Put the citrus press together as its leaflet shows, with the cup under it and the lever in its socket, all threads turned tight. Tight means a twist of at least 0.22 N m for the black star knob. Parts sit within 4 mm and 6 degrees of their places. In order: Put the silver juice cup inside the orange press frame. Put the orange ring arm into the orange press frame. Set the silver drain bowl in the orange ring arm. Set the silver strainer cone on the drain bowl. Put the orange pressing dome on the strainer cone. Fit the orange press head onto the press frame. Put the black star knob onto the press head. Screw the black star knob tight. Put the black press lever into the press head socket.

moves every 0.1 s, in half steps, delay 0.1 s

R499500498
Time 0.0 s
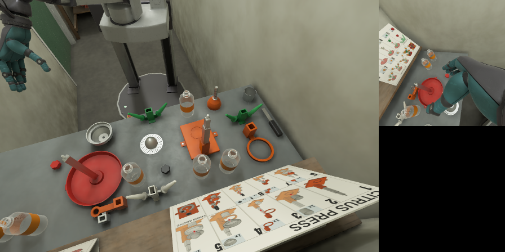C559 R386593350548564440412534466093t515490622i521603619m504605623r487605619l472601598e393564414

hold
Ri501500500r500493502l500498501
Ri502500500m501500500r500464501l501481507
Rm502500500r501442485l504457503
Rm502500500r503438464l509439482
Ri501500500r504460461l509451468
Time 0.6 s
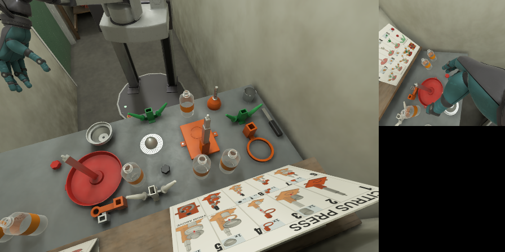C559 R386593350548564440412534466093t515490622i523603619m505605623r487572621l473583605e393564414

Rr503483471l507473470
Rr501497489l503492483
Rr500499494
R519502497500498500500t500504500i500497501m500496500r500499497l501499497
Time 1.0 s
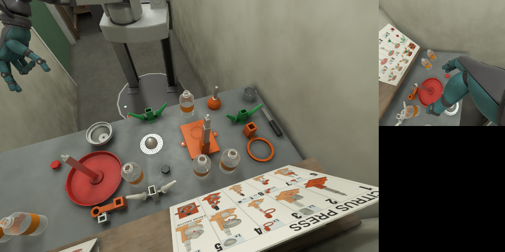C559 R386593350548564440412534466093t515490622i524603619m506605623r491532581l481533574e393564414

R551502496499496502500t500507500i500494502m500493500
R578500495498494501500t500510500i500491503m500490500
R597500494498490501500t500511500i500492502m500489500
R603500495497488503500t500504500i500496501m500495500
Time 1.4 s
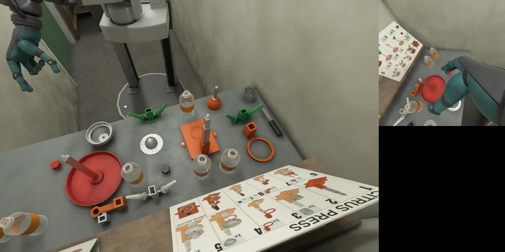C559 R397593350549564441413533464086t515497622i524598621m506599623r491531579l481532571e400564414

R605502496497488503500t500505500i500496501m500495500
R605502496498488501500t500503500i500496501m500497500
R605502496498488501500t500506500i500493501r500500498l501500499
R603502495496488501500t500499500i500499500r500500499l501500500
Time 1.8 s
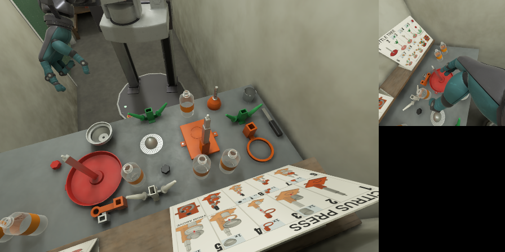C559 R421593349552564444415529456073t515504622i524592622m506591623r491531579l481532571e417565415

R602504497496488501500t500501500i500499500m500499500
R604504498497486503500i500502500
R604504498497486503500t500501500
R602504499496486501500
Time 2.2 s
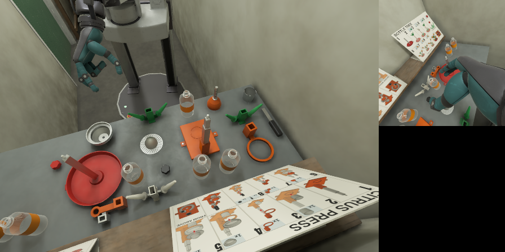C559 R444594349555564447419526447069t515506622i524589623m506590623r491531578l482532570e434566415

R603506502496486501500
R600510507497486503500
R600514513497486503500
R598520519495486503500
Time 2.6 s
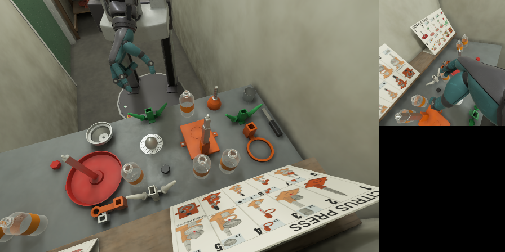C559 R468595350558564450424522439069t515506622i524590623m506589623r491531578l482532570e450568415

R595526524495486503500
R591530532498486501500
R587534537498486501500
R581538543497486503500
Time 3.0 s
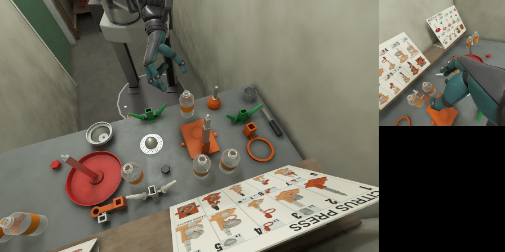C559 R491601355561564454430518431069t515506622i524590623m506589623r491531578l482532570e465574420

R578544549497486503500
R573548551497486503500
R570548555497484503500
R567550556497484503500
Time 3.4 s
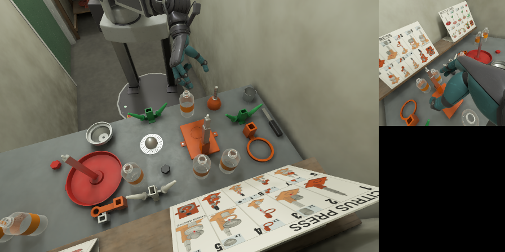C559 R509610366564565459437514424069t515506622i524590623m506589623r491531578l482532570e477582429

R567550558498486501500
R567550558498486501500
R567550558497486503500
R567550556497488503500
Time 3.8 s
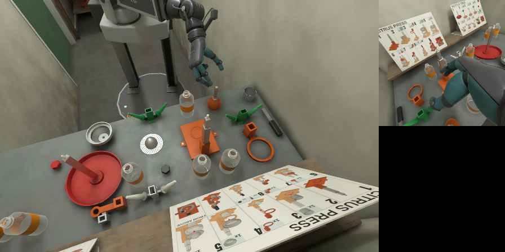C559 R525622380566565464445510417069t515506622i524590623m506589623r491531578l482532570e486592439

R567552556497488503500
R567552556497486503500
R567552558499486502500
R564556555499488502500
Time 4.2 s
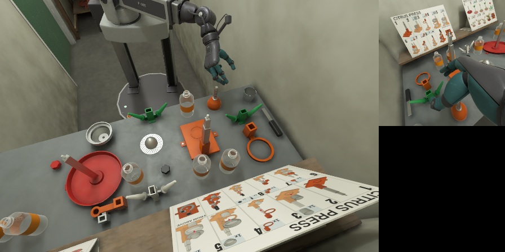C559 R541633393568566468453505412069t515506622i524590623m506589623r491531578l482532570e497602449

R562560555497488503500
R553568550497488503500
R541578545499488504500
R531582531499490502500
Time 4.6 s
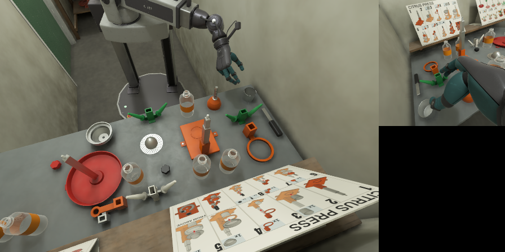C559 R555647405569567472461502408069t515506622i524590623m506589623r491531578l482532570e507613457

R519584516499490502500
R512576503499492502500
R511560497499496502500
R507538496
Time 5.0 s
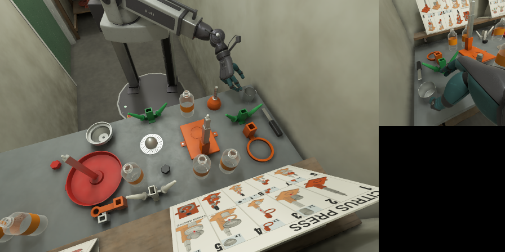C559 R561666410569568476467500406069t515506622i524590623m506589623r491531578l482532570e510629460

R501516496
hold
R498498499
hold
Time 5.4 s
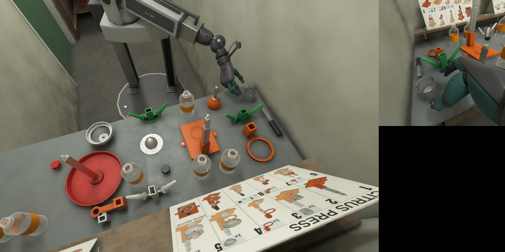C559 R562671410569568476468500405069t515506622i524590623m506589623r491531578l482532570e512633459

hold
hold
R497498495
hold
hold
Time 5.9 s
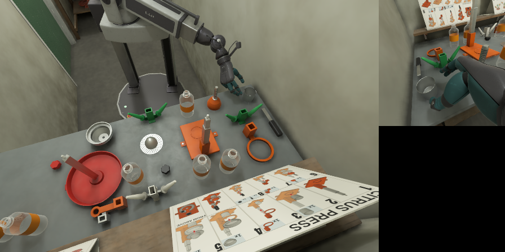C559 R562671410569568476468500405069t515506622i524590623m506589623r491531578l482532570e511633459

R502500499
R519514493
R537528487499498498500
R542534485
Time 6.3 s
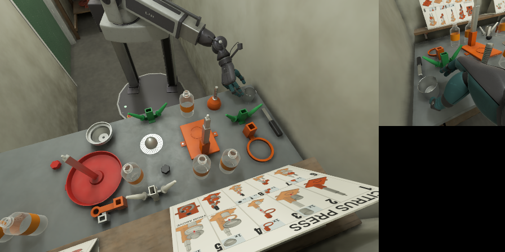C559 R565673409569568477468500405069t515506622i524590623m506589623r491531578l482532570e513634458

R537534485
R530528488
R521520491
R509510496
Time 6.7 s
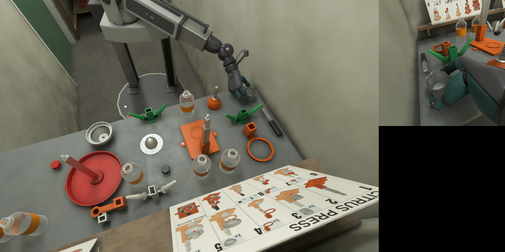C559 R573680406570568477469500405069t515506622i524590623m506589623r491531578l482532570e522641455

R501502498
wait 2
Rt500501500i500499500m500498500
Rt500505500i500496500m500495500
Rt500508500i500493500m500492500
Rt500511500i500490500m500490500
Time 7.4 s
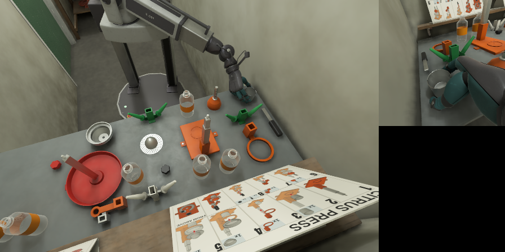C559 R574681406570568477469500405066t515507622i524588623m506588623r491531578l482532570e523642455

Ri500494500m500495500
Rt500506500i500494500m500495500
Rt500497499i500498500m500498499
Rt500502499i500496500m500496499r500499497l501500498
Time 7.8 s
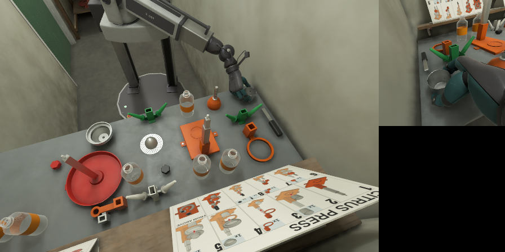C559 R574681406570568477469500405051t515514623i524581623m506580623r491531578l482532570e523642455

Rt500508499i499495500m500495499r500499496l502499496
Rt500510499r500499496
Rt501513498i500494500m500493499r500499496l502499496
Ri500493500m500492499r500499496l501499496
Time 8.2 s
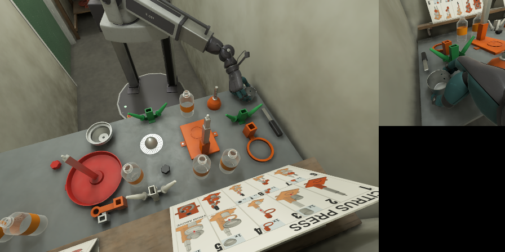C559 R574681406570567477469500405050t515513622i523579623m506578623r491531575l483531567e523642455

Rr500499496l501499496
Rt500511498r500499496l501500496
Rm500493499r500499496l501500497
R499494498r500499496l501500497
R499470498r500499496
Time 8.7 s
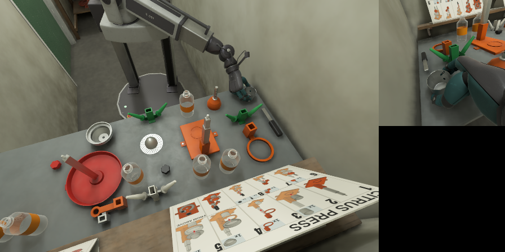C559 R574681406570568477469500405049t515513622i524578623m506578623r492529570l484530560e523642455

R497442497500498500500
R489420489500496500500r500500496l500501499
R477410477500494500500
R467416464500492500500
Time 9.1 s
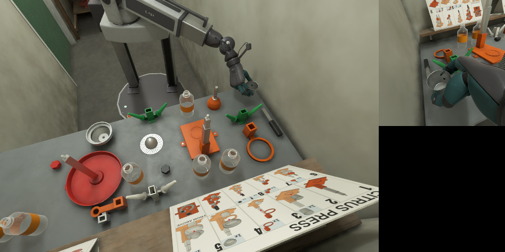C559 R572667404570568478471500404049t515513622i524578623m506578623r492528567l483530558e521632454

R457426453501490498500
R447438446501490498500r500500497l500501500
R438448441500492500500
R430462439500492500500
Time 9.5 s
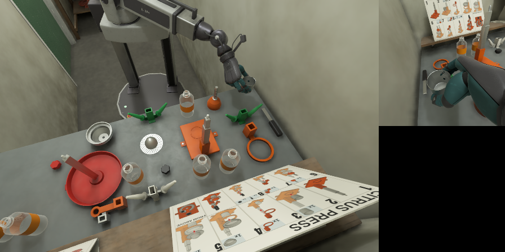C559 R562651394572568484478500403049t515513622i524578623m506578623r492528565l483531557e510618445

R424476437501490498500
R420484438499490498500
R417492440498490499500
R417500441500490500500
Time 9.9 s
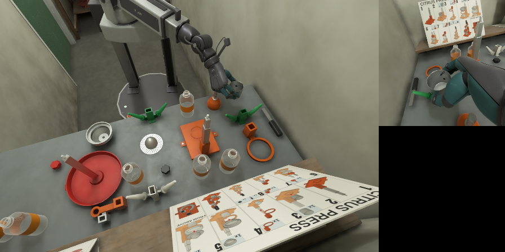C559 R545646381573567489485500401049t515513622i524578623m506578623r492528564l483531557e494613433

R419506442500492500500
R419512442500492500500
R419518442500490500500
R422530445500490500500
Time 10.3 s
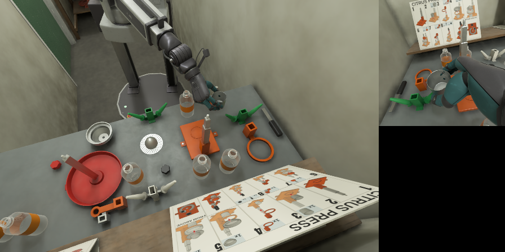C559 R527648369574567494492500400049t515513622i524578623m506578623r492528564l483531557e477614422

R428542447500492500500
R439554452500492500500
R449562459500492500500
R463564469500494500500
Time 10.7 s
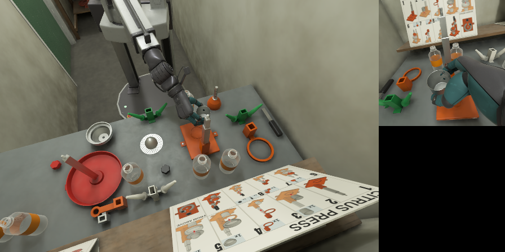C559 R512659358575567499499500400049t515513622i524578623m506578623r492528564l483531557e463622410

R475560478499496502500
R486550490499498502500
R493540496t502512498
R498522499
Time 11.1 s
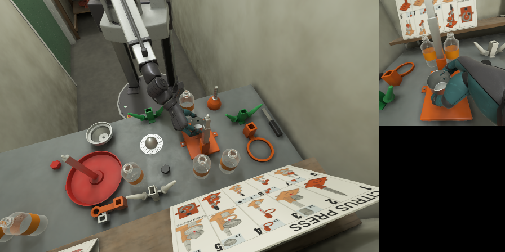C559 R508671354574567501502500400049t515513622i524578623m506578623r492528564l483531557e458633404

hold
hold
hold
R497502497
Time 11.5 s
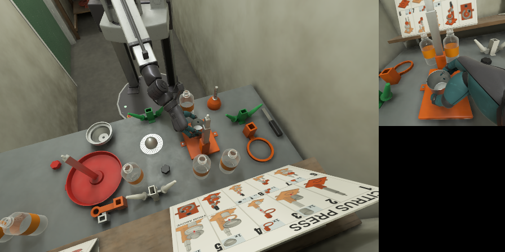C559 R508673354574567501502500400049t516513622i524578623m506577623r492528564l483531557e458635404

R497506497
R497510497
R497510497
R497510497502498501500
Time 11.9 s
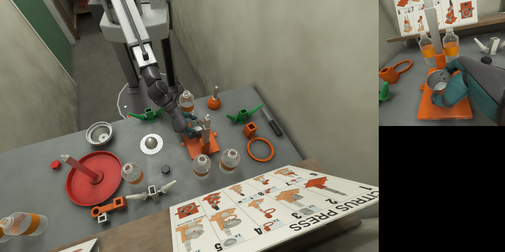C559 R507675354574567501502500400049t516513622i524578623m506577623r492528564l483531557e458637403

R497510497
R499510498500500500500
R498508499t500512498m500494499
R498504499
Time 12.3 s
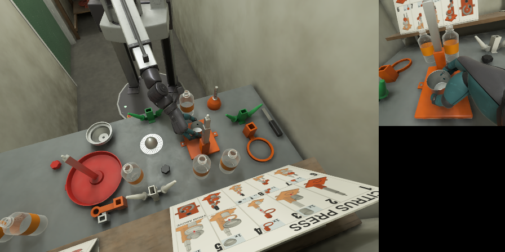C559 R507677354574567502502500400049t516513622i524578623m506577623r492528564l483531557e458638403

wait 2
Rt500508499i500496500m500496499
R499498498t500502500i500499500m500499500r500500499
Rt500499500i500501500m500501500r500500501
Rr499500500
Rt500499500i500501500m500501500r500500499
Ri500501500m500501500r500500499
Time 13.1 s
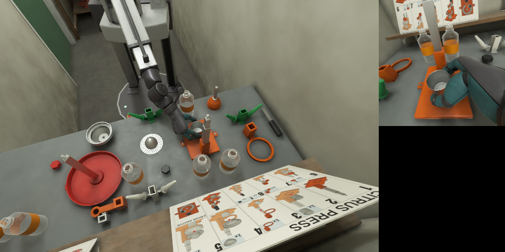C559 R507677354574567502502500400053t516511623i524580623m506579623r492528564l483531557e458639402

Rt500496500i500504500m500504500r501500500
Rt500494499i500509499m500508499r500501504l500500505
Ri500509500m500509500r499501505l500500509
Rt499498500i500506500l500499508
Rr499502508l500501505
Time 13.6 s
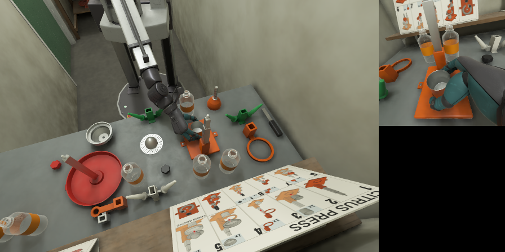C559 R507677354574567502502500400067t516505622i524588623m506587623r492529569l482531562e458639402

Ri499499500r500502507l500502504
Rt500501500l500502504
Rr500501503l500501505
R496496499t500499500i500502500m500502500
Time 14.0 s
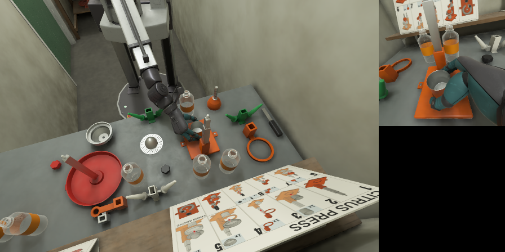C559 R507677354574567502502500400067t515506622i523588623m506589623r492531577l482533568e458639402

R490472499l500500501
R485444502l500500501
R499426510501494502500
R521422520501488504500
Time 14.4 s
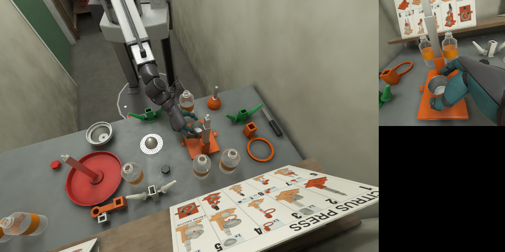C559 R506669354574568502503500400070t515505622i524590623m506591623r492532578l482533570e456633403

R547432532501484504500
R568446540502482507500
R577456538502480507500
R580462533502480507500
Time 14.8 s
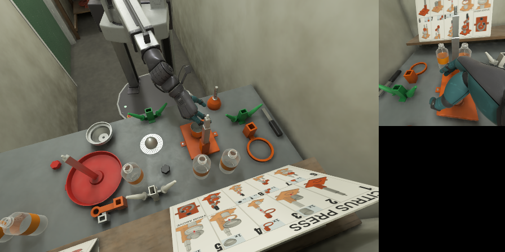C559 R518655362569572512515502401070t515505622i524590623m506591623r492532578l482532570e463619405

R586464518504480507500
R590466498504480507500
R587476472502478507500
R580486450502478507500
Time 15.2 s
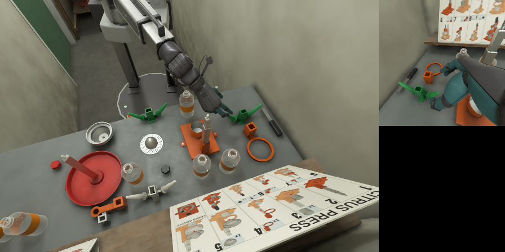C559 R537648365561575524530506405070t515505622i524590623m506591623r492532578l482532570e480610402

R570502434502482507500
R563520430501484504500
R551538437501484504500
R538550453501486504500
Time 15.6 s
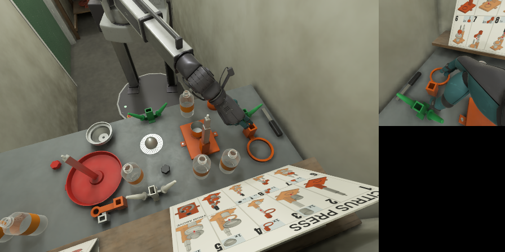C559 R553650352553578533543509410070t515505622i524590623m506591623r492532578l482532570e496609382

R523552475501492502500
R511546497
R503526503500500500500
hold
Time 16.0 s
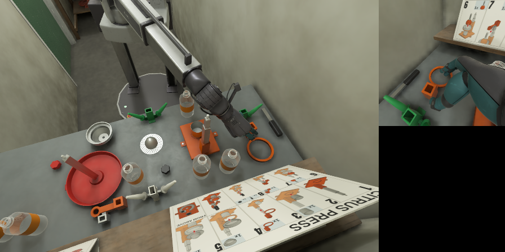C559 R557660348549579537548511413070t515505622i524590623m506591623r492532578l482532570e503617373

hold
hold
R512520508498500499500t500505500i500497501m500497500
R524542517t500506500i500496501m500494500
R528548520m500495499
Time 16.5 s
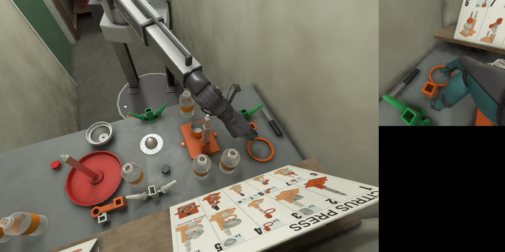C559 R559663349549579536548510413069t515506622i523590623m506590623r492532578l482532570e504620374

R524542519500500500500m500495500
R520532516i500499500m500495500
R514524510
R505514505t500502500i500504500
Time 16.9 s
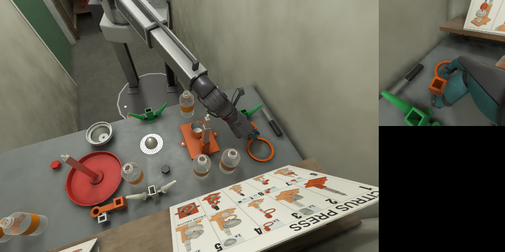C559 R565672353549579536548510413059t515511622i523586623m506583623r492532578l482532570e509628378

Rt500503500
Rt500502499i500499500m500498499
Rt500499500i500499500m500500499
Rt500501500i500496500m500501500
Ri500496500m500501501
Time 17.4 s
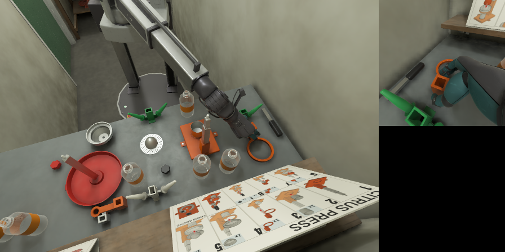C559 R566674354549579536548510413056t515513622i523587623m506580622r492532578l482532570e510630378

Rt500501500i500496500
Rt500502500i500495500m500498500
Rt500505500i500492500m500495500
Rt500508500i500490500m500492500
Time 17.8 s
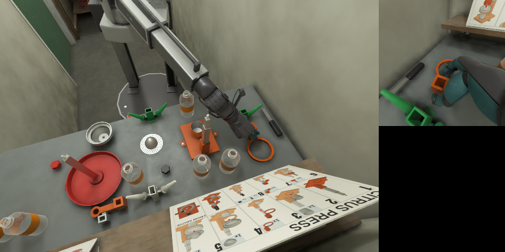C559 R566674354549579536548510413051t515515622i523582623m506580623r492532578l482532570e510630378

Rt500509500i500489500m500490500
Rt500507500i500489500m500489500
Rt500505500i500496500m500494500
Rt500499499i500497500m500498499
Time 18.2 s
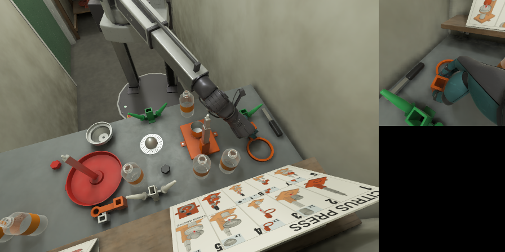C559 R566674354549579536548510413034t515521623i524571623m506571624r492532578l482532570e510630378

Rt501513495i499492498m500493496r500499497l501499498
Rt503525490i498485496m499487494r500499496l501499496
Rt503529489i498484496m499485494r500499496l502499496
Rt504532488i498481495m499483494r500499496l502500496
Ri498482496r500499496l502500496
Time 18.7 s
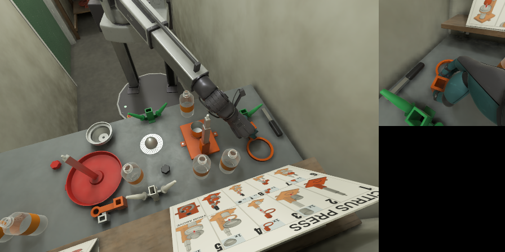C559 R566674354549579536548510413031t515522621i523569623m506569622r492531575l482531567e510630378

Rt504531488r500499496l501499496
Rr500499496l501499496
Rr500499496l500499496
R500496500
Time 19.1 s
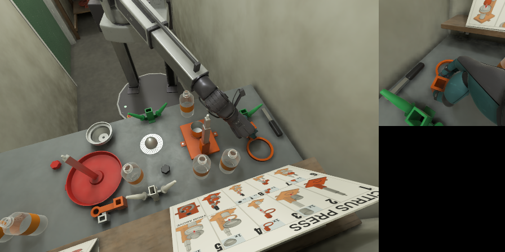C559 R566674354549579536548510413031t515522622i523568623m506569622r492530571l484531562e510630378

R502482501500508500500r500499496l500500498
R504466501500518500500
R508468500499534502500i499481495r500500496l500501498
R514480502499548502500
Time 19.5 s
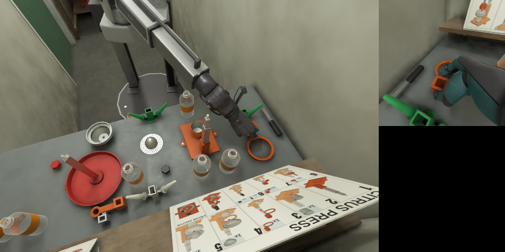C559 R566670354552579533542510410031t515523621i523569623m506569623r492528567l483530558e511627381

R518488503500554500500
R520492503498554499500m499483494r500500497
R520496503498556499500
R520496503498556499500
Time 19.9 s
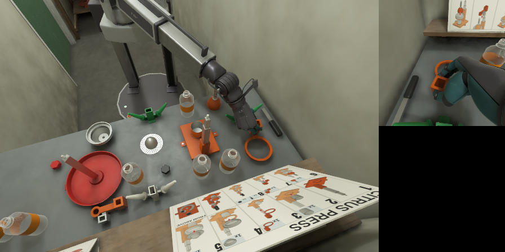C559 R571668354560579511505511401031t515523621i524569623m506569623r492529565l483531556e519624394

R520496502498556499500
R522498502498556499500
R522500502499556502500
R522500502499554502500
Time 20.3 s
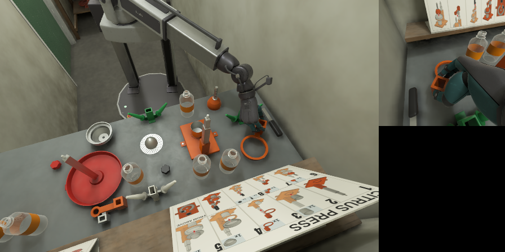C559 R575668354560579486464511407031t515523621i524569623m506569623r492529564l483531556e534624404

R520502502498548499500
R518504501498542499500
R515510500499534502500
R509516498499526502500
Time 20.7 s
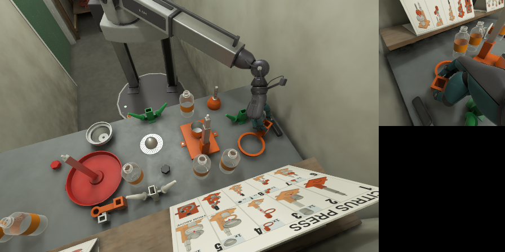C559 R580668353551579465433511427031t515523621i524569623m506569623r492529564l483531556e551625408

R504512499500514500500
hold
hold
R498504499498502506500
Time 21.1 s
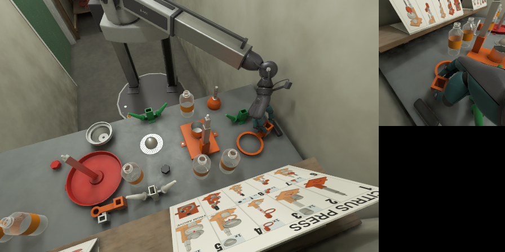C559 R581671353546579459424511436031t515523621i524569623m506569623r492529564l483531556e557627408

R501512498500504508500
R501514498500502506500
R499512498499500504500
R498506499
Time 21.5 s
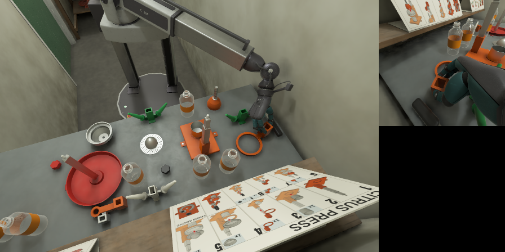C559 R582673353542581458423507437031t515523621i524569623m506569623r492529564l483531556e559629408

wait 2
Rt502523493i498485497m500487495
Rt501508498i499495499m500495498r500500499
Rt500499500i500501500m500501500r500500499
R499500498r499500500
Rt500499500i500501500m500501500r499500500
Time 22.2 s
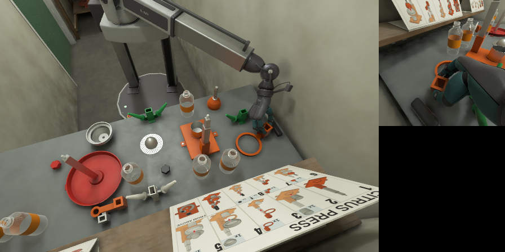C559 R581674353541581458423506437033t516522621i524570623m506570623r492529564l483531556e559630408

Rr500500499
Rt500498500i500503500m500503500r501500500
Rt500494500i500508500m500507500r500500503l500499504
R498498499t500492500i500510499m500509499l500500505
Rt500494500m500508499r499502509l500500509
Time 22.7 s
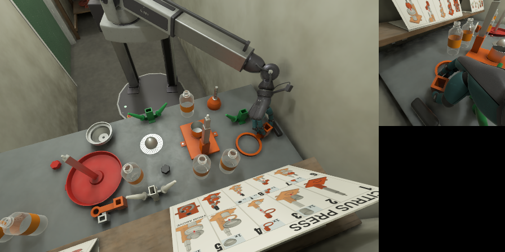C559 R581674353541581458423506437043t516517622i524576623m506575623r492528566l483531558e559630408

Rt499498501i499504500l500501506
Rm500502500r500501504l500500506
Rt500501500r500501503l500500505
Ri500499500r500501503l500500504
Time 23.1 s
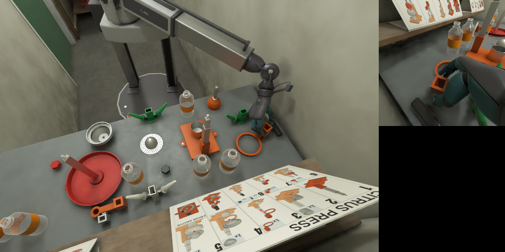C559 R581674353541581458423506437053t515513622i523582623m506581623r492530574l482531566e559630408

R496496499t500498500i500502500m500502501
R487478509500496500500t500497500m500503500r499501502l500501502
R479460517500490500500
R476462512498472499500l500501502
R479472500498456499500
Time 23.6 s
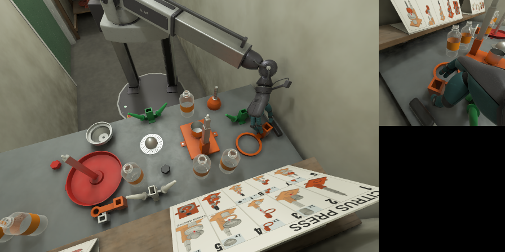C559 R579670355543581459425506434057t515511622i524583623m506584623r491532578l482531569e556626410

R484482491499448498500
R487486486499446498500
R488490484498446499500
R488490482497446497500
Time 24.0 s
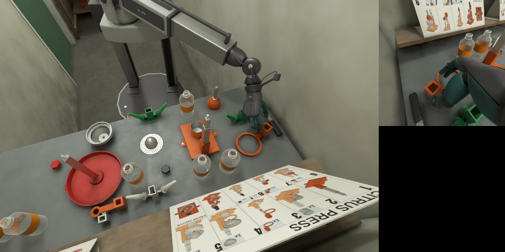C559 R576665355555580476454505411058t515511622i524584623m506585623r491532578l482532570e539623408

R489492480497446497500
R489492480499446498500
R489492478499446498500
R490492476499446498500
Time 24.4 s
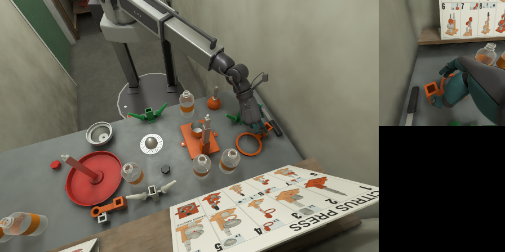C559 R574663352561579499493503400058t515511622i523584623m506585623r491532578l482532570e525622398

R492494477497446497500
R494494478497448497500
R494496478499450498500
R497500481499454496500
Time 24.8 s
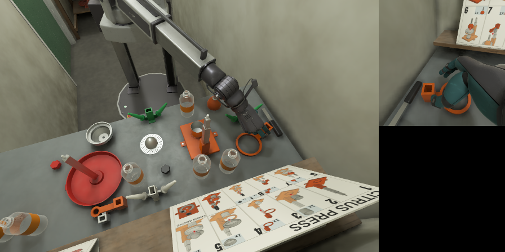C559 R573662348557579520533501405058t515511622i523584623m506585623r491532578l482532570e516621383

R502510486499464496500
R504518493501476498500
R501512496500488500500
R499504498
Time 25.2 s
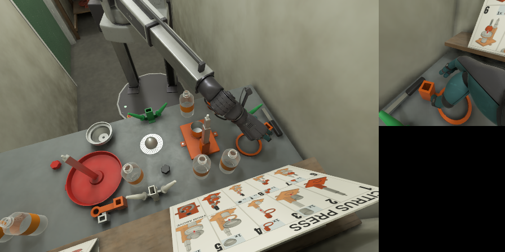C559 R573664346551579534557499418058t515511622i523584623m506585623r491532578l482532570e514624370

hold
hold
R509518511t500502500i500501500m500498500
R521536520502498499500t500503500i500497500m500497500
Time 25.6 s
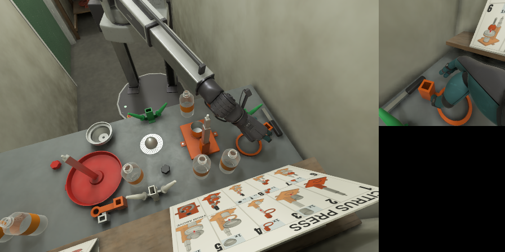C559 R573665346550579535558499419058t515511622i523584623m506585623r491532578l482532570e514625370

R527540522t500508499i500498500m500496500r500499499l501501500
R524536519t500501500i500501500m500499500r500499500l500501501
R519530516t499500500i500499500m500499500
R512520510t500504500i500498500m500496500r500500499l501500500
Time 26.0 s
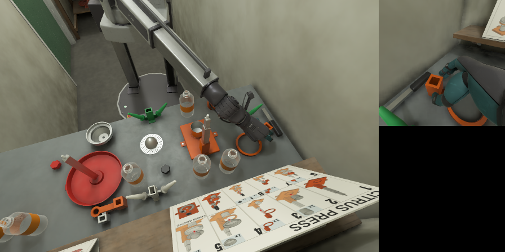C559 R579674351550578536559500419052t515516622i524583623m506581623r491531579l482532570e519632373

R505510505t501516497i499492500m500491498r501499496l501499497
Rt500499500i500501500m500501500r500500499l501500501
Ri500501500
Rt500490501
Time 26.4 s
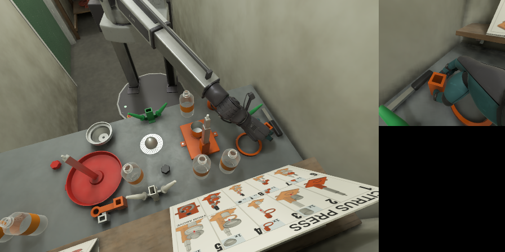C559 R580676352550578536559499419042t515521621i523580623m506577622r491531577l482532569e520635374

Rt500497501i500502500m500498501
Rt500503500i500498499m500493500
Rt500508500i500495500m500490500
Rt500511500i500491500m500489500
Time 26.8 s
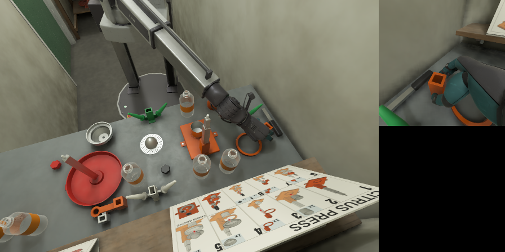C559 R580676352550578536559499419047t515516622i523580623m506576623r491531578l482532570e520635374

Ri500490500m500489500
Ri500489500m500501500
Rt500493500i500493500
Rt501506498i500496500m500493498
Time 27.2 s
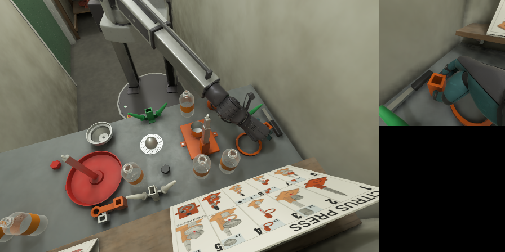C559 R580676352550578536559499419034t515522623i524571623m506572624r491531578l482532570e520635374

Rt502522493i499490498m500484496r500499496l501500498
Rt504536486i498483495m499479492l501499496
Rt504538484i498481494m499479491r500499496l502499496
Rt504538484i498480494m499479491r500499496l502499496
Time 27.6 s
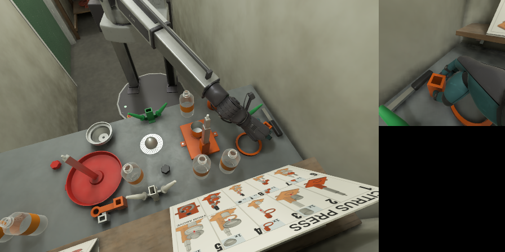C559 R580676352550578536559499419031t515522622i524568623m506568623r491531576l482531567e520635374

Rr500499496l502500496
Ri497481495r500499496l501499496
Rr500499496l501499496
R499494498r500499496l500499496
R497468497500506500500
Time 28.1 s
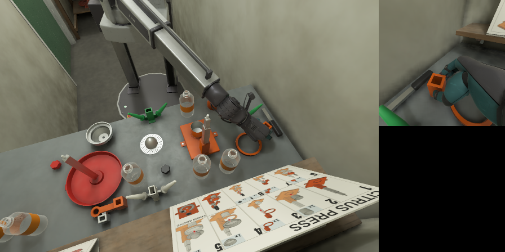C559 R580676352550578536559500419030t515523622i523568623m507568623r491529572l484530562e520635374

R492438498500512500500r500499496l500501498
R479416500500524500500r500500496
R467406499500536500500
R457404496500544500500t505537484r500500496l500501499
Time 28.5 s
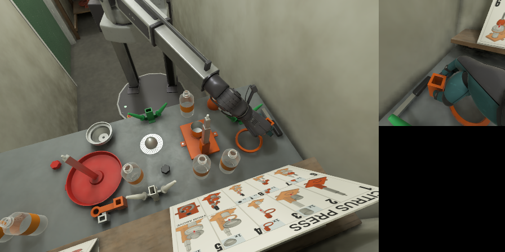C559 R578665352554578531550500414030t514523622i523568623m507568623r492528568l483530558e519625378

R452406495500546500500
R449408496500548500500
R447410496500552500500
R447412498500552500500
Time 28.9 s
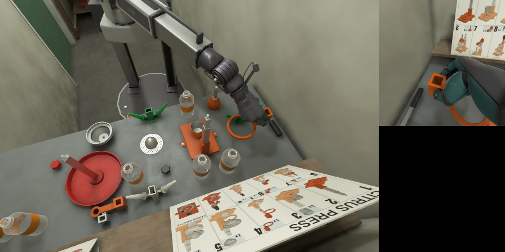C559 R568644351562578511518500402030t514523622i523568623m507568623r492528565l483531556e513607391

R447410498499554502500
R445412495499554502500
R445414495500554500500
R445414497500556500500
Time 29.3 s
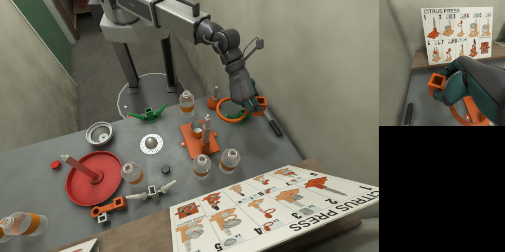C559 R557625350561578486478500403030t515523622i523568623m507568623r492528565l483531556e512590402

R443414497500556500500
R440418492500554500500
R433424486499554502500
R425438479501552502500
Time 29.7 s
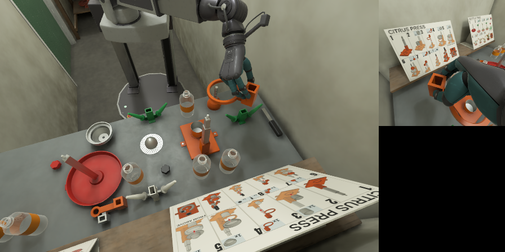C559 R544606348551577463440501420030t515523622i523568623m507568623r492528565l483531556e514575408

R418452473502550501500
R417472464500548500500
R418494458499546502500
R430512462501538502500
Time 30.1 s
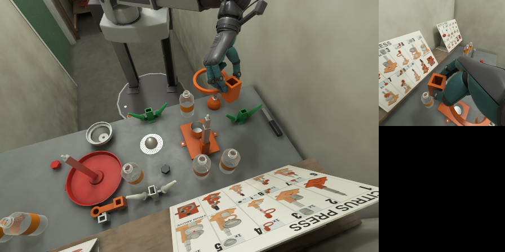C559 R526596342535577447415502447030t515523622i523568623m507568623r492528565l483531556e514566403

R442524469502530501500
R466534482500522500500t505536485i499482495r500500498
R484534491499516502500
R493522496
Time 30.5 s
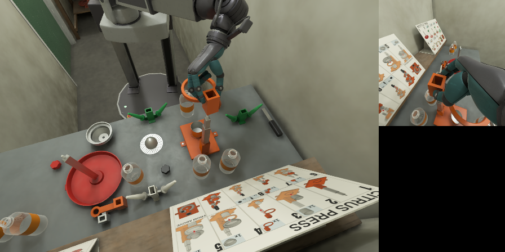C559 R514601336521578441405502469030t515523622i523568623m507568623r492528565l483531556e512570396

hold
hold
hold
R499504496510500501500
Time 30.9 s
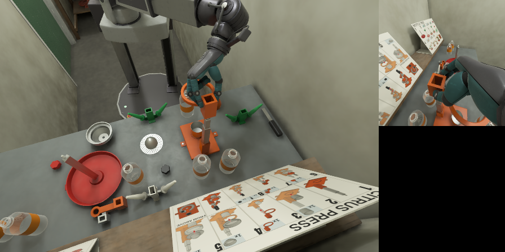C559 R513604336518578440404501472030t515522622i525567623m507568623r492528565l483531556e513572395

R500514494516502502500
R500532494512502503500
R499546498506500502500
R498552499
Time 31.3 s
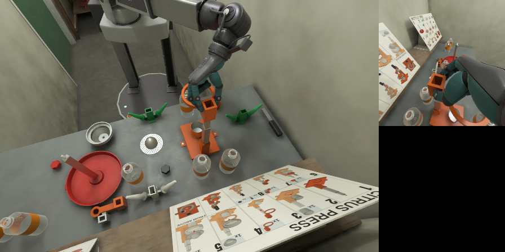C559 R513610335517582446404502473030t515522622i525567623m507568623r492528565l483531556e514574391

R498554499
R498548499
R498542499
R498532499
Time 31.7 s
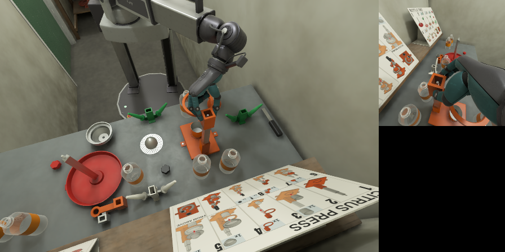C559 R513621335517583446404502473030t515522622i525567623m507568623r492528565l483531556e514584391

R498520499
R498510499
hold
Rt506536484i497483495m498478490
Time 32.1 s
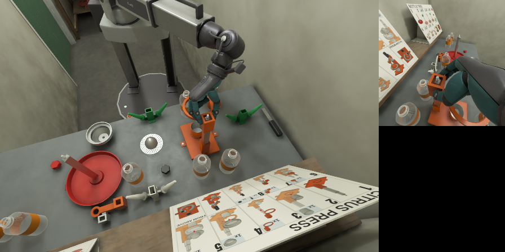C559 R513626335517583446404502473030t515522622i525567623m507568623r492528565l483531556e514588391

hold
R498500499
R498514499t506537484i497482495
R499530498
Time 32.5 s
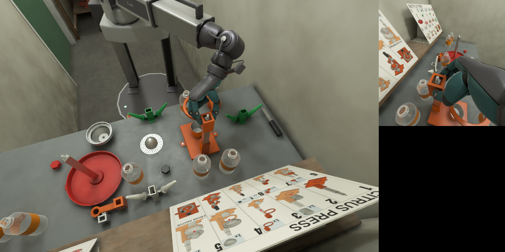C559 R513626335517583446404502473030t516523622i524568623m505568623r492528565l483531556e514588391

R499548498
R499560498
R499566498
R499562498
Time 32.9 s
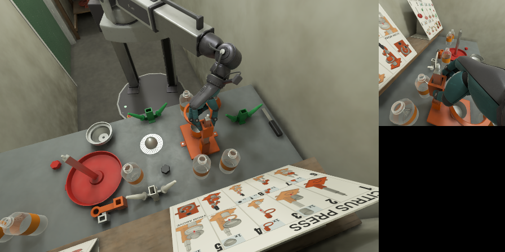C559 R513638335517583446404501473030t515523622i523568623m505568623r492528565l483531556e514597391

R498554499
R498548499
R499536498
R497524497
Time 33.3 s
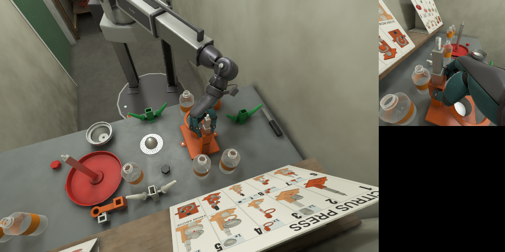C559 R513649335517583446404501473030t515523622i523568623m505568623r492528565l483531556e514608391

R497512497
hold
R499502498t505538484i499481495
hold
Rt504534486i499485496m500482492
Rt503528492i499495498m501488494r500501499
Rt500502503i500522498m501505498r499505517l500500508
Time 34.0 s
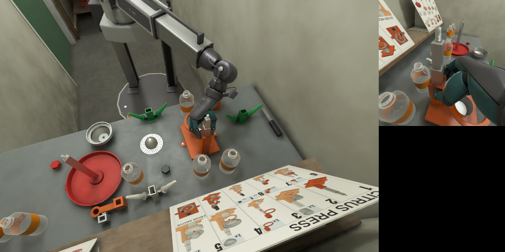C559 R513652335517583446404502473030t515523622i524568623m505568623r492528565l483531556e514611391

Rt501467501i502548488m500538495r496534546l497511532
Rt503444487i500558478m499557485r492576546l490549545
Rt500445481i497541479m498554481r495592521l482583520
Ri496519486r500570495l488582490
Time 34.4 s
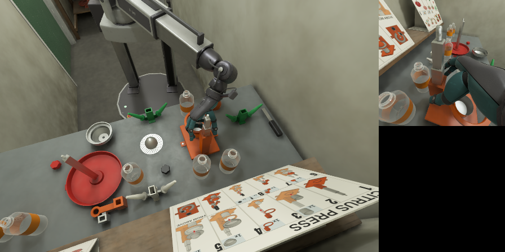C559 R513652335517583446404502473093t516496624i525610614m506601620r488557608l480541588e514611391

Ri498507494l497549478
Rr502512493l501517483
R498496501t500500499i500498502m500498502r500502500l503498502
R492474514t500504502i500493506m500494506r500498503l503497503
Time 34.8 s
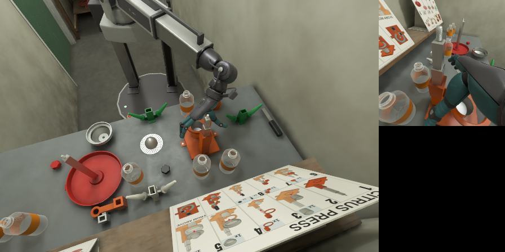C559 R513652335517583446404502473093t515463606i522630599m504631603r488627603l467621581e514611391

R483452531t500508504i500494505m500491508r500496504l502497504
R464444540504498501500t500509508i500494505m500495505r500495504l501499502
R441446540508498502500t500505503i500495504m500495504r500496504l501499502
R421462532510498503500t500503504i500495504l501498503
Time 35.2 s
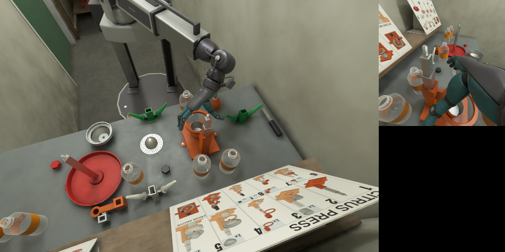C559 R510643341517583448404502472093t515470610i521624605m504624610r488624607l470618584e510603397

R409478522510498503500t500504502i500497502m500497502
R402488516511498505500t500500501i500499501m500499501r500499500
R401494512511498505500t500501501
R400496509512498503500t500505502i500497501m500498500
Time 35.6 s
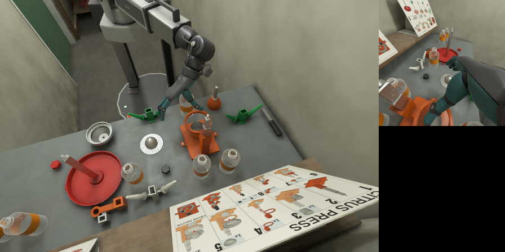C559 R490637347516587454405502470093t515474614i521619609m504621613r488621610l471616587e493596401

R400498509511496505500t500499500i500499500m499500500
R398502507511496505500
R399504503513498506500m500501500
R400502501513498506500t500499500i500501500
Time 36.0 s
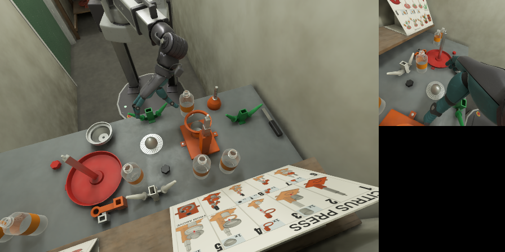C559 R468637350515591462405502468093t515474615i521618609m504620613r488621609l471616587e473594403

R402504502511498505500
R400508501511498505500
R400512501513498506500
R401514499513498506500
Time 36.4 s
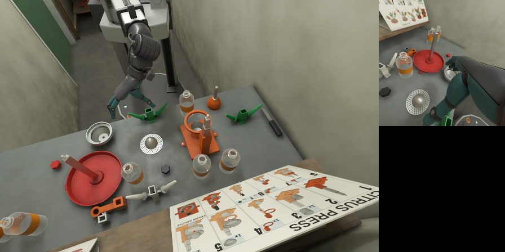C559 R446638351512595471406502466093t515473615i521619609m504621613r488621609l471616587e455594402

R402518500511498505500
R403524498511498505500
R403528498511498505500
R405534498511498505500
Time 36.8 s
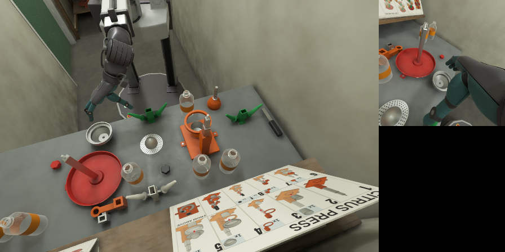C559 R424643352509598480407502464093t515473615i521619609m504621613r488621609l471616587e438596399

R411538498509498505500
R424544496507498504500
R441552496507498504500
R466552495
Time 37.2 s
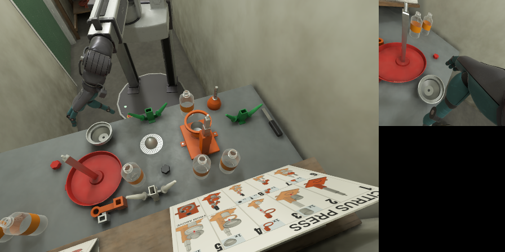C559 R404651352507599488408502462093t515473615i521619609m504621613r488621609l471616587e423602397

R487548494504500501500
R497530497
hold
hold
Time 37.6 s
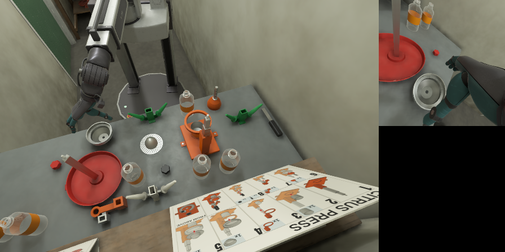C559 R400661351506599491408503461093t515473615i521619609m504621613r488621609l471616587e420610395

hold
R500526494499500502500
R503552488
R503558488
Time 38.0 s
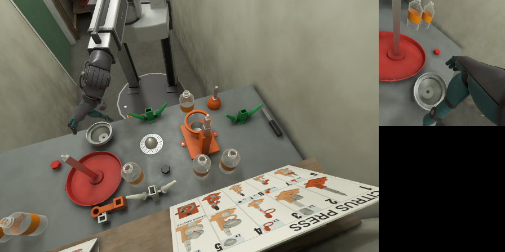C559 R400665351505599491408501461093t515473615i521619609m504621613r488621609l471616587e420612395

R502552492
R502542494
R501530496
R501516498
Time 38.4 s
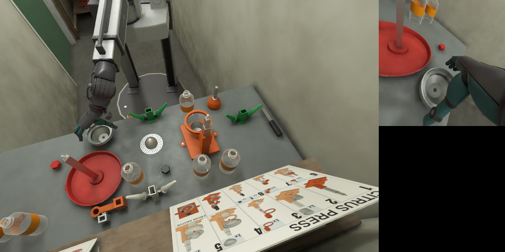C559 R401676349505599491408501461093t515473615i521619609m504621613r488621609l471616587e421621393

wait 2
Rt500503500i500499501m500499501r500499501l501498502
Rt500507502i500495504m500495504r500495504l501495505
Rt500509504i500492506m500492506r500492506l501492507
Rt500510505i500490507m500489507r500490507l500490508
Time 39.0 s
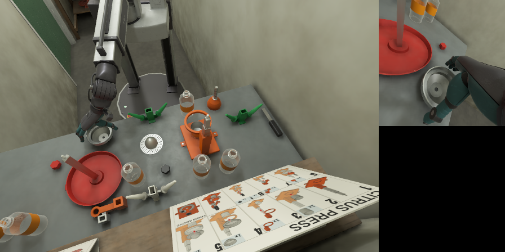C559 R401677349505599491408501461093t515477616i521618610m504619614r488620611l471614589e421623392

Rt500511505i500489506m500489506r500489506l500490507
Rt500506503i500493504m500489505r500494504
Rt500498500i500497501m500498501r500494502
Rt500499499i500495502r500498501l500498501
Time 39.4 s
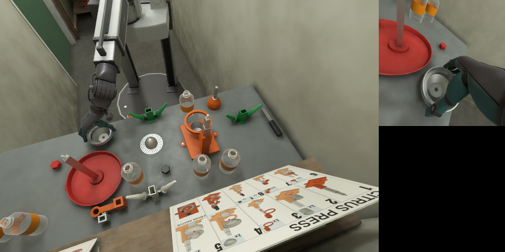C559 R401677349505599491408501461093t515485620i521608617m504608621r488608618l472602598e421623392

Rt500511502i499491502m500498499r500496501
Rt500521504i499488503m500494500r500499500
Rt500519504i499490502r500498501
Rt499523503i499485505m500489503r500495502l500498501
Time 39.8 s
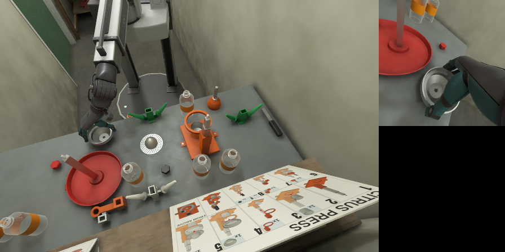C559 R401677349505599491408501461093t516486620i521605618m504607621r488606619l472600599e421623392

Rr500497501l500496502
Rt498521502r501495502
hold
R500498500
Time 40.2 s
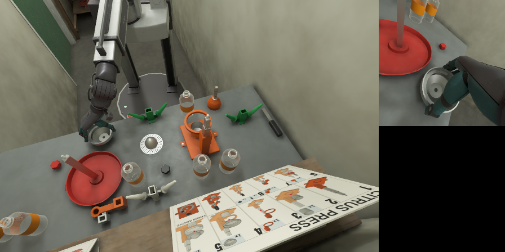C559 R401676349505599491408501461093t517487621i521606618m504606622r487606619l472597600e421623392

R504472499
R513442499500498500500
R538430504500492500500t496521502i499486504
R566430508500490500500
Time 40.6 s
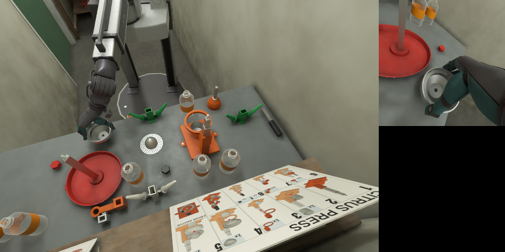C559 R402670349505599491408501461093t517487621i521605618m504606622r487606619l472596601e422617393

R583440507500488500500
R590450506500486500500
R596456506500486500500
R596462504501486498500
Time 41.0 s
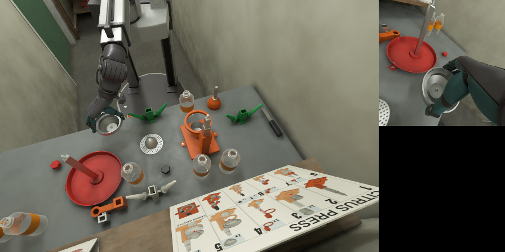C559 R420656351505599491412500452093t516487621i522605618m504606622r487606619l472596601e435606397

R599466503501486498500t496521502m501489502r501494502
R601468503501486498500
R601470501501486498500
R601474501500484500500
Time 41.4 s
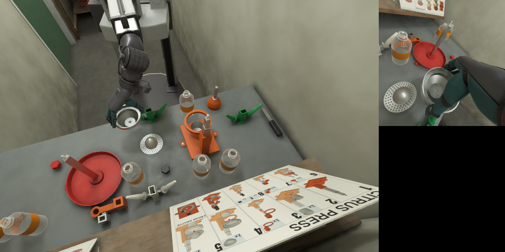C559 R442648352506599491417500444093t515487621i522605618m504606622r487606619l472596601e452599399

R601478501500484500500
R602480499501484498500
R604484500501484498500
R604488500501486498500
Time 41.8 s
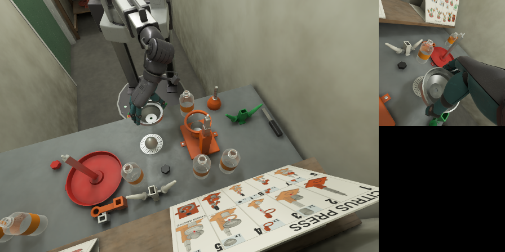C559 R466643352507599492425500434093t515487621i522605618m504606623r487606619l472596601e469595400

R604492500501486498500
R604494500501486498500
R600500499501488498500i499488504r502493502
R596510498501488498500
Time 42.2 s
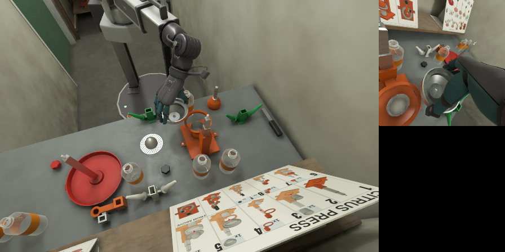C559 R489641353508599493432500427093t515487621i522605618m504606623r487606619l472596601e487593400

R579526499499490498500
R556538499499492498500
R528542497500494500500
R509540498
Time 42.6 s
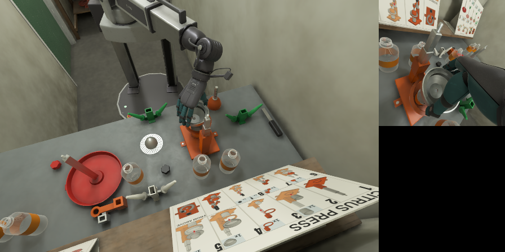C559 R507646353509599493438500422093t515487621i522605618m504606623r488606619l472596601e501598399

R500524500
R498506499501500498500
hold
hold
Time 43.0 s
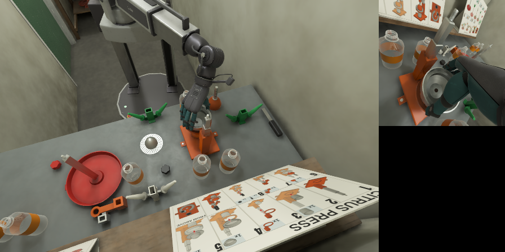C559 R509652353509599494439500421093t515487621i522605618m504606623r488606619l472596601e502603399

hold
R498504499
R498508499
R499510498501500498500
R499510498t497521502i498489504m501489502r501493502
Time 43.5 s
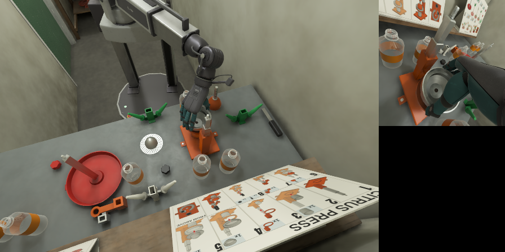C559 R509653353509599494439500421093t515487621i522605618m504606623r488606619l472596601e502603399

R499510498499500498500
R500510500
R498510499
R499508498
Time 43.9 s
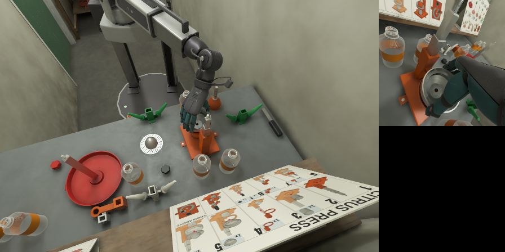C559 R509655353510599493439501421093t515487621i522605618m504606623r488605619l472596601e502606400

R499510498
R498508499
hold
hold
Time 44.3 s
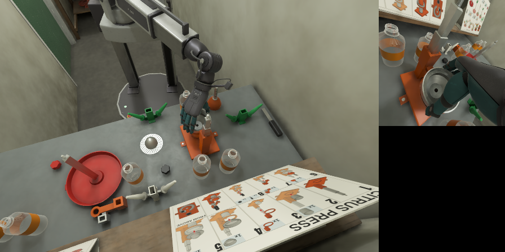C559 R509657352510599493439501421093t515487621i522605618m504606623r488605619l472596601e502607400

Rt499518502i498491503m501491501
Rt499506501i499497501m500497500r500498501
Rt500499500i500501500m500501500r500501500
R499500498l500501500
Rt499499499m500501500l500502499
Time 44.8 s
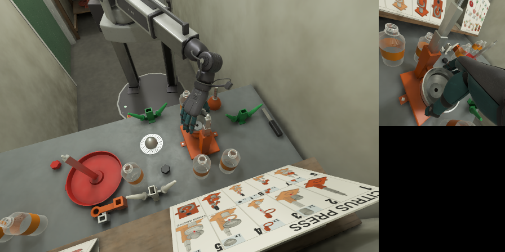C559 R509657353510599493439501421093t516486621i522607618m504608622r487607619l472596601e502607400

Rt499499499i500500499m500501499r500499500l500502499
Rt499498498i500502498m500502498r500503498l500503498
Rt499495496i500506496m500506496r500507495l500508495
Rt503491494i499508493m500508494r500510493l500510494
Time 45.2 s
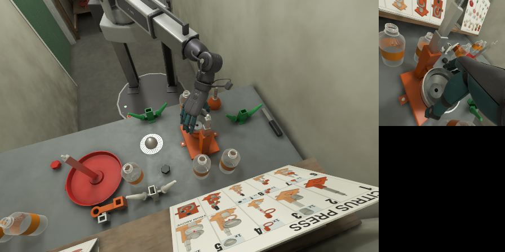C559 R509657352510599493439501421093t515483619i522608617m504609621r487609618l472599599e502607399

Rt498495497i499506495r500507495l500510493
Rt500498499l500507495
R498486501
R493456502501498498500
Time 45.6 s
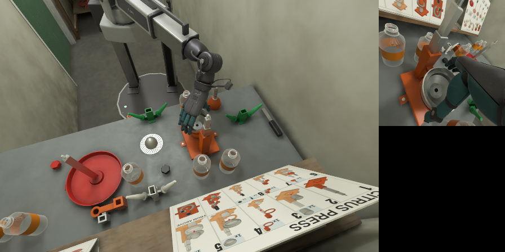C559 R509657353510599493439501421093t515478616i521615612m504617616r487617612l471611592e502607399

R490438506500488494500l500501499
R488446513497468482500
R488458520492454475500
R488468522491452473500
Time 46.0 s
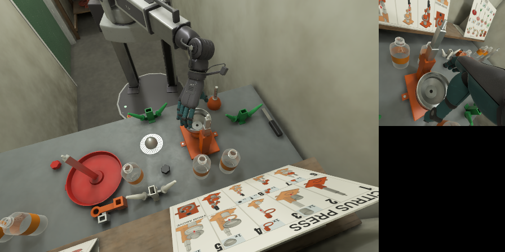C559 R508646355520598494453504412093t515478616i521615611m504617615r487617612l471612591e495598403

R491474525493450471500
R491480526493450471500
R491482526493450471500
R491484526493452473500
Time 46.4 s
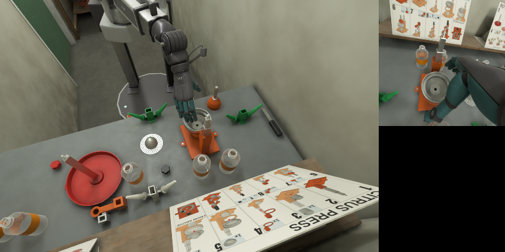C559 R507640361541591500490504401093t515478616i521615611m504617615r487617612l471612591e475596410

R491484525492456475500
R491484525494462476500
R493488519497472482500
R496494507498486491500
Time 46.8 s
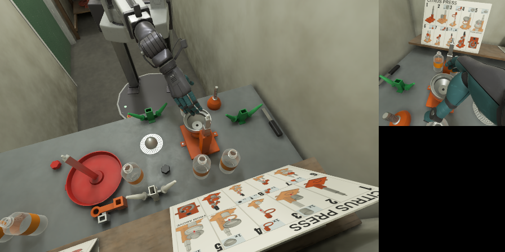C559 R506636367554584510522498402093t515478616i521615611m504617615r487617612l471612591e460598411

hold
R498500499501500498500
R498500499
B501498500
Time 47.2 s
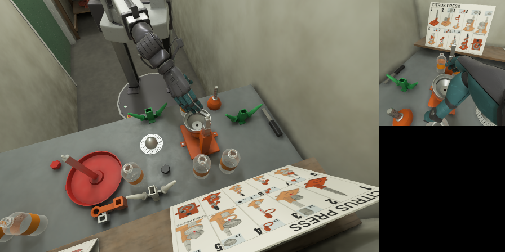C559 R506636368556582511525496403093t515478616i521615611m504617615r487617612l471612591e458599411

B505491500
B510481500
B516470500
B520461500
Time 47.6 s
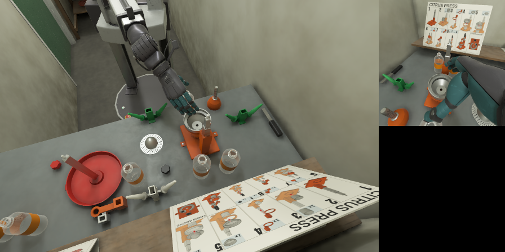C559 R500636365556582511525496403093t515478616i521615611m504617615r487617612l471612591e453599409

B524454500
B527449500
B528446500
B529445500
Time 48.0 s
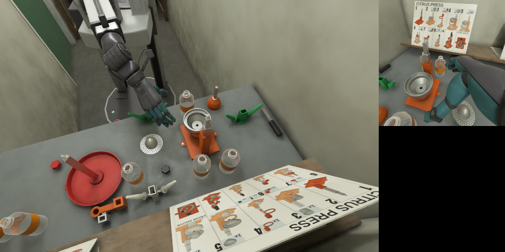C559 R479636353556582511525497403093t515478616i521615611m504617615r487617612l471612591e433599398

B529446501
B527449501
B523455500
B519463500
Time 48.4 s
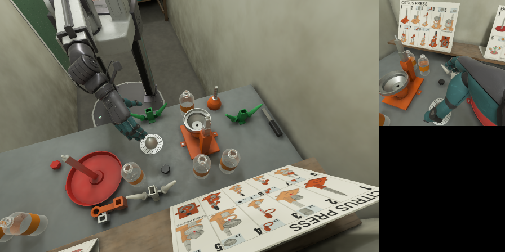C559 R456636340556582512525497403093t515478616i521615611m504617615r487617612l471612591e410599385

B515472500
B510482500
hold
hold
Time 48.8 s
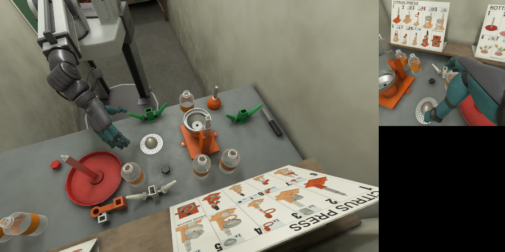C559 R445636334556582512525497403093t515478616i521615611m504617615r487617612l471612591e398599378

hold
hold
hold
R502530507499494496500t500504502i500497502m500497502r500498502l500497503
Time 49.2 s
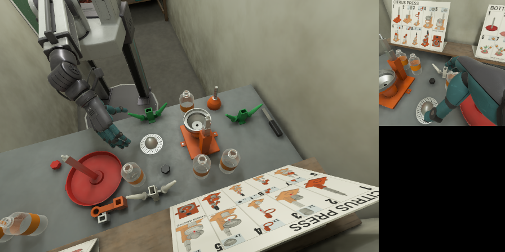C559 R446636335556582512525497403093t515478616i521615611m504617615r487617612l471612591e398599378

R506564516498488493500t500507503i500494504m500494504r500494504l500494505
R501586517498484491500t500510505i500491506m500491506r500491506l500491507
R493596510497480489500t500509505i500490506m500489506r500489506l500491506
R487596503497480489500i500489505m500488504r500489504l501491505
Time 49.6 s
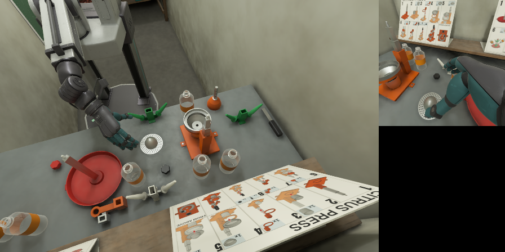C559 R447651338559579516535493406093t515486620i521609616m504610620r487610617l471605596e396610378

R487588496498482491500t500504502i500489504m500488502r500489502l501492505
R493574494500488494500t500503500i500490503m500489500r500489500
R503556497499494496500t500506500m500491500r500490500
R502530499t500508500i500497501m500496500r500497500l500498501
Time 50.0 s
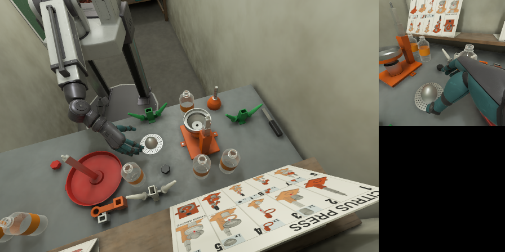C559 R446669338562576522544489411089t515492622i521596621m504595623r487596620l472596601e392629373

Rt500508500i500496501m500497500r500497500l500497502
R498500499t500508500l500497502
Rt500504501i500496501m500497500
Rt500499499i500499500m500499500r500501500
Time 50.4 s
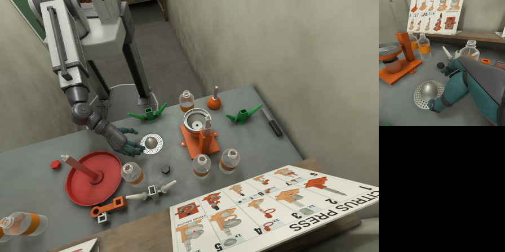C559 R446671338562576522545489411075t515501623i521591622m504592623r487592620l472592603e392632373

Rt500501499r500500499
Rt500500499i500502500m500501500
Rt499498500i501505499m500503500r500493500l500498501
Rt499493500i502509498m501507500r500472496l501484503
Rt500490500i503511497m502511500r502453482l505461498
Rt500491500m502511500r503450466l508448479
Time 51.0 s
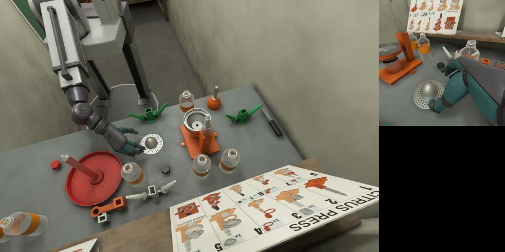C559 R446671338562576522545489411080t515499622i522595622m504594623r487583619l472588605e392632373

Rt500494500m501508500r501467468l508458469
Ri500502499r501485479l505478471
Rr501496492l503493483
Rr501499497l502499493
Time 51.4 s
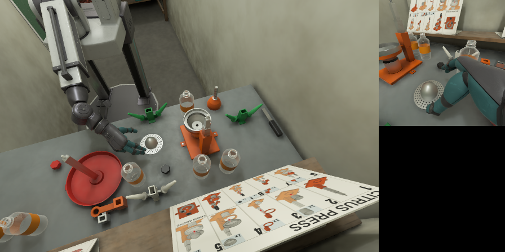C559 R446671338562576522545489411093t515490622i524603619m506605623r490533585l480534579e392632373

R504510501t500503500i500497501m500497500r501499495l501499496
R516526509t500507500i500493502m500493500r501499495
R527536514t500510500i500491503m500490500
R530540512t500511500i500490503m500489500
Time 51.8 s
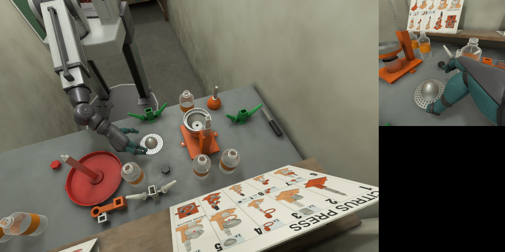C559 R448674339562576522545489411093t515493622i523601620m506602623r491532580l482532571e394635374

R526536511t500505501i500499500m500498500
R523530508t500500499i500501500m500501500
R513520504t500501500i500499500m500499500
R506508502t500502500m500498500
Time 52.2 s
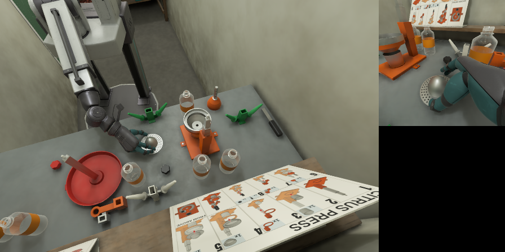C559 R455682342562576522545489411078t515501623i523595622m506595623r491531578l482532570e399641375

Rt499513501i500493502m500493500r500499496l501500498
Rt499524499i500487502m500487499l502499496
R499502498500500500500t499522498m500488499r500499496
Rt497493499i500503500m500503500r500501502l500501502
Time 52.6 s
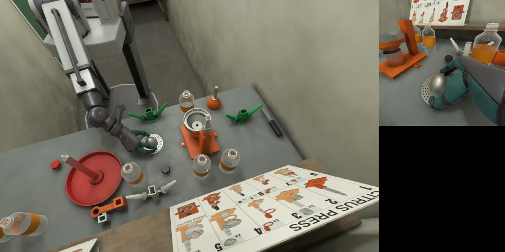C559 R455683342561576522545489411062t517511623i523588623m506588623r492531576l482532568e400642375

Rt497482499i500509499l500501502
Rt497481499m500508500
R498500499t498492500i500502500m500497500l500501502
Rt498504500i500495500m500491500
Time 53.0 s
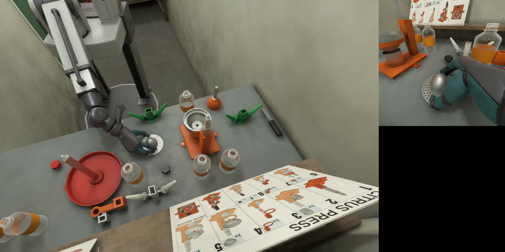C559 R455683342561576522545489411070t517505622i523590623m506591623r492532578l482532569e400642375

Rt498508501i500491501m500488500
Rt498510500i500489500m500489500l500500501
Rt498510500i500489500m500501500
Ri500491500
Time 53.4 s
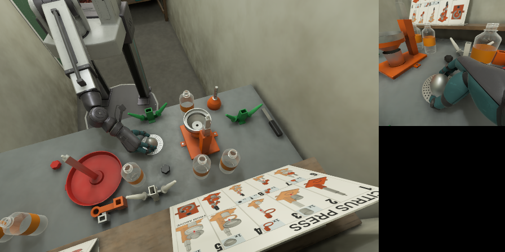C559 R455683342561576522545490411058t517509622i523583623m506583623r492532578l482533570e400642375

Rt499507500i500499500
Rt499498500i500499500m500498500
Rt499504499i499494499m500492499r500499498l501500499
Rt500513498i499488499m500487498r500499496l501499496
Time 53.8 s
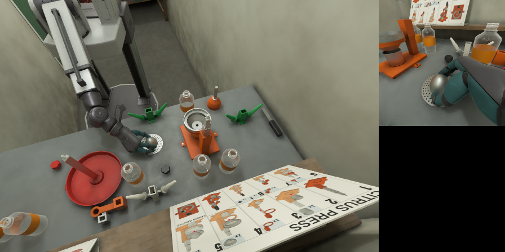C559 R455683342561576522545489411051t516515622i524579623m506585623r492532578l482532570e400642375

Rt501520495i499486498m500487497l502499496
Rt501521496i499488499m500490498r500499496l502499496
Rt501524494i499486498m500487497r500499496l502500496
Rr500499496l501499496
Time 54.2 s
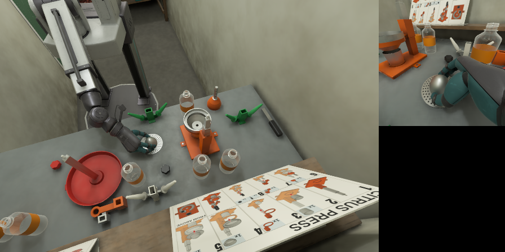C559 R455683342561576522545489411047t516515622i524576623m506579623r492531575l483531566e400642375

Rr500499496l501499496
R498496499i498486498r500499496l500499496
R500470500500502500500
R502440501500506500500r500499496l500500498
R513420504500510500500r500499496l500501498
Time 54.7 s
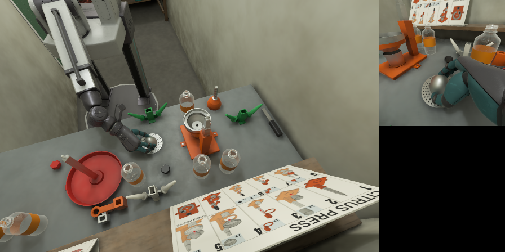C559 R456681342561576522544489411047t516516622i524576623m506579623r492529570l484530560e400640376

R527414508500514500500
R540414513500518500500r500500496l500501498
R550418516500520500500
R558424516501522498500
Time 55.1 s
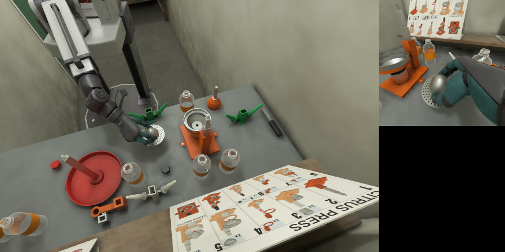C559 R462662344563576515535490407047t516516622i524576623m506579623r492528566l483531557e405624382

R564428518501522498500
R571436520501522498500
R578446520499522498500
R583458521499522498500
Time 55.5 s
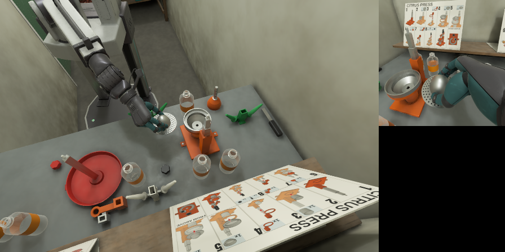C559 R476646348565576505519490402047t516515622i524576623m506579623r492529565l483531556e420611391

R588468520500522500500
R588484518500520500500
R584500517501518498500
R567522512501516498500
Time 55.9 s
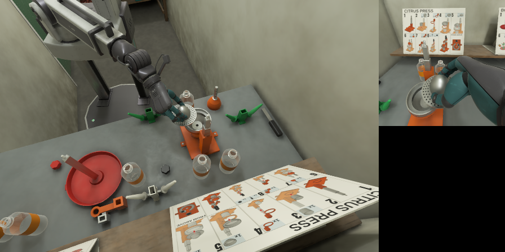C559 R496639352564576494503489401047t516515622i524576623m506579623r492529565l483531556e440606399

R545538508501512498500
R522540504501506498500
R504536499500502500500
R499522498
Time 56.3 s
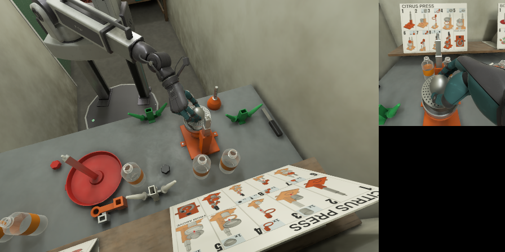C559 R507646354564576488494490401047t516515622i524576623m506579623r492529565l483531556e453612402

Rt503524494r500500498
hold
hold
hold
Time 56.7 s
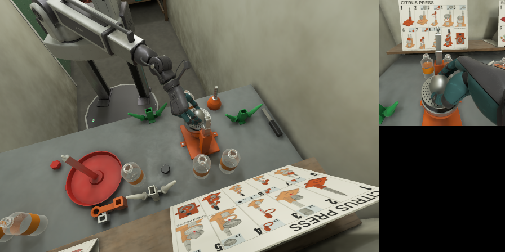C559 R507649354564576488494489401047t517515622i524576623m506579623r492529564l483531556e453614402

hold
R497500497
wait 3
R498502499
R498506499
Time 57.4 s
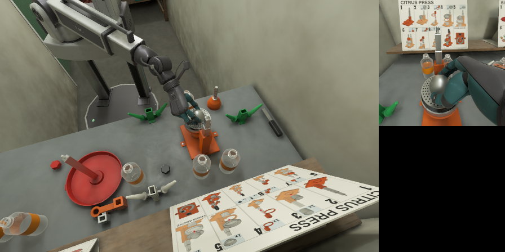C559 R507649354564576488494489401047t517515622i524576623m506579623r492529564l483531556e453614402

R496508499
R496510499
R498510499
R498508499
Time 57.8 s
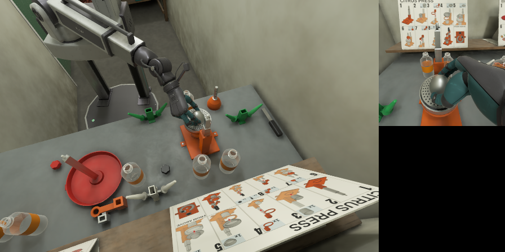C559 R507652354564576488494489401047t517515622i524576623m506579623r492529564l483531556e453616402

R498508499
R498510499
R498512499
R499510498
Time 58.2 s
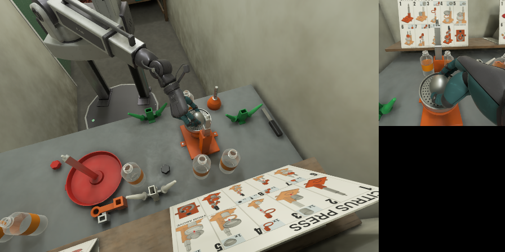C559 R507654355564576488494489401047t517515622i524576623m506579623r492529564l483531556e453618402

R499504498
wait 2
Rt500517497i499490499m500492499
R499498498t500505500i500497500m500498500r500500499
Rt500499500i500501500m500501500r500500499
Rr499500500
Ri500501500m500501500r499500500
Rt500499500i500501500m500501500r500500499
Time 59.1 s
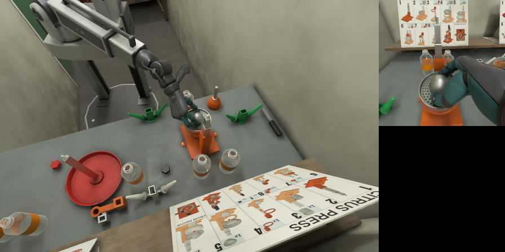C559 R507655355564576488494489401051t517513622i524577623m506581623r492528565l483531556e453619402

Rt500497500i500503500m500503500r501500500
Rt500494500i499508500m500506500r500500503l500499504
Rt499496500m500504500r499501506l500499507
Rt499499500m500502500l500500506
R496494499t499500500i500503500m500501500r499503506l500501509
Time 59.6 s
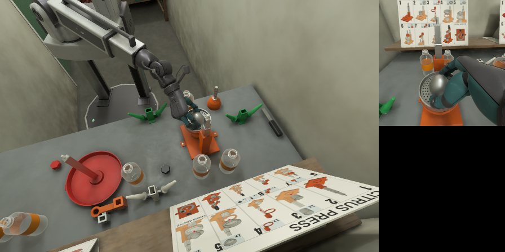C559 R507655355564576488494489401062t517508622i524585623m506586623r492529569l483530561e453619402

R493468502t498500500r500502505
R491440510500502500500r500502504l500501505
R493430533501510496500t499500500r500501502l500502504
R498432560502516494500r500500502l500501502
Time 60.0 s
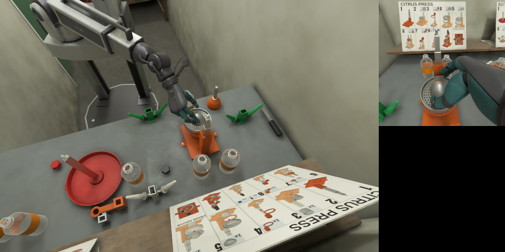C559 R506646357564576487492490401063t515508622i524587623m507586623r492532576l482531567e452613404

R507448581502520492500l500501502
R515470594505522491500l500500502
R522488600505524491500
R526502601503524490500
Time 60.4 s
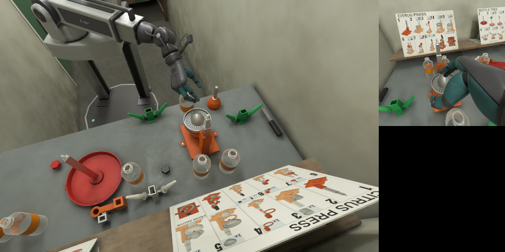C559 R508636375566572479476493403063t515509622i524587623m507586623r491532578l482532570e455605421

R527520597503524490500
R529536591505522491500
R531550575504520493500
R528556556504516495500
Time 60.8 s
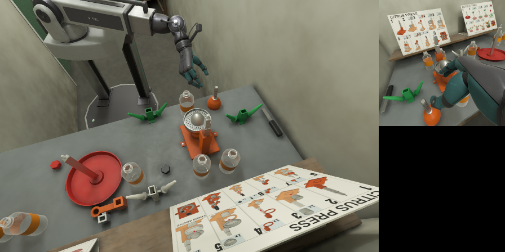C559 R515641396566568468459497409063t515509622i524587623m507586623r492532578l482532570e464608442

R522558531503510497500
R514550508502506499500
R507528498
R501508498
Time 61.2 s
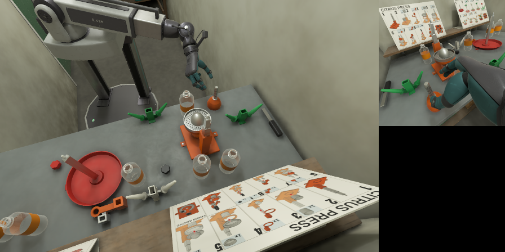C559 R519653402565567464452499412063t515509622i524587623m507586623r492532578l482532570e473619449

hold
hold
R515514490t500502500m500498500
R530528481t500505500i500496500m500495500
R534534481501498498500t500509500i500493500m500491500
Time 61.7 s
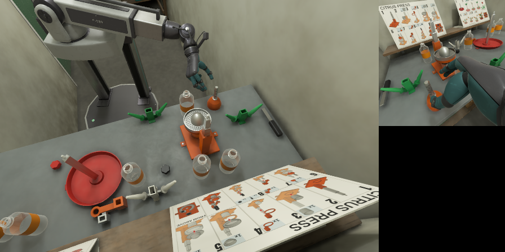C559 R521655401565567465452500412063t515509622i524587623m507586623r492532578l482532570e474621449

R532534482t500511500i500490500m500490500
R528528483i500491500m500495500
R522520487i500493500m500495500
R510510493t500503500i500498500
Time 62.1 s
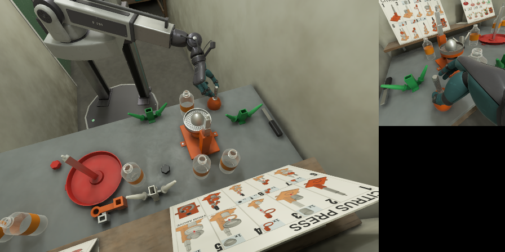C559 R529662397566567465453500412042t515519622i524577623m506576623r492532578l482532570e482627445

R501502496t500493500i500497500m500499500
Rt500501499i500495499m500496499r500499499l501500499
Ri500499500m500499500r499500500l500500501
Rt500503500i500497500m500498500r499500500
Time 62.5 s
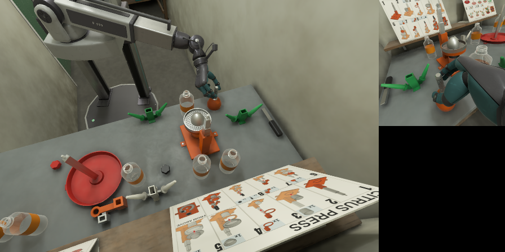C559 R530664396566567465453500412040t515518622i524572623m506574623r492531578l482532570e483628444

Rt500504500i500497500m500497500
Rt500504500i500494500m500495500
Rt500505500i500494500r501500500
Rt500505500i500495500m500496500
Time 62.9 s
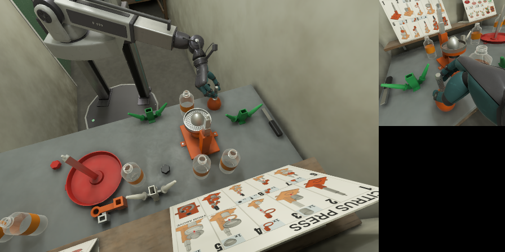C559 R530664396566567465453500412031t515523622i524568623m506570623r491531578l481532570e483628444

Rt500504500i500494499m500495500
Rt500504500i500494499
Rt500504500m500496500
Rt500504500m500495500
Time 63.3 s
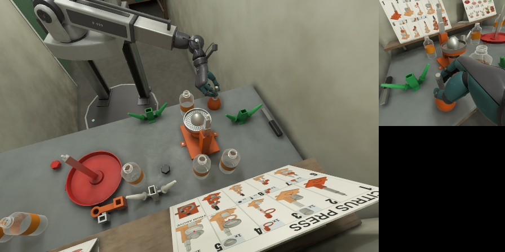C559 R530664396566567465453500412019t515528622i524561622m506564623r492532579l482532571e483628444

Rt500505500i500503500
Rt500505500m500501500
Rt500505500m500501500
Rt500501500i500502501m500498500
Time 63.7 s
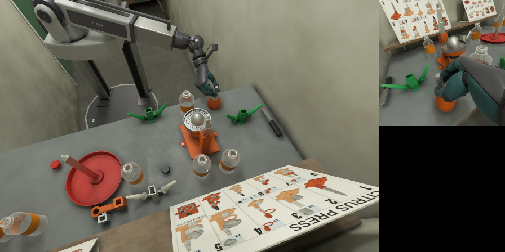C559 R530664396566567465453500412014t515533622i524562622m507561623r492532579l482532571e483628444

Rt501509497i499497500m500493498r500499498l501500499
Rt502517492i499492498m499489495r500499496l502499497
Rt503523489i498489497m499487494l502499496
Rm499487494r500499496l502499496
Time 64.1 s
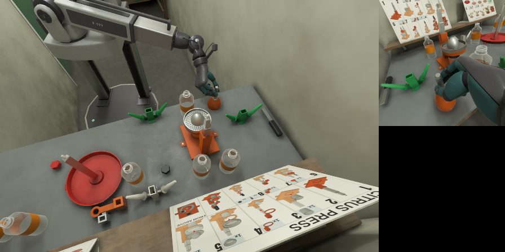C559 R530664396566567465453500412010t516535622i523560622m507561623r492531577l482532569e483628444

Ri499493498m499486494r500499496l502499496
Rt502521490r500499496l501499496
Rr500499496l501499496
Rr500499496l501500497
R499494498r500499496l501500497
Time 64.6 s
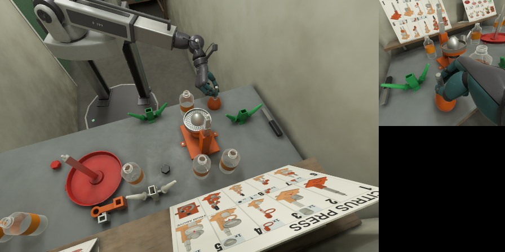C559 R530664396566567465453500412008t516537621i523559622m506561623r492530572l484530563e483628444

R497466497r500499496
R494434492
R485410479r500499496l500501499
R479402465
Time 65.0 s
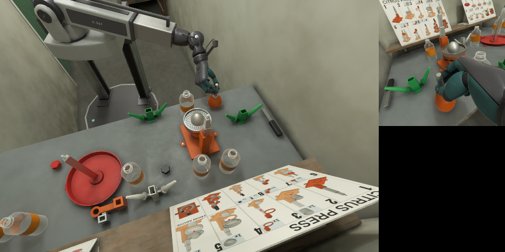C559 R530657396566567465453500412008t516536621i523559622m506561623r492528568l484529560e483622444

R474404453
R471410448t502521491r499500497l500501499
R469414441
R468418437
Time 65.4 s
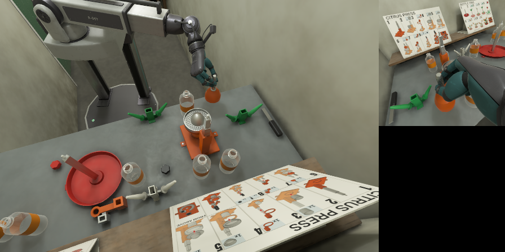C559 R524636387566567466453500412008t515536621i523559622m506561623r492528566l483530558e478605436

R463424432
R459434424r500501498
R456458419
R455482417
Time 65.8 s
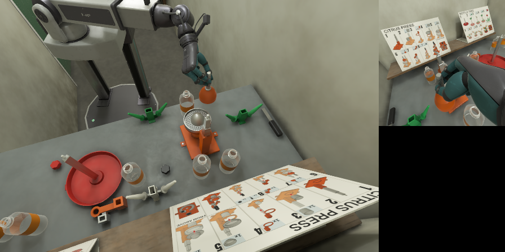C559 R515619369566567466453500412008t515536621i523559622m506561623r492528564l483531557e469590420

R460508427499502502500
R470528444
R482538468
R491538487
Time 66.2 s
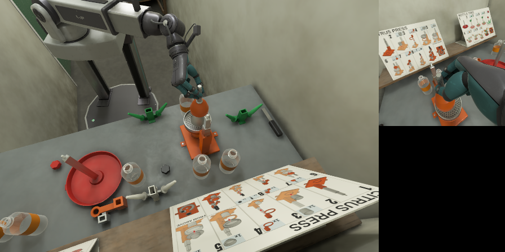C559 R508621356565568465453500412008t515536621i523559622m506561623r492529564l483531557e464592411

R497522497
hold
hold
R498498499
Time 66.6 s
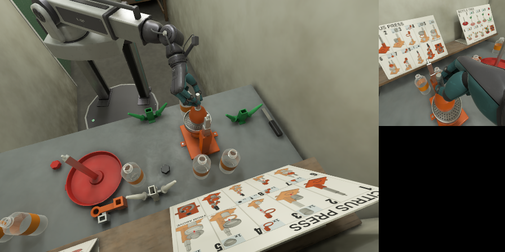C559 R508627354565567465453500412008t515536621i523559622m506561623r492529564l483531557e464597410

hold
hold
R498500499
R498504499
R498508499499500502500
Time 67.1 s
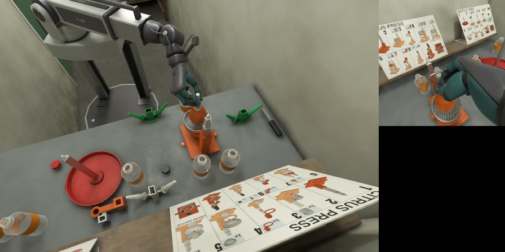C559 R508627355565567465453500412008t515536621i523559622m506561623r492529564l483531557e464597410

R499508498
R498508499501500502500
R498508499
R498510499m499485493l501500500
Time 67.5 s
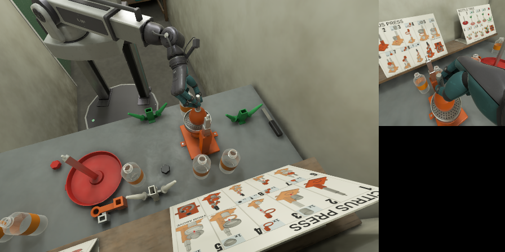C559 R508629355564569465453499412008t515536621i523559622m506561623r492529564l483531557e464599410

R499510498
R499508498
R497508497
R496508499
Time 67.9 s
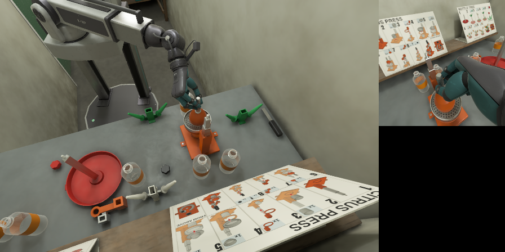C559 R508632355564569465453499412008t515536622i523559622m505560623r492529564l483531556e465601410

R498508499
R498508499
R499508498
R499506498
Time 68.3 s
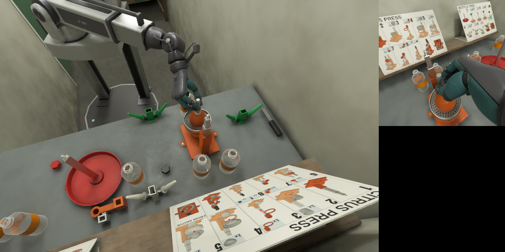C559 R508634355564569465453499412008t515536622i523558622m505560623r492529564l483531556e465603410

Rt501521490
hold
R497500497
R497502497t501519492i499495499m500487494
Rt500509497i500498500m500494498r500500499
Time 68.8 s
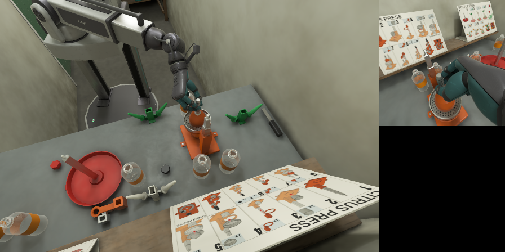C559 R508635355564569465453499412008t515536622i523558622m505560623r492529564l483531556e465603410

R499500498t499500500i500501500m500501500r500499500l500499500
Rt500499500r499500500l499500500
R499500498i500502500m500501500r500501500l500501500
Rt500500499i500503500m500501500r500501500l501501500
Rt500499500i500502500m500502500l501500500
Rt500494500i500506500m500506500r500500502l500500502
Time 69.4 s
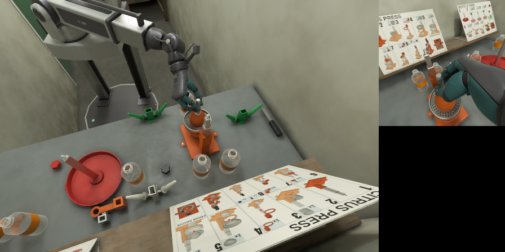C559 R508635355564569465453499412013t515533622i523561623m505562623r492529564l483531556e465603410

Rt500491500i500508500m501507500r499501505l500500507
Rt500494500r499501506l500500510
Rl500500506
Rr500501503l500501507
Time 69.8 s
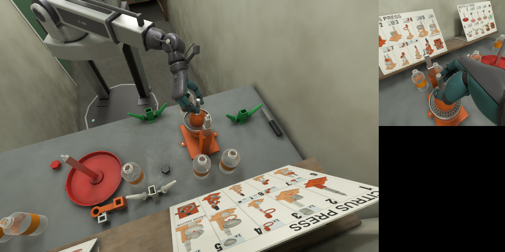C559 R508635355564569465453499412028t515526622i523569623m506569623r492530571l482531563e465603410

Rr500501503l500501506
Rt500499500m500501500r500501503
R484482506t500496500i500504500m500505500r500501503l500501504
R462460516t500492500i500508500m500508500r500500502
R438452508499494502500t500490500i500510500m500510500r500500502
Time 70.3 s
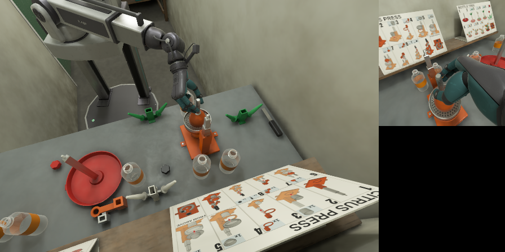C559 R507633356564569465453499412030t515525622i523570623m506570623r492531576l482532569e463602411

R418454488501490504500t500489500i500511500m500511500
R413466461500486506500t500489500i500511500m500511500
R417484441500484506500t500491500i500509500m500508500
R420496428502484507500
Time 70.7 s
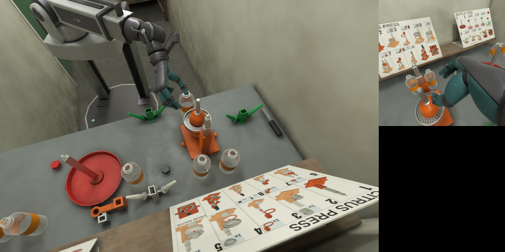C559 R491624354564571469459498409056t515512622i523583623m506583623r492532578l482532570e446594409

R424502421502484507500
R427504418500484506500
R429506418500484506500
R432510417500482508500
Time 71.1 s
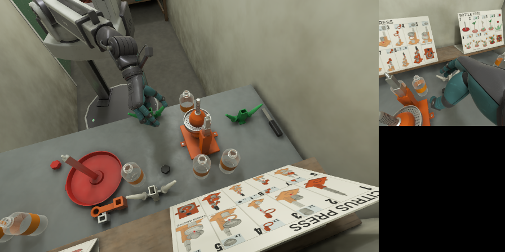C559 R474624337563574479471497404066t515507622i523588623m506588623r492532578l482532570e430593393

R435510413500482508500
R435512411500482508500
R437512412500482508500
R439512412502482509500
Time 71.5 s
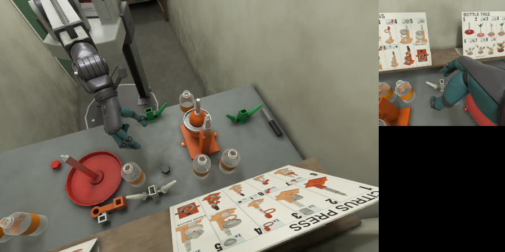C559 R459627319561578488485496401066t515507622i523589623m506588623r492532578l482532570e416593374

R438514410502482509500
R437518412500482508500
R439524414500482508500
R438530416500482508500
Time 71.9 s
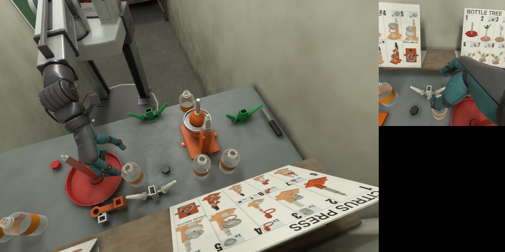C559 R445630300557582497500496400066t515507622i523589623m506588623r492532578l482532570e404594352

R437536420500482508500
R438542425500482506500
R438552431500484506500
R440564440500484508500
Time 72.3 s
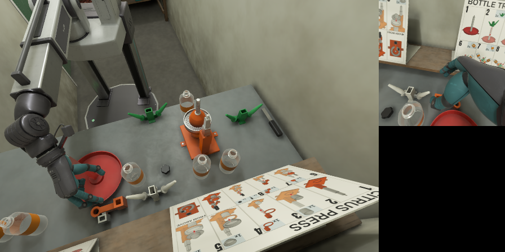C559 R432639282552585505515497401066t515507622i523589623m506588623r492532578l482532570e392599331

R444570447500484506500
R450572457500486506500
R456572463500488506500
R470564475501492504500
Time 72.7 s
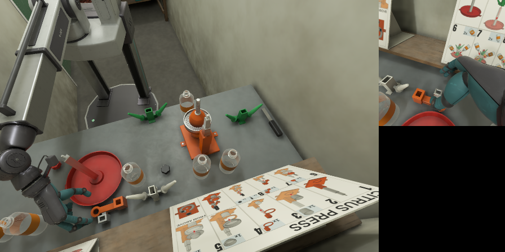C559 R419654271546588512527499404066t515507622i523589623m506588623r492532578l482532570e381611315

R483558487499496502500
R493538496499498502500
hold
hold
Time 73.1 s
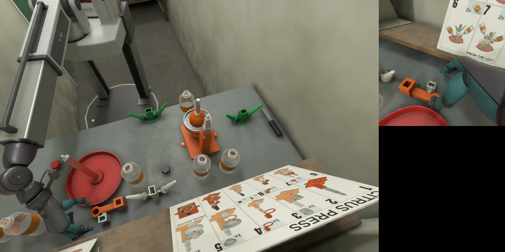C559 R415667267544589514531500405066t515507622i523589623m506588623r492532578l482532570e377621310

R498498499
hold
R502506501
R513528506
R523546508
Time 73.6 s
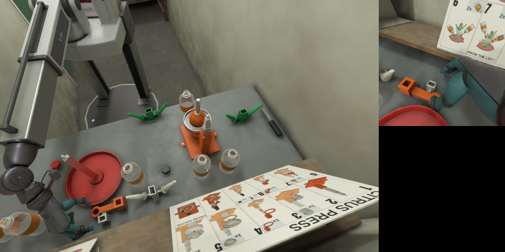C559 R415667267543589514531500405066t515507622i523589623m506588623r492532578l482532570e378622310

R525552509
R523548506501502498500
R517538505
R511524505
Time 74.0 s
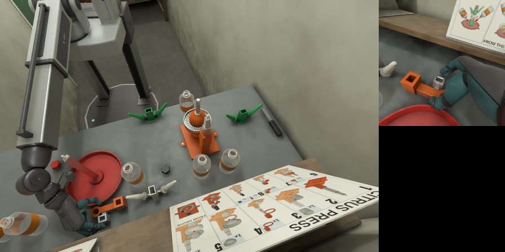C559 R420678269544589514531500405066t515507622i523589623m506588623r492532578l482532570e382631312

R503512503
hold
hold
hold
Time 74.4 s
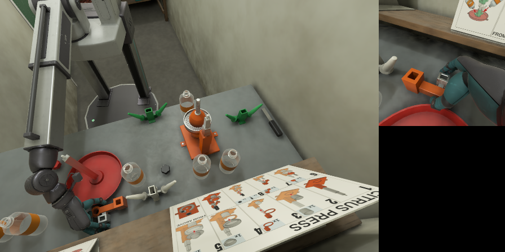C559 R422681270544589514530500405066t515507622i523589623m506588623r492532578l482532570e384634312

hold
hold
R500498500
hold
R499500502
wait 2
Rt500502500i500496500m500498500
Rt500506500i500492500m500494500
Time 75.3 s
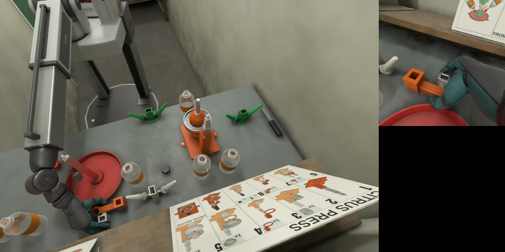C559 R422681270544589514530500405066t515507622i523588623m506588623r492532578l482532570e384634313

Rt500509500i500490500m500491500
Rt500511500i500489500m500489500
Rt500497500i500489500m500489500
Rt500505499i500495500m500496499r500500499
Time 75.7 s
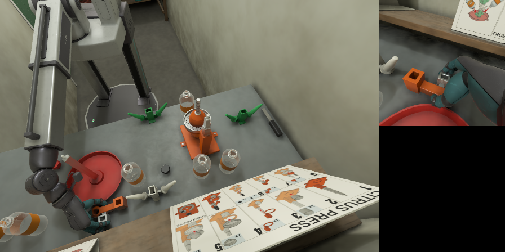C559 R422681270544589514530500405052t515512622i523579623m506580623r492532578l482532570e384634313

Rt501522496i499490499m500491497r500499496l501499497
Rt503539489i499486498m500488495l502499496
Rt503538489i498483497m500484495r500499496
Rt503539487i498478496m499480494r500499496l502500496
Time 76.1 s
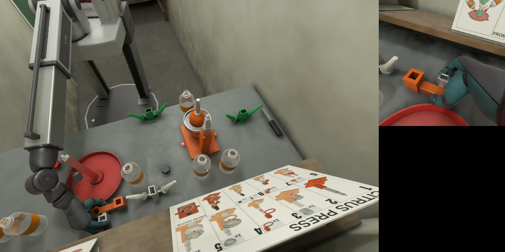C559 R422681270544589514530500405050t515514622i524578623m506579623r492531575l482531567e384634313

Ri498477496m499479494r500499496l502500496
Rr500499496
Rr500499496l501499496
R496490499498500499500
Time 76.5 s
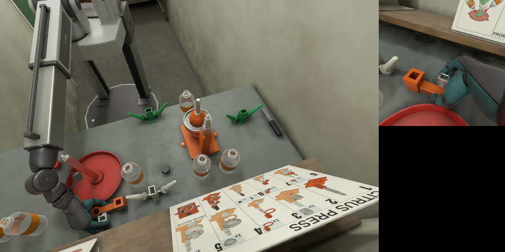C559 R422681270544589514531500405049t515514622i524578623m506578623r492530571l484531563e384634313

R492464498r500499496l500500497
R488434499500502500500r500499496l500500498
R486408504500508500500
R492398512500516500500t505538487r500500496l500501498
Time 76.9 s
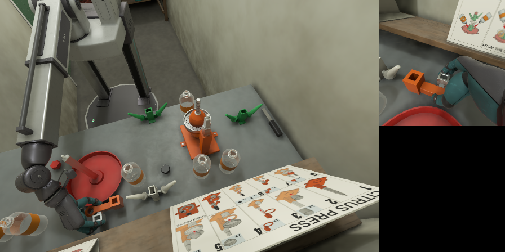C559 R421672270544589513529499404049t514514622i524578623m506578623r492528567l483530559e383628313

R506400524500524500500
R518406534501528498500
R527412543501530498500
R536416549500530500500
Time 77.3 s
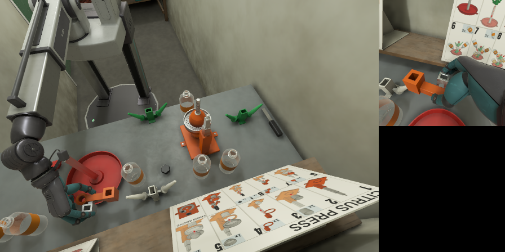C559 R423650276546589504511499401049t514514623i524578623m506578623r492529565l483531557e387609323

R543426554500532500500t505538487r500500498
R550434558502534499500
R556438559502534499500
R558442560500534500500
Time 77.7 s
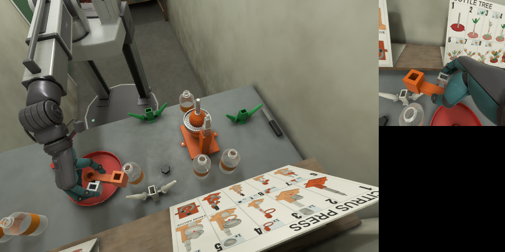C559 R434634288546588493485500401049t515514623i524578623m506578623r492529564l483531557e400595341

R562446561500534500500
R564450561500534500500
R564452559502534501500
R568456561502536499500
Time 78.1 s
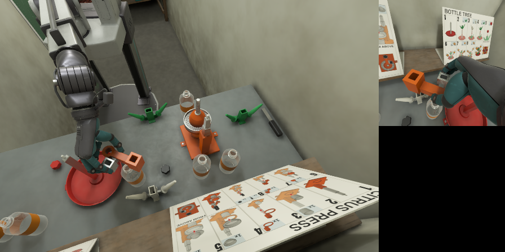C559 R448623301542588480459499409049t515514623i524578623m506578623r492529564l483531556e419585357

R568460561501534498500
R570464561500534500500
R574466562502534501500
R578470563502534501500
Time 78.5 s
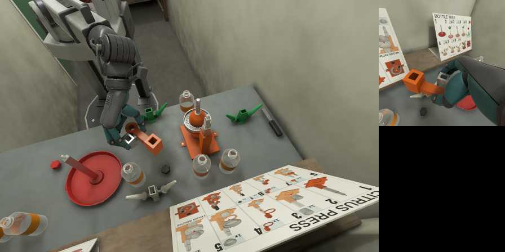C559 R463614314536588469436500423049t515514623i524578623m506578623r492529564l483531556e440577370

R578474561502534501500
R580478562502534499500
R582482562502532499500
R582486562502530501500
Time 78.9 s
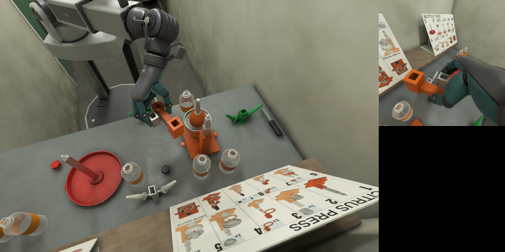C559 R480608328528588461418501443049t515514623i524578623m506578623r492529564l483531556e465572380

R581490560502530501500
R576492554502526501500
R568496548502522499500
R555500540502518499500
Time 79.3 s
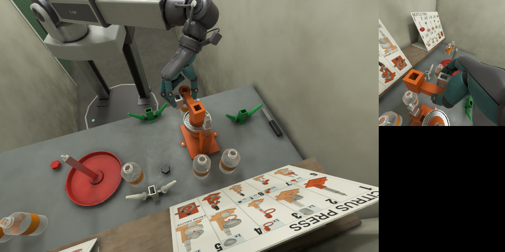C559 R497606341518588457408500462049t515514623i524578623m506578623r492529564l483531556e489569388

R539506530502512501500
R524510517500506500500
R510508507
R502502501
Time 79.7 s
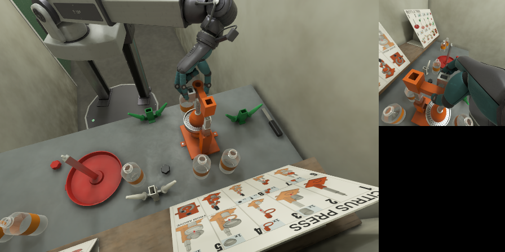C559 R505608347515588455405501469049t515514623i524578623m506578623r492529564l483531556e501570392

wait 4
R497498497
hold
hold
R497510495495500495500
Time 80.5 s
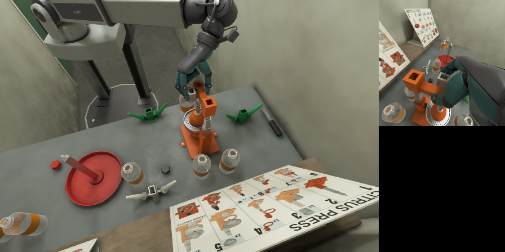C559 R505608347515588456405501469049t515514623i524578623m506578623r492529564l483531556e501570392

R495524495491500493500
R495530495495500496500
R499530498
R499528498
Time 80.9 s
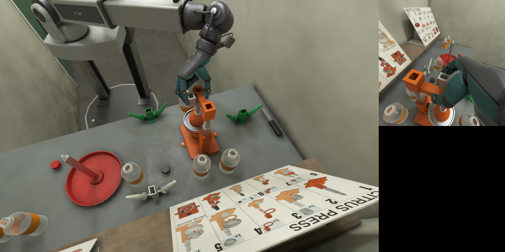C559 R505614346518586452405502469049t515514623i524578623m506578623r492529564l483531556e500575393

R498522499
R496510499
hold
hold
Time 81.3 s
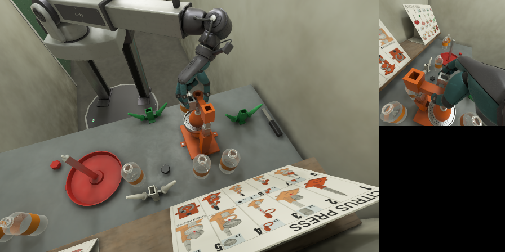C559 R505618346518586452405502469049t515514623i524578623m506578623r492529564l483531556e500580393

R499510498
R498520499500500500500
R499526498t506538487m500480495
R499530496500500500500
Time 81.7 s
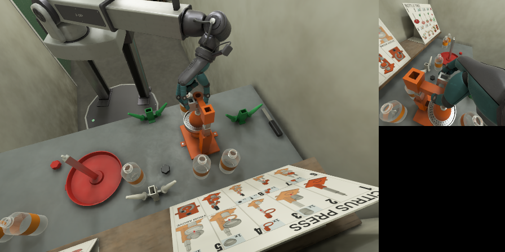C559 R505621346518586452405502469049t515514623i524578623m506578623r492529564l483531556e499582394

R499528498
R496526499
R497522497
R499516498
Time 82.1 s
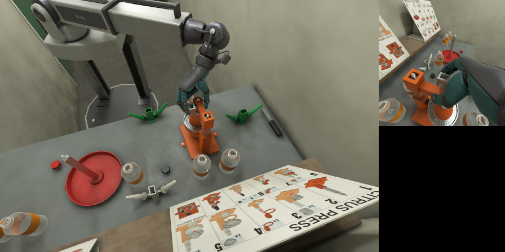C559 R505628346518586452405502469049t516514623i524578623m507578623r492529564l483531556e499588394

R499508498
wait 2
Rt502521496i499488499m499490498r500500499
Rt499500500i499500500m499500500r500500499
Rt500499500i500501500m500501500r499500500
R499498498r499500500
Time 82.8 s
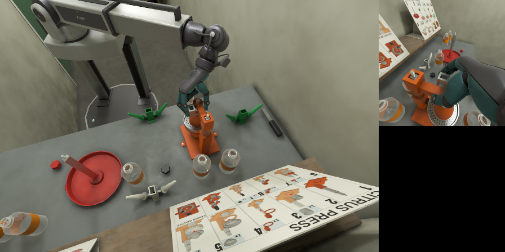C559 R505629346518586452405502469052t515512623i523579623m506579623r492529564l483531556e499590394

Rt501500500i500501500m501501500r500500499
Rt501500500i500501500r501500500
Rt501496500i500505500m500505500l500500501
Rt500494499i500508500m500508500r499501506l500500506
Rt500494499i500509500m500509500l500499507
Rt499497500i500505500m500505500l500500506
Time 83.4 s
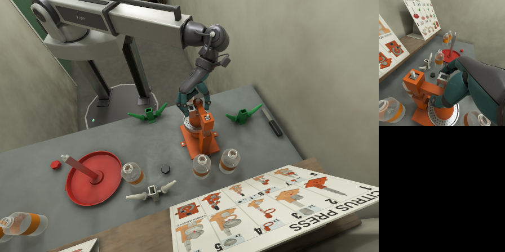C559 R505629346518586452405502469061t516508623i524585623m507584623r493529566l483531558e499589394

Rt499500500i500501500r499502508l500500506
Rl500500505
Rr500501506l500500505
Rl500501503
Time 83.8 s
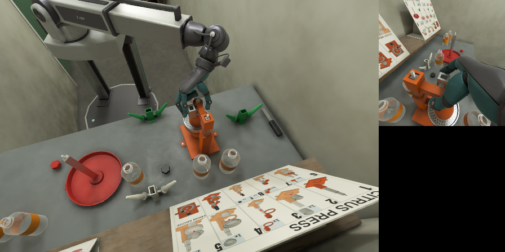C559 R505629346518586452405502469069t515506622i524589623m507589623r491531575l482531566e499589394

R497494497r500500501l500501502
R497470497l500502503
R492442498502498501500l500501502
R468432495
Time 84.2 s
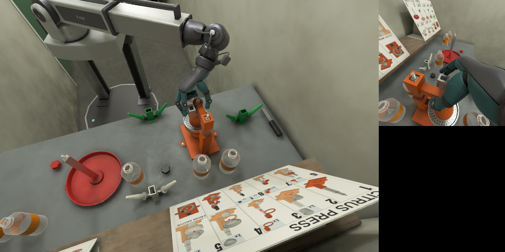C559 R505626346518586452405502469068t515506622i524589623m507589623r491531578l482532569e499587394

R441432490501496502500
R418448488503494503500
R408464487503494503500
R402474485503494503500
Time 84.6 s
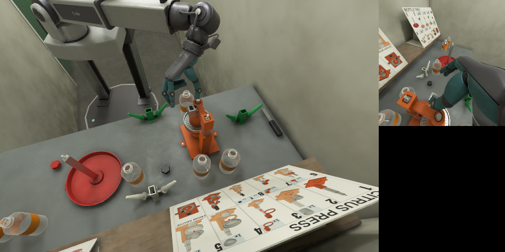C559 R494612345518587454406502465068t515506622i524589623m507589623r491531578l482532570e488575393

R402482487503492503500
R400486485503492505500
R399490484503494505500
R399494484503494503500
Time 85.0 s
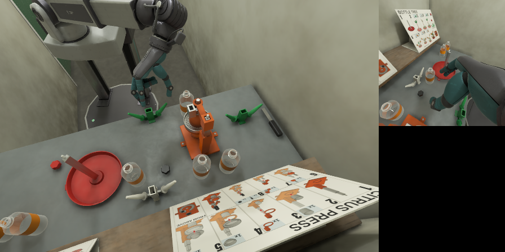C559 R472608343519588457408500460068t515506622i524589623m507589623r491531578l482532570e466571392

R400498485503494503500
R404500486503494505500
R408500487503496505500
R419500486501496502500
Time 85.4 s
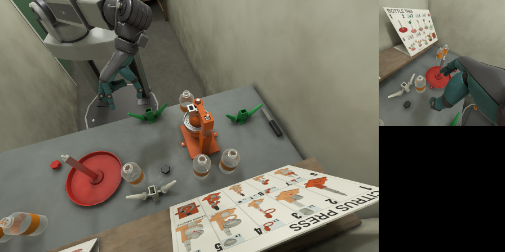C559 R450607340519590461411499455068t515506622i524589623m507589623r491531578l482532570e445571391

R435500488
R462500494
R487502496501500502500
hold
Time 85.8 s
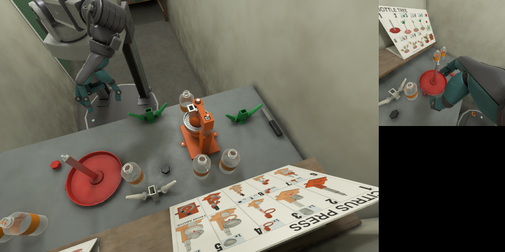C559 R436607338519590462412499453068t515506622i524589623m507589623r491531578l482532570e433571391

R499500498
hold
B500505500
B500515500
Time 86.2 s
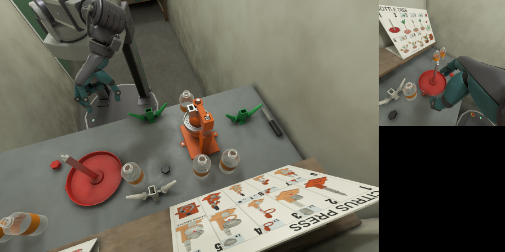C559 R436607338518591462412498453068t515506622i524589623m507589623r491531578l482532570e433571390

B501525500
B501534500
B500543500
B500549501
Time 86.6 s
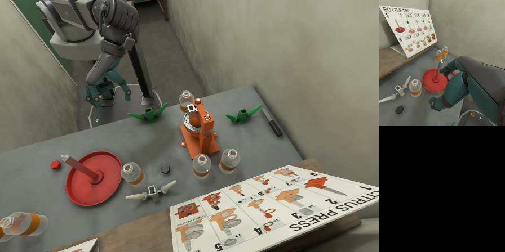C559 R446607338518591462412498453068t515506622i524589623m507589623r491531578l482532570e443571390

B501554501
B501556500
B501556500
B501554500
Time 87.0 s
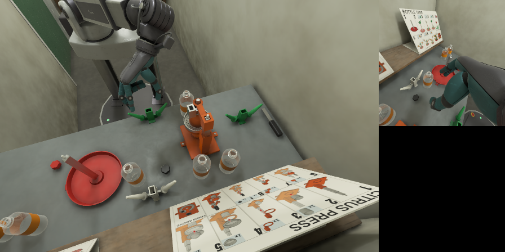C559 R470607339518591462412498453068t515506622i524589623m507589623r491531578l482532570e467571391

B500550500
B500545500
B501538500
B501529500
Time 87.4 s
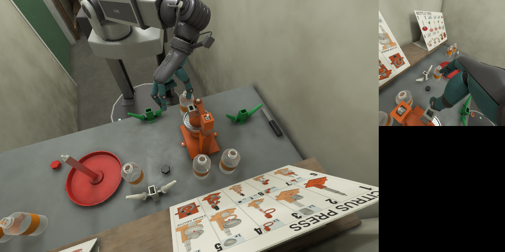C559 R493607339518591462412498453068t515506622i524589623m507589623r491531578l482532570e489571391

B500518500
B500508500
hold
hold
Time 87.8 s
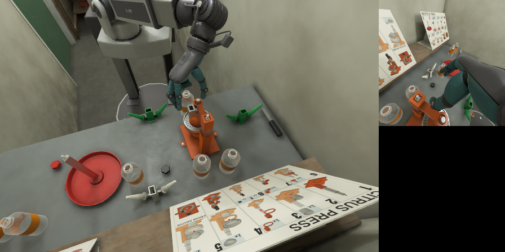C559 R501607339518591462412498453068t515506622i524589623m507589623r491531578l482532570e497571391

hold
hold
hold
hold
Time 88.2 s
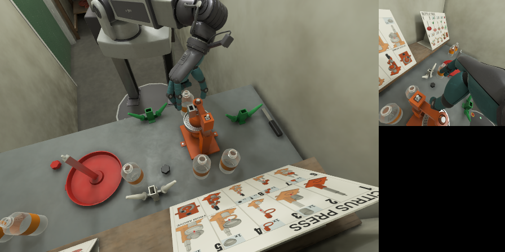C559 R501607339518591462412498453068t515506622i524589623m507589623r491531578l482532570e498571391

R479510480503494503500t500502500i500501500m500499500
R457524459507486506500t500505500i500497500m500496500
R443532445508480508500
R438540439509476511500t500504500i500496500m500495500
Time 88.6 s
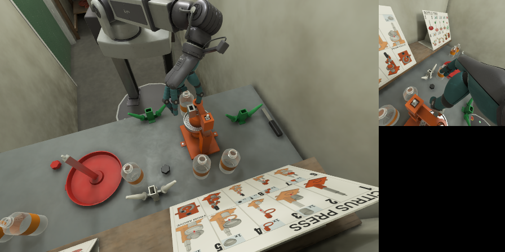C559 R497610335518592466414497448066t515507622i524589623m507588623r491531578l482532570e494573388

R441552442511474511500i500495500m500495500
R449564446513472512500t500502500i500495500
R458572451513472514500t500502500
R464578457511472513500t500502500
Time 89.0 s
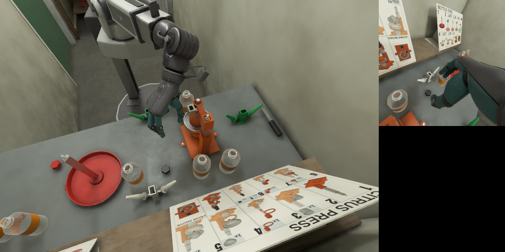C559 R484622323515596478427496432056t515511622i524583623m507582623r491531578l482532570e481581376

R469582462511472511500i500498500m500497499r500500499
R472586465511472511500t500507499i500495500m499495499r500499497l501500498
R477590471511472513500t500501500i500501500m499500500r500500499l500500501
R482590476511472511500i500502500m500502500
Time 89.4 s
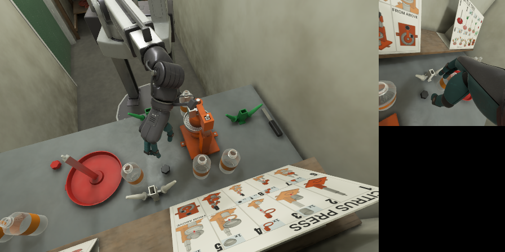C559 R477640315509599489444496418050t515514622i524579623m507579623r491531578l482532570e474594367

R488586484510476509500i500503500
R492576492508482508500
R497564495505488505500
R499552498503492503500
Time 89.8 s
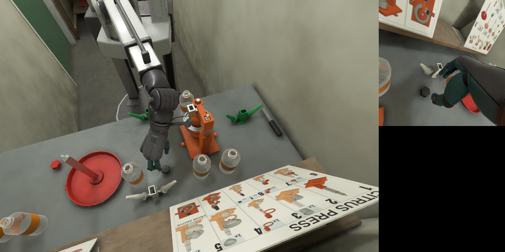C559 R475659312502600498460499409051t515515622i524581623m506581623r491531578l482532570e471608362

R498528499
hold
R498500499
hold
hold
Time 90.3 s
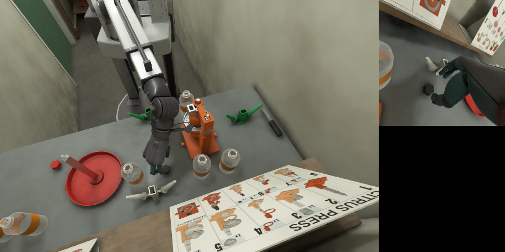C559 R475666312500600500463500407052t515514622i524581623m506581623r491531578l482532570e471614362

hold
hold
R500500500
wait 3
R499526498
R501552498
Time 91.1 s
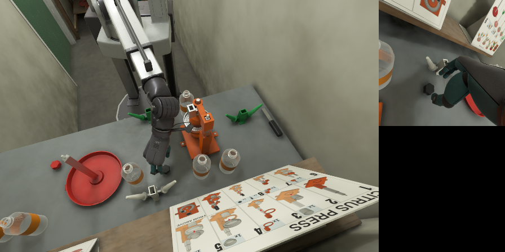C559 R475666312500600500463500407052t515514622i524581623m506581623r491531578l482532570e471614362

R501558498
R501552498498500499500
R498542499
R498532499
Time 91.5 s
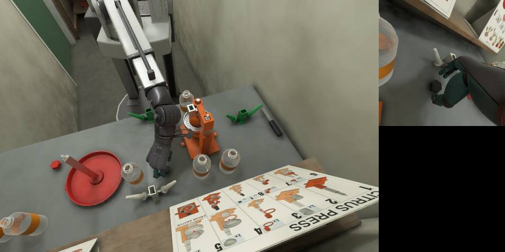C559 R475678312500600499463499407052t515514622i524581623m506581623r491531578l482532570e471624362

R498516499
hold
hold
Rt500505500i500497500m500497500
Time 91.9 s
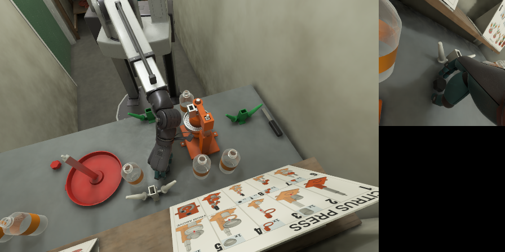C559 R475682312500600499463499407052t515514622i524581623m506581623r491531578l482532570e471628362

Rt500508500i500493500m500493500
Rt500511500i500490500m500490500
Ri500489500m500489500
Rt500505500i500489500m500489500
Rt500501500m500494500
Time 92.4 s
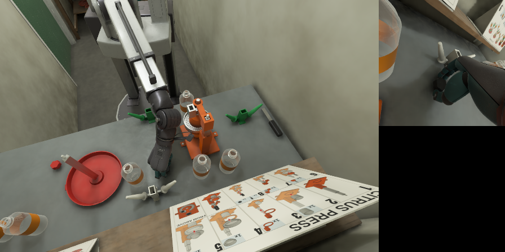C559 R475682312500600499463499407033t515524622i524571623m506572623r491531578l482532570e471628362

Rt500501499i500498499m500499499
Rt501510497i499498499m500498498r500500498l501500499
Rt502518495i499495499m499495498r500499496l502499497
Rt502520494i499492498m499491497l502499496
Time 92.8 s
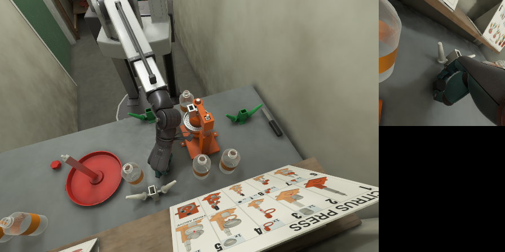C559 R475682312500600499463499407030t515523622i524567623m507569623r491531578l482532570e471628362

Rt502518495i499490498r500499496l502499496
Ri499489498m500488497r500499496l502499496
Rt501512497i499492499m500492498r500499496l501499496
Ri499493499r500499496l501499496
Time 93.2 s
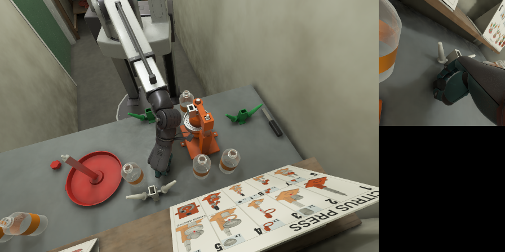C559 R475682312500600499463499407028t515525622i524567623m506569623r491530574l483530565e471628362

Rr500499496l501500497
R499484498r500499496l501500497
R499452498500498500500t500513496r500499496
R498422499500494500500
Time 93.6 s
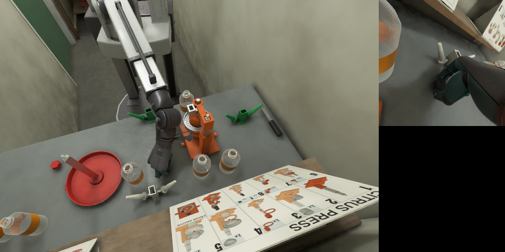C559 R475681312500600499463499407028t515525622i524567623m506569623r492529570l484530560e471626362

R498404499500490500500r500500496l500501499
R500396500501486498500t501514496m500492497r500500496
R504394501500484500500t501516495i498492498m500491497l500501499
R509394505500482500500t502518495i498491498m500490497r500500497l500501499
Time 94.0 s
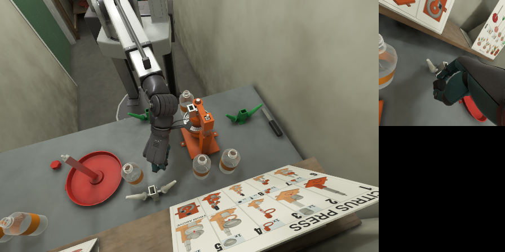C559 R475661312501600499470499405028t515525622i524567623m506569623r492528567l483530558e469610363

R514398508502482501500t502519495
R522400512502484501500r500500497
R529402514501482498500t502519494i499491498
R538406519501482498500
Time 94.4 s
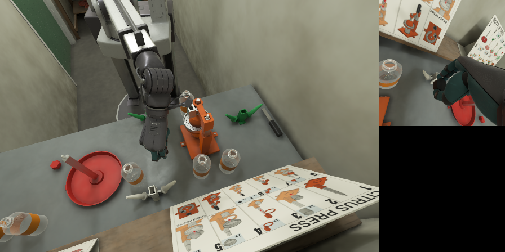C559 R479637314500600499482499402028t515525622i524567623m506569623r492528565l483531556e470590365

R547412526500482500500
R556418530500482500500
R562424532501482498500
R568434533501482498500
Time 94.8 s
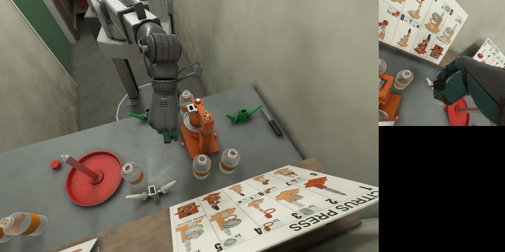C559 R490617320500600499496499400027t515525622i524566623m506569623r492528564l483531556e475574370

R573446537500484500500
R573470537502486501500
R568496533502488499500
R553516525501492498500
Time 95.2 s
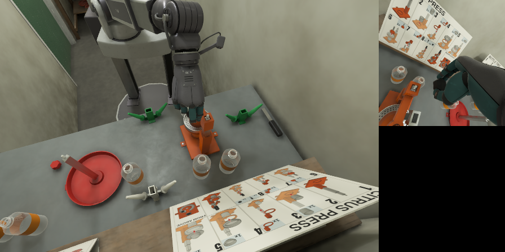C559 R506606328500600499509499400027t515525622i524566623m506569623r492528564l483531556e486564375

R533528515501494498500
R515526506t501515496i498492499
Rt501512497i499493499m500492497
hold
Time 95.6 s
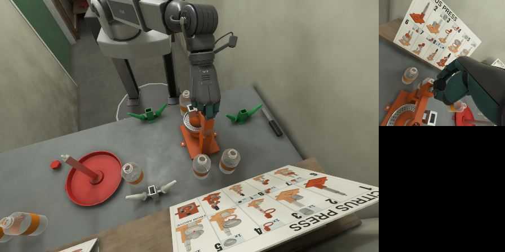C559 R515610332501600499513499401028t515525622i524567623m506569623r492528564l483531556e492568379

hold
R498502499t501514496
R500506500
R500510500
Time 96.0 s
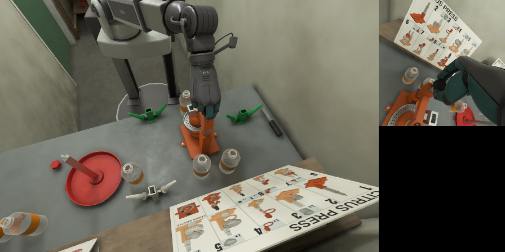C559 R515611333501600499513499401028t515524622i524566623m506569623r492528564l483531556e492569379

R498512501
R498510501498500499500
R499510502
R498510499
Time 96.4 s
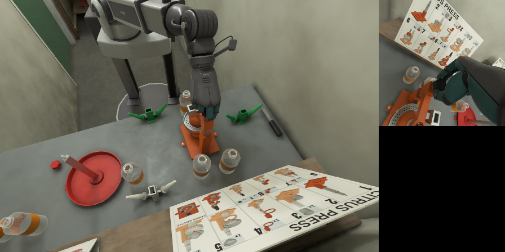C559 R515613333501600499513498401028t515524622i524566623m506569623r492528564l483531556e492571380

R499510498
R499510498
R498508499
Rt502514496i498493498
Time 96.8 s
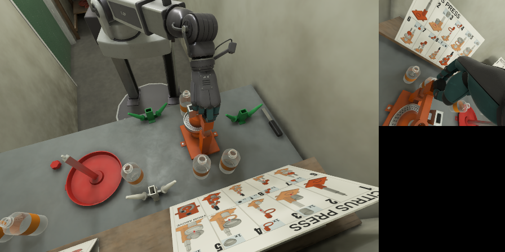C559 R516616333501600498513498401028t515524622i524566623m506569623r492528564l483531556e492573380

Rt502516496i498492498m500491497r500501499
Rt502517495i498491498m500490497
Rt502518495m500489497
R497504497500508500500
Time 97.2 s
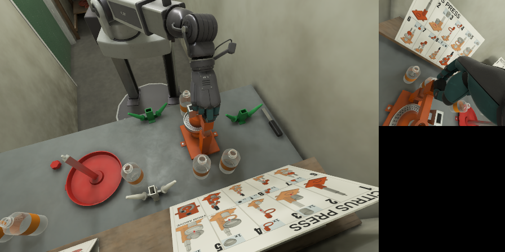C559 R516616333501600498514498401028t515525622i524566623m506569623r492529564l483531556e492573380

R497502497500526500500
R498502499500536500500
R498500499500540500500
R496500499502550501500
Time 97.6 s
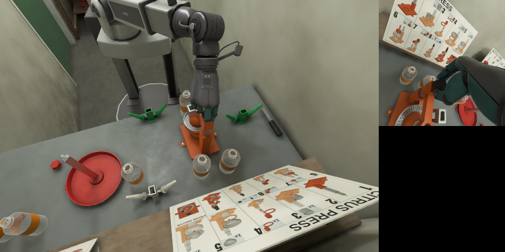C559 R516616333501600497494498400027t514525622i524567623m506569623r492529564l483531556e496573381

R496502499502564501500
R496500499500574500500t502516495m500490496
R496500499500578500500t502517495i498489498m500489496
R498500501502580501500
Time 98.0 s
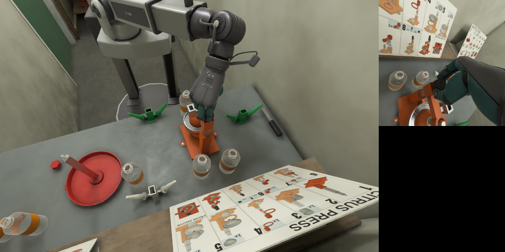C559 R515616333501600497447498415028t516525622i524567623m507569623r492529564l483531556e508572378

R498500501502578501500i498489497
R498500501502560501500
R498500501502528501500
hold
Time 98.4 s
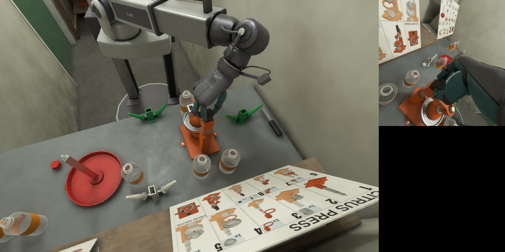C559 R515616333500600498413499451028t516526622i524567623m507569623r492529564l483531556e519571369

hold
R498498499500500500500
hold
hold
hold
R498498499
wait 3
Rt500516495i498490498
Rt500508498i499495499m500495498
R499498502t501500500i500501500m500501500r500500499
R499498502502500499500t500499500r500501500
Rr499500500
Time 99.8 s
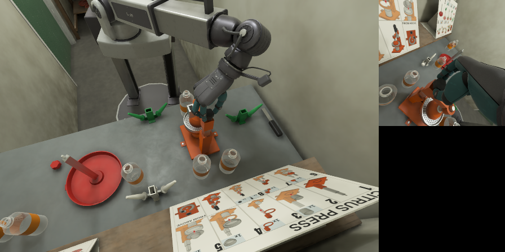C559 R515616333500600498412499452030t516525622i524569623m507571623r492529564l483531556e520571368

R498500501500500500500t499499500i500499500m500500499r499500500
Rt500498500i499500500m500501500r500500499
Rt500495500i499505500m500505500r500500501l500500501
Rt499492500i499510500m500508500r500499505l500500506
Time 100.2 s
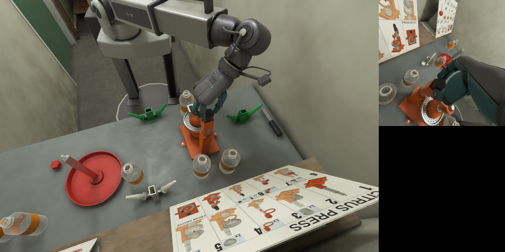C559 R515616333500600498412499452033t516524622i524571623m507572623r492529564l483531556e520571368

Rt499490500i499514499m499510500r500499507l500500509
Rt499493500i500508500m499506500r499501509l500501510
Rl500501505
Rr499502505l500502504
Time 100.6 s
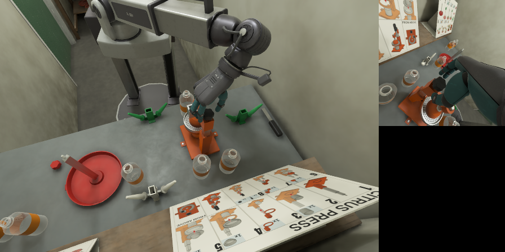C559 R515616333500600498412499452053t515514622i523583623m506582623r492529572l482531564e520571368

R499498498i500499500l500501502
Rr500501502l500501502
Rr500501501l500500502
Rr500501501
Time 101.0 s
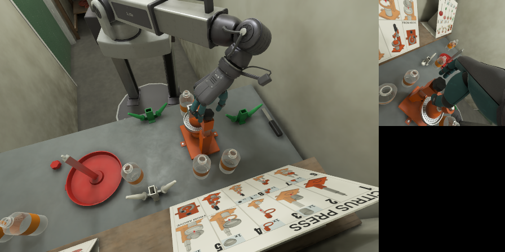C559 R515615333500600498412499452054t515513622i523582623m506582623r491531577l482533569e520571368

hold
Rl500500501
R499500498500488500500l500500501
R499502498500468500500
R498502499500454500500l500500501
R498500501501446498500
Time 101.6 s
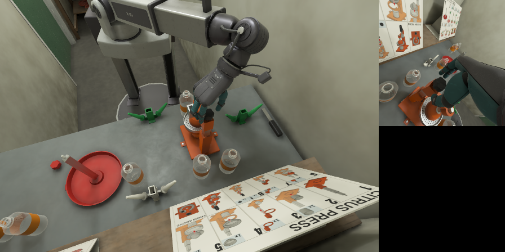C559 R515616333500600498419499442054t515513622i523582623m506582623r491532578l482532570e518572370

R498500499501440498500
R496502499501436498500
R496502499501432498500
R498500499499428498500
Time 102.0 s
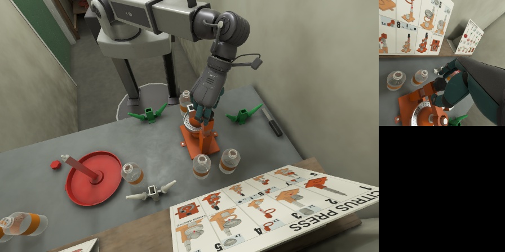C559 R515616333501600499452500412054t515513622i523582623m506582623r491532578l482532570e508572377

R498500499499426498500
R498500499501426498500
R499500498501426498500
R499502498501426498500
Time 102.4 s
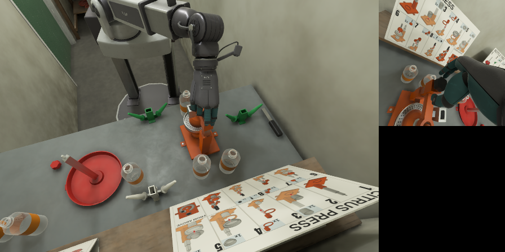C559 R515616334501600500506500400054t515513622i523582623m506582623r491532578l482532570e494573380

R498502499501428498500
R498500499501430498500
R497500497501434498500
R499502498501440498500
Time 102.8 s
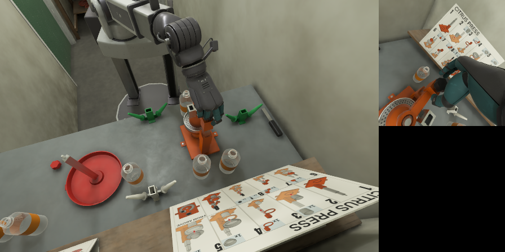C559 R516617334500600500558500418054t515513622i523582623m506582623r491532578l482532570e483573375

R498502499501444498500
R498500499501450498500
R499500498501466498500
R499500498502486499500
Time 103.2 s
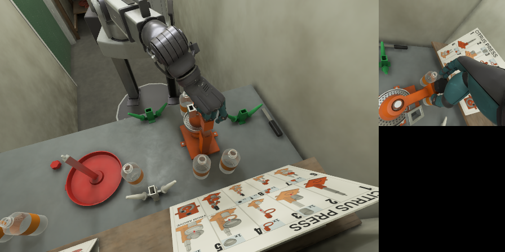C559 R516617334501600499587499450054t515513622i523582623m506582623r491532578l482532570e477573366

hold
hold
R504494493500500500500
R513488489
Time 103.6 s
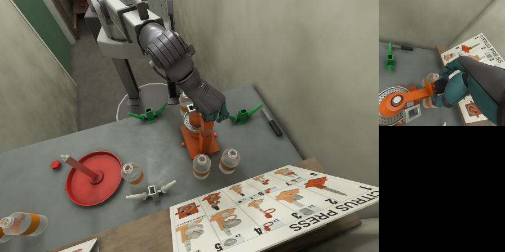C559 R516617334501600500590499456054t515513622i523582623m506582623r491532578l482532570e477573364

R525490501
R534496514
R540500505
R539500486t500504499
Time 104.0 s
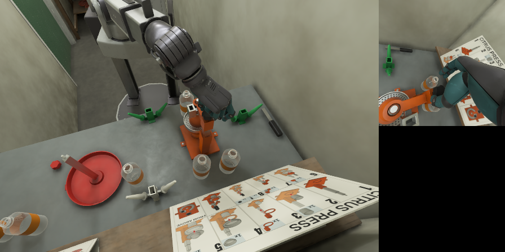C559 R521615334501600500590499456057t515510623i523582623m506582623r491532578l482532570e482572364

R526500466t499505499
R507500454t497505499
R481500455t493505499
R462502466t490500500
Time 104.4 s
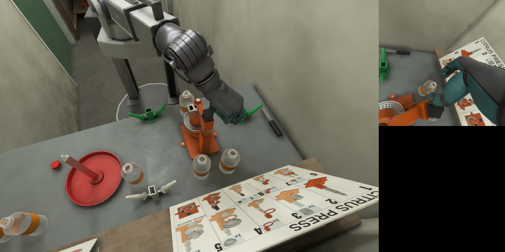C559 R527615329501600500590500455052t522515622i523582623m506582623r491532578l482532570e487571359

R451504489t488494501
R452504509t491487502
R467504530t496482502
R488502544t501482502
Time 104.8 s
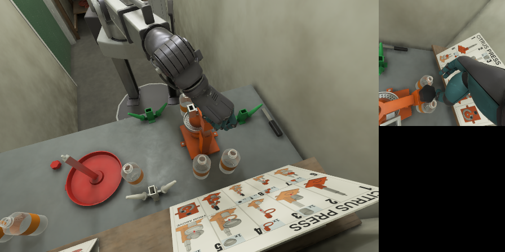C559 R519615326501600500590499456042t509525620i523582623m506582623r491532578l482532570e480571357

R513500543t506487501
R529500529t507494501
R538500504t506499500
R536500483t504504500
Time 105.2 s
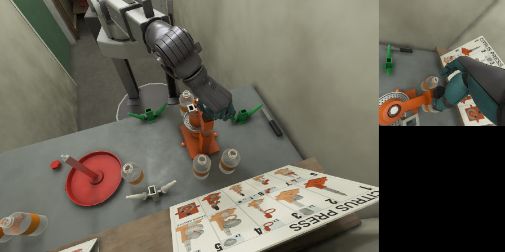C559 R521615335501600500590499456062t511505622i523582623m506582623r491532578l482532570e482572364

R524500465t502507500
R506500456t498509499
R481500455t493509499
R460502464t491506499
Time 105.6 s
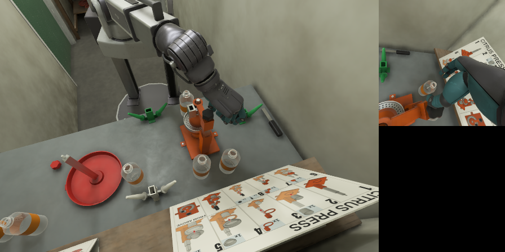C559 R527615330501600501589500455057t526510622i523582623m506582623r491532578l482532570e488572359

R450504486t489497500
R450504509t486488501
R464504532t489480503
R485504546t495475504
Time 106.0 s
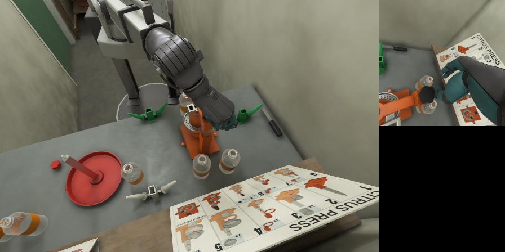C559 R519615326501600500589499455035t513532617i523582623m506582623r491532578l482532570e481571357

R510504544t502479503
R531502531t507489501
R538500506t508498500
R538500484t509503500
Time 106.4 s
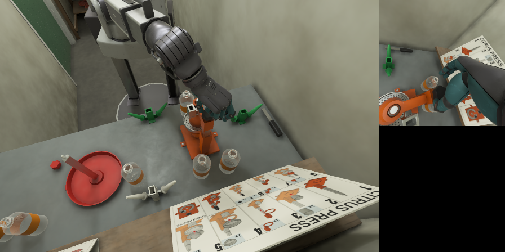C559 R521616335501600500590499456063t507504621i523582623m506582623r491532578l482532570e482572364

R524500465t506507499
R505500454t500508499
R481500455
R462500465t493502500
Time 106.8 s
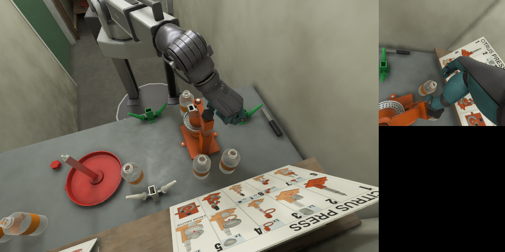C559 R527616330501600501589500455060t527507621i523582623m506582623r491532578l482532570e487572359

R449502484498498499500
R446506506t482488501
R460508526t483478503
R477508539t482470504
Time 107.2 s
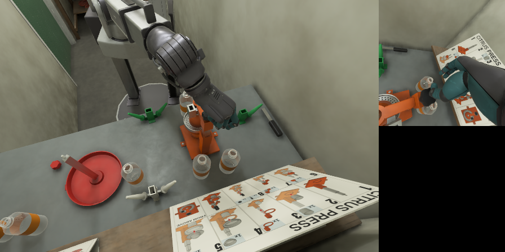C559 R521615327501600500589499455033t527534615i523582623m506582623r491532578l482532570e481571357

R504512538t484471503
R527516528
R535516508t497477503
R535516487t502482503
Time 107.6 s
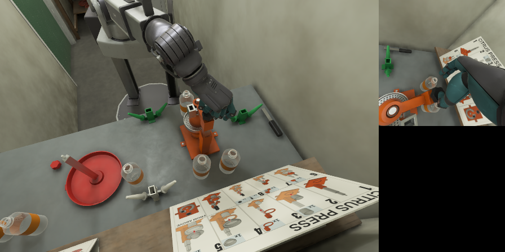C559 R521614334501600500589499455047t501520615i523582623m506582623r491532578l482532570e482571364

R521514469t510485504
R504516457t512494503
R485518456t513499502
R466518466t509502501
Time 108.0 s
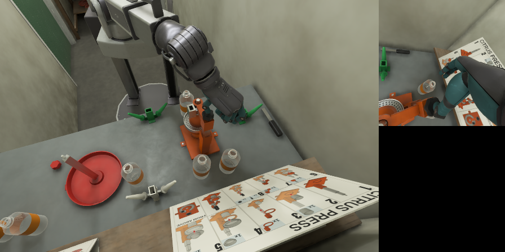C559 R526614329499600500590501455069t508498618i523582623m506582623r491532578l482532570e488570358

R456518488
R454518508t495500501
R464518525t493494502
R482518536t491486502
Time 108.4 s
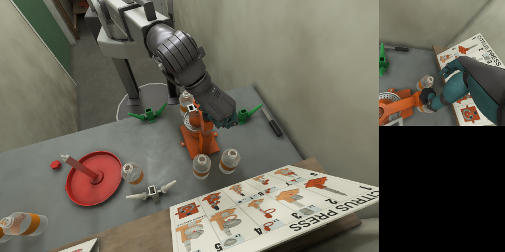C559 R520614327499600501589501455055t524512617i523582623m506582623r491532578l482532570e482570357

R505518535t491484502
R524518527
R533518509t502483503
R536516491t509488503
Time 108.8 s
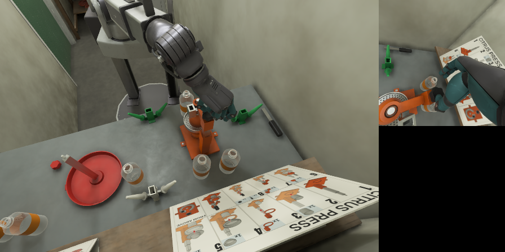C559 R521614333500600500590500456055t505512616i523582623m506582623r491532578l482532570e483570363

R529516469t512494503
R517518453t515499502
R489518449t511502501
R460518458
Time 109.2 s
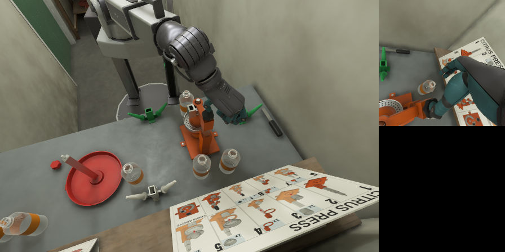C559 R527614328498600501590502456072t516495618i523582623m506582623r491532578l482532570e489570357

R448518486t497504501
R446518516t492501502
R463518535t486495502
R480518542t482487502
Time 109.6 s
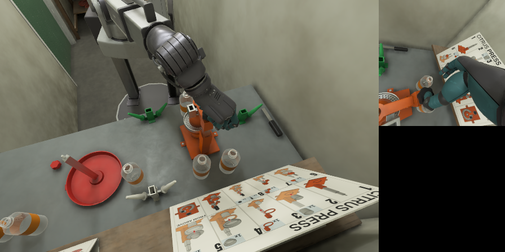C559 R520614326499600502589501455055t531511616i523582623m506582623r491532578l482532570e482570356

R478518535t486484502
R471518523t488483502
R476516510t494490502
Rt501506503
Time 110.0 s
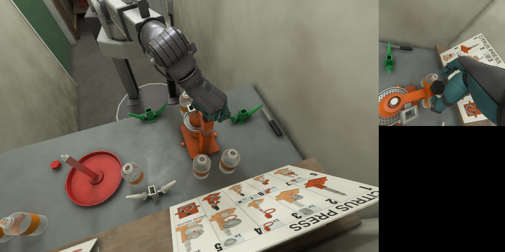C559 R516616333500600500589500455063t512504619i523582623m506582623r491532578l482532570e477572363

Rt505510503
Rt505509503
Rt503505501
hold
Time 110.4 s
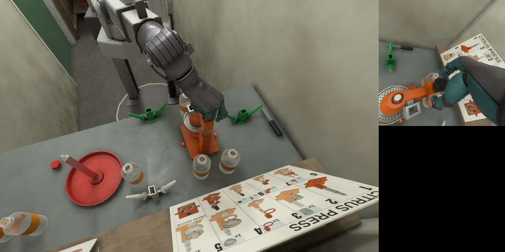C559 R515616334501600500590499456056t514511622i523582623m506582623r491532578l482532570e476573364

R506500493
R518502488
R528502497
R534500514
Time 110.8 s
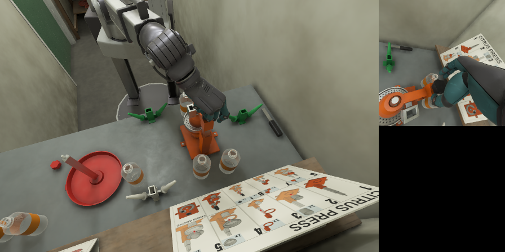C559 R517616333501600500590499456054t515513622i523582623m506582623r491532578l482532570e478573363

R539498509
R540498490t500504500
R529500471t499505500
R512500456t497506499
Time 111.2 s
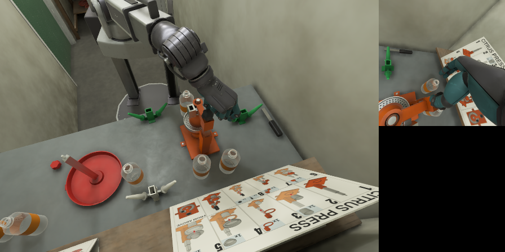C559 R525616334501600500590499456057t517510622i523582623m506582623r491532578l482532570e485572363

R488500453
R467502462t490503499
R455502483t489496500
R451504505t490489501
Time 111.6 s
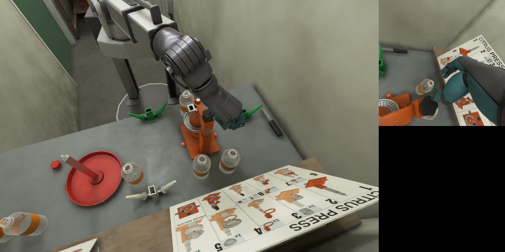C559 R525616326501600500589499455042t520525620i523582623m506582623r491532578l482532570e485572356

R461504527t495484502
R480502542t500482502
R505500543t505486502
R526500534t508492501
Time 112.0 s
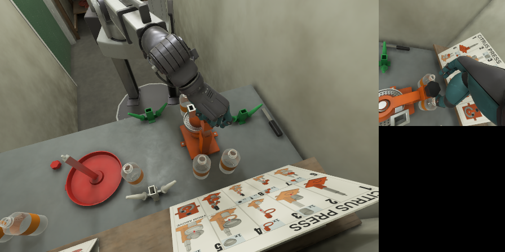C559 R518616330501600500590499456054t505513621i523582623m506582623r491532578l482532570e479573361

R537500515t508498501
R540500490t507502500
R527500470t504505500
R510500457t500507499
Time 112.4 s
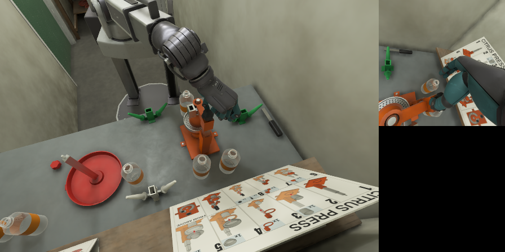C559 R525616334501600500590499456063t517504622i523582623m506582623r491532578l482532570e486573363

R488500455t496508499
R468500460t493507499
R452502478
R448504502t488492501
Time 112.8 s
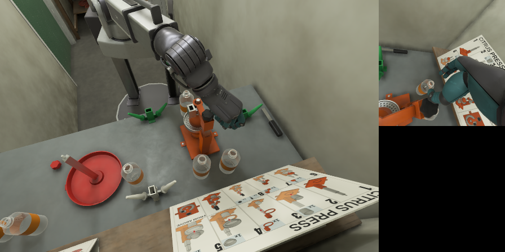C559 R525616326501600500589499455045t528522620i523582623m506582623r491532578l482532570e486572356

R458506526t486483502
R476506541t488475503
R500504546t497469504
R522506539t506472504
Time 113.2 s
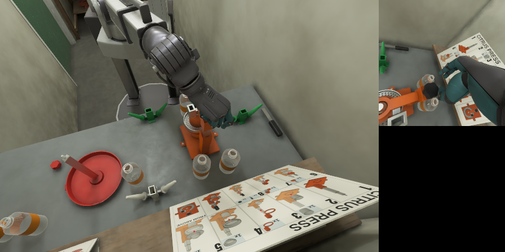C559 R518616329501600499589499455037t503530616i523582623m506582623r491532578l482532570e479572360

R536508518t508485502
R540506497t513496501
R539508473t516502501
R530510452t514506500
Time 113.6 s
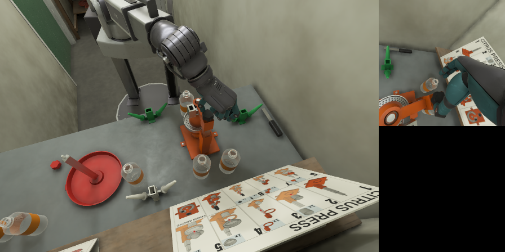C559 R524615334500600500590500456071t506496619i523582623m506582623r491532578l482532570e485572363

R501510444
R471508448t497511500
R452508472t489509501
R445506503t477508503
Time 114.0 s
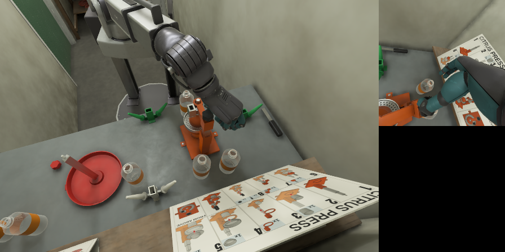C559 R525616325500600501589501455074t542493617i523582623m506582623r491532578l482532570e487572354

R455506527t471505503
R475508537t469497503
R484506535t479502500
R478498525t492508501
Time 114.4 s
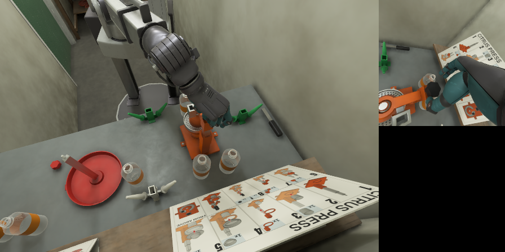C559 R518617330501600500589499455065t519502619i523582623m506582623r491532578l482532570e479573360

R480496513t500510502
Rt504510502
hold
Rt502502501
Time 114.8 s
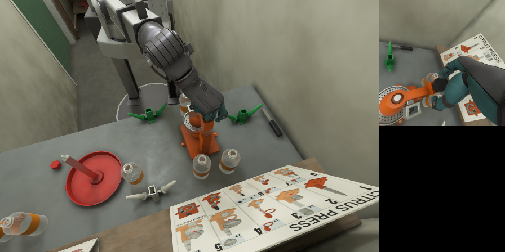C559 R515616334501600500590499456056t513511621i523582623m506582623r491532578l482532570e476573364

Rt501497501i500501500m500499500
R496502499500510500500t500500501i500498500m500495500
R498504499500524500500t500504500i500497500
R498502499500538500500
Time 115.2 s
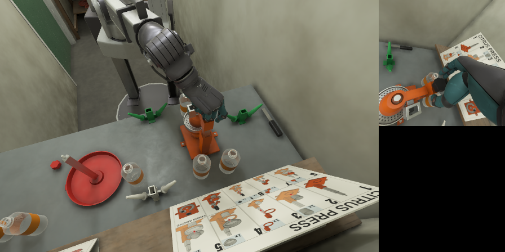C559 R515616334501600500588499453055t515512622i523582623m506581623r491532578l482532570e476573365

R499500498500548500500t500505500i500497500
R499500498500554500500i500497500
R498500499500556500500
R498500499500540500500t500499500i500500499m500498500
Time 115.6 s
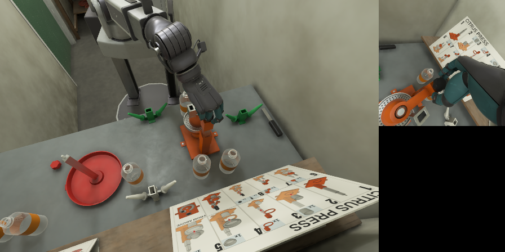C559 R515617334501600500567499425045t515517622i523578623m506577623r491532578l482532570e480573372

Rt500506499i500497500m500496499r500499498l501500499
Rt500500499i500499500m500500499r500499500l501500501
Rt500501500m500501500
Ri500499500m500500501
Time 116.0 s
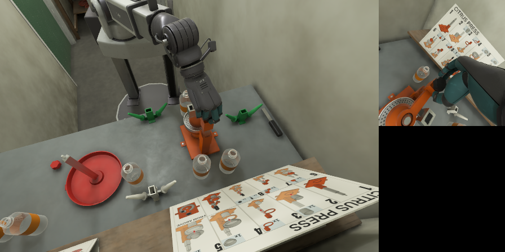C559 R515617334501600500553499415040t515520622i523576623m506574623r491531578l482532569e483573376

Rt500504500i500496500m500495500r500500499
Rt500507500i500493500m500491500r500500499
Rt500510500i500490500m500490500
Rt500511500i500489500m501500500
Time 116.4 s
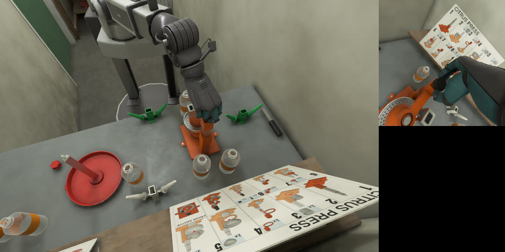C559 R515617334501600500553499415033t515523622i523571623m506571623r491531579l482532570e483573376

Rt500503500i500498500m500497499
Rt501515495i499492498m500490496r500499497l500500498
Rt503527488i498484495m499482493r500499496l501499496
Rt503530486i498481494m499480492r500499496l502499496
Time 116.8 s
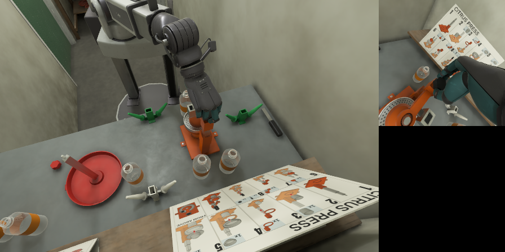C559 R515617334501600500553499415029t515526622i524569624m507571623r491531578l482532569e483573376

Rt502523491i498486497m499484495r500499496l502500496
Rt502524491i497486497m499484495r500499496l502500496
Rt503528488i497484496m499483493r500499496l501499496
Rt503531486i497482495m500481492r500499496l501499496
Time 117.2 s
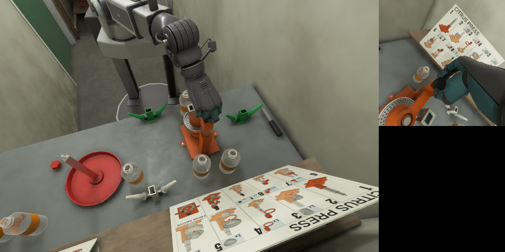C559 R515617334501600500553499415027t515527622i524568623m506570623r492530573l484531564e483574376

R496498499500502500500t504533484i497481494m500479491r500499496l500499496
R496498499500516500500m500480492r500499496
R496498499500534500500r500499496l500500498
R496498499500544500500r500499496l500501498
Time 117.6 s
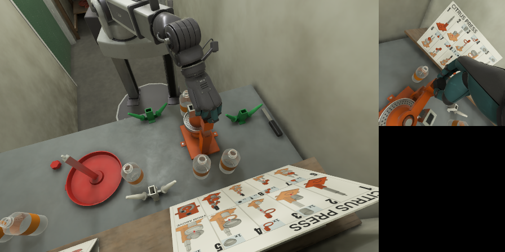C559 R515617334502600500545499411027t514527621i524568623m507570623r492528569l484530559e484574376

R494498498500546500500
R492498498500548500500
R492498498501548502500t510532485i497482495m497477491r500501497
R496498499500482500500
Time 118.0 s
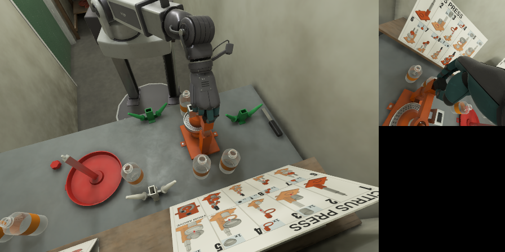C559 R515617334502600499513499401026t510528621i524567622m508571623r492528566l483531557e490574380

Rt512532485
hold
hold
R496500499
R496500499500504500500
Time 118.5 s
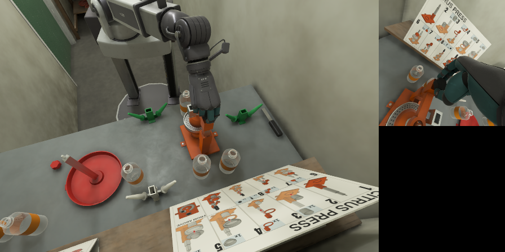C559 R515617334502600499525499403027t514527621i523568623m505570623r492528565l483531557e489574379

R496498499500510500500
R496498499500514500500
R496500499502514501500
R494498498502514501500
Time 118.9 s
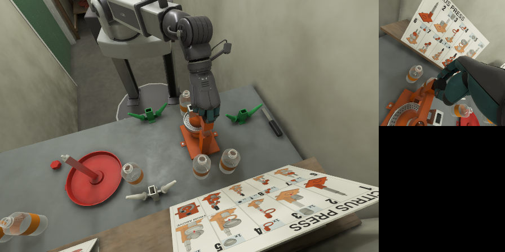C559 R515617334502600499520498402026t513527621i523567623m505570623r492528565l483531557e490574380

R494498498500514500500
R494500498500512500500
Rt511533484r500501498
hold
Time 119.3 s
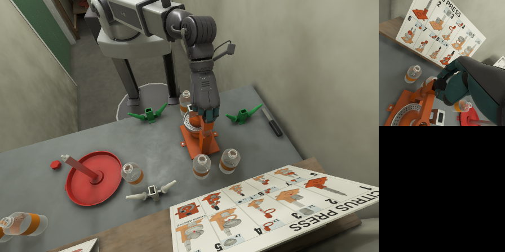C559 R516617334502600499513499401026t511527621i524567623m505570623r492528565l483531557e492574380

hold
R494498498t507518494i499491498m500488496r500500499
R494496498t499500500i500501500m500501500r500499500
Rt500499500
hold
Rt501500500i499500500m499500500
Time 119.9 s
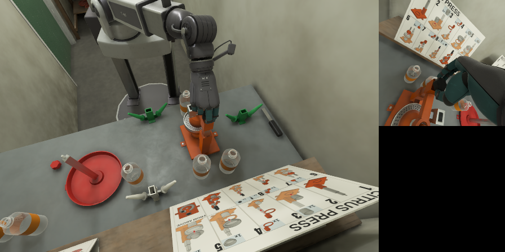C559 R515617334502600499512499401031t511525621i524569623m506573624r492528565l483531557e492573380

Rt500499500i499500500m500501500
Rt500495500i500504500m500505500r500500501
Rt502493500i500508500m501506499r500500503l500500502
Rt503495500i500509500m501504499r499502508l499500509
Ri500504500m501500499l499500506
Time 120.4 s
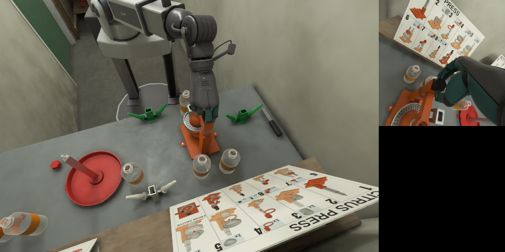C559 R515617334502600499511499401039t512521621i524573623m506577624r492528566l483531557e492573380

Ri500499500m500498500r499501505l499501509
Ri500498500r500501503l500501506
R498494499t501497500i500501500m500502500r500501503l500501506
R500468500500496500500i500503500r500501503
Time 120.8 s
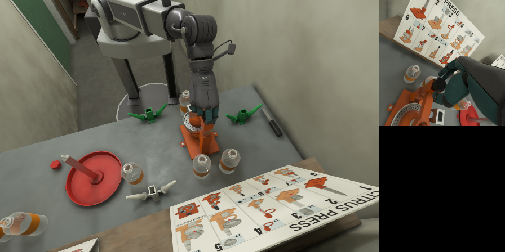C559 R515617334502600499511499401043t514519621i524576623m506576623r491530574l482531567e492573380

R508444502498490499500r500501502
R540446513499478498500i500501500l500501502
R572466524497464495500
R589492529496456493500
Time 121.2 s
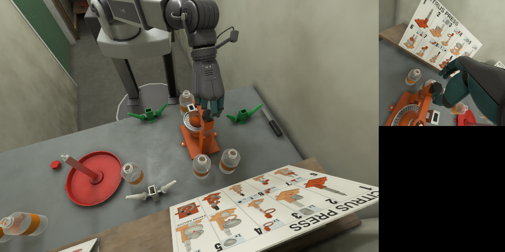C559 R519607335503600498520498402048t515516621i524579623m506579623r492531578l482532570e494566381

R593514532496452493500
R591530532496450493500
R589542529496448491500
R584552527496446491500
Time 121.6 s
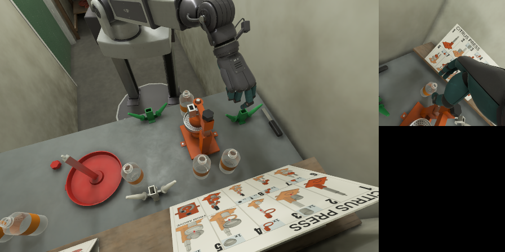C559 R540609342507600497553493415048t515516621i524579623m506579623r492531578l481532571e502568383

R580558526496446491500
R577564523496446491500
R573570522496446491500
R569574521496446491500
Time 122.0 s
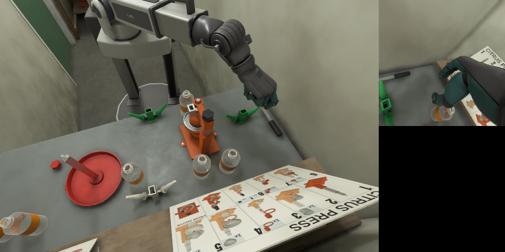C559 R559621348513599498582488444048t515516621i524579623m506579623r492532578l481532571e510580379

R565578520496446491500
R564578518496446491500
R564582518496448491500
R562584517496450493500
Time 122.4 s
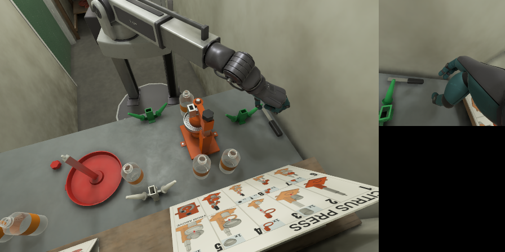C559 R574638353519598501597481482048t515516621i524579623m506579623r492532578l481532571e519596372

R557584518496452493500
R550580514498458493500
R542574512500466494500
R531566509499476496500
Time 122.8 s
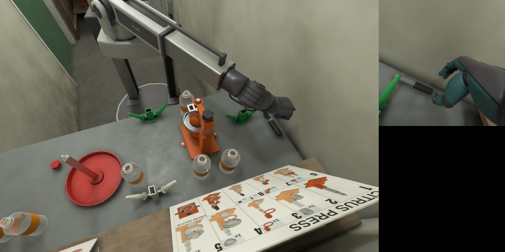C559 R588656357522597504596477517048t515516621i524579623m506579623r492532578l481532571e532612363

R517552505499486498500
R508530502
hold
hold
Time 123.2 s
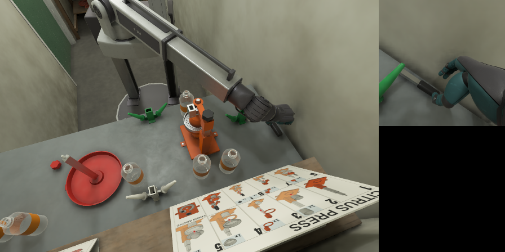C559 R593668358524597507592475529048t515516621i524579623m506579623r492532578l481532571e538623360

hold
R501524504t500502501i500497500m500497500
R504550507t500503501i500495500m500495500
R507556506
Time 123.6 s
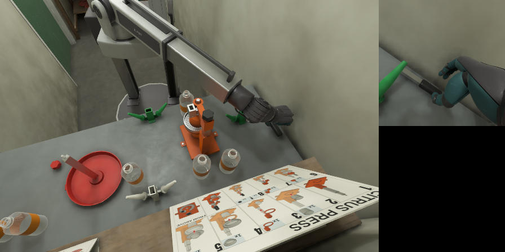C559 R593672359524597507592476529046t515517622i524578623m506578623r492532578l481532571e538625361

R509550505t500503500
R508538502
R504528501i500498500m500499500l501500500
R502516501t500507498i500496499m500496499r500499498l501500498
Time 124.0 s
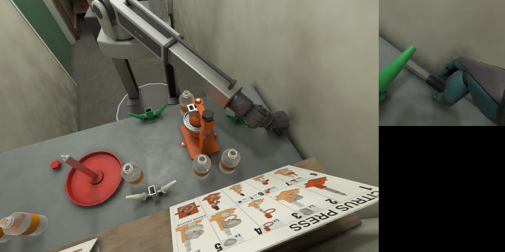C559 R595682360524597507592475529039t515520622i524574623m506574623r492532578l481532571e540635362

Rt500501500i500499500m500499500r499500500l501500500
Ri500501500m500501500l500500501
Rr500500501
Rt500499501i500499500m500499500
Rt500503500i500496500m500496500
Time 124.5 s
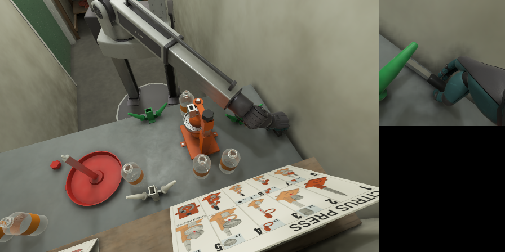C559 R595683360523597506593476529035t515523621i524573623m506574623r491531578l481532571e541636362

hold
Rt500504500i500496500m500496500
Ri500496500m500496500
Rt500503500i500501500m500495500
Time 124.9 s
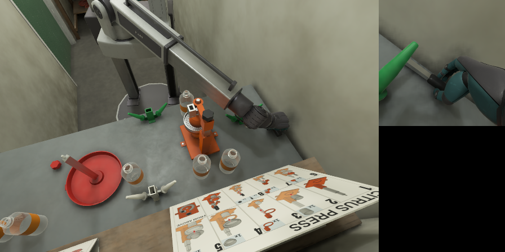C559 R595683360523597506593476529027t515527621i524569623m506569623r491531578l482532571e541636362

Rt500503500m500495500
Rt500499500i500499500m500499500
Rt500507498i499494499m500496498r500500498l501500499
Rt501515495i499490498m500492496r500499496l502499496
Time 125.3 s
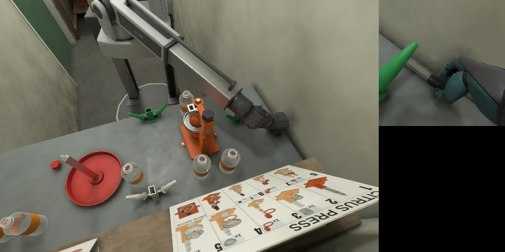C559 R596683360524597506593476529025t515528622i524569623m506567623r491531578l482532571e541636362

Rt502520493i499489498m499490496
Rr500499496l502499496
Rr500499496l502499496
Rm500491497r500499496l501499496
Rr500499496l501499496
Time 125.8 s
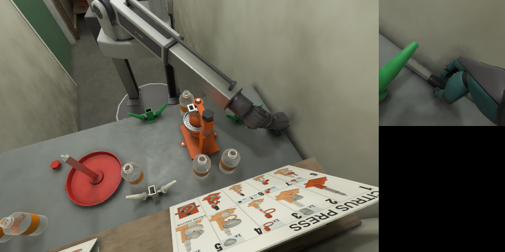C559 R595683360524597507593476529022t515529621i524566623m506566622r492530573l483530564e541636362

R499492498r500499496l501500497
R495466496r500499496l501500497
R490434497499502498500r500499496
R484410498492512492500
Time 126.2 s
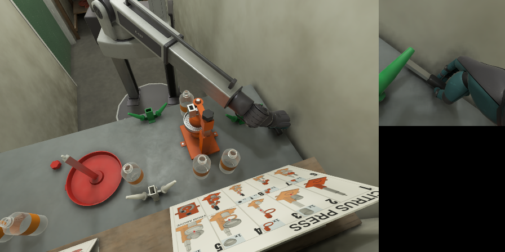C559 R595678360524597506593475529021t515529621i524566623m506566622r492529569l484530560e540634362

R478398498483524485500r500499496l500501499
R467398499478532483500
R457402498473536484500
R449406498468538487500r500500497l500501499
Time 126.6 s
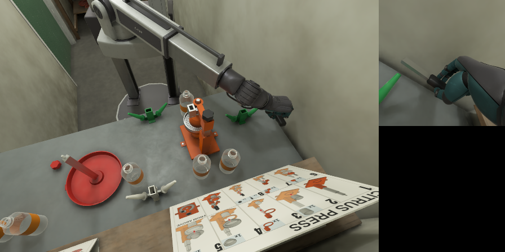C559 R589656359533594487594469514021t515529621i524566623m506566622r492528566l483530558e530617372

R442412498466538488500
R438416497465540492500
R437420497463542498500
R438424499462540502500
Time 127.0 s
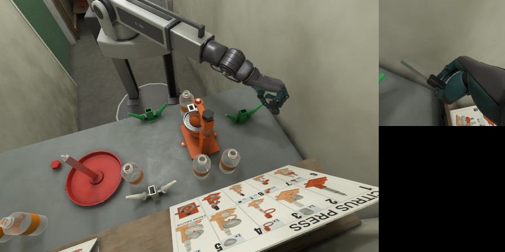C559 R576636358530584454593464495021t515529621i524566623m506566622r492528565l483531557e516604392

R440428498463540504500
R443428497462540508500
R441426496461542512500
R438424493464544517500
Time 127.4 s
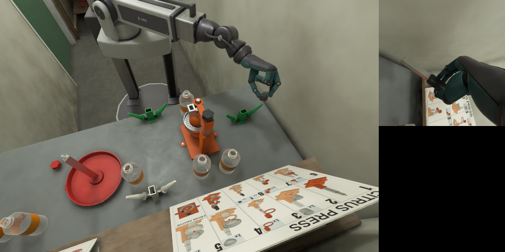C559 R563620357509568427591464478021t516529621i524566623m506566622r492528565l483531557e510596409

R438422493466544519500
R436426492468544524500
R432428489469544529500
R429434486474544532500
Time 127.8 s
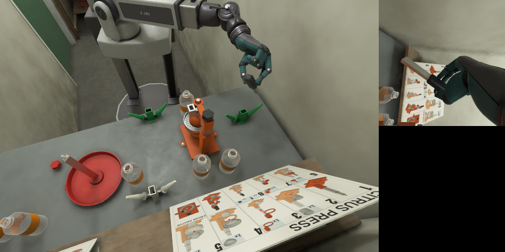C559 R547603356474547416585470457021t516529621i524566623m506565622r492528565l483531557e512589420

R424438483478544533500
R417448479482544536500
R409458475487542538500
R407476470492540535500
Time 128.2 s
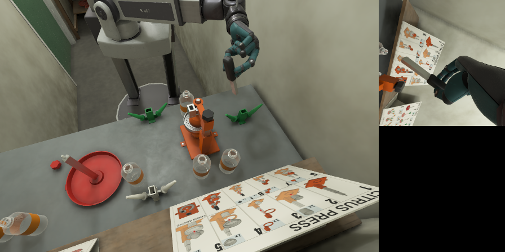C559 R529590353439524424574483435021t516529621i524566623m506565622r492528565l483531557e515584420

R403492467495538534500
R413510470498534531500
R428522474499528525500
R453532481501520519500
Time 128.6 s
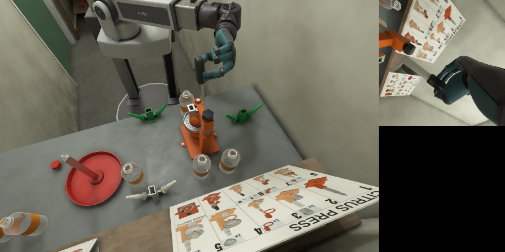C559 R508589347419505442558496418021t516529621i524566623m506565622r492528565l483531557e512586413

R478538490501512511500
R493528494501506504500
R497510495501502502500
R499502498
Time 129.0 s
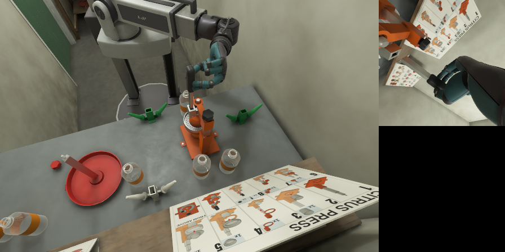C559 R504595346414499449551500414021t516529621i524566623m506565622r492528565l483531557e511593409

hold
hold
R498506499502504499500
R499512504
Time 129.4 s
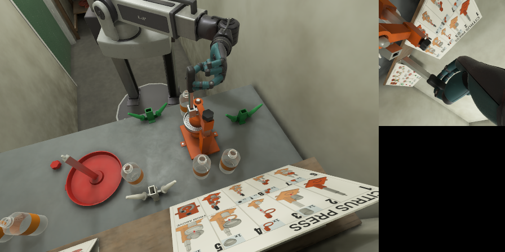C559 R504595346414499449551501414021t516529621i524566623m506565622r492528565l483531557e512593409

R499516504502504499500
R498518501
R498518499502502501500
R499518498
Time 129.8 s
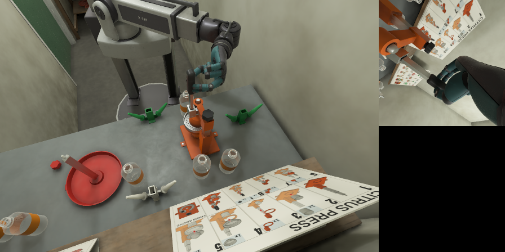C559 R504599347413501451549502413021t516529621i524566623m506565622r492528565l483531557e513595409

R499510498
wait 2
R497500497
R497502497501500498500
R495508496501500496500
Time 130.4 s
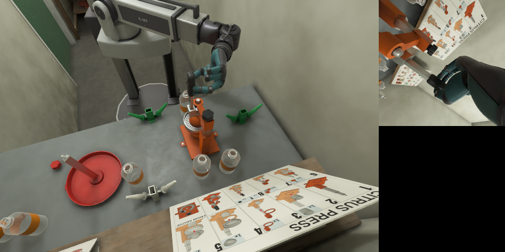C559 R504601347412501452548502412021t516529621i524566623m506565622r492528565l483531557e513597409

R495516496
R495520496501500498500
R497520497
R498520499
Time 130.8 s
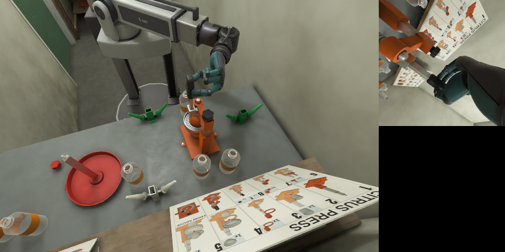C559 R503604347412502452548502412021t516529621i524566623m506565622r492528565l483531557e513599409

R498516499
R497508497
hold
hold
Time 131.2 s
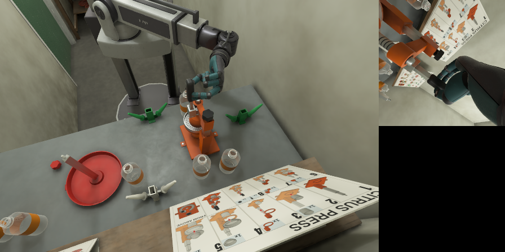C559 R503607347412502452548502412021t515529621i524566623m506565622r492528565l483531557e512602409

R499502498t502518494m500493498r500501499
Rt501509497i499496499m500496499r500500499
R499500498t501500500i500501500m500500499r500499500
Rt500499500m500501500r500499500
hold
Rt500499500i500501500m500501500
Rt500499500i500502500m500501500
Rt500495500i500506500m500505500r500501501l500500501
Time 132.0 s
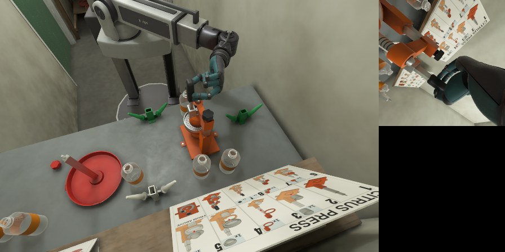C559 R503607347412503452548502412026t515527621i524568623m506568623r492527565l483531557e513602409

Rt500494500m500506500r500500503l500499505
Rr499502507l499500509
Rr499501506l499500506
Ri500501500l500500506
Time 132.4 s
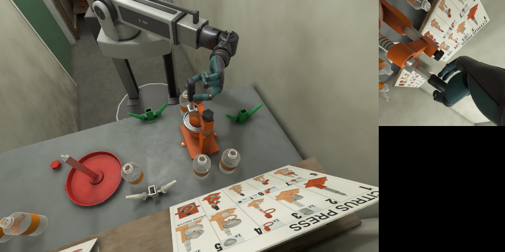C559 R503607347412503452548502412037t515521621i524573623m506573623r492528570l482531563e513602409

Rr499502505l501500505
R502500501t500498500i500502500m500502500r500502505
R522498512t500495500i500505500m500506500r500502504
R542496526t500492500i500508500m500509500l500501502
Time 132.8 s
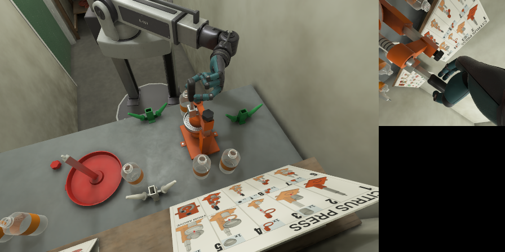C559 R504607347412503452548502412039t515520621i524575623m506575623r491531577l483531568e513602409

R553490542i500507500
R548480553
R532474555l500501501
R519472551l500501502
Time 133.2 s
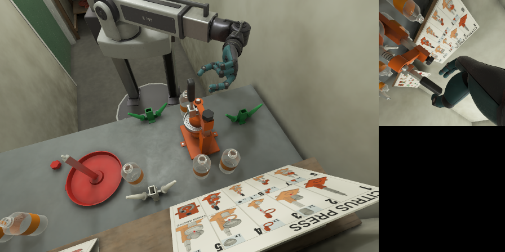C559 R515604358413503451549502413054t515513621i524582623m506583623r492531578l482531569e522600416

R510476540
R505480528
R502488515500500500500
hold
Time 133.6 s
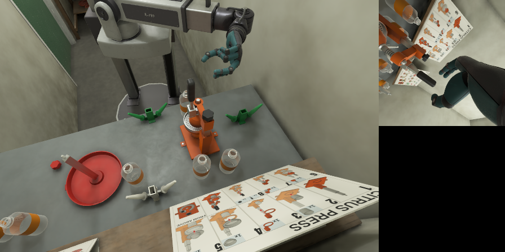C559 R518599366413503451549502413055t515513621i524582623m506583623r492531578l482532570e525595424

hold
hold
hold
hold
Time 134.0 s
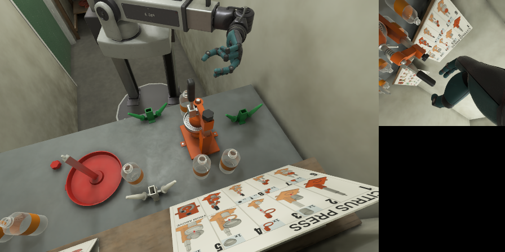C559 R518599366413503451549502413055t515513621i524582623m506583623r492531578l482532570e525595425

hold
hold
hold
hold
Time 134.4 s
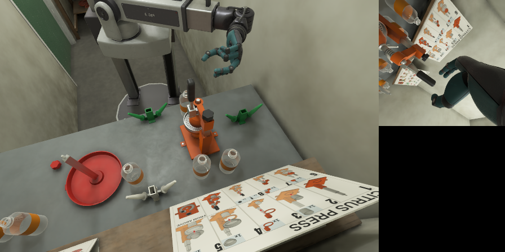C559 R518599366413503451549502413055t515513621i524582623m506583623r492531578l482532570e525595425

done
